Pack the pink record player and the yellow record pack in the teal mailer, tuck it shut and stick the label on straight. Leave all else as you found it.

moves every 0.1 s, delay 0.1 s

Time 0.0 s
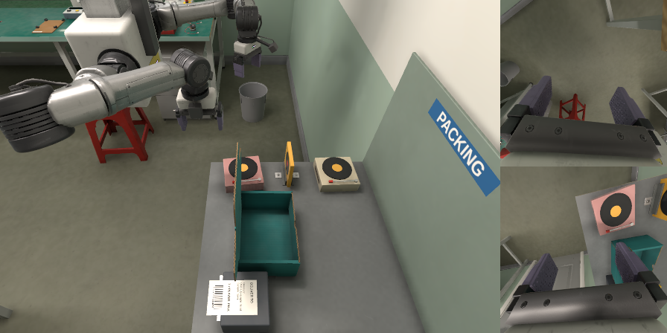C549 R467627402503600503600497498094e404575346 L499635491501600494441496420094e487605572

hold
R500498500 L500498500
R500492500e500492500 L500492500e500492500
R500484500e500484500 L500484500e500484500
R500478500e500478500 L501477500e500478500
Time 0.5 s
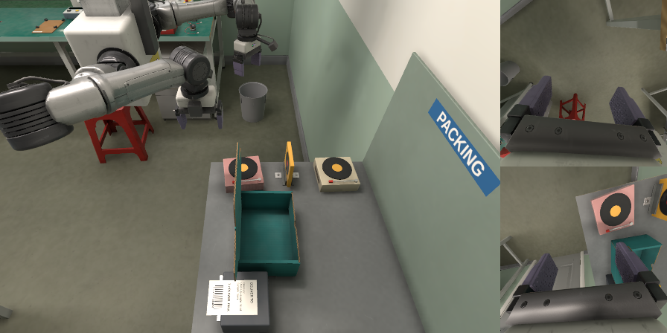C549 R466625402503600503600497498094e404574346 L498633491501600494441496420094e487604572

R500474500e499476501 L501473500e500476500
R500475500e499477501 L500475500e500477500
R500479500e500480500 L499479500e500479500
R500479500e500480500 L499480500e500479500
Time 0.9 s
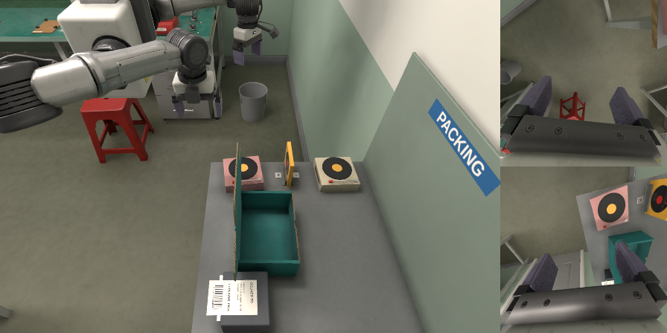C549 R467615402503600503600497498094e404564346 L499622491501600494441496420094e487594572

R500480500e500480500 L500481500e500480500
R500480500e500480500 L501481500e500481500
R500481500e500480500 L500481500e500481500
R500481500e500480500 L500480500e500480500
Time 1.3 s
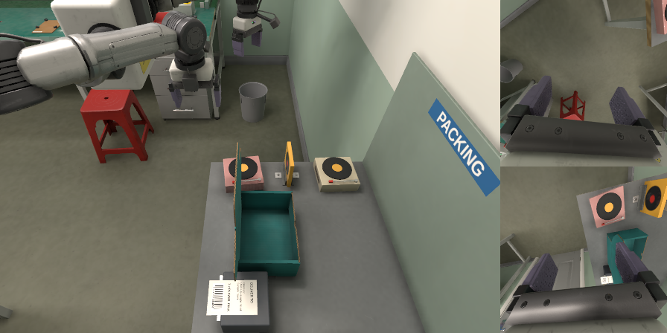C549 R466606402503600503600497498094e404556346 L499614491501600494441496420094e487586572

R500481500e500481500 L500481500e500481500
R500485500e501483499 L500485500e500483500
R500492500e502488499 L500492500e500489501
R500498500
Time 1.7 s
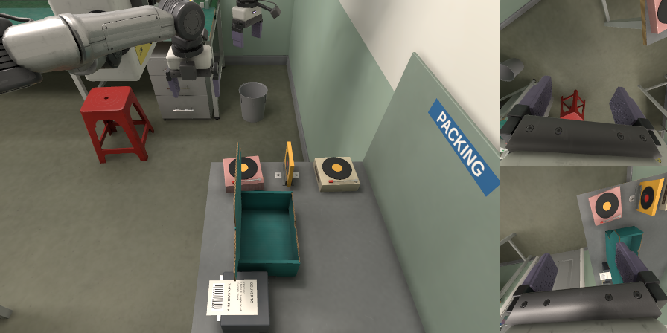C549 R467599402503600503600497498094e404548346 L499607490501600494441496420094e487578572

hold
hold
hold
hold
L500499500 B500500498
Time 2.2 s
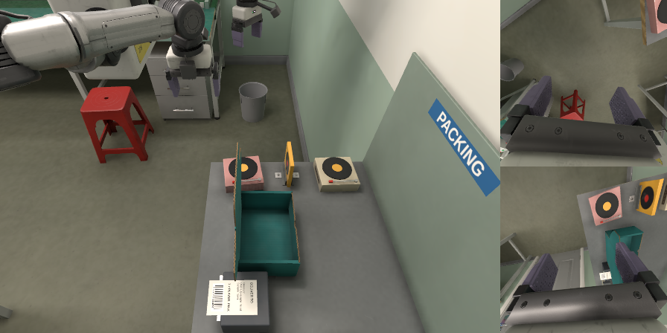C549 R467599402503600503600497498094e404546346 L499607491501600494441496420094e487577572

B501500492
B503500484
B505500476
B506500469
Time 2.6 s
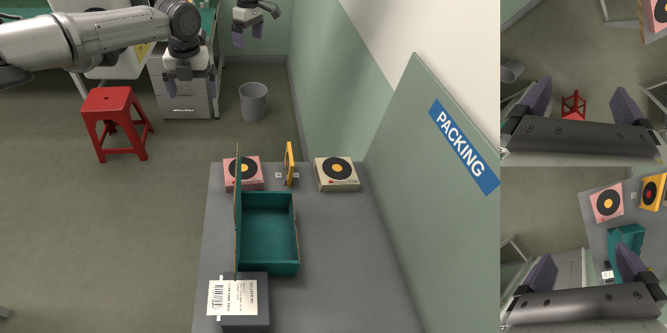C549 R464599399503600503600497495094e402546345 L499607487501600494438496421094e490576570

B507500462
B508501455
B510501448
B512501442
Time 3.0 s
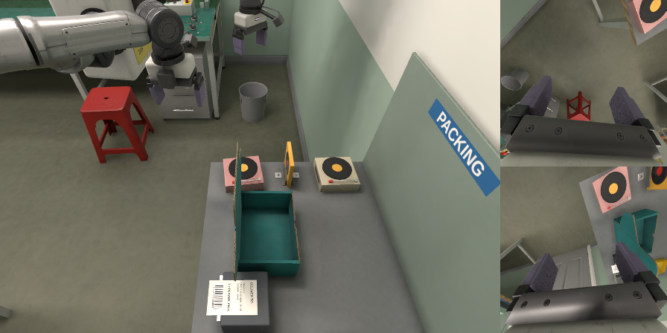C549 R456599391504600503599497483094e389546345 L501606474500600494429496429094e500576559

B513502437
B514504432
B515504427
B516505423
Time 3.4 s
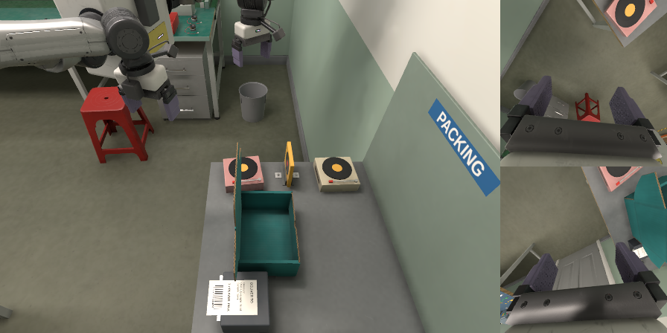C549 R442599380504600502594497465094e368546347 L502606453499600495417496444094e516576538

B516506420
B517508417
B517509415
B517510414
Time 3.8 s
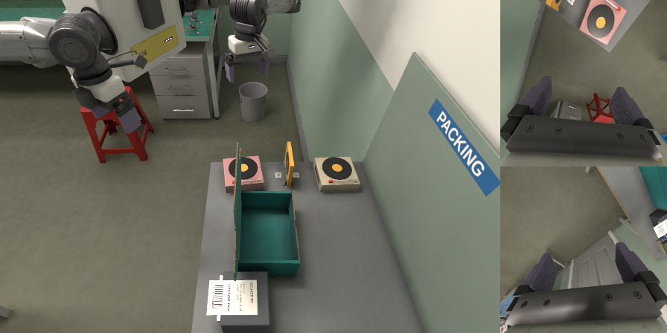C549 R422599372505600501583497444094e342547358 L497606429497600495406496465094e531576508

B516511414
B515513414
B514513415
B513513416
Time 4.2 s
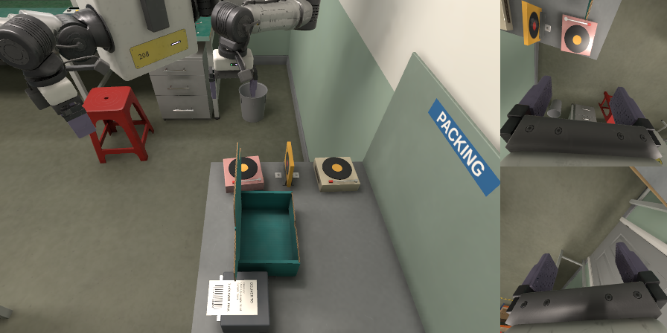C549 R400599372505600500566497425094e319547377 L487606408496600496401496490094e540576475

B512514419
B511514421
B509514425
B507513429
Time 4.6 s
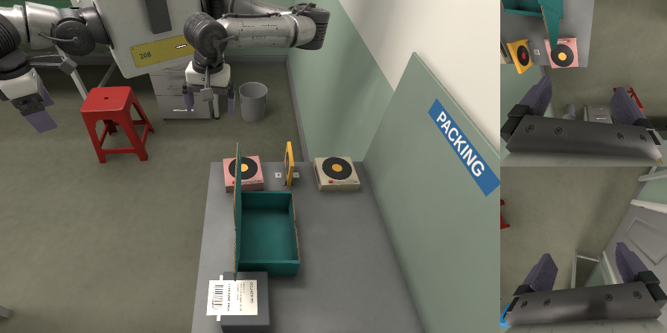C549 R380599378505600499546497411094e303547403 L473606392496600497401496514094e540576445

B506512434
B505511439
B504510445
B503509451
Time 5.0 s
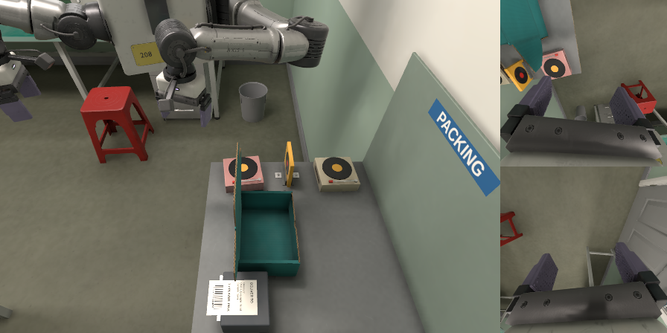C549 R365599388504600498529497404094e293546428 L459606384495600498405496532094e535576422

B502508458
B502506465
B501505472
B500504479
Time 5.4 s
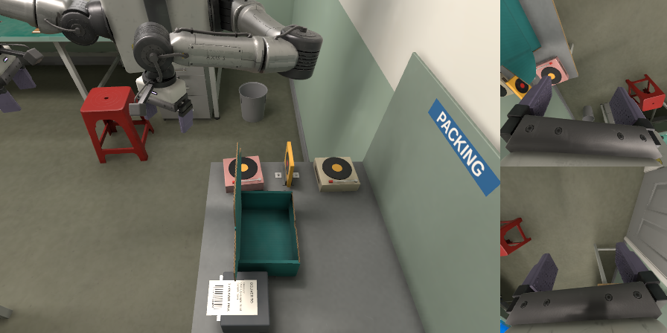C549 R356599396504600497517497402094e290546445 L450606381495600498410496543094e529576408

B501502487
hold
hold
hold
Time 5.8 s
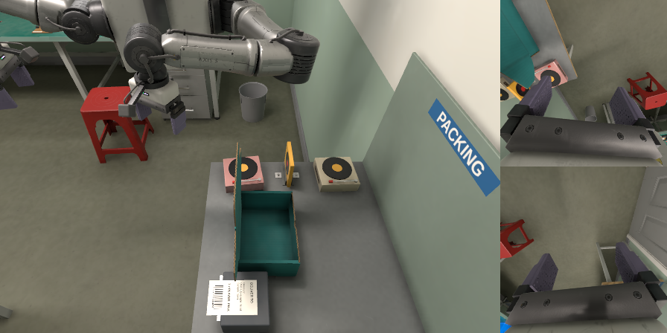C549 R354599398504600497514497401094e289546451 L447606380495600498411496546094e526576404

hold
hold
hold
hold
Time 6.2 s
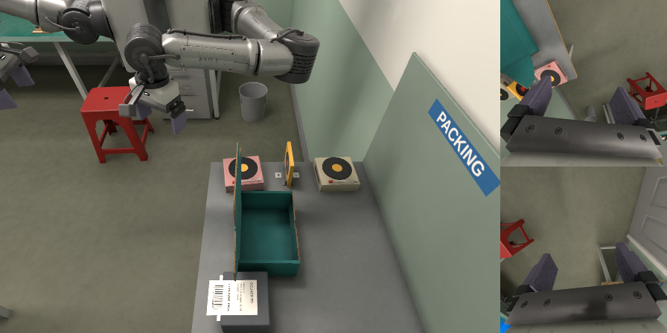C549 R354599398504600497514497401094e289546451 L447606380495600498411496546094e526576404

L523505501497497501490
L547510500493494501479
L559512501492492501500
L558512502492492502469
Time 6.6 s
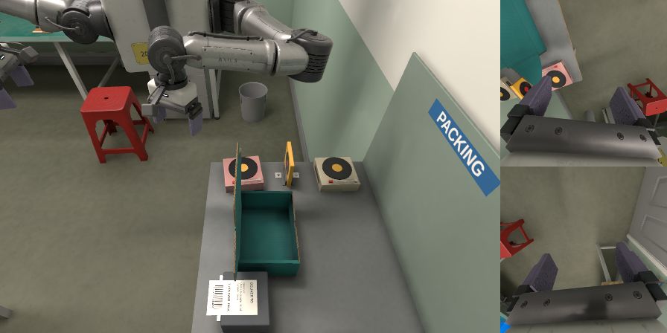C549 R354599398504600497514497401094e289546451 L459609380494599492409498541090e535578408

L556513501492492502500
L555514499492492501476
L554516497492492501500e539508541
L551519493492492501490
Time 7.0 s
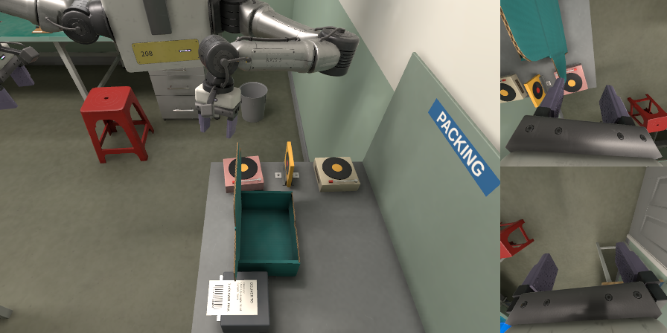C549 R354599398504600497514497401094e289546451 L483615380493598479405500530054e556584424

L548522489492493501500
L544526485491493501500
L541530481491494501500
L539533477491494501494
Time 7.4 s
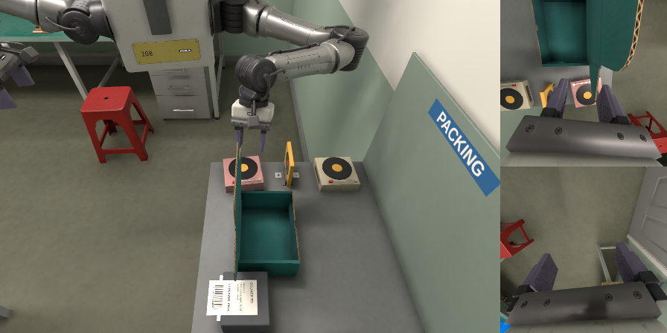C549 R354599398504600497514497401094e289546451 L503625375494594466402501520048e568589440

L536536473490494501500
L534538471490493501500
L533538471490493501500
L533538471490494501494
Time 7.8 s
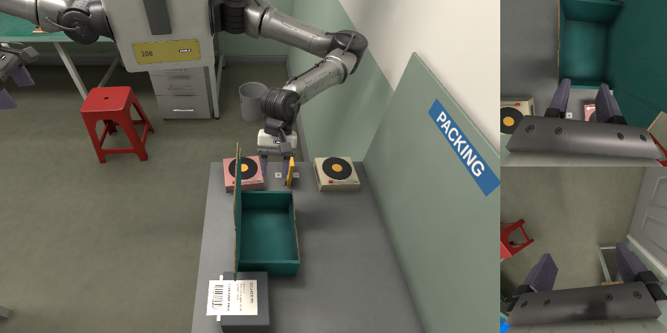C549 R354599398504600497514497401094e289546451 L518640364496589454401501511042e572596448

L533539470490494501500
L531536472490494501500
L518522483494496501500
L506508493
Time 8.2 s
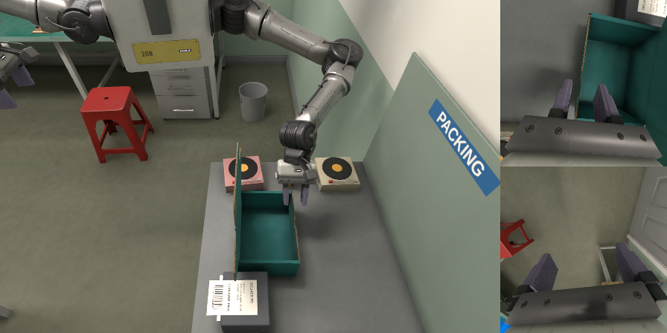C549 R354599398504600497514497401094e289546451 L532655352499582442400501502036e571603449

hold
hold
hold
hold
L500517500
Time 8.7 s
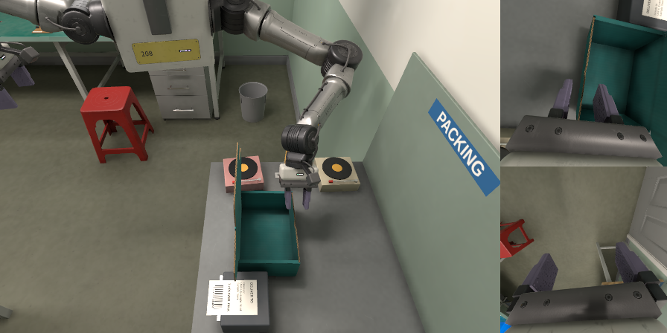C549 R354599398504600497514497401094e289546451 L532656351499581442400500502036e571604449

L500533500500500500492
L499536501
L499525500
L501514499
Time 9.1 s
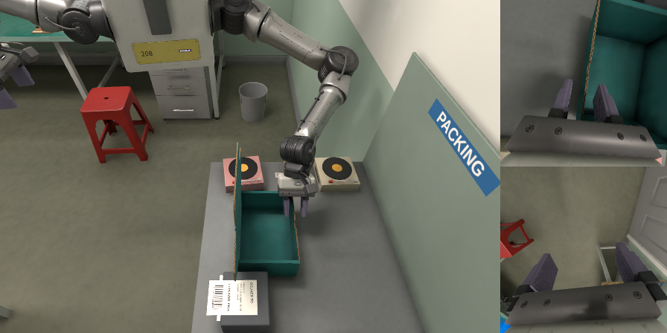C549 R354599398504600497514497401094e289546451 L532667351499581442400500502035e569609448

hold
hold
L500500501500500500472
hold
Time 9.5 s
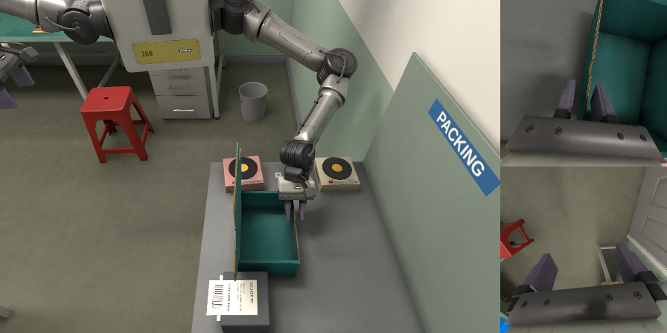C549 R354599398504600497514497401094e289546451 L532670351499581442400500502024e568610448

L500500500
hold
hold
hold
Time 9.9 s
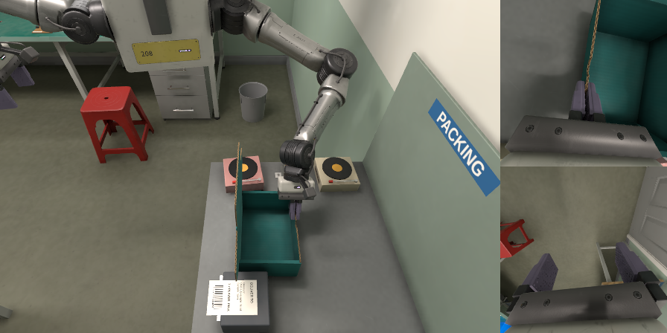C549 R354599398504600497514497401094e289546451 L532670351499581442400500502003e568610448

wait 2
L499500510500493500500
L498500519500485500500
L497500523500481500500
L496500520500482500500
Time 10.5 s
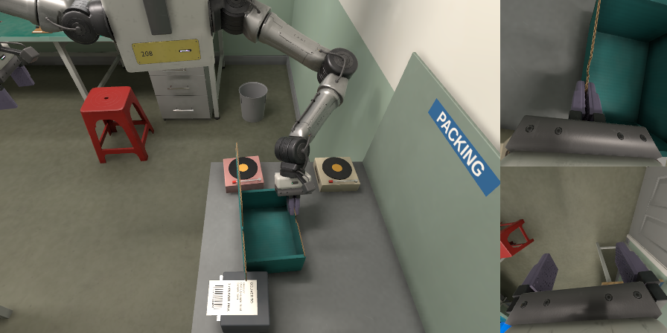C549 R354599398504600497514497401094e289546451 L532670356507581442401500488003e569611450

L495500517499482500500e499504501
L494500516499482500500
L493500518500482500500
L494500519500483500525
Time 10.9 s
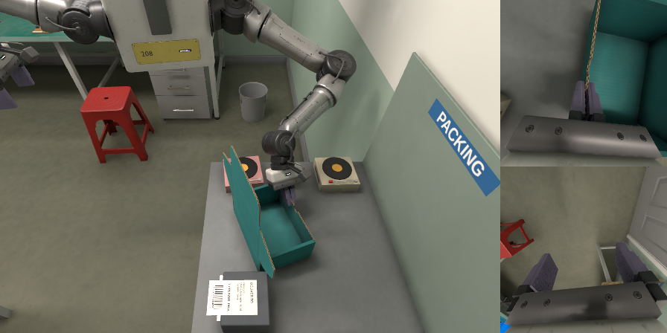C549 R354599398504600497514497401094e289546451 L529670364522581445407500462003e569613451

L497500512500489500500
hold
hold
hold
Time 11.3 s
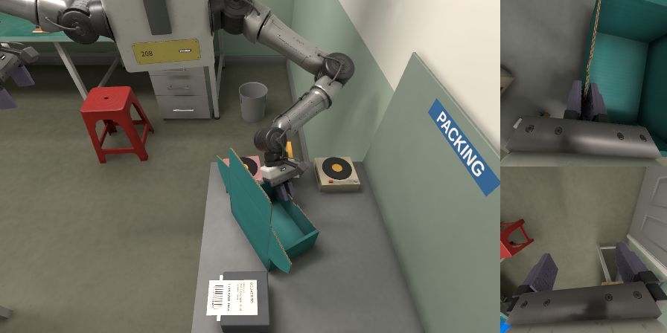C549 R354599398504600497514497401094e289546451 L528670368529581449413500450016e568615451

hold
hold
hold
L499482501
L497465502500499501495
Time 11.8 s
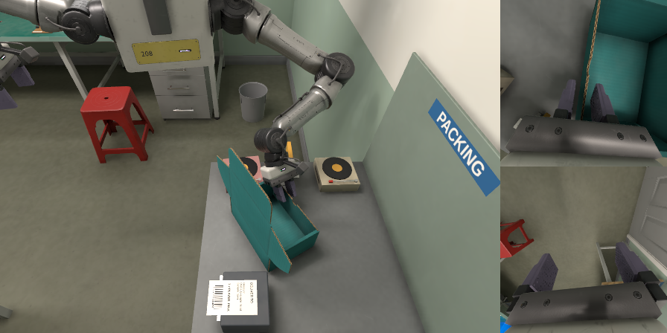C549 R354599398504600497514497401094e289546451 L528670368529581449413500450028e568615451

L490465505497492508500
L481479509494484516488
L473490513492478521500
L470496514492476523500
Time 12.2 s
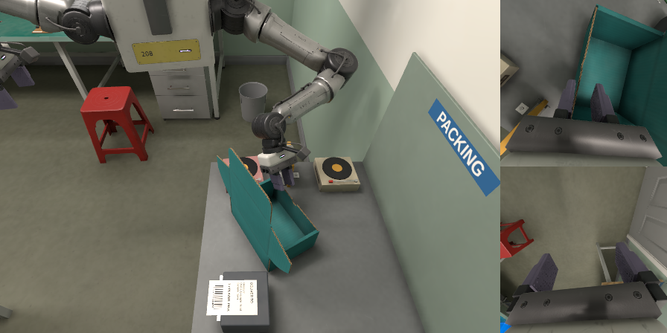C549 R354599398504600497514497401094e289546451 L524657370526582449420488441028e570612452

L469501514491475524500
L469505515491475524500
L469510515491475524500
L469514515491475525494
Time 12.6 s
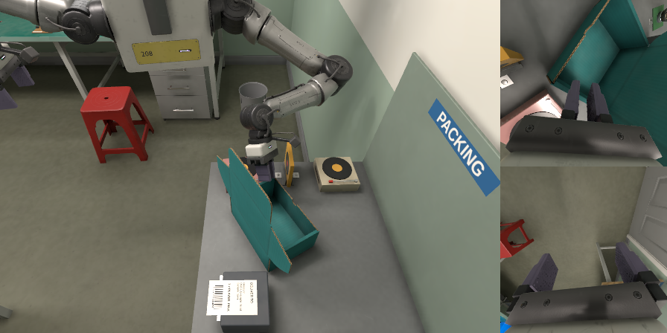C549 R354599398504600497514497401094e289546451 L511657377516582446455457422016e567619453

L469517514491475525500
L471517513492476523500
L482511509495485514500
hold
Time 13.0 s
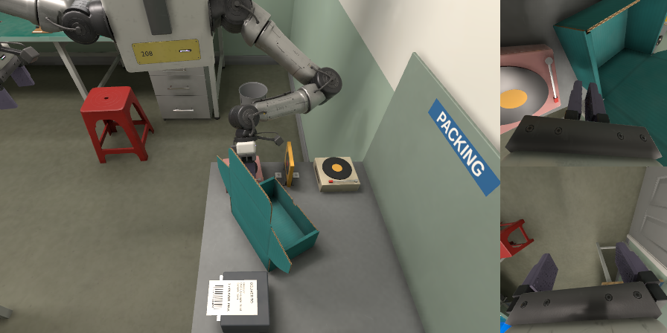C549 R354599398504600497514497401094e289546451 L498664383508580440503440420009e562632457

hold
L501500499500500500500
hold
L499503499
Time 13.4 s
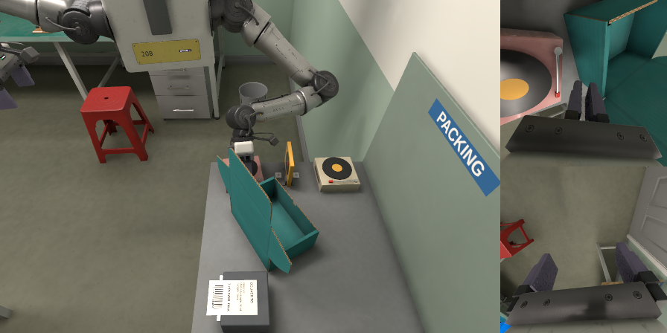C549 R354599398504600497514497401094e289546451 L497664384508579439509438422009e561634457

L501513490
L502525482
L501530486
L500528497
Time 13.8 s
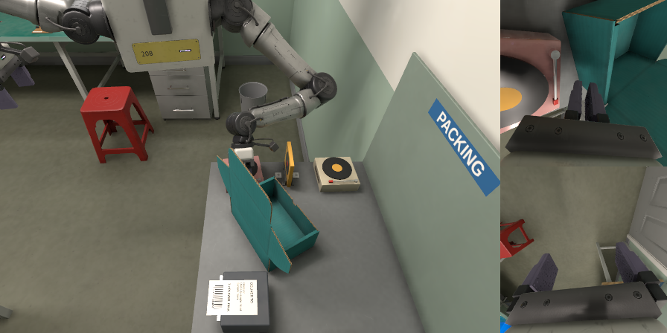C549 R354599398504600497514497401094e289546451 L497670380508579439509439422009e559636457

L499518510
L498506519
L498500523e507497511
L497500526
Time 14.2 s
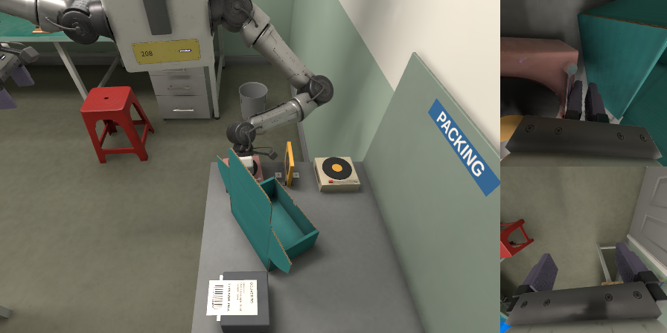C549 R354599398504600497514497401094e289546451 L497677382508579439509438422009e558638460

L497500526
L496501525
L498501515
hold
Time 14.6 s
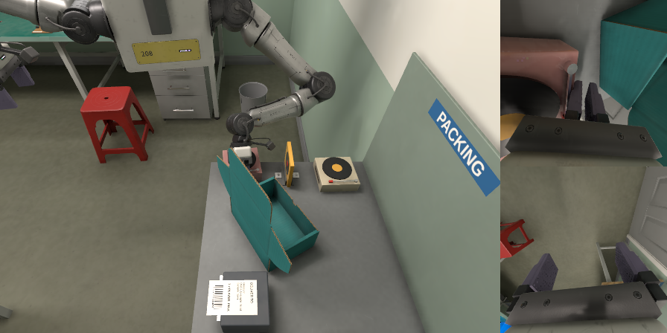C549 R354599398504600497514497401094e289546451 L496677392508579439509438422009e561638465

hold
L500482499
L500466499499500499507
L498466506491499496500
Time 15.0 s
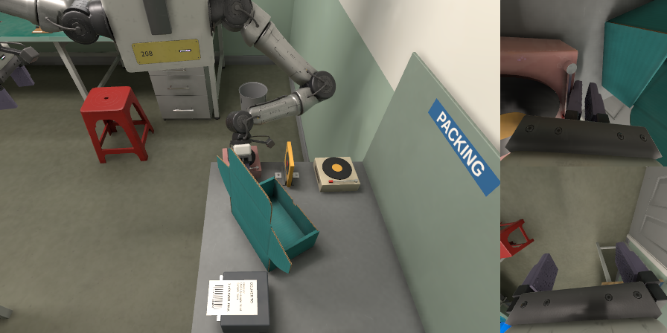C549 R354599398504600497514497401094e289546451 L495675394508579439509439422009e561637465

L494479516483499492515
L490489528477498489500
L489493533474498487516
L490494534472498486500
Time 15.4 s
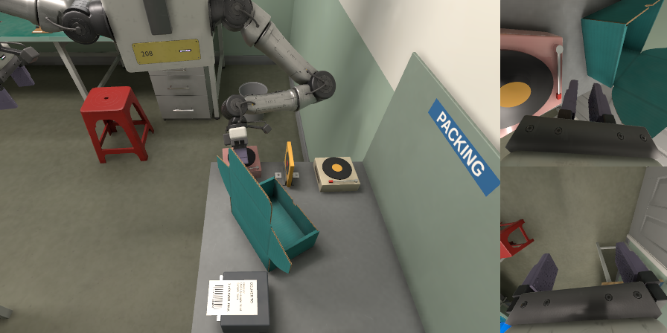C549 R354599398504600497514497401094e289546451 L494665400516563424503423436024e561639468

L491494535472498487510e489519525
L492494539473499488500
L493493543473501491515
L496494547475506498500
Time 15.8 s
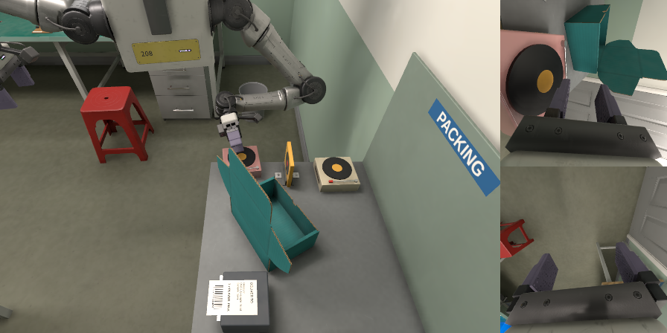C549 R354599398504600497514497401094e289546451 L490662415526526407489405471042e557647479

L500495550477511506516e515485532
L503502545481512509500e516482525
L504511534486510508500e510488517
L502525515495505506500e501498507
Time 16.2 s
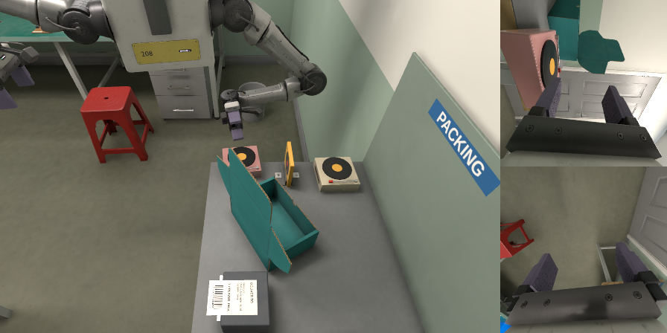C549 R354599398504600497514497401094e289546451 L490660435515495401492400504067e561643492

L501537499503501504505e494507499
L501544489507499502500e490511495
L501544487508498501500e490512494
L501528492506499501500
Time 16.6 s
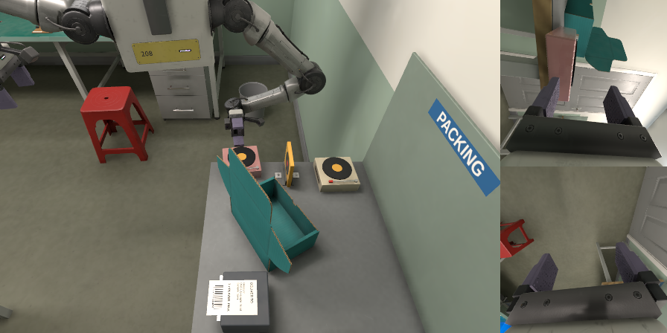C549 R354599398504600497514497401094e289546451 L490674437511495401499400505072e560645493

L500511497
hold
hold
L501499493500500500496
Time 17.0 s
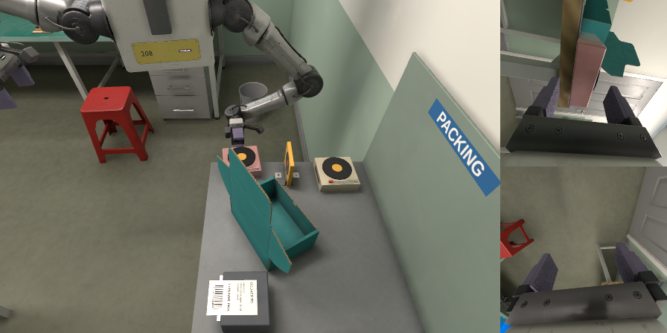C549 R354599398504600497514497401094e289546451 L490681435512500401500400500072e558647491

L502500485500500500492
L502500481
L502500481500500500488
L502500482
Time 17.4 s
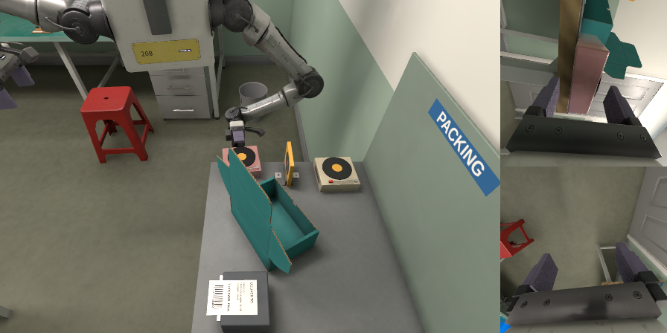C549 R354599398504600497514497401094e289546451 L491681430512500401500400500071e558647489

L502500483
L501500489
hold
hold
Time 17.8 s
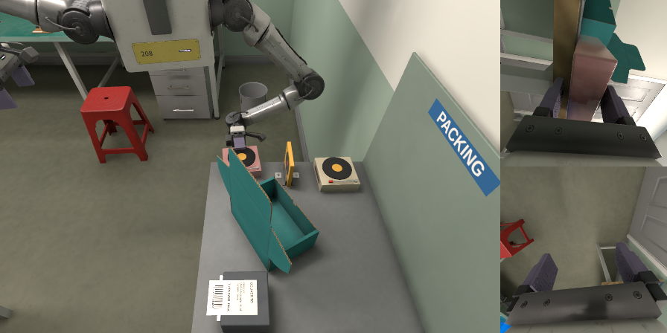C549 R354599398504600497514497401094e289546451 L492681423512500401500400500060e558647487

L500500501500500500460
L500500500500500500460
L500500500500500500460
hold
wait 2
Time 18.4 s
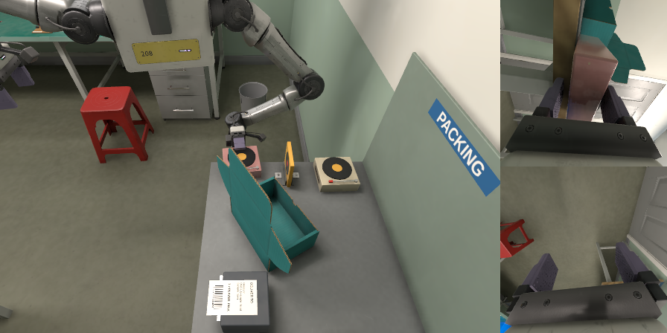C549 R354599398504600497514497401094e289546451 L492681423512500401500400500060e558647487

hold
L500500500500500500460
L500500500500500500460
L500501500500500500490
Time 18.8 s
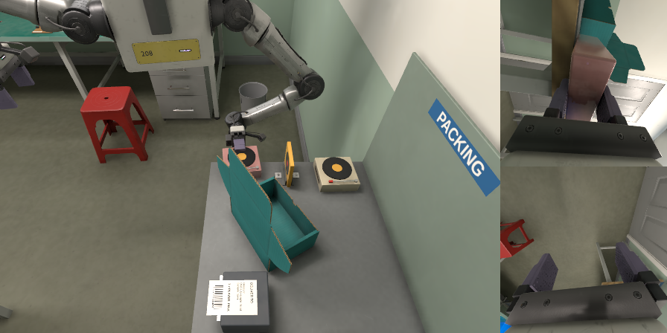C549 R354599398504600497514497401094e289546451 L492681423512500401500400500043e558647487

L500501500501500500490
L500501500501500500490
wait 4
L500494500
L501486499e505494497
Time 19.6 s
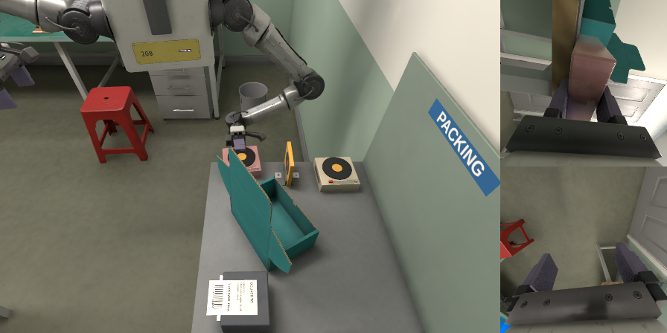C549 R354599398504600497514497401094e289546451 L492681423512500401500400500043e558647487

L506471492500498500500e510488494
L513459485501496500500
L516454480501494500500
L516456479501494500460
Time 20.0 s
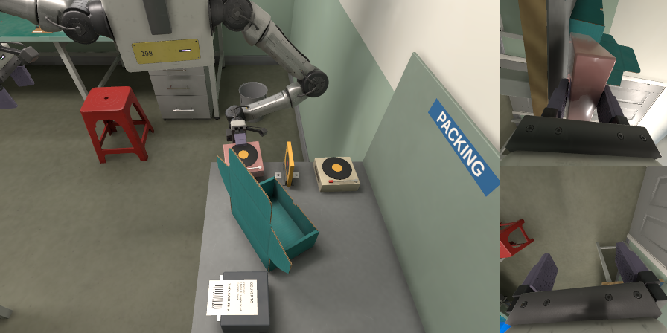C549 R354599398504600497514497401094e289546451 L494670420515503401500400497049e562642485

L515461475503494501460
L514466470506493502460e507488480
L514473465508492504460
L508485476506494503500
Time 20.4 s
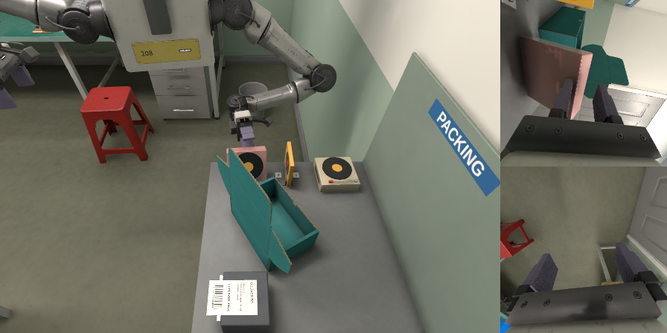C549 R354599398504600497514497401094e289546451 L501654410524508403502400492031e566636480

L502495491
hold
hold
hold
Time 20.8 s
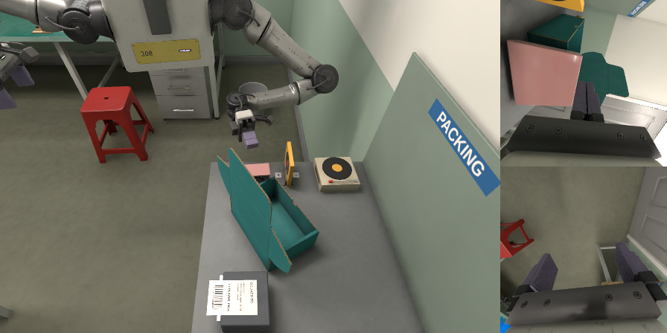C549 R354599398504600497514497401094e289546451 L503650403529514405505401487000e565635475

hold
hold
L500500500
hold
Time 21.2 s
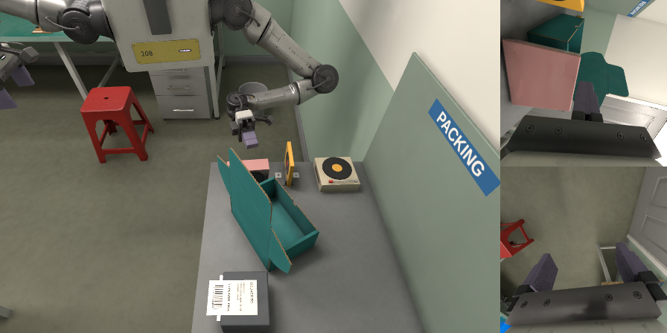C549 R354599398504600497514497401094e289546451 L503650403529514405505401487000e565635475

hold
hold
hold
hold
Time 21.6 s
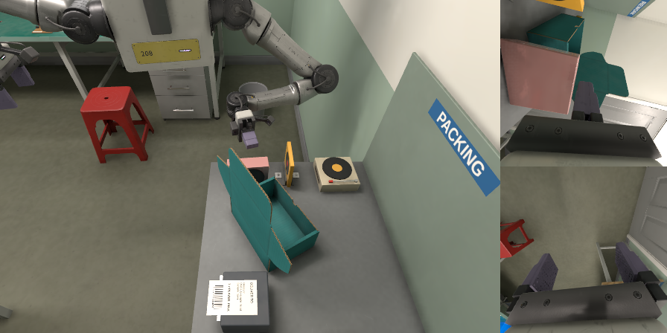C549 R354599398504600497514497401094e289546451 L503650403529514405505401487000e565635475

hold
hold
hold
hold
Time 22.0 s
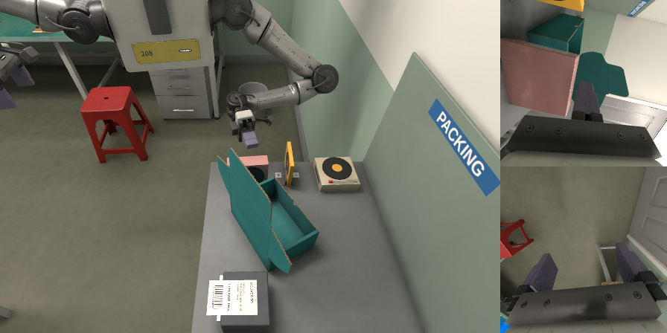C549 R354599398504600497514497401094e289546451 L503650403529514405505401487000e565635475

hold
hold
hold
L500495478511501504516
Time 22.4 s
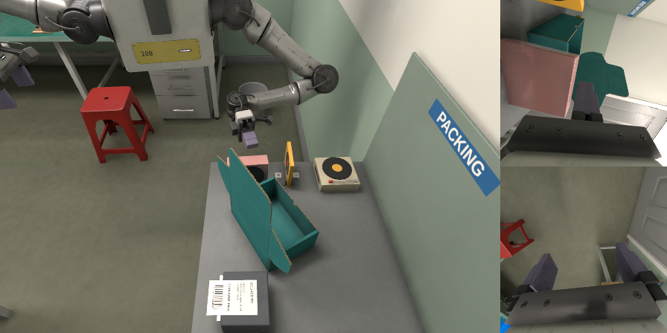C549 R354599398504600497514497401094e289546451 L503650403529514405505401487000e565635475

L500489457521502509533
L500485446525503511500
L500487452526504511540e499477459
L498492466527504510534e500477464
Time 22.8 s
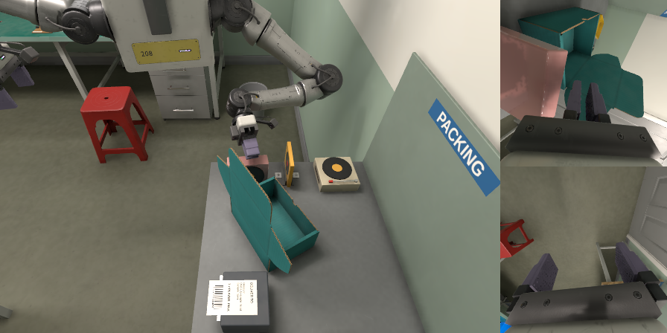C549 R354599398504600497514497401094e289546451 L503646386523543413515410460016e565631465

L497496480527504509531
L496502493527505507500
L495506503528506505518
L496509512529507503500
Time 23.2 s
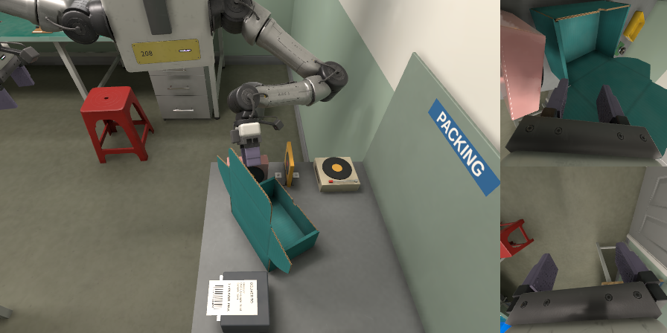C549 R354599398504600497514497401094e289546451 L501644379511575435521434428052e565623452

L496509516529507502506
L495510520528507502500
L495510522528507503505
L496511523528506503500
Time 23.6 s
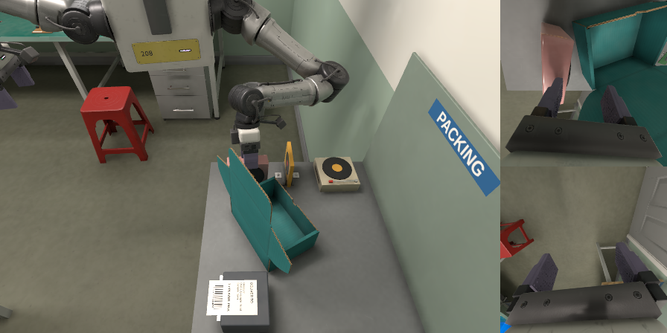C549 R354599398504600497514497401094e289546451 L500648386504595470513469406066e564620446

L496509521527506502500
L497505513517504501500
hold
L500501501501500500500
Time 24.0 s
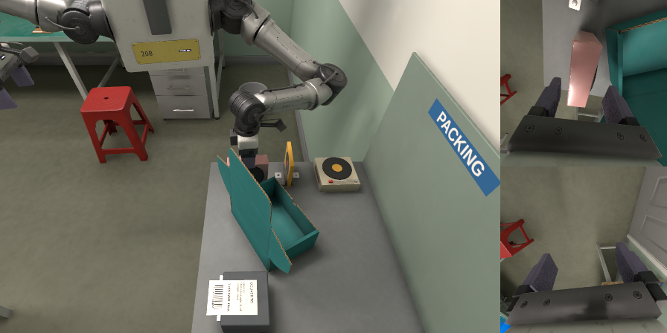C549 R354599398504600497514497401094e289546451 L498651393500600500507500400067e561620443

L500500501
L500502500
L500513500
L500525501500499500496
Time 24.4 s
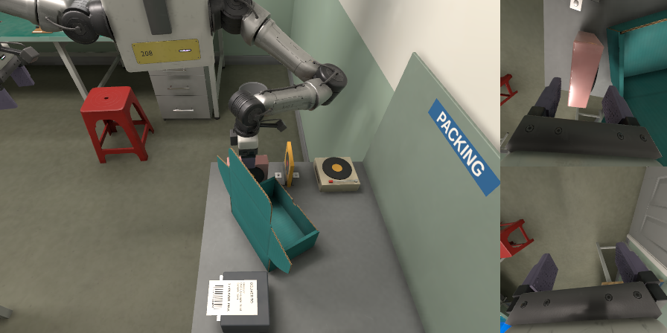C549 R354599398504600497514497401094e289546451 L498652393500600500507500400067e561620443

L500529501
L500526500500500500492
L500523500
L500521500
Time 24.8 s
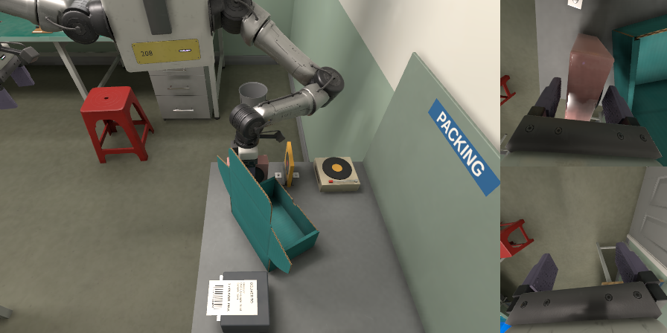C549 R354599398504600497514497401094e289546451 L498663393500600500508500400066e560624445

L500513500
hold
hold
L500500500500500500460
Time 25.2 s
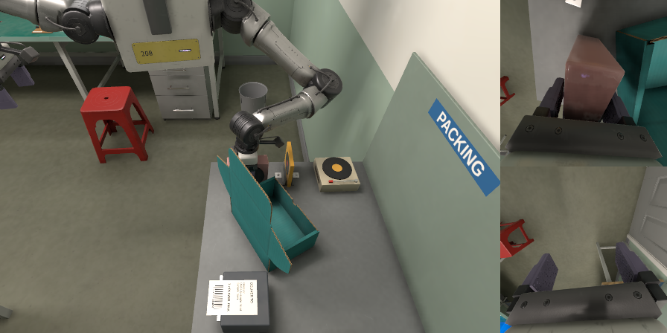C549 R354599398504600497514497401094e289546451 L498668393500600500508500400059e560626446

L500500500500500500460
L500500500500500500460
L500500500500500500460
L500500500500500500490
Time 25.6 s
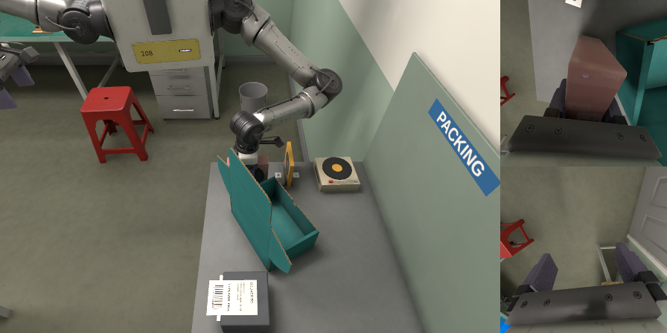C549 R354599398504600497514497401094e289546451 L498668393500600500508500400043e560626446

L500499500500500500490
L500499500500500500490
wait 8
L500491499
L501481499499499500500
L502468500497496497500
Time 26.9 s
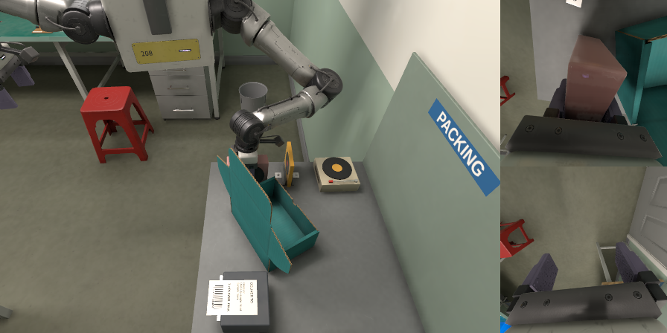C549 R354599398504600497514497401094e289546451 L498666393500600500508500400043e560626446

L504458500495493493500
L505454498494491491500e505472485
L506458494493491492500e506463483
L509465486491492494500e507465488
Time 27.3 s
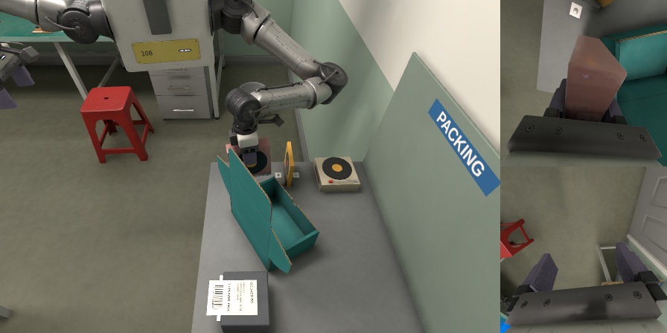C549 R354599398504600497514497401094e289546451 L500649393510599493518491402043e561618442

L512473478488492496500e504477493
L515482468485492497500
L516488460484493498500
L517492456483493499500
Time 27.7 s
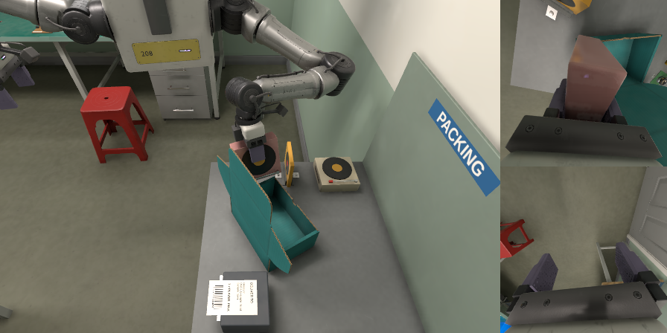C549 R354599398504600497514497401094e289546451 L505639382517596477528473408043e563608439

L517495454483493499500
L516500454483493497500
L514504454483493495500
L513508455483493495500
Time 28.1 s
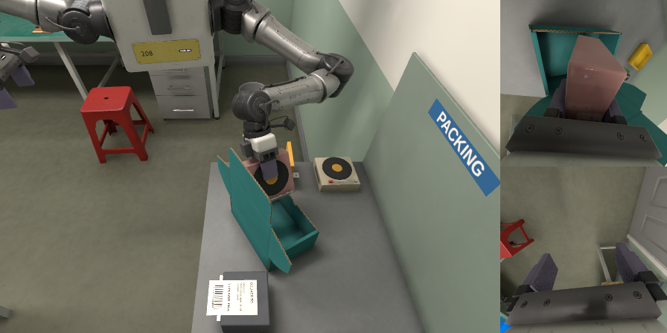C549 R354599398504600497514497401094e289546451 L512638363523587457536451421043e562608437

L512509458485494495500
L508506474490496497500
L503502490
hold
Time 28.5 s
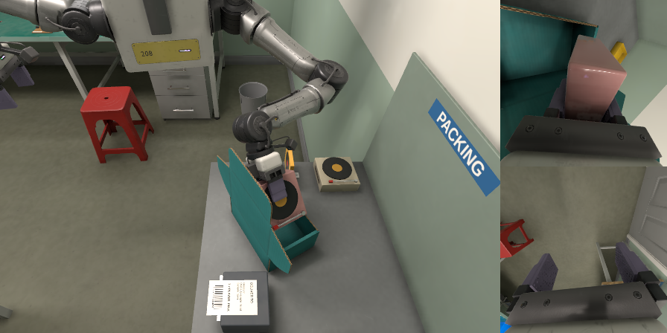C549 R354599398503600497514497401094e289546451 L516641349531577444538436433043e558612433

hold
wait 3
L500500500
hold
hold
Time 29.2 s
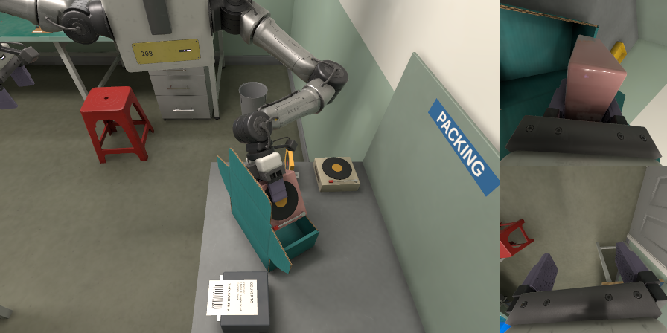C549 R354599398504600497514497401094e289546451 L516641349531577444538436433043e558612433

hold
R503505504504506496496 L500512498497500498500
R506509508508511491492 L501526496494500496500
R507511510510514489500 L501534496493501496500
R508510510510514490494 L501532496493501497500
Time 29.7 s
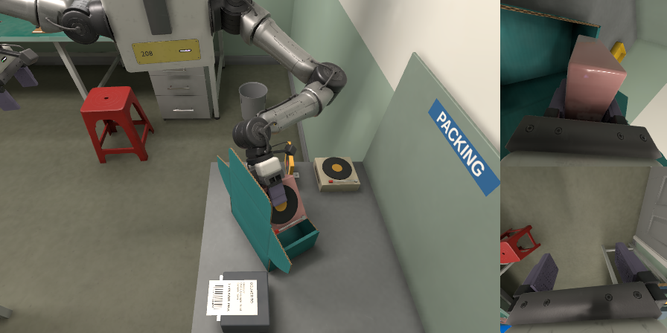C549 R355601399510600502506502400088e288549451 L516647348534574441536432436043e557615434

R509509509511514490500 L502531496494500497500
R509508509511513490496 L501529497495500497500
R509507509511513491500 L500527500496500497500
R510507509512513491496 L499524501497500498500
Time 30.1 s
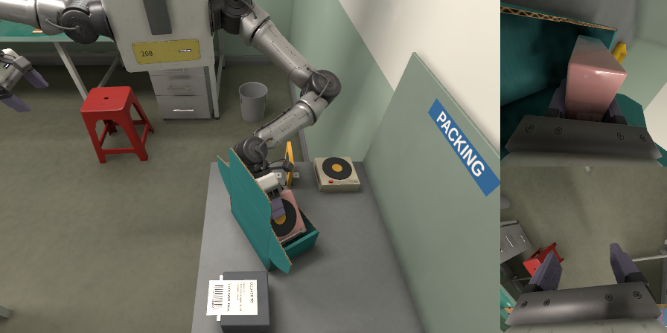C549 R359605403526596514487518402078e285557451 L517660346536567435533426442043e555622436

R510506508512513491500 L500518501
R510505506512513491495 L500512500
R511505506513513492500
R511504506513513492496 L501501499501500500510
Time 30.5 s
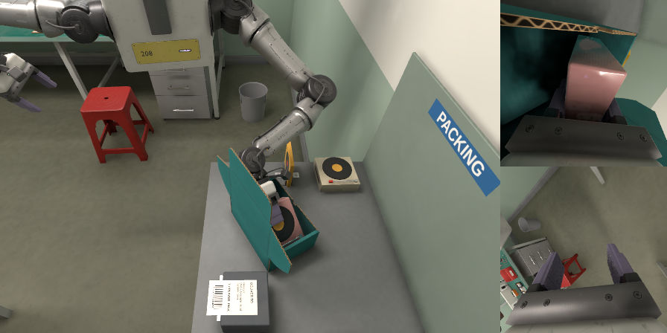C549 R363607407542588523473537411069e283565451 L517669347537565433532424444043e553626437

R511503505513513492500 L501498498501500501509
R511503504513512492496 L501498498501500501535
R511503504514512493500 L500499499502500501500
R511502504514512493496 L500501501503500501540
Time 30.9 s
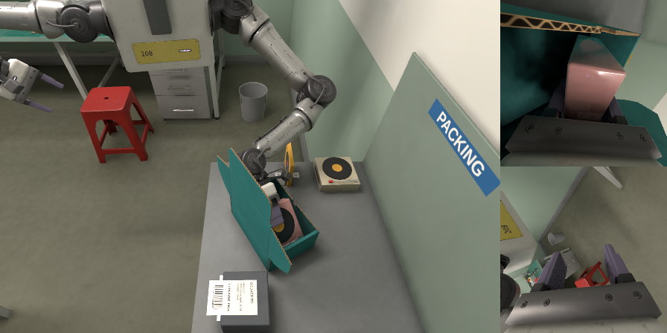C549 R367609409556577530463557426061e282569452 L517669346536566434532425443049e553626437

R511501503515512493500 L499506503508500504540
R511501503515511493495 L497511506513500508500
R511501502515511494500 L495514508515500509500
R512500501515511494496 L495515509514500508500
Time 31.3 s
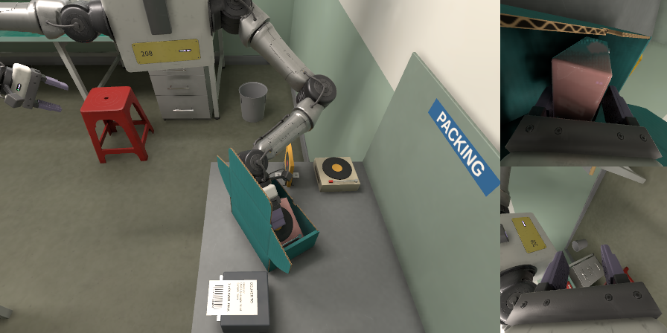C549 R372610411569563535458574448052e282570451 L516671347532575442537434435071e553625436

R512500500516511494500 L495514509512500506500
R511500500516510494495 L496511507509500505500
R511500500516510494500 L497507504507500504500
R511500499516510495495 L498504503505500503500
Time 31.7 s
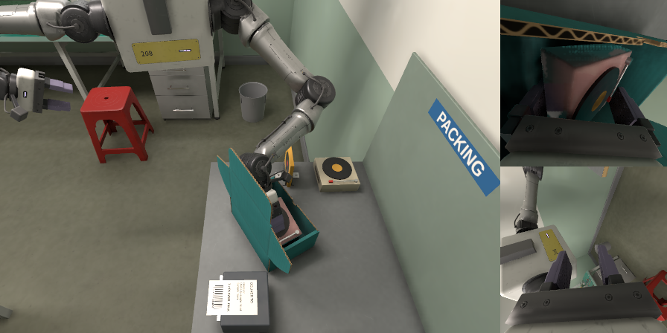C549 R377610411580548536459587473043e282575450 L514677351525586456542449425093e552626435

R512500498517509495500 L498500503504500502500
R512499497517509495496 L499494504503500502500
R512500497517509495500 L499483503
R512500497517509496495 L499473503
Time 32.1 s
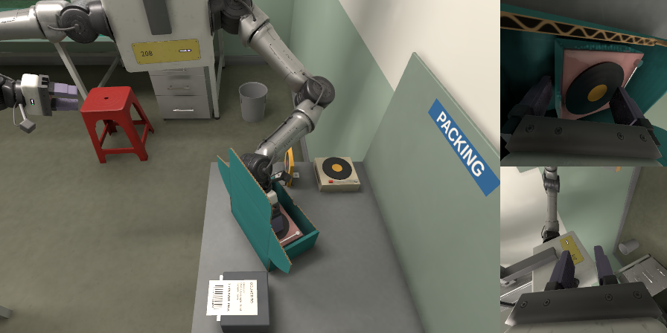C549 R382610410588533534464593501034e282582449 L513677352522590462544456422093e552626435

R512501496517508496500 L498467502
R512501495518508496495 L499466501
R512501495518508496500 L499467502e506484496
R511501495517507496500 L499469502
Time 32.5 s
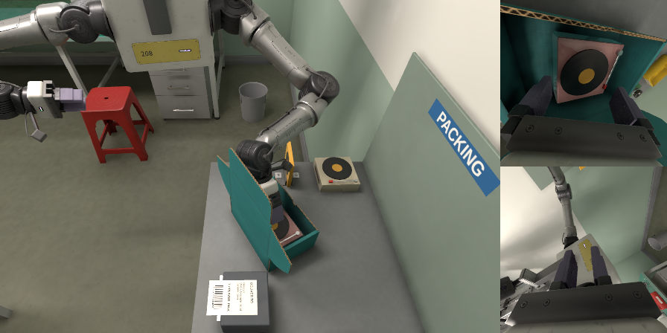C549 R387610409593519530472591529024e283592448 L513665353521590462544456422093e554621434

R507501497510504498500 L500480501
L500493500
hold
R499500500500500500500
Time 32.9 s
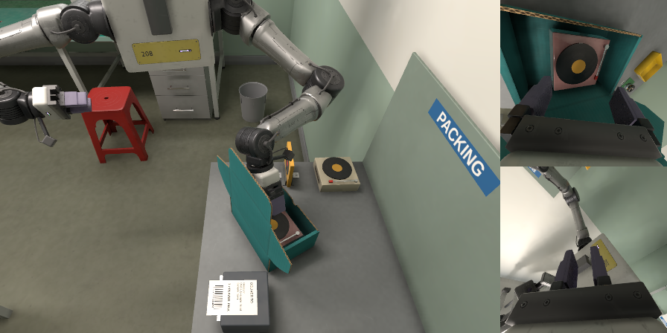C549 R390610407596512526477586545024e283597448 L513656354521590462544456422093e556617434

R500500500
hold
R505501498506503499492 L502498507500496502500
R512502495517507497500 L506494519501489505500
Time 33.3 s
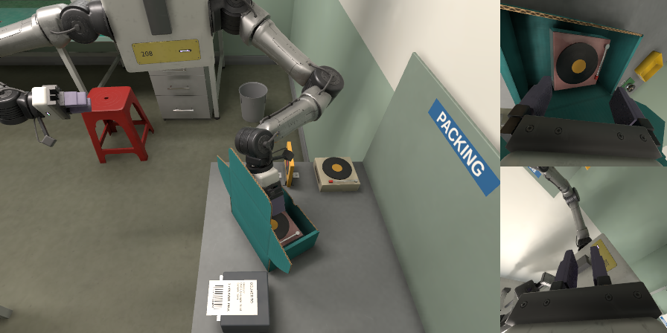C549 R390610407596512526477586545024e283597448 L513656354521590462544456422093e556617433

R518504492525509496484 L510490528502484506500
R521506491528509496500 L511489531503482507500
R522507490529509497500 L510490530503482508500
R523508490529509498500 L509491530503482508500
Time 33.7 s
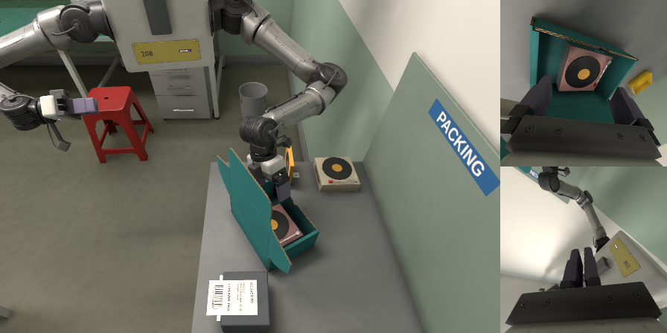C549 R396612404599500517487569571006e286607446 L516653364521592468562462431093e560616439

R524509490528509498494 L510492531503482507500
R525510491528509498500 L511494531502482507500
R526511491528509499500 L512495531503482508490
R527512492528509499500 L512497532505483508500
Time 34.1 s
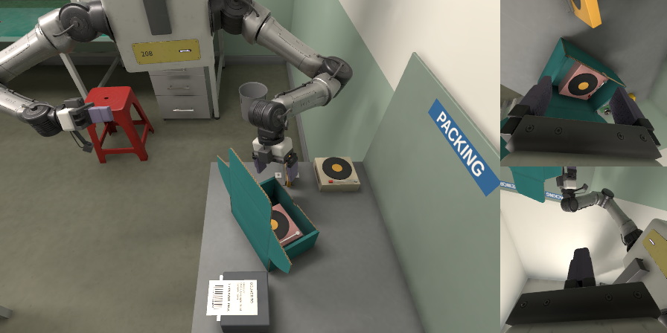C549 R407616400600493502500533594000e291617441 L520649377518596476582472450093e566616448

R529512492529509500500 L513499533506483507477
R530513493529510500500 L513500533506483507500
R530512494528511500500 L514502533506483508464
R530511496527511500500 L515503533506483508500
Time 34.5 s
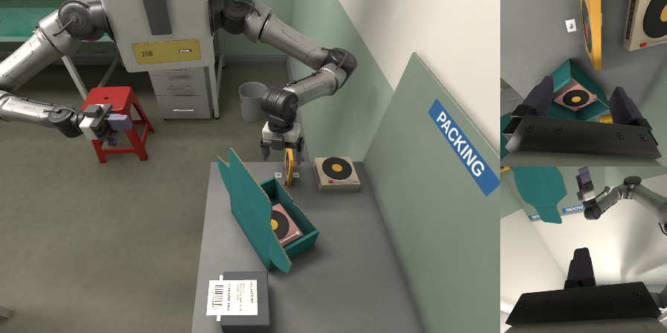C549 R419621397599494486514492599000e297622433 L526648390512599487594485471084e572614459

R530510497527512499500 L515504534506483507468e514483532
R529509498526514498500 L514504533506483507500
R522506499520511499500 L511503526505487506500
R510503500510505500500 L506501513
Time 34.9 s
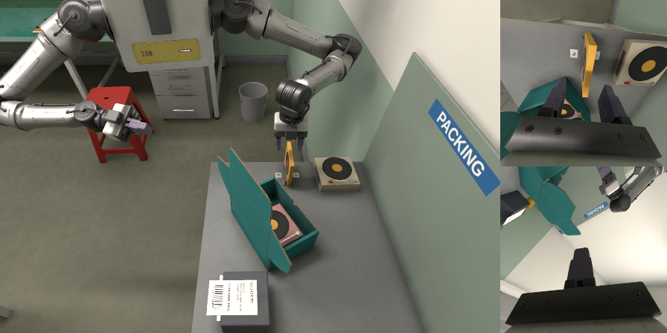C549 R432625395595501467529455584000e307629423 L532650404503600498600497495048e578607472

R501500499
L498500499500500500500
R500500500500500500500
hold
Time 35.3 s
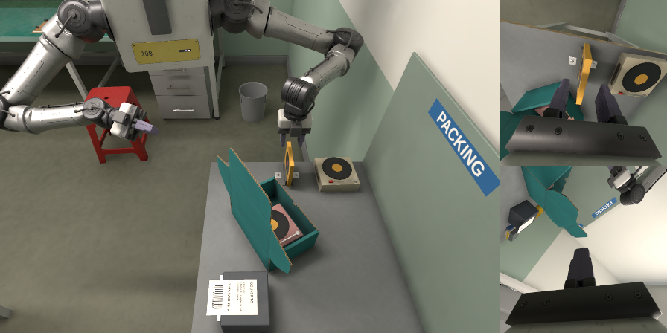C549 R434626395593504463533447578000e310631421 L533650408500600500600500500043e579605475

R500500500
L500503500500500500495
L500516501
L500529502
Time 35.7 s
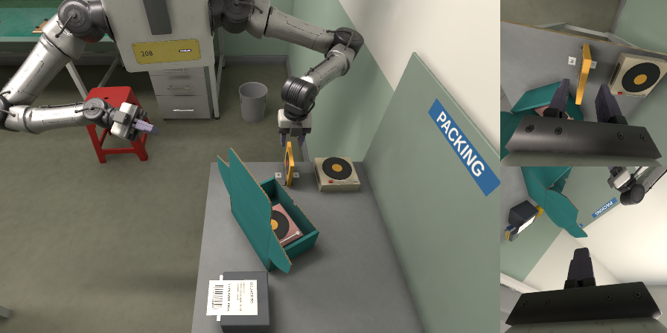C549 R434626395593504463533447578000e310631421 L533650408500600500600500500043e579605476

L499531502
L500524500
L500512500500500500495
L500504500
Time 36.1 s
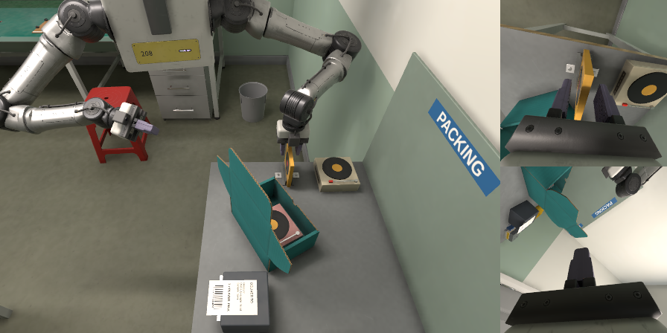C549 R434626395593504463533447578000e310631421 L533662408500600500600500500038e578609476

L500500500500500500496
hold
L500500500500500500495
hold
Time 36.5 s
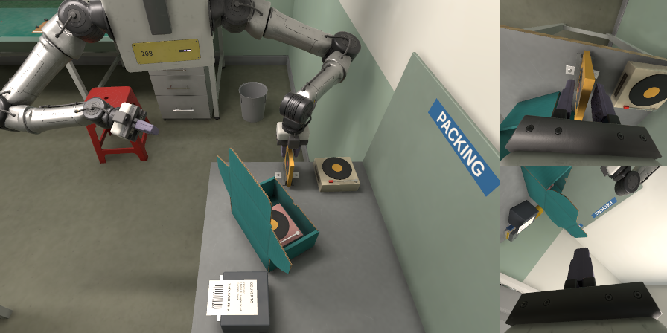C549 R434626395593504463533447578000e310631421 L533663408500600500600500500029e578610476

L501500500500500500495
hold
L500499500500500500495
hold
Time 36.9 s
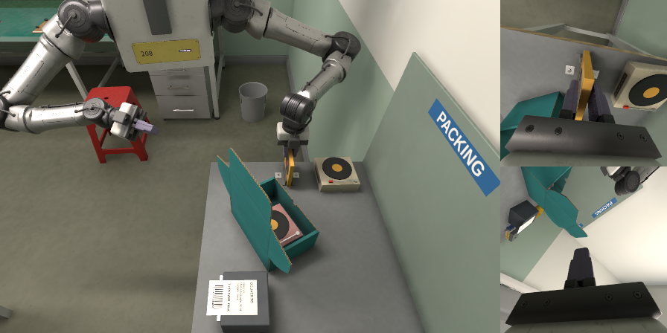C549 R434626395593504463533447578000e310631421 L533663408500600500600500500019e578610476

L500500500500500500495
hold
L500500500500500500497
hold
L500500500500500500497
L500500500500500500497
L500500500500500500497
L500500500500500500497
L500500500500500500497
L500500500500500500497
L500500500500500500497
L500500500500500500497
L500500500500500500497
L500500500500500500497
L500500500500500500497
L500498500500500500497
L500483500500500500497
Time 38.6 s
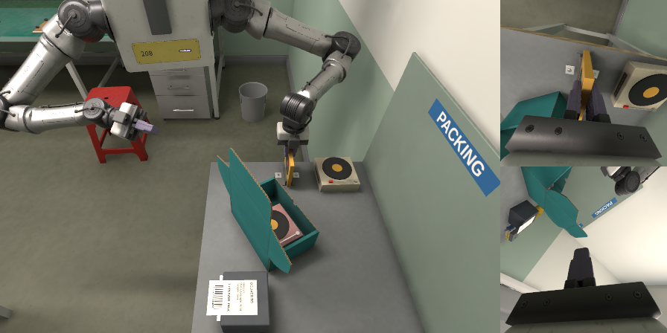C549 R434626395593504463533447578000e310631421 L533663408500600500600500500012e578609476

L499467498499501499497
L495462489496507492497
L491465479494514485497
L487468474493518482505
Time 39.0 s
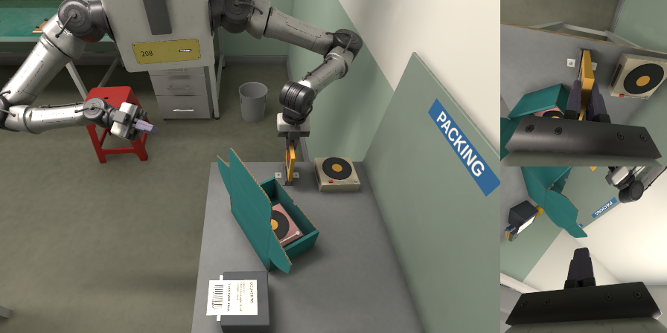C549 R434626395593504463533447578000e310631421 L533652407505600498600495496012e578607474

L487470473492518482500
L488475472492518481500e488500463
L488481470492518481500e489493464
L487488467491519482500e489494469
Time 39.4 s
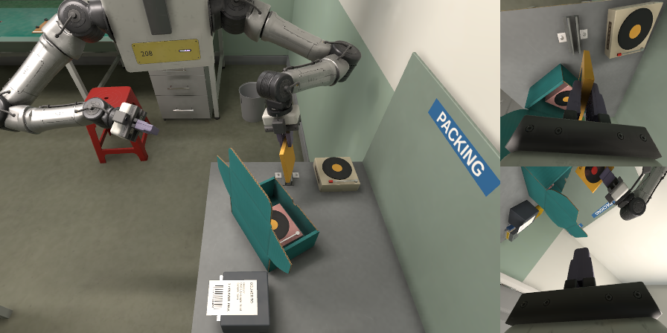C549 R434626395593504463533447578000e310631421 L527640396528594483591468473012e573609459

L488495465490520484500e489499476
L488502464490521485500e490502481
L488506463490521485500
L488510462490520485500
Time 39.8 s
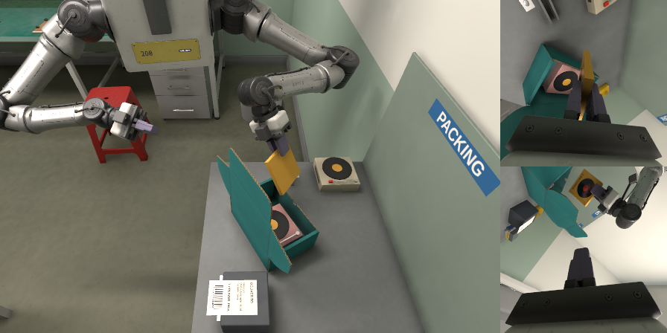C549 R434626395593504463533447578000e310631421 L522637381542582460569443456012e569608447

L487513461489520485500
L487514461489521485500e489513490
L488513465491519486500
L493508478494512491500
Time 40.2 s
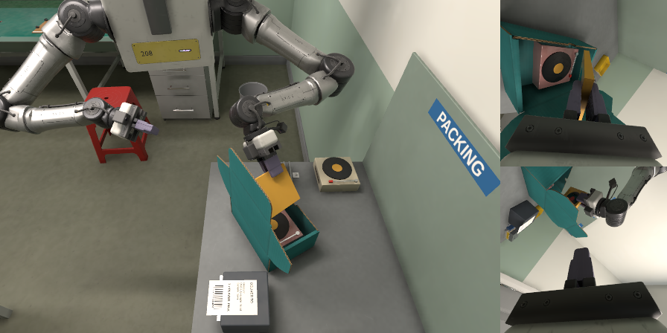C549 R434626395593504463533447578000e310631421 L517641365543564436540423450012e564612441

hold
L501501499
hold
L500503500
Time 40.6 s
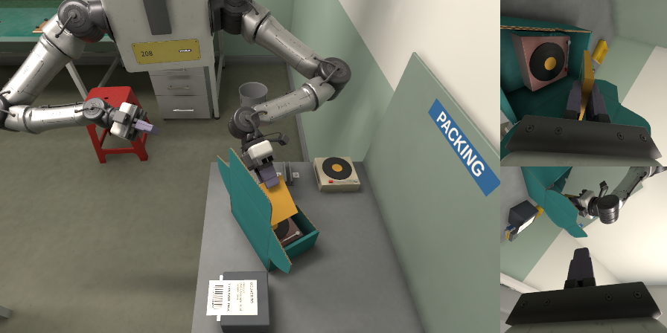C549 R434626395593504463533447578000e310631421 L515643359541557429528418450012e562613440

L502514498
L504527495
L504533495
L503531495
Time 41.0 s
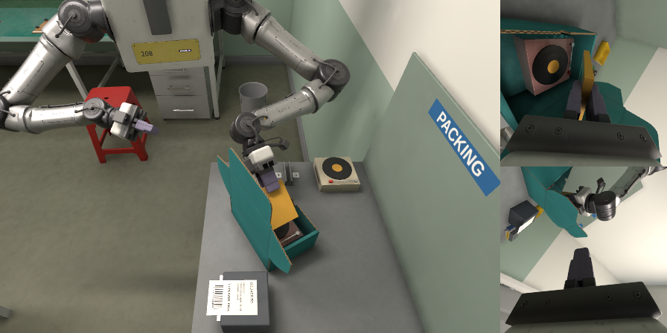C549 R434626395593504463533447578000e310631421 L516649358541557429528418450012e562616440

L502524497
L501516499500500500510
L500510501503500502505
L500507501505500503522
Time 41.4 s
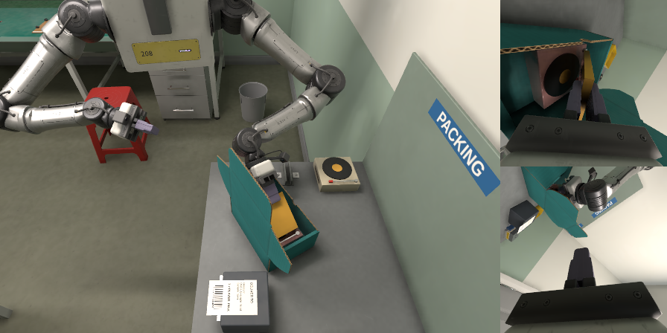C549 R434626395593504463533447578000e310631421 L517660357541557429528418450012e560620441

L500505500506500503500
L500506500507500504524
L499511502510500506500
L498515503514500508500
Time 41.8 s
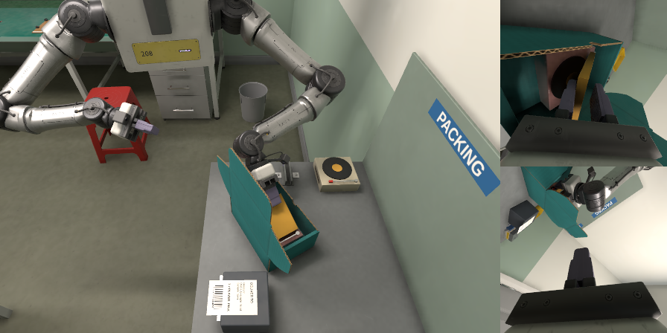C549 R434626395593504463533447578000e310631421 L517663357538565434532424443030e560620441

L497516504515500509500e499495495
L497514504514500509500
L497510505511500506500
L497505505507500503500
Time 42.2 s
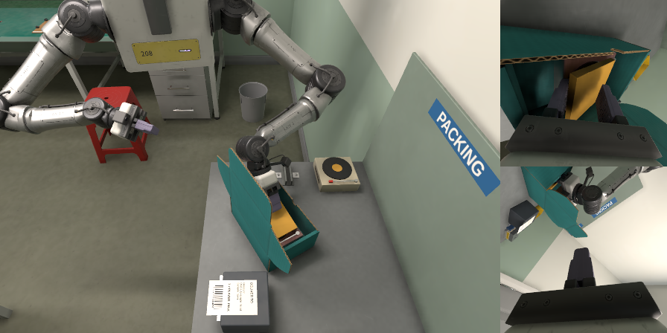C549 R434626395593504463533447578000e310631421 L516669358529581449540441430046e559619439

L497498506
L497491506
L497481507
L496472508
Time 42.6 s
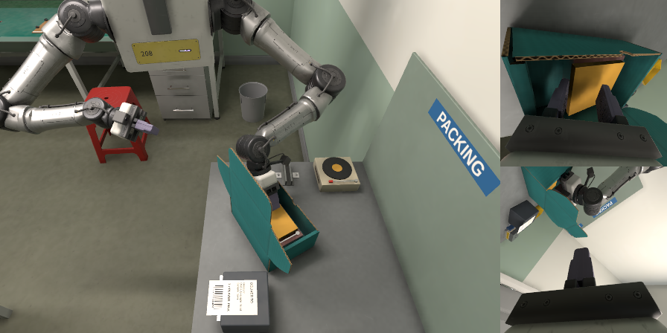C549 R434626395593504463533447578000e310631421 L514668361526585454542447426046e559618439

L495468509500500501500
L495470508
L497481505
L499493502
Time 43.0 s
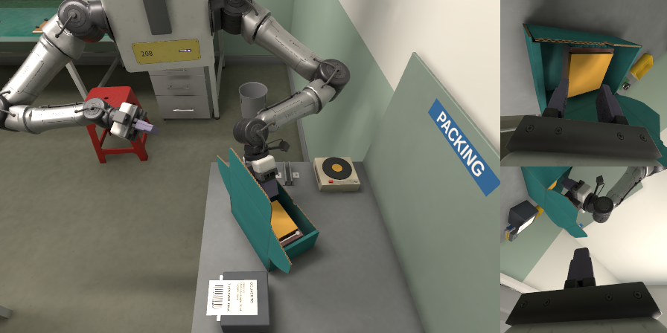C549 R434626395593504463533447578000e310631421 L512656364526585454542447426046e562614440

hold
hold
R514506490511504499500 L505496505497511499495
R529511481523507498500 L511492510495521499500
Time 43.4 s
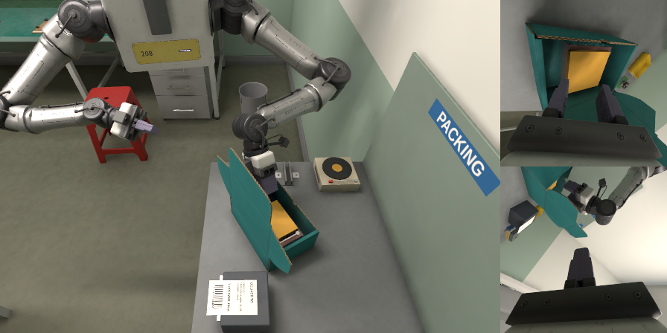C549 R434626395593505463533446577000e310631421 L512654365525585453541447426046e562613440

R538514478528507497500e541517474 L516491513494526499500
R537515478529507497500e541514477 L514493513494526499500
R534515477529508497500e541513480 L507497513494526499495
R533514478528508497500e542512483 L504501514495526500495
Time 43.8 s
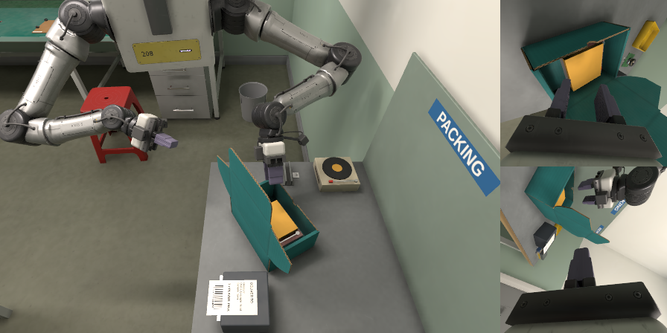C549 R449632385589517458537419545000e326638412 L517651370507580440511440421038e572608453

R535515478528507497500 L503506515496526500495
R535515478528507498500 L501509516496526500495
R534514478528508498500 L497512516496527500495
R531513480526507498500 L496513515497525500495
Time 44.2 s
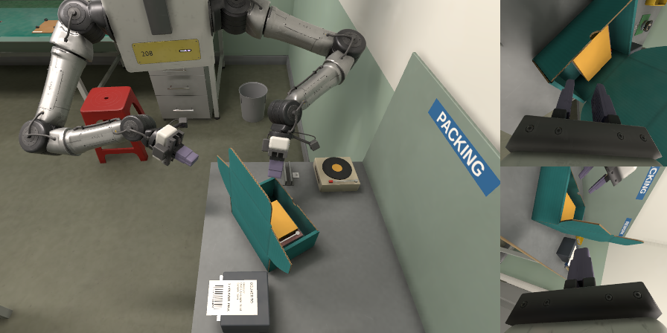C549 R464638376585531458536407505000e343642405 L518654377483576437481435427028e577603466

R520509488517505498500 L498509510498516500495
R507502495 L500503504499506500495
L499501501500501500495
R498500500 L498500500500500500495
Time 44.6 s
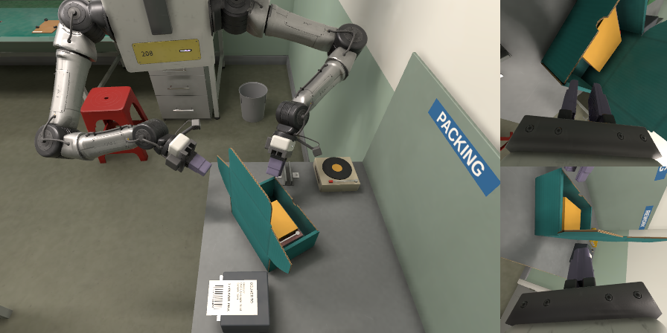C549 R471641371584537460534407483000e354644403 L518657380471574440468433433018e579601471

L500500500500500500495
L501500500500499500495
L500500500500499500496
L499500500500500500497
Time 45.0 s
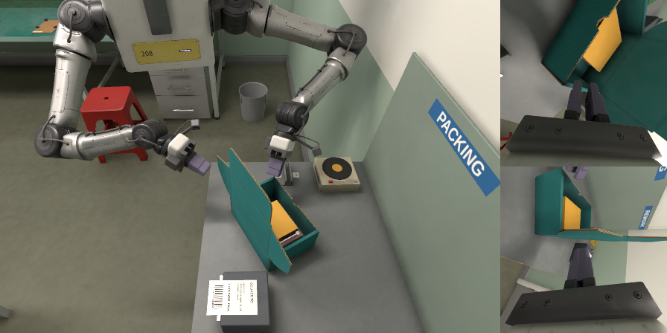C549 R471641371584537460534407484000e354644403 L518657380472574439468433433009e579601471

hold
L500501499500500500494
R503501501 L499507498
R506502502 L496514497
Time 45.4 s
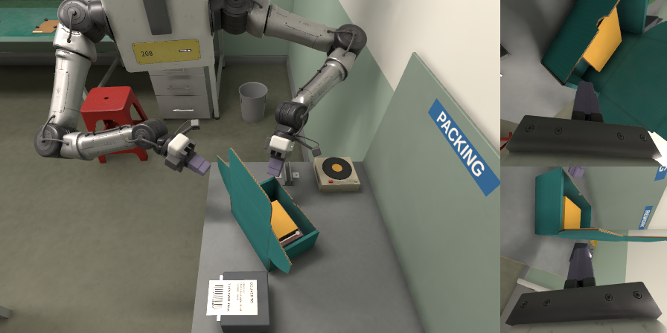C549 R471641371584537460534407484000e354644403 L517657380472574439468433433000e579602470

R508502503 L496515498
R509502504e507500498 L499511499
R513502508500499500500e511501499 L501506500
R519501512500498500500
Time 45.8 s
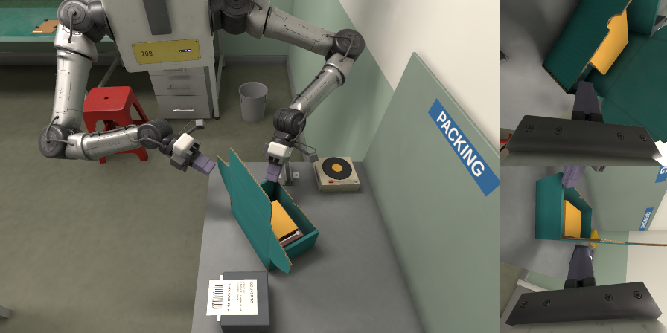C549 R475642373584537460534407484000e357645403 L516662379471574439468433433000e578604469

R523502514500498499500
R524502513500498499500
R525501511
R526500509500499500500e525502500
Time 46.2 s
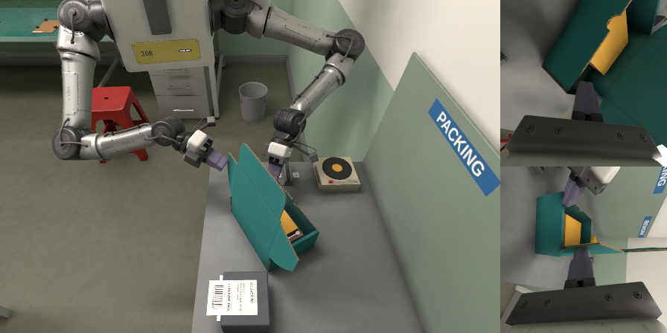C549 R484643378585537462533407485000e365648404 L516662379471574439468433433000e578604469

R527500505e525499498
R527498499 L499502500
R525496493
R523494488500501500500
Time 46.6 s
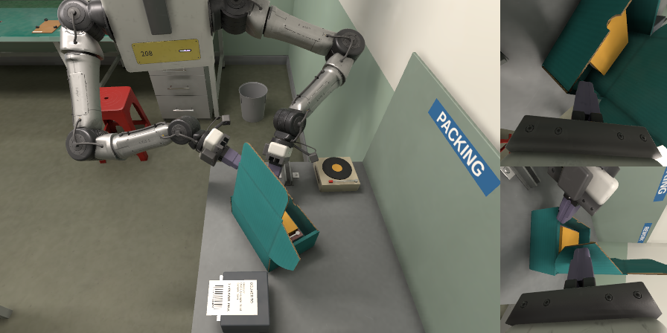C549 R495643379585537463534407485000e376648404 L516662379471574439468433433000e578604469

R519493484500502501500
R517493481500502501500
R511495484500502500500
hold
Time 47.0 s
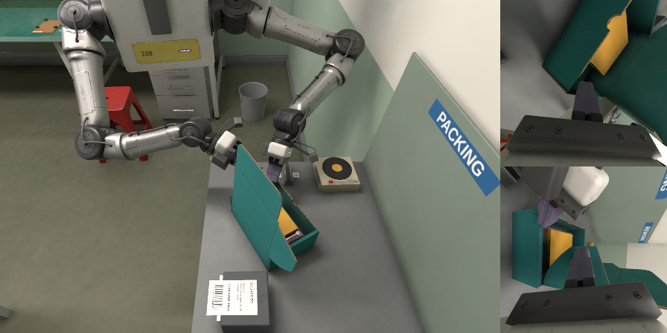C549 R503640372584538461534407484000e385644402 L516662379471574439468433433000e578604469

hold
hold
hold
L505489499
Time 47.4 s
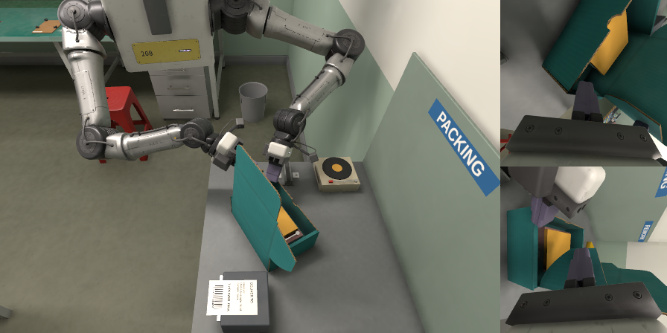C549 R503640371584537460534407484000e386644401 L516662379471574439468433433000e578604469

L511476496501501500500
L515470482500504499500
L516473468500507498500
L516476458501508498500e495489474
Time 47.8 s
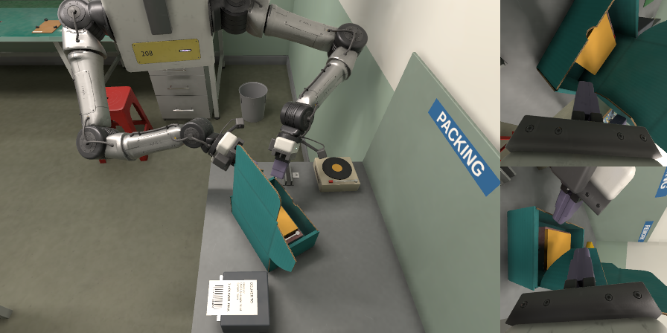C549 R503640372584537460534407484000e386644401 L521653374470575441465433434000e579600469

L517476456501508498500e493490471
L516477455500509497500e491493470
L514478456500509497500
L511479455500508498500
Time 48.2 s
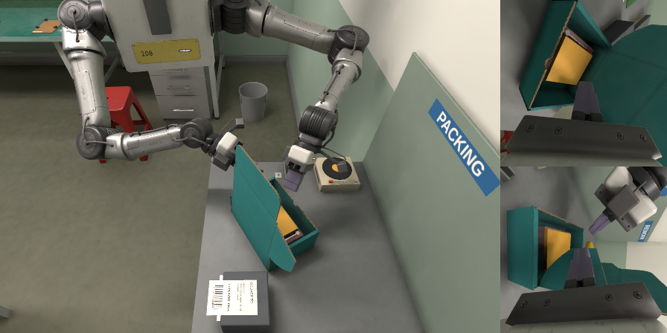C549 R503640371584537460534407484000e386644401 L527644356465576446455435438000e576597457

L508480455500508498510
L503482454501510496509
L499483453501511493516
L493486452500511492500
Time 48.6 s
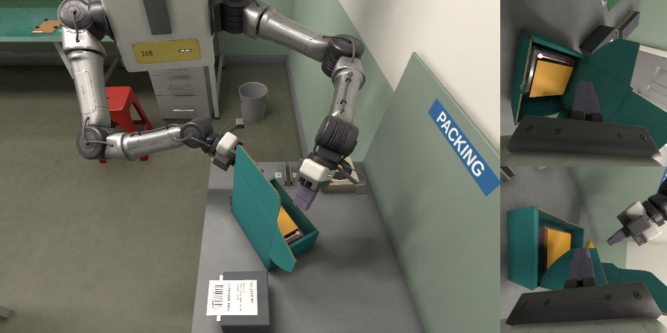C549 R503640371584537460534407484000e386644401 L530636337461579452444438445003e568596441

L490488452500511492517e460490452
L488489453500511493500
L488489455500510493500
L491494470500506495500
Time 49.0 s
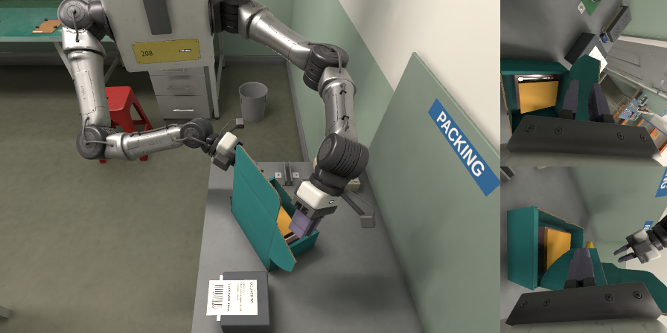C549 R503640371584537460534407484000e386644401 L526630317462582458430445455023e551593420

hold
hold
L502501501500500499500
hold
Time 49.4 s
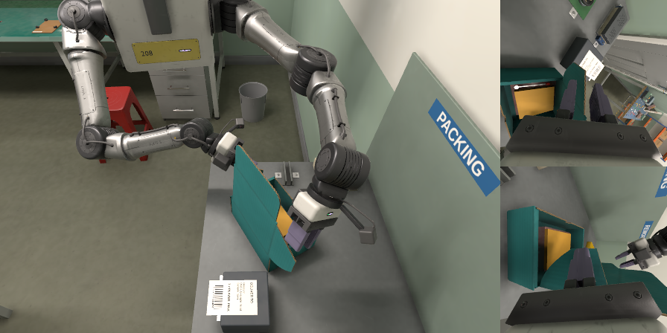C549 R503640371584537460534407484000e386644401 L524629312463584460426447458024e541591412

hold
hold
L496509496500500500495
L492517492501499500500
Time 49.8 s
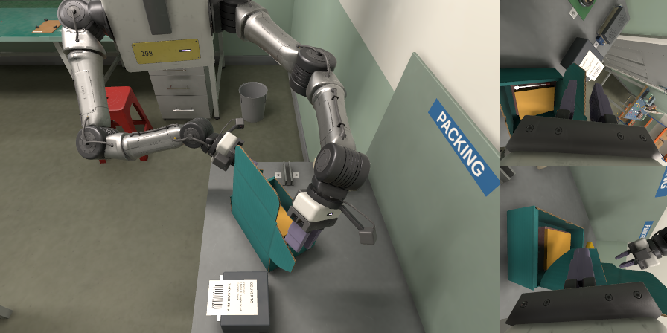C549 R503640371584537460534407484000e386644401 L524629311463584460426447458024e541591412

L489522491
L491519492501497501500
L498513497504489505500
L504506503509480509496
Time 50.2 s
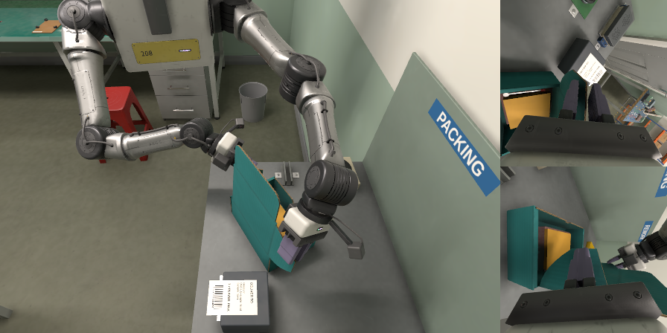C549 R503640371584537460534407484000e386644401 L520638308464584460429447454019e534594408

L508502508511475511500
L508501510511474511497e517498509
L507501511511474511500e517497509
L505501512511474512500e517498510
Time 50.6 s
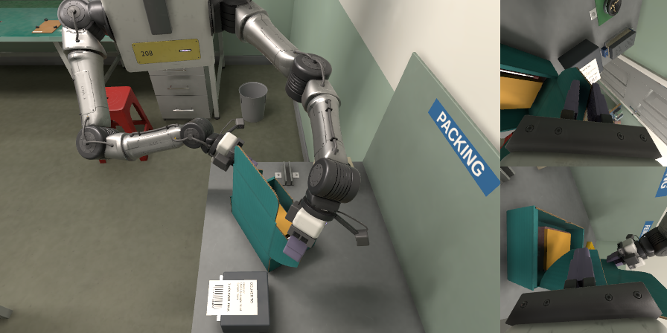C549 R503640371584538460534407484000e386644401 L524638311465585460458448426016e538595411

L503501513511474512500e517499511
L501501513512474512500e514498510
L499501512512474512500e512498510
L498501512511474512500e512499508
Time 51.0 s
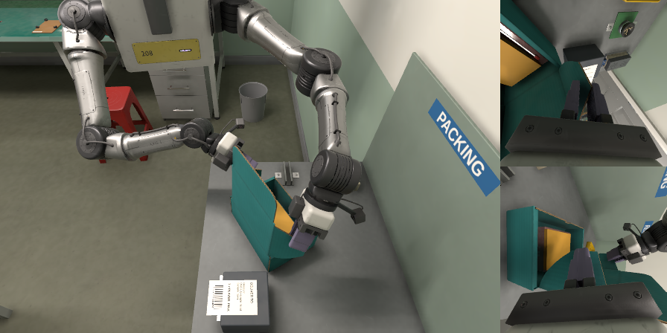C549 R503640371584537460534407484000e386644401 L525638316467586461498458409016e545594415

L498500512511474512500e512498510
L497500511511474512500e510497508
L496499511511474512500e510497509
L495499511510474512495e510498508
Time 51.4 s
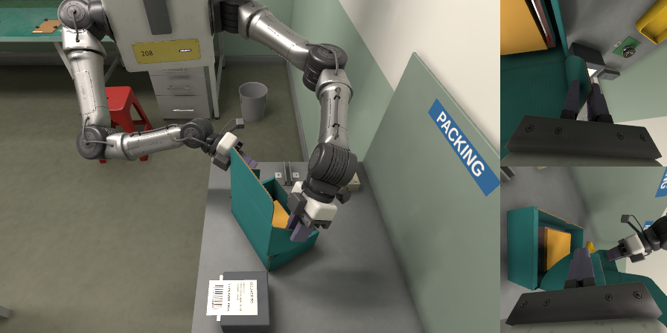C549 R503640371584537460534407484000e386644401 L525638321467586462538475411016e550593419

L494499511510473512500e510496509
L493499511510476511505
L493500511509490507500
L495502510507504503505
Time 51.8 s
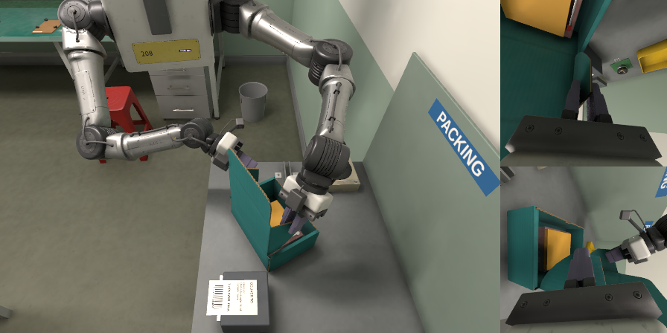C549 R503640371584537460534407484000e386644401 L522638326467587463569495427014e554591423

L497503506505507501505
L498502502502503500505
L499500501500500500505
L500500500500500500505
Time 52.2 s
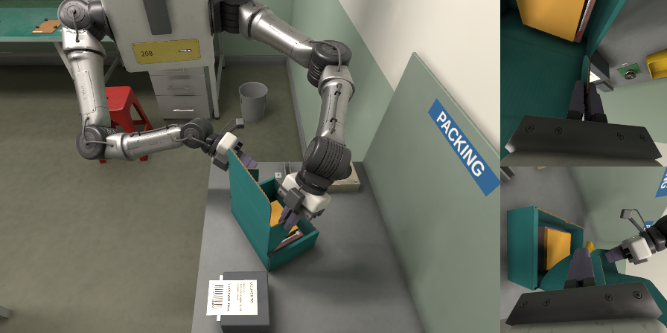C549 R503640371584538460534407484000e386644401 L521638328464588470564500423003e553592422

L501500500500500500505
hold
hold
R505506504500497499500 L506504503499500504500
R510512508499495498500 L513508506498500507505
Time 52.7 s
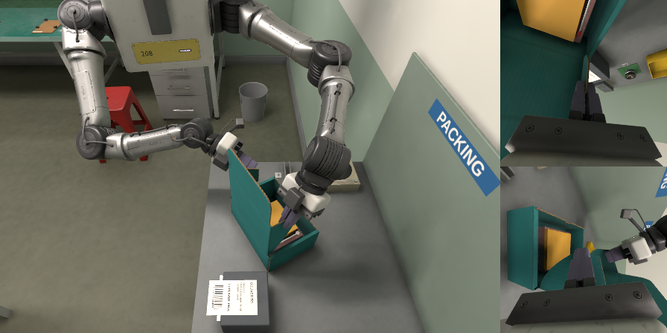C549 R503640371584538460534407484000e386644401 L521638329463588470563500423002e553592422

R513516510499494498500 L516512509497499509500
R513516508499494498500 L516515509497499509500
R512517506499493498500 L514516508498500509500
R510517506499493498500 L513516507498500508500
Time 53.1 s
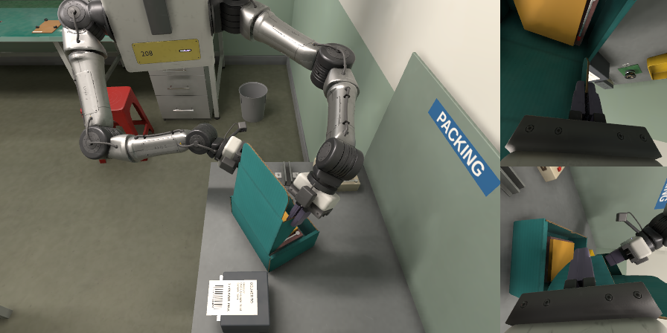C549 R508646375588535467532406488000e388645403 L526642332453581466563504422003e558597428

R509517505499494498500 L511517506498500508500
R506514506500495498500 L510517506498500508500
R493500513501497501500e491497495 L508516505498500507500
R480484516501498506500e481492489 L507515504498501505500
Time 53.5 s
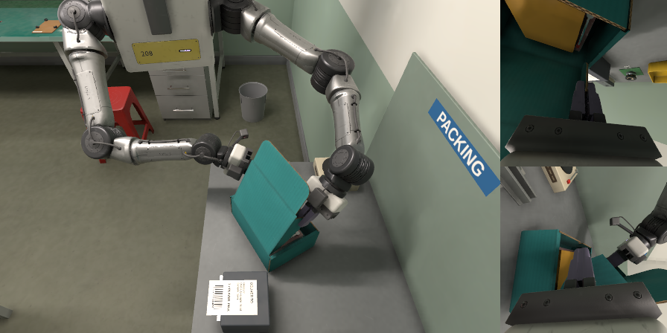C549 R512653377591532475530405491000e389645403 L531648334443573463561508421003e560604432

R471473503503498513500e478472474 L505513503498501504500
R470469485505497518500e481451462 L503511501499501503500
R473468472505497520500e487441461 L502507500
R480471469504497518500e495444469 L501504499501500501500
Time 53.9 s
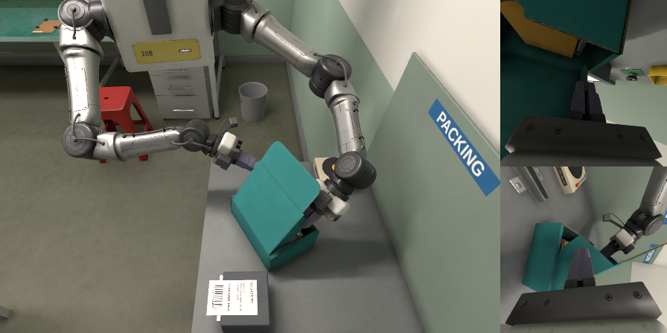C549 R502644378586546479545411489000e381634393 L533652335437567461559509420003e560608434

R497479465503498512500
R516488462
R527497468
R527502477
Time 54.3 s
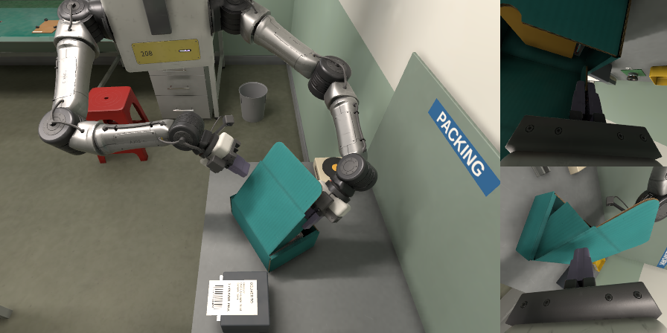C549 R500635364577562484560421487000e384617385 L534653335436566461559510420002e560609434

R517503488
hold
R500501500499501500500
L499502500
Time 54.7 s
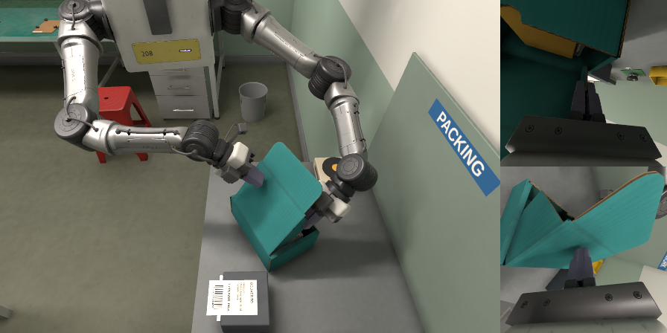C549 R507635357577562484560421487000e393615385 L534653335436566461559510420002e560609434

hold
hold
R500500500 L501501500500501498500
R501501501500499500500 L503500500499501497515
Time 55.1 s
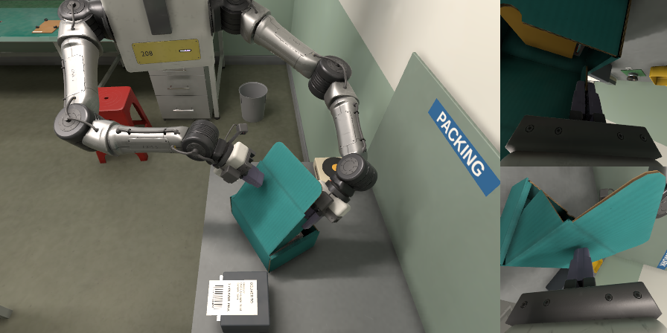C549 R507636358577562483560421487000e393615385 L534653335436566461559509420002e560609434

R502501501 L504499500499501498500
R503501501 L505498501
R503501502 L508492505
R502501502500499500500 L513485507500500499500
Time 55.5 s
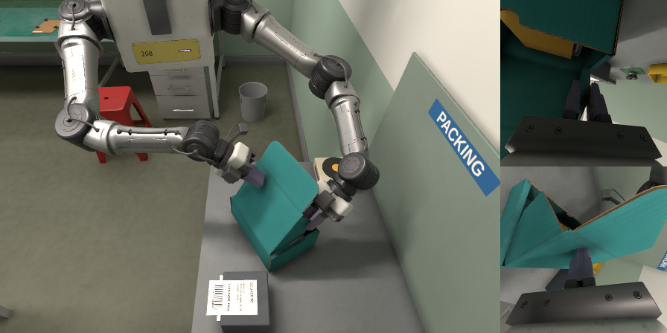C549 R508636358577562484560421487000e393615386 L535652336437567461558507419017e560608434

R502502502 L522478503
L527475495
R502501501 L528475483
L525477475500500500496
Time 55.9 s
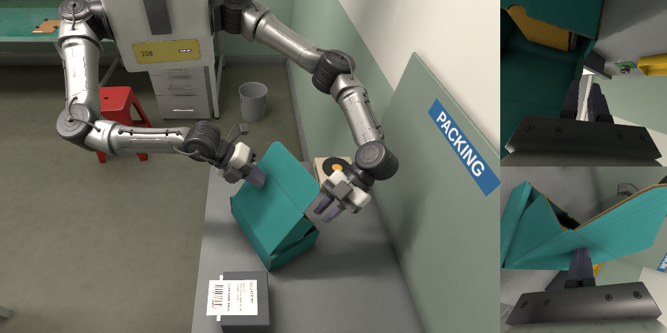C549 R509636358577562484560421488000e394615386 L545643335438568461558506419017e562604435

R507505504 L516476483497503495500e486481478
R513511508 L505474498493507488495e507481503
R518517512 L502473508490509484500e519483518
R517518511 L500473510489509485496e519485519
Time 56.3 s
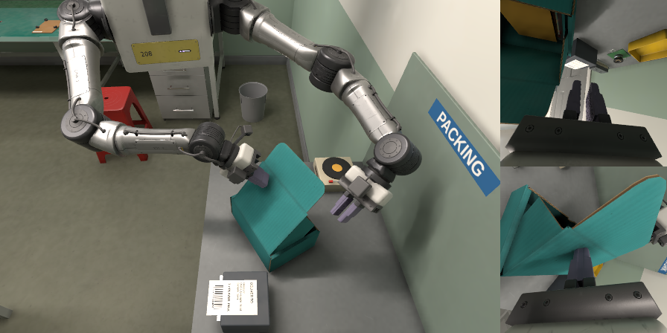C549 R512639360577562484560421488000e396617387 L550632330443572460552495415012e558597428

R513515508 L498473508489509485500
R508513505 L497473508490509484497
R505508504 L498473508490510484500
L498472508490510485500
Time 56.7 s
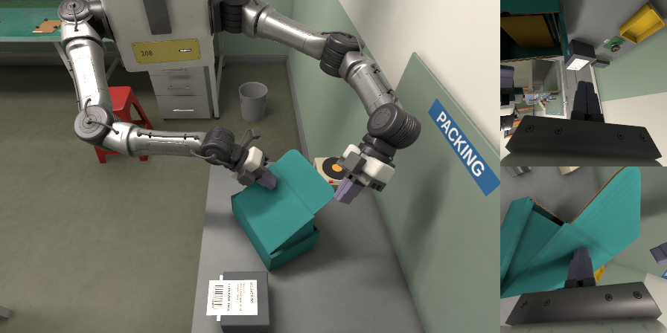C549 R517645363577561484560421488000e402619390 L549621334454577455537471412000e565591435

R495494498 L491476509490509486500
R487485495e487491491 L482480510491508487500
R479482497 L477484510491508487500
R474485503 L476485508491507488500e506490509
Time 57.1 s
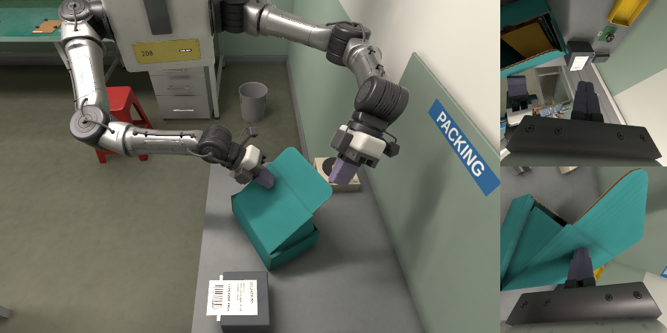C549 R514642362577562484560421488000e399618388 L545611338464579450517452414000e569587441

R471491516 L477489508492507488500
R471497529 L479493509493507489500
R483508537498503493500 L480499508494506490500
R501517539495507484500 L481502507494505491500
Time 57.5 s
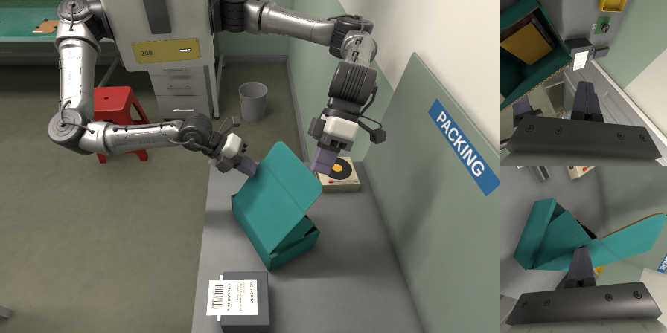C549 R502638370578561483560421488000e387619386 L535607341472578444499441419000e571584445

R514525539494509478500 L483505507494505492500
R518527536494510476500 L484507508494506492500
R520532522493509478500 L483507507495506491500
R521537507494509480500e519555564 L483507506495505491500
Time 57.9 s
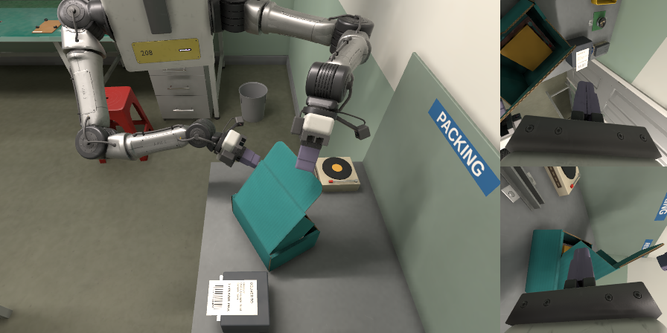C549 R507649385589533469531406489000e385645402 L528609344477576439485435425000e572584446

R515529499496506487500 L488504503496503494500e500499500
hold
R501501499
L500500499
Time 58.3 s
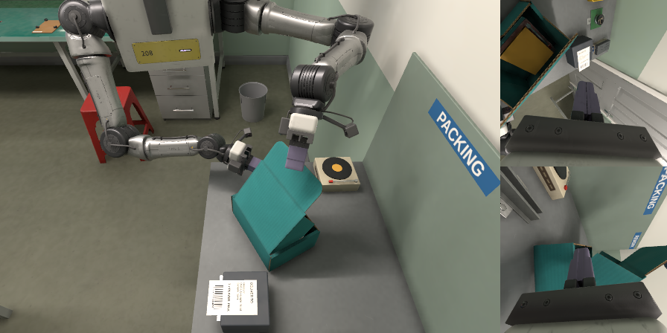C549 R512658386591517461516402493000e391660420 L524611346481575436478433429000e572584446

R500501500
hold
hold
L501500500
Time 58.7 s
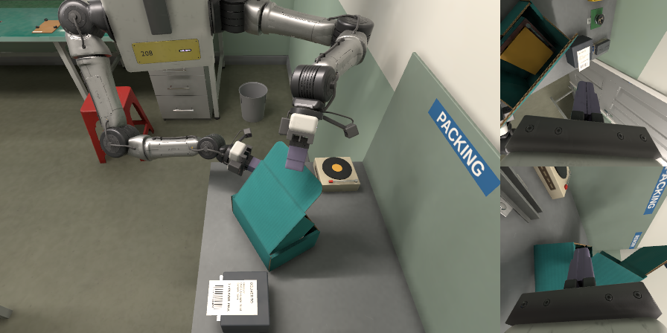C549 R512658386590518461516402493000e391660420 L524611346480575436478433429000e572584447

R500501500
hold
hold
hold
R511502496500501500500 L504503502499501500500
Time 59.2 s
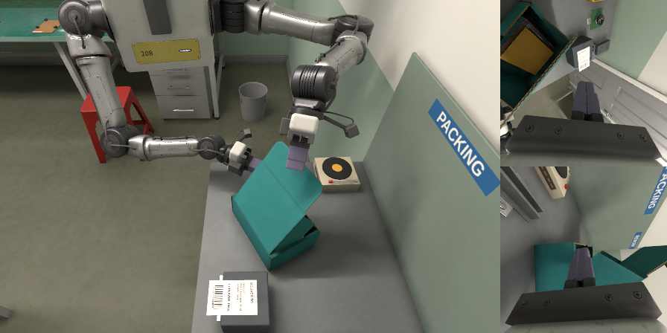C549 R512658386590518461516402493000e391660420 L524611346480575436478433429000e572584447

R522505492 L508507505
R528506490500501499500 L512509507500501500500
R525506490500502500500 L512508506500501501500
R512506492 L511508506499501501500
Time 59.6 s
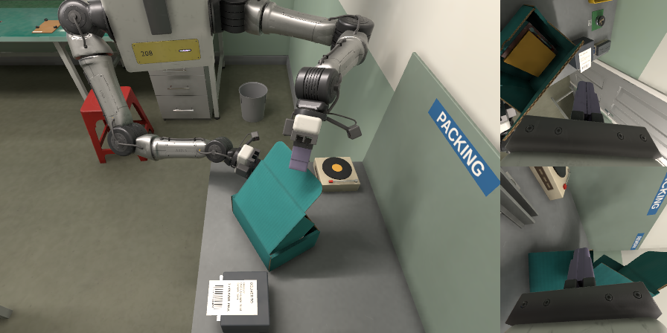C549 R519660383590517460516402493000e399658422 L527613348480574436477433430000e574585450

R500505495 L511509507498501500500
L514512509496501501500
L518516511494500502500
L519520512493500503500
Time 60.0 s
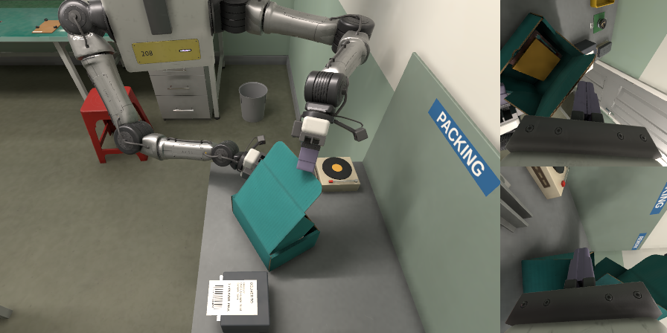C549 R522661381590517459516402493000e403657422 L532617350478572434477430432000e576587455

L517523511493500503500
R498502499 L515525509493500502500
L511527507492500502500
L505530504491500503500
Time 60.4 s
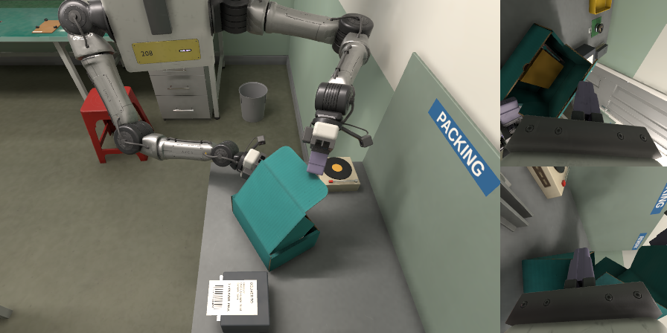C549 R522662381590518459516402492000e402657422 L539626355475563427480423440000e579591465

L500531501490500504500
L494530497489500504500
L488528494489500504500
R498502499500500500500 L482525491490500503500
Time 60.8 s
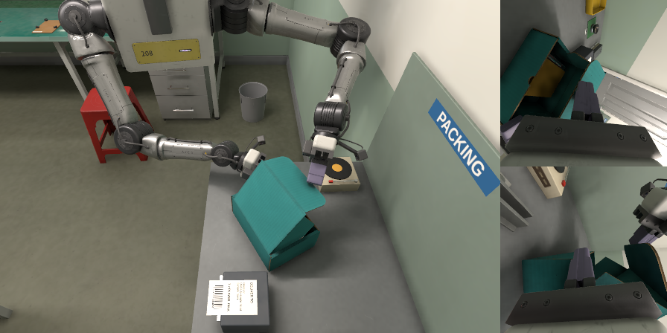C549 R522662381590518459516402492000e402657422 L540637355472550418484414452000e579597468

R497501500 L479521490492500503500
R489495506500500501500 L484513493
R480487513501499504500
R476474516504495511500e472481462
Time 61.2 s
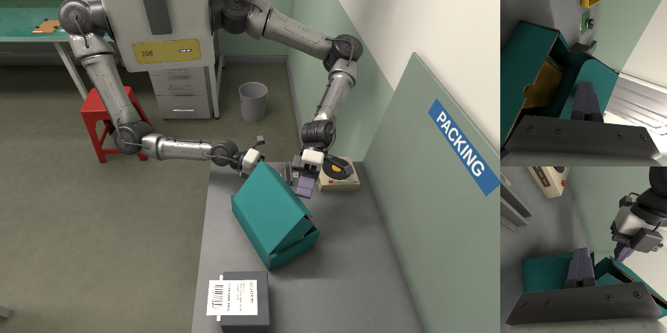C549 R521661381589518459516402493000e401658422 L534646352471540413487408462000e576608466

R477466512506492518500
R473465498506491520500
R469468486506491518500
R467470478506492517500 L499500499499500500500
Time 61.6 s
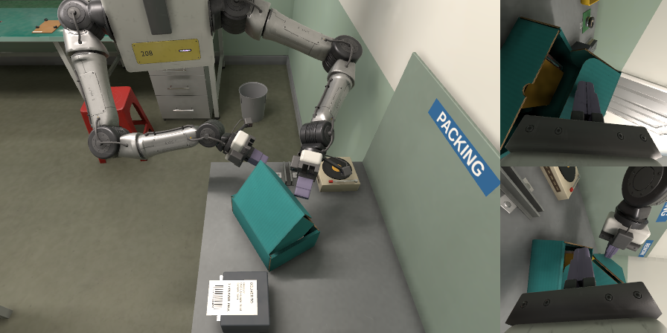C549 R511648385587539469537408488000e390646404 L534646352471540413487408462000e576608466

R469471474506493516500
R481477468504494512500e489452471
R495485463503496508500e501462481
R512494463e516474490
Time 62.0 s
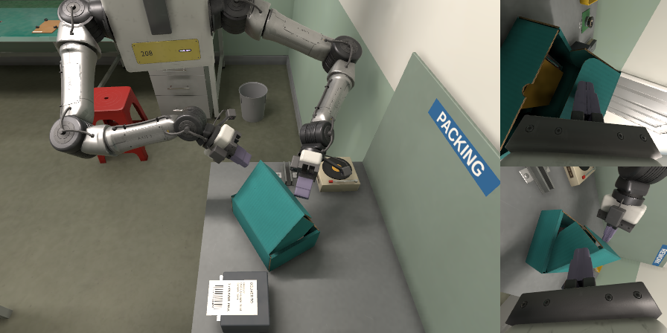C549 R499637374579558481557419487000e382625388 L533646352470539413487408463000e576609466

R524500467e527485498
R530506478
R530509490
R520507498
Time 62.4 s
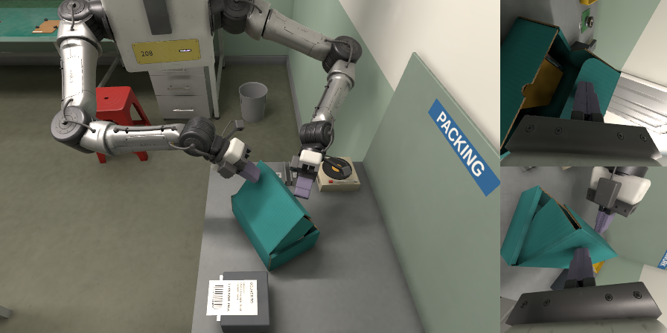C549 R507637361577561483560421486000e392617386 L533646352470539413487408463000e576609466

L499500499
hold
R501501500
R502502500 L500501499
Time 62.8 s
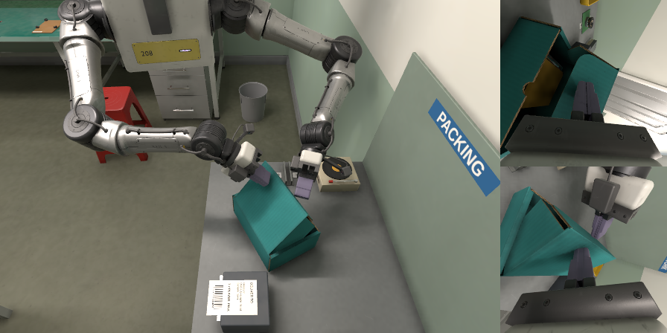C549 R512638360577561483560421486000e397617387 L534646352471539413487408463000e576609466

R505504501500501500500 L504506500498501501500
R509508502500502501500 L507511501496502502500
R511511504 L508517502496502502500
R511511505 L507519502497501501500
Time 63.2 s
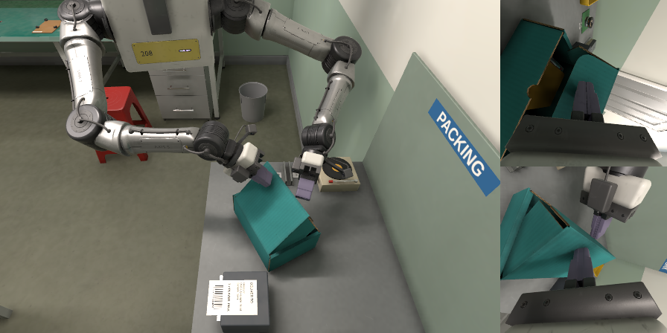C549 R514640361577562482560421485000e399618388 L535648352469536412488407466000e576610467

R509511505 L504517501497500501500
R508510504 L502514500497500501500
R507511504 L501510501498500501500
R507511504 L503506502498499500500
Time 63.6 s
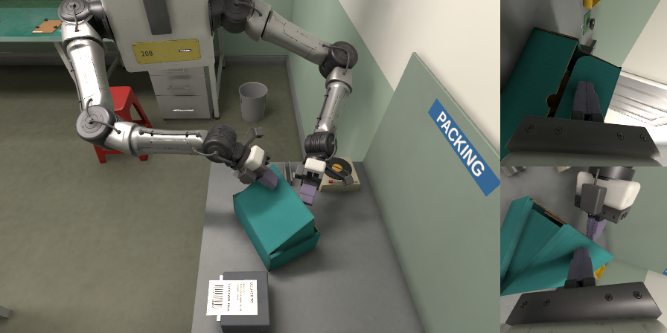C549 R518644363576562481560422485000e403620390 L538655353467532411489405470000e575615469

R506511504 L508501504
R505510503 L512498507499500500500
R503507502 L511497505
hold
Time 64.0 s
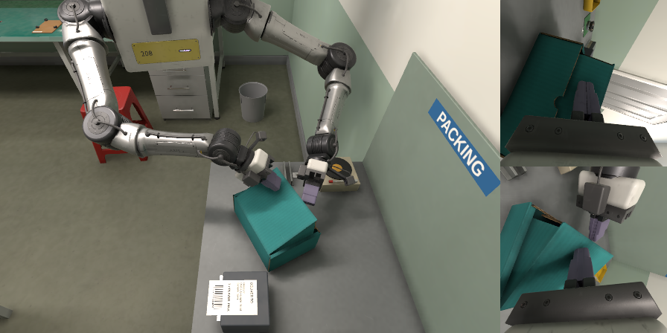C549 R520649364576562481560421485000e406622392 L541656355468530410490405472000e575616471

L500500500
hold
hold
hold
R504509502500501500500e504501502 L505495503
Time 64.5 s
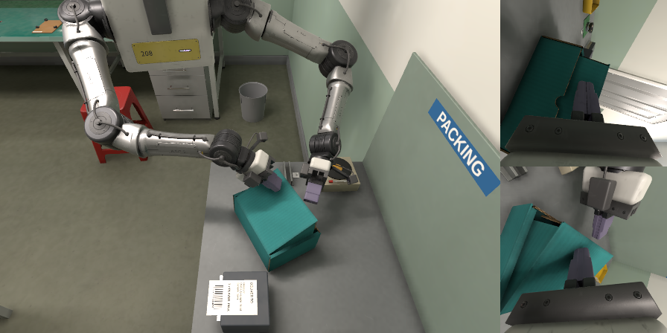C549 R520649364576562481560421485000e406622392 L542656355468530410490405472000e575615472

R507517503500502500500 L509491507
R508522503500502500500 L509486510
R506521502 L505484512
R504519501 L503482512
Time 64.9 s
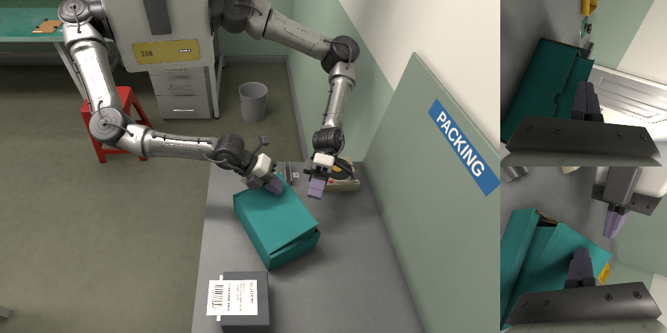C549 R522655365576562480560421484000e408624394 L544653358468530410490405472000e577611474

R502516501 L502481513
R501512501 L502481513
R501508501 L502482513
R501505501 L502482513
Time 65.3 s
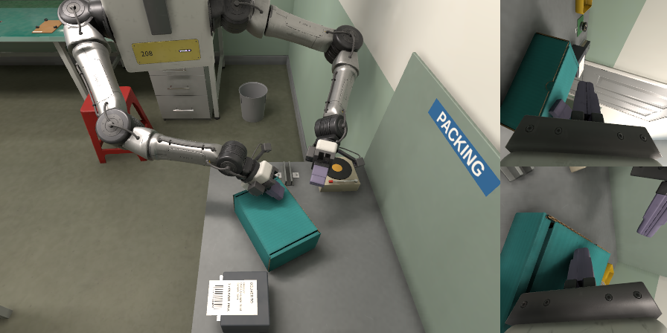C549 R523661365576562480560421484000e410627397 L545645363468530410490405472000e580605480

R500500500 L499482514501500500508
R499489499 L488487514503499499500
R495478495500500500510e493489490 L475493514505498499512
R482476483499498500508e482486484 L467498514506498498500
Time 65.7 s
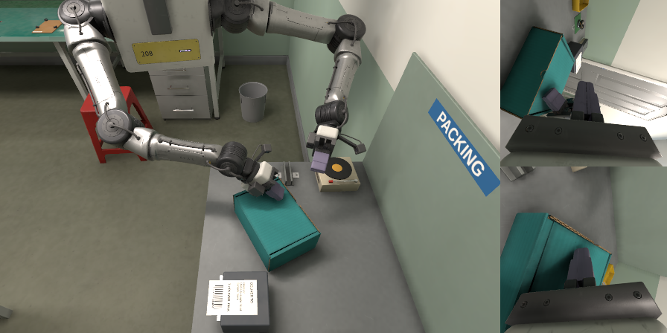C549 R524661365576562480560421484000e410627397 L544638369469532411489405470000e581600485

R468480471498496500513e472486481 L466497514507498498512
R461484464497495501500 L466496515507498498500
R460485463497495501514 L467496515507498498506
R459485462497495501500 L467497515507498498500
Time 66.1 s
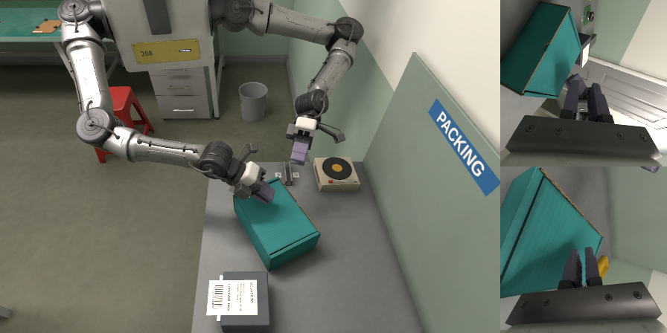C549 R512652355576562481561421489010e400621390 L530636375473541413488409461018e581602486

R459485462497495501507 L467497515507498498506
R459485462497496501500 L467497515507498498500
R462486465497496501500 L469497514506498498500
R476491477498497500500e486492495 L481498509
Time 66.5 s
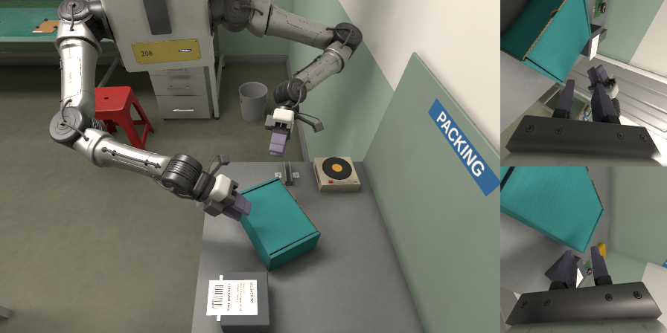C549 R495646339577562484562422496026e387617385 L517635382477551417486414451030e580606483

R492497492 L493500503
L501500501501500500500
hold
R500500500 L500500499
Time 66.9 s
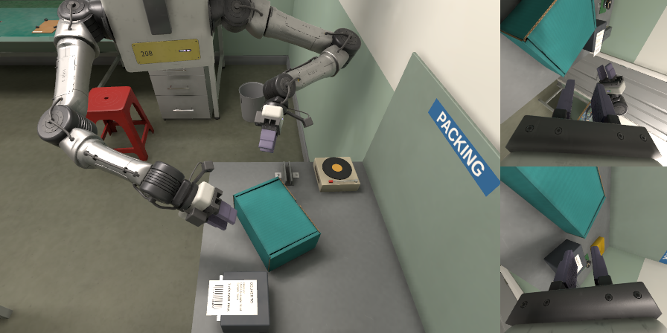C549 R489644334577562485562422500026e384615384 L512634384479554418486416448030e579608480

hold
hold
R500500500 L500500500
R500499499 L499500499
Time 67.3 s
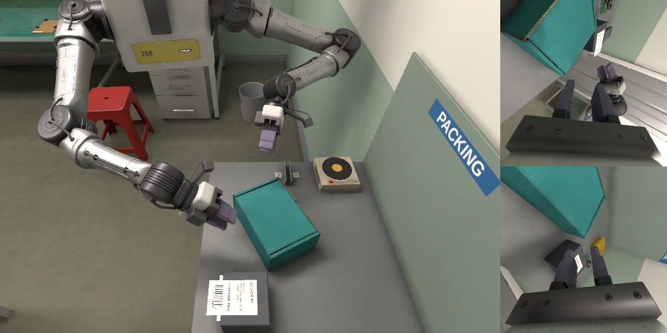C549 R489644334577562485562422500026e384615384 L512634384479554419486416448030e579608480

hold
hold
hold
R499501500
hold
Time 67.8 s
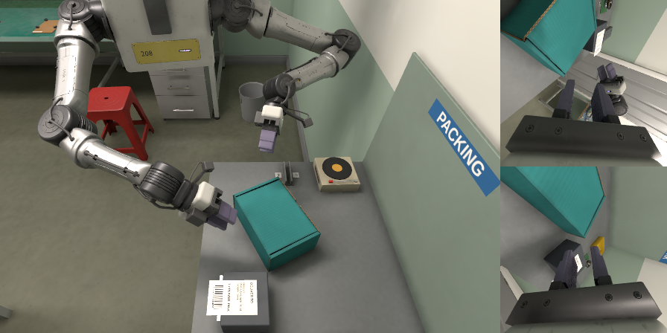C549 R489643333577562485562422499026e384615384 L511634384478554419486416448030e579609479

R497500499 B500500502
R496500498500501500500 B500500504
R494500498 B500500505
R493500498500501500500 B500500507
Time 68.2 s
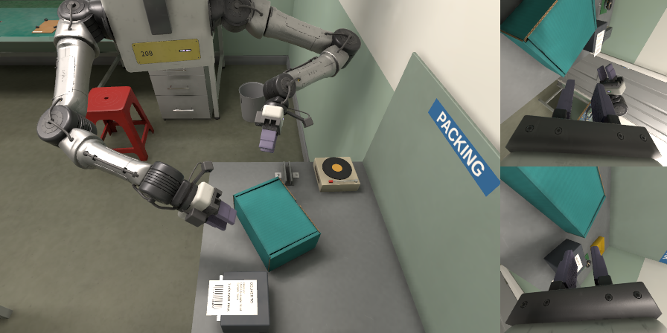C549 R488643333577562485562422499026e383615384 L512634384479554418486416448030e579609480

R491500497500502500500 B500500508
R489500496500502500500 B500500509
R488500495500502500500 B500500511
R487500494500503500500 B500500512
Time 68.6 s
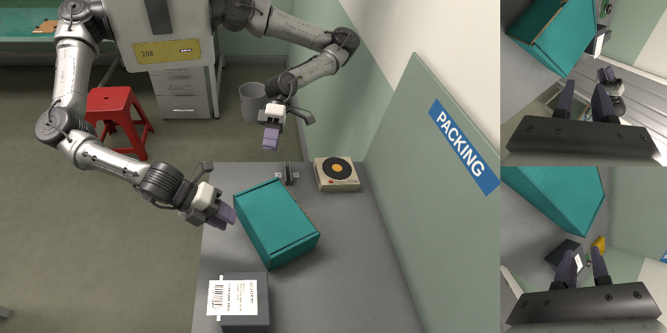C549 R488643333577562485562422499026e382616382 L514634386481554418488416447030e579609484

R485500494500503500500 B500500514
R483500494500503500500 B500500515
R482500494500503500500 B500500516
R481500493500503500500 B500500517
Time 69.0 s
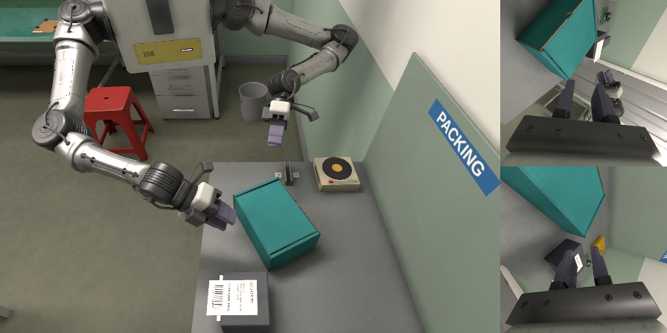C549 R488643333577562485562422499026e381616380 L518634389484554417490416447030e579609490

R480500493500504500500 B500500518
R479500493500504500500 B500500519
R477500492500504500500e479497498 B500500520
R476500491500504500500 B500500521
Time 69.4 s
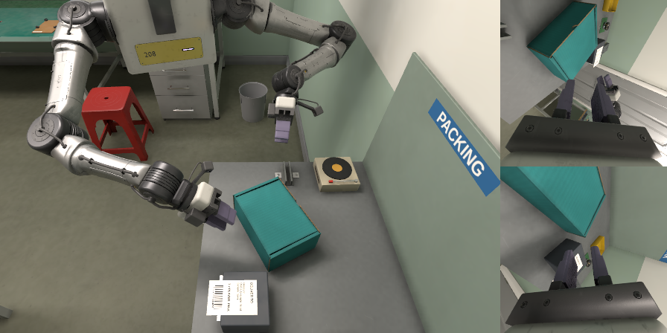C549 R488643333577562484562422499026e380617377 L524634394488554417493416447030e579609497

R475500491500504500500 B500500522
R475500491501505500500 B500500522
R474501491500505500500 B500500523
R473500491500505500500 B500500524
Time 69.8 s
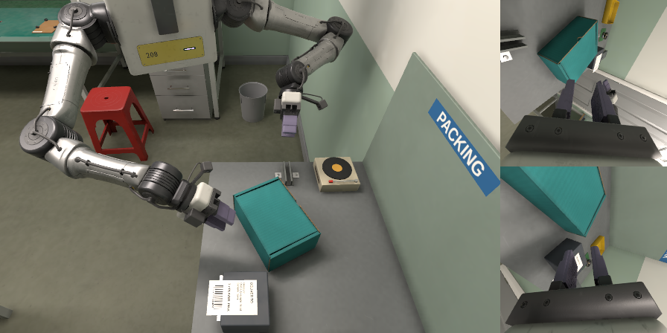C549 R488643333577562485562422499026e378616374 L529634400494554416496416446030e578609507

R473500491500505500500 B500500525
R473500490500505500500 B500500525
R472500490500505500500e476496500 B500500525
R472500490500505500500 B500500525
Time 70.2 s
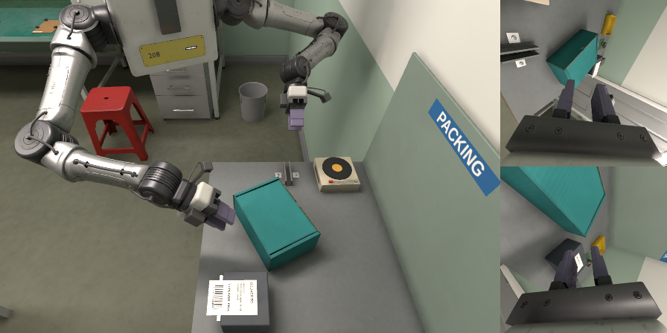C549 R488643333577562484562422499026e376616370 L536634408500554416500416446030e577609518

R471500490500505500500 B500500525
R471501490500505500500 B500500526
R472500490500505500500 B500500526
R472500490500505500500 B500500525
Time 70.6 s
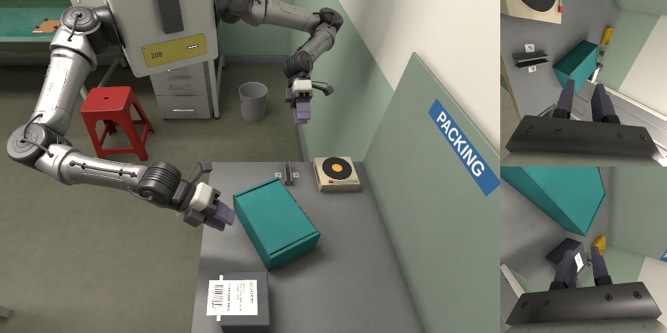C549 R487644333577562484562422499026e374616366 L542634416506554416504416446030e574609529

R472500490500505500500 B500500525
R472500490500505500500 B500500525
R473500491500505500500e476495502 B500500525
R474500491500505500500 B500500524
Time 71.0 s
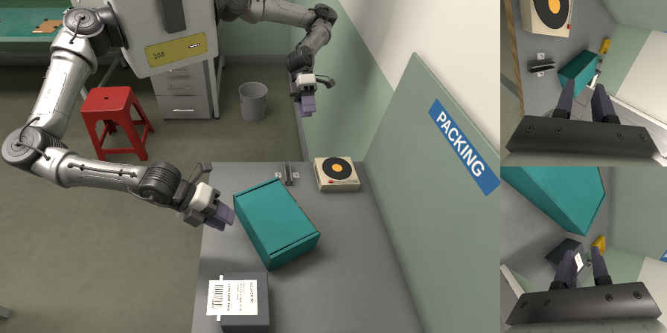C549 R487643333577562484562422499026e373615363 L547634425512554417508416447030e571609539

R474500490500505500500 B500500523
R474500491500504500500 B500500522
R475500491500504501500 B500500522
R477500492500504500500 B500500522
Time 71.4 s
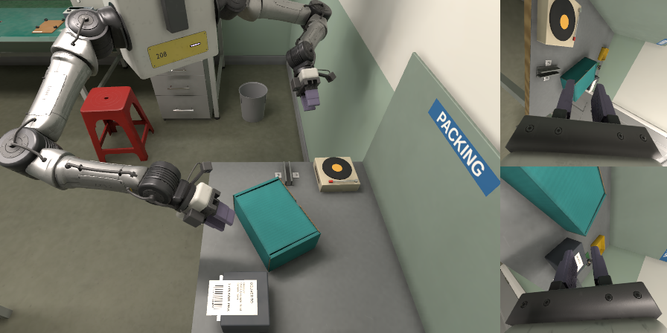C549 R487643333577562484562422499026e372614360 L551634433518554418512416447030e567609549

R478500492500504500500 B500500521
R478500492500504500500 B500500519
R479500492500504500500 L500500500 B500500518
R481500493500504500500 B500500517
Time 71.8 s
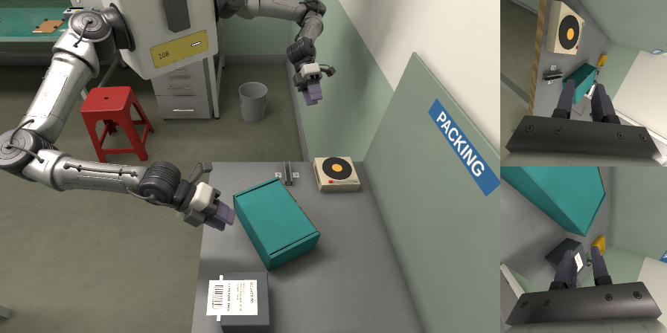C549 R487643333577562484563422499026e372612358 L555634440523554419515416448030e563609557

R482500494500503500500 B500500517
R483500494500503500500 B500500516
R485500495500503500500 B500500514
R486500495500503500500e488494501 B500500512
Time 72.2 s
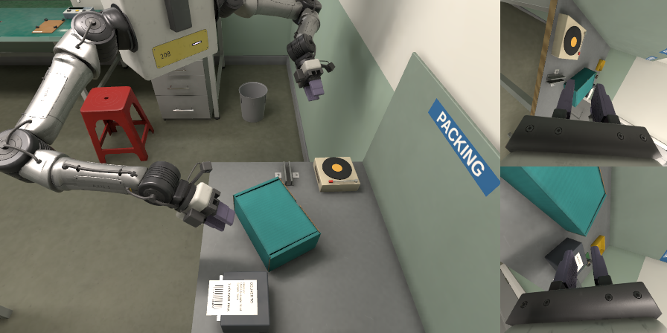C549 R487643333577562484562422499026e372611357 L557634447527554420517416449030e560609564

R488500495 B500500511
R489500495500502500500 B500500510
R491500497 B500500509
R492500498500501500500 B500500507
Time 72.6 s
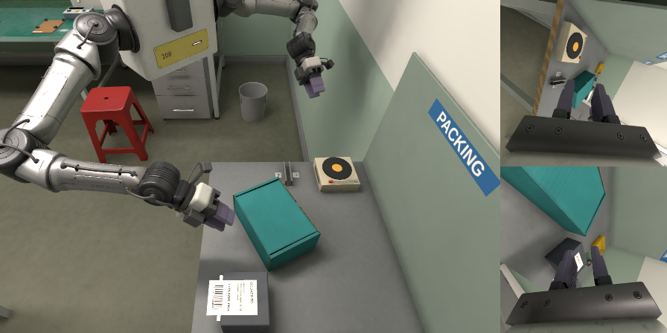C549 R487643333577562484562422499026e372609355 L558634451530554421519416450030e557609568

R494500498500501500500 B500500505
R496500498 B500500504
R497500499
hold
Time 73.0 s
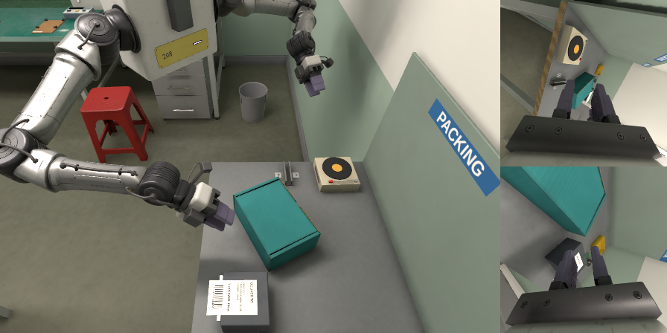C549 R487643333577562484562422499026e372608355 L559634453531554422520416450030e556609570

hold
hold
hold
R491507488501497496500
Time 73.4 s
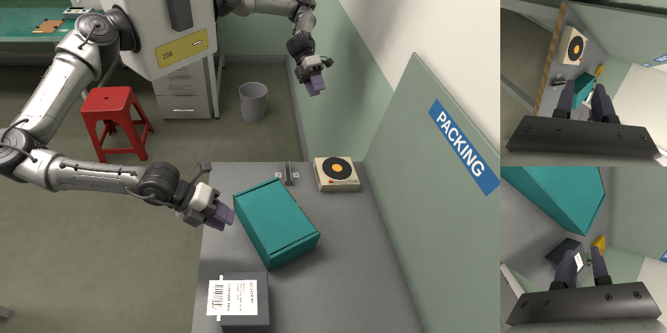C549 R487643333577562485562422499026e371608355 L559634453531554422520416450030e556609570

R482514476502494492500
R476517468501493491500e486509507
R478516468501493490500e491524511
R480518469501493489500e496533513
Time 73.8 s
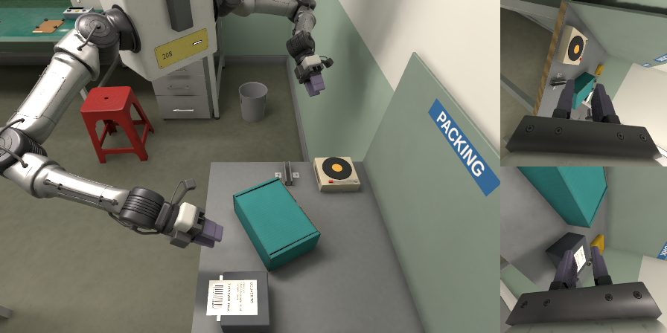C549 R480649323584554492554416503026e367609356 L559634453531554422520416450030e556609570

R481520467502494485500e503541516
R481522464502496481500
R482523463502498478500
R485524465502500477500
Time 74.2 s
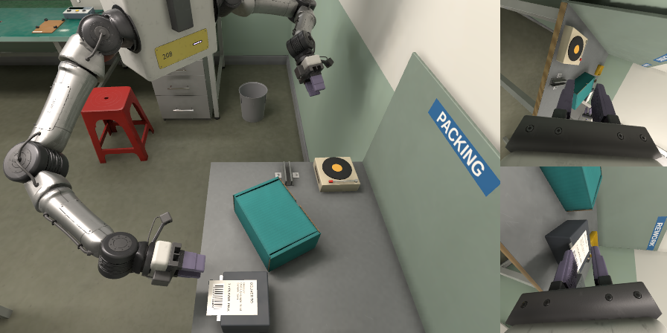C549 R471657308594533500533406503026e368626363 L559634453531554422520416450030e556609570

R492523470502501479500
R506521478502500485500
R516515487501500491500
R514506495500500496500
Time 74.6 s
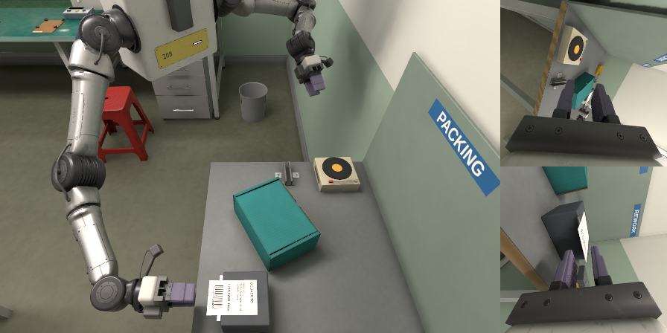C549 R469667297600507501507400499026e386639367 L559634453531554422520416450030e556609570

R506501499
hold
hold
hold
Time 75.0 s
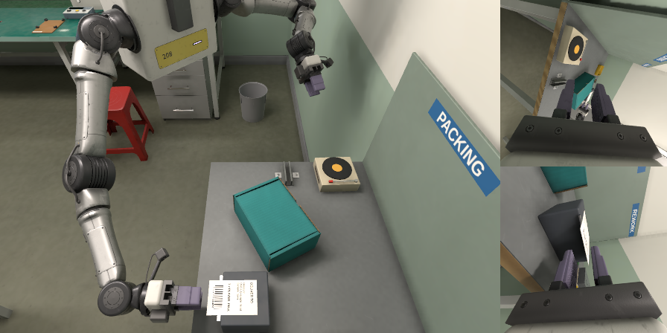C549 R472668296600505500505400500026e393639366 L559634453531554422520416450030e556609570

hold
R501499500
R501499500
hold
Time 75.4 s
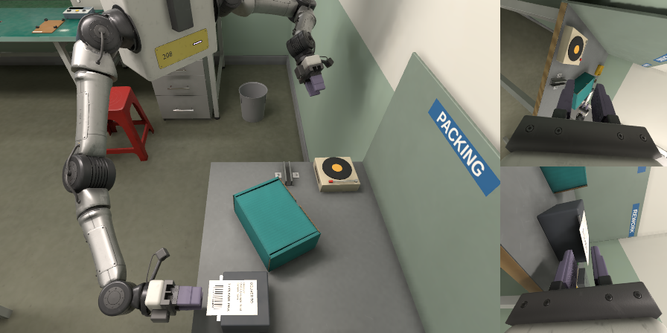C549 R472668296600505501505400500026e393639366 L559634453531554422520416450030e556609570

hold
hold
R508500500500500500494
R516500500500500500488
R520500500
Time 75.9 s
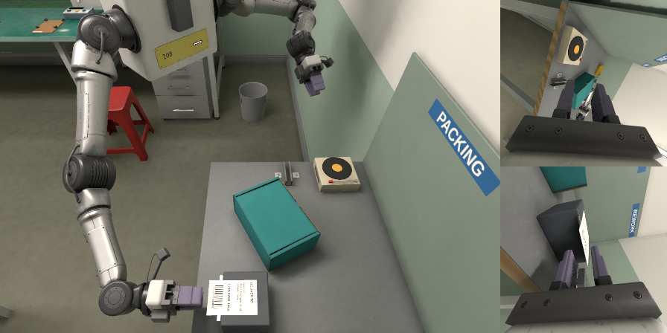C549 R473668296600506500506400500026e394639366 L559634453531554422520416450030e556609570

R518500500
R511500500
hold
R499500500
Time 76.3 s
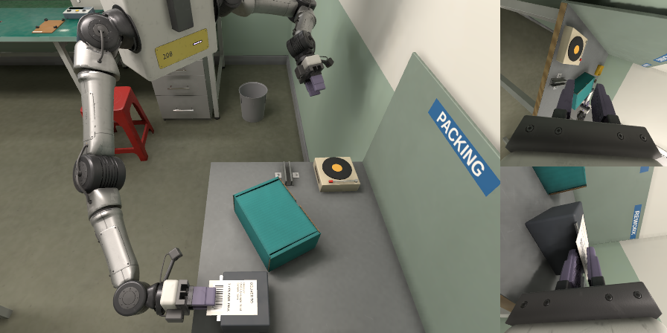C549 R480668297600505501505400500014e401638366 L559634453531554422520416450030e556609570

R499500500500500500486
hold
hold
hold
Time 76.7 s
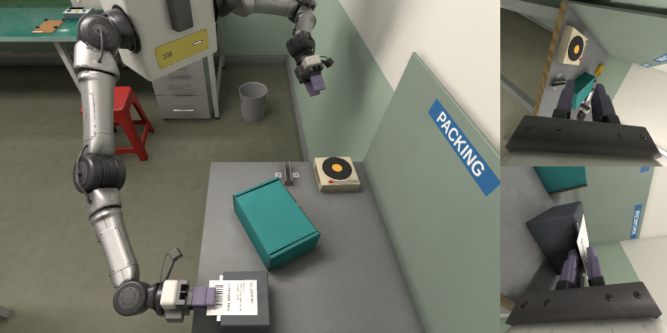C549 R480668297600505501505400500014e401638366 L559634453531554422520416450030e556609570

hold
hold
hold
R500502500
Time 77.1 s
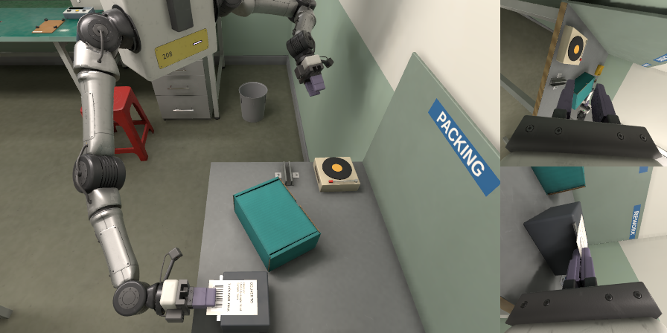C549 R480667296600505501505400500000e401638366 L559634453531554422520416450030e556609570

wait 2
R499489501
R498477503500501500500
R500474510499506497500
R503479517498511494500
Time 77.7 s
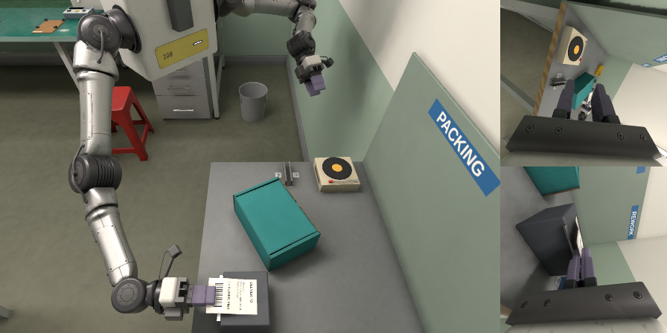C549 R480663297600505500505400500000e396639366 L559634453531554422520416450030e556609570

R507483524497514491500
R508484526497515490500
R510486527497516490500
R512488528497516492500
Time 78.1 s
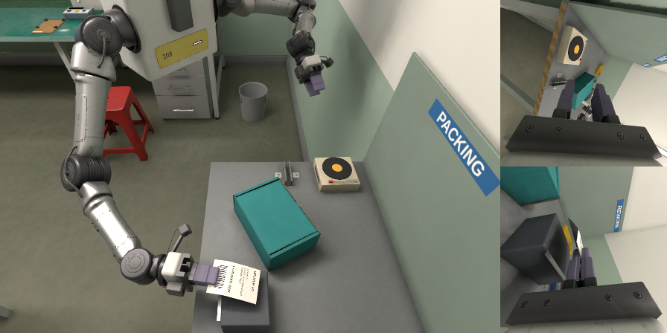C549 R483655306598494482494400504000e384648375 L559634453531554422520416450030e556609570

R516492531500517497500
R519494533504517502500
R521495535505517504500
R521497535505517505500e496489488
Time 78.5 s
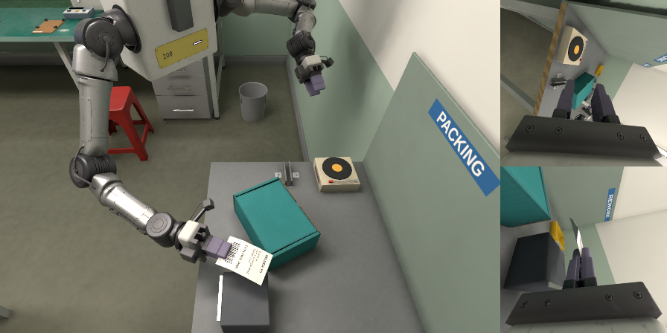C549 R489651319590490459491401506000e380656385 L559634454531554422520416450030e556609570

R522498537505518505500
R523499538506518505500
R523500539506517505500
R522499538506517506500e539519519
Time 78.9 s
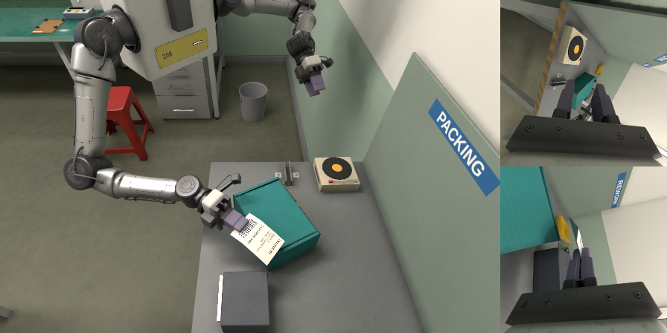C549 R498649334577499437499400499000e383654382 L559634453531554422520416450030e556609570

R522498537506518506500e546524530
R522498538505518505500
R522498539505518505500
R520498536505516505500
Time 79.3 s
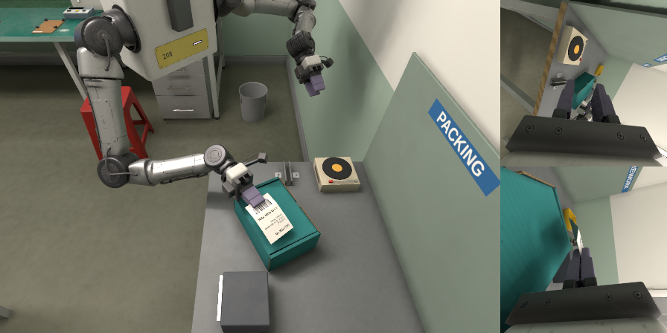C549 R508649350559511420505401490000e401663392 L559634453531554422520416450030e556609570

R512499522504510503500
R504500508
R499500499500501500500
hold
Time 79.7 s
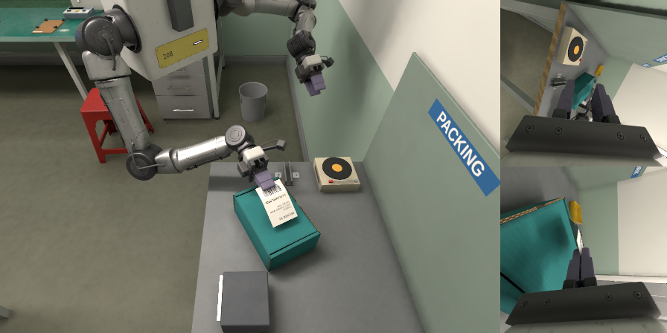C549 R513648361545518413508402484000e415666402 L559634454531554422520416450030e556609570

R501501499500500500500
R502507497502500502500
R502514493505500503500
R501516495510500505500
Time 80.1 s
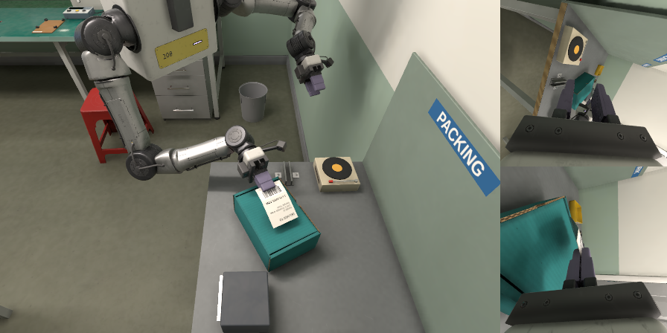C549 R514649360545519413509402483000e415666402 L559634453531554422520416450030e556609570

R500515500513500506500
R499513503515500507500
R498513504515500508500
R498511504515500508500
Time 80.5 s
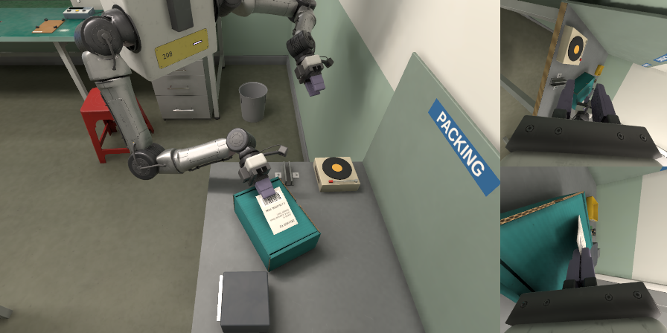C549 R514656359542537417517407467000e417666403 L559634453531554422520416450030e556609570

R498510505514500507516
R499506503509500505500e507500506
hold
hold
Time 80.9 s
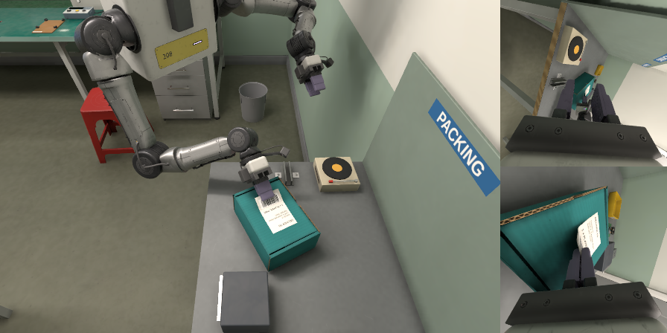C549 R513660360538555426525417451000e421665404 L559634453531554422520416450030e556609570

hold
R500500500
R500500499501500501510
R500499499509500504500e513500509
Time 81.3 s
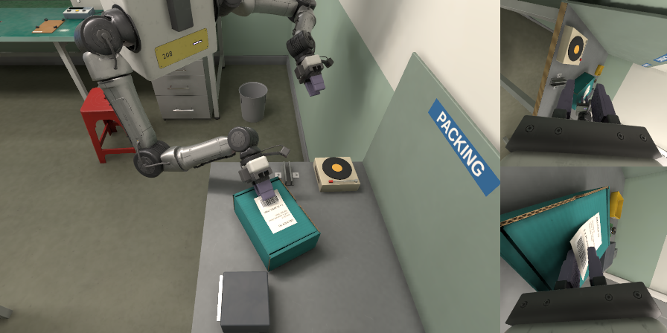C549 R513660361538556426526417450017e421665405 L559634453531554422520416450030e556609570

R499499500517500508510e526499519
R498499504519500510500e530497522
R496500509517500509500e527497520
R494499513512500506500e519499521
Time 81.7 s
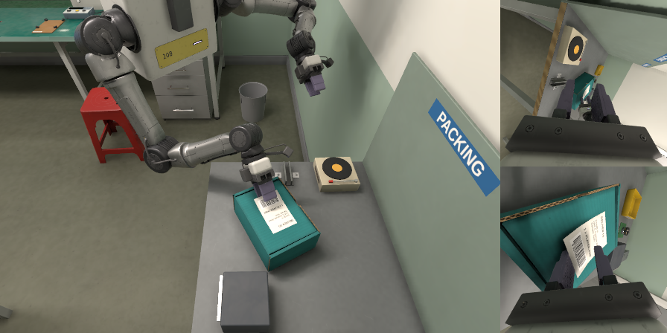C549 R513659361532572438533431436034e429665411 L559634453531554422520416450030e556609570

R492498514507500504500e511502522
R494499510e505502515
hold
hold
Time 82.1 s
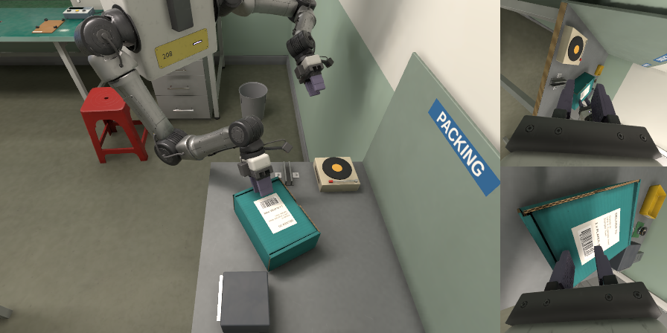C549 R510659366527581448537441428034e435665419 L559634453531554422520416450030e556609570

hold
hold
hold
R500501500
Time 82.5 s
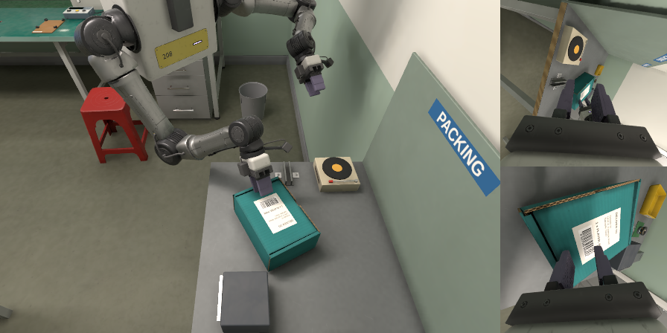C549 R510659366527581448537441428034e435665419 L559634453531554422520416450030e556609570

R499501500
hold
hold
hold
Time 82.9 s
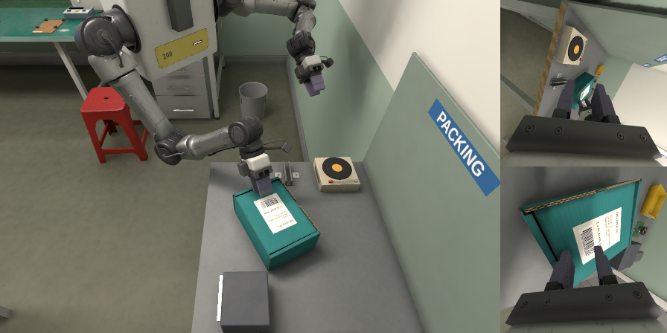C549 R510659366527581448537441428034e435665419 L559634453531554422520416450030e556609570

R502495497495500497482e500502507
R504493493490500494466e499504513
R507501486486500493500e492505508
R510512480485500493500
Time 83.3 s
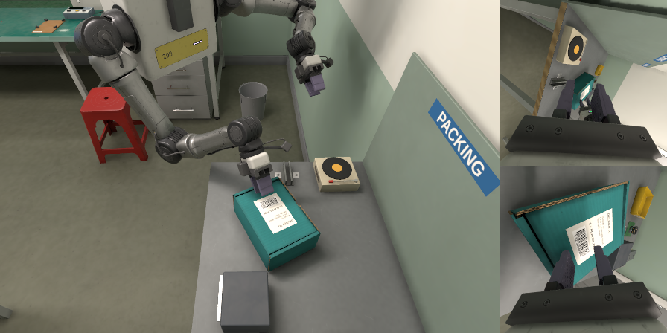C549 R511657364531574441534433434034e435666421 L559634453531554422520416450030e556609570

R507518485490500495500
R503517494
R501515497
R501510497500499500500
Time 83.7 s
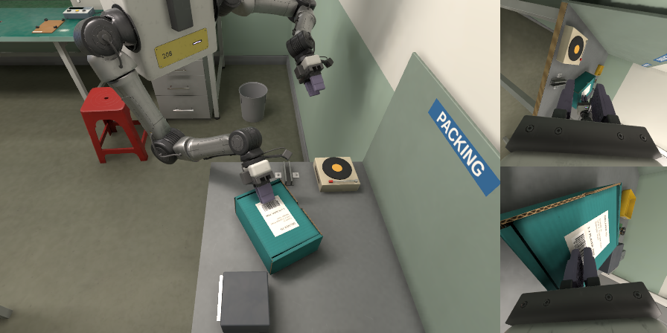C549 R513662360535564432529424443000e431668422 L559634453531554422520416450030e556609570

hold
R501506496
R501500496501500500500
R502494494
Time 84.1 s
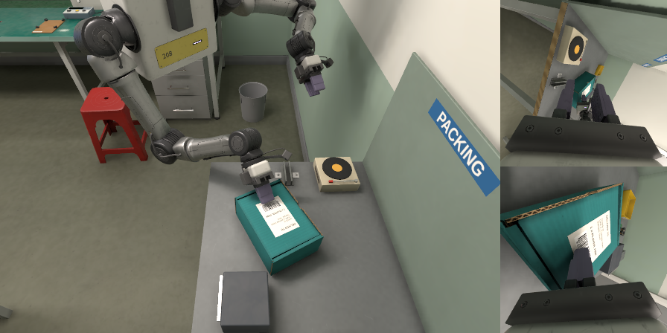C549 R513663360535564432530423443000e430668422 L559635453531554422520416450030e556609570

R509493480
R515497470
R512506477
R505512492
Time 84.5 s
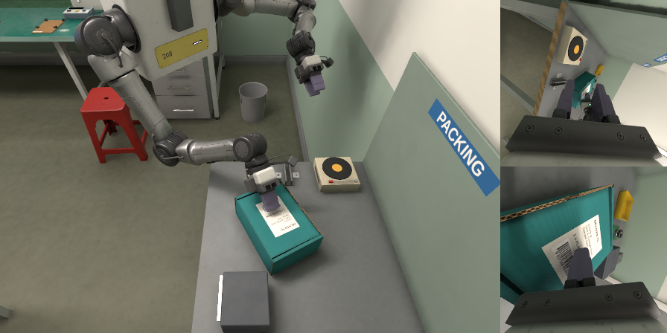C549 R517661351535564432529423443000e434665417 L559634453531554422520416450030e556609570

R500511501
hold
hold
R499506502
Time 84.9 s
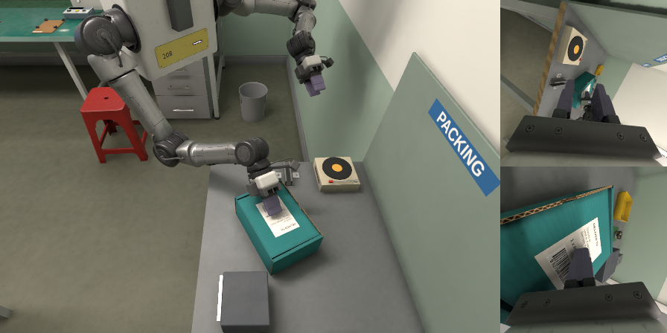C549 R518662350535563431529423444000e434664416 L559634453531554422520416450030e556609570

R499500502
R500494499
R508493485e514492494
R515497472e521486492
R513506477e514490495
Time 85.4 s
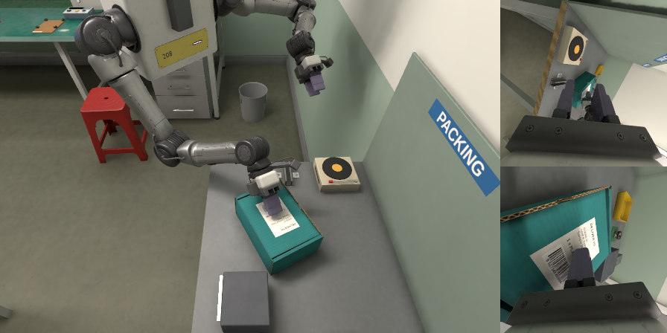C549 R519661348535564432530424443000e437663415 L559635454531554422520416450030e556609570

R505512492
R499511501
hold
hold
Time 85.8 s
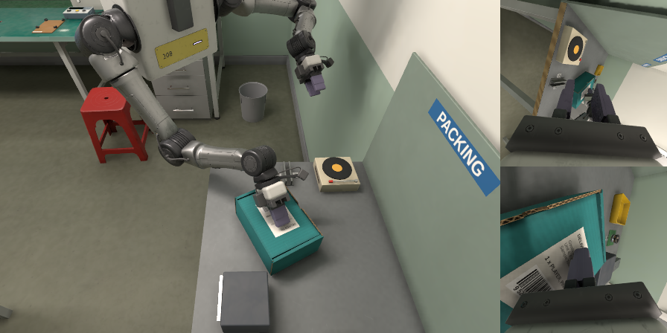C549 R523662341536564431529423443000e440660414 L559634453531554422520416450030e556609570

hold
R498500502
R498494502
R498494502
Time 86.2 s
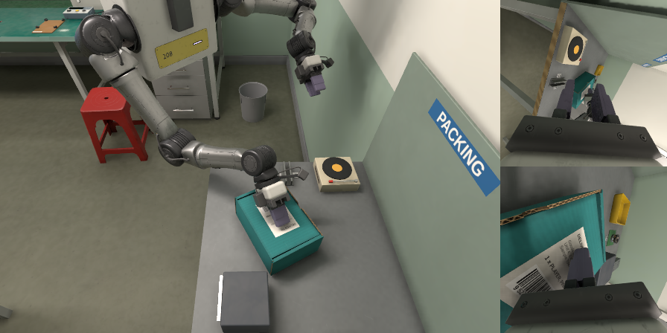C549 R522662342535564432529423443000e440660413 L559634453531554422520416450030e556609570

R500496501
hold
hold
R495481508
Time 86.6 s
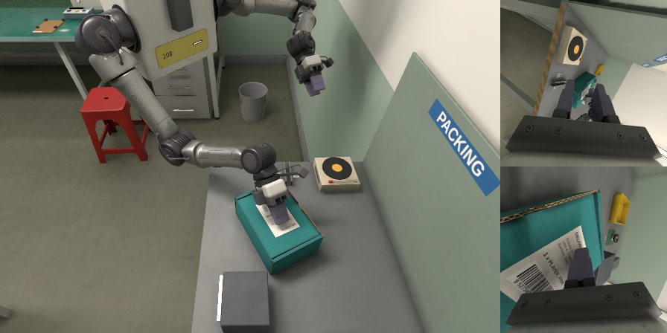C549 R522661342535564432529424443000e441660413 L559634453531554422520416450030e556609570

R490463516500500500521
R483459522
R477466526500500500540
R472471530500500500540
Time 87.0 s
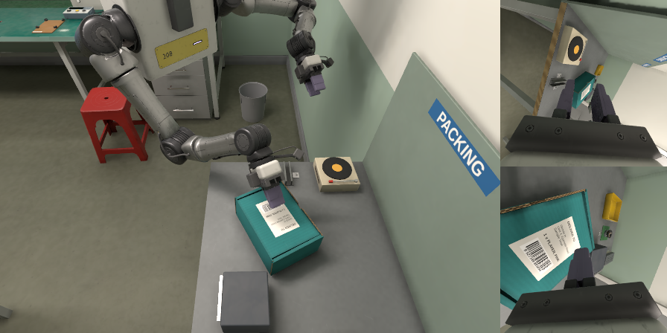C549 R517647349535564432529423443000e441660415 L559634453531554422520416450030e556609570

R470473532500500500540
R470474532500500501540
R471476529500501501540
R481484518500501500540
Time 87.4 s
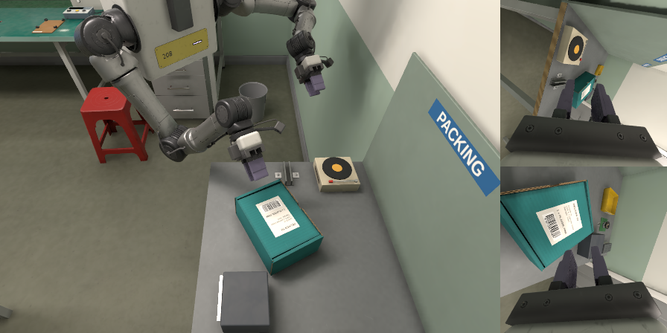C549 R505635362536564432530423443031e439664421 L559634453531554422520416450030e556609570

R493495507500500500535
hold
hold
hold
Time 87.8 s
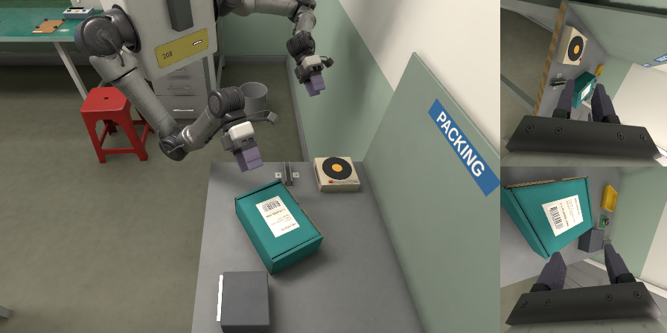C549 R502633365535564432530423443067e438665423 L559634453531554422520416450030e556609570

hold
hold
hold
hold
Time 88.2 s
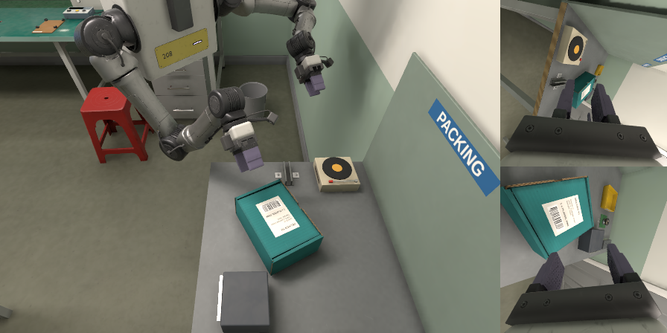C549 R502633365535564432530423443070e438665423 L559634453531554422520416450030e556609570

hold
hold
hold
hold
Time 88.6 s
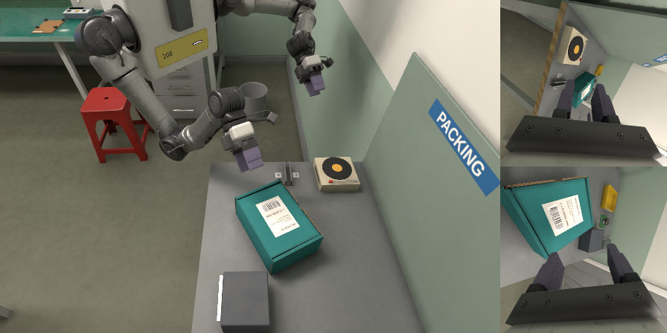C549 R502633365535564432529423443070e438665423 L559634453531554422520416450030e556609570

done
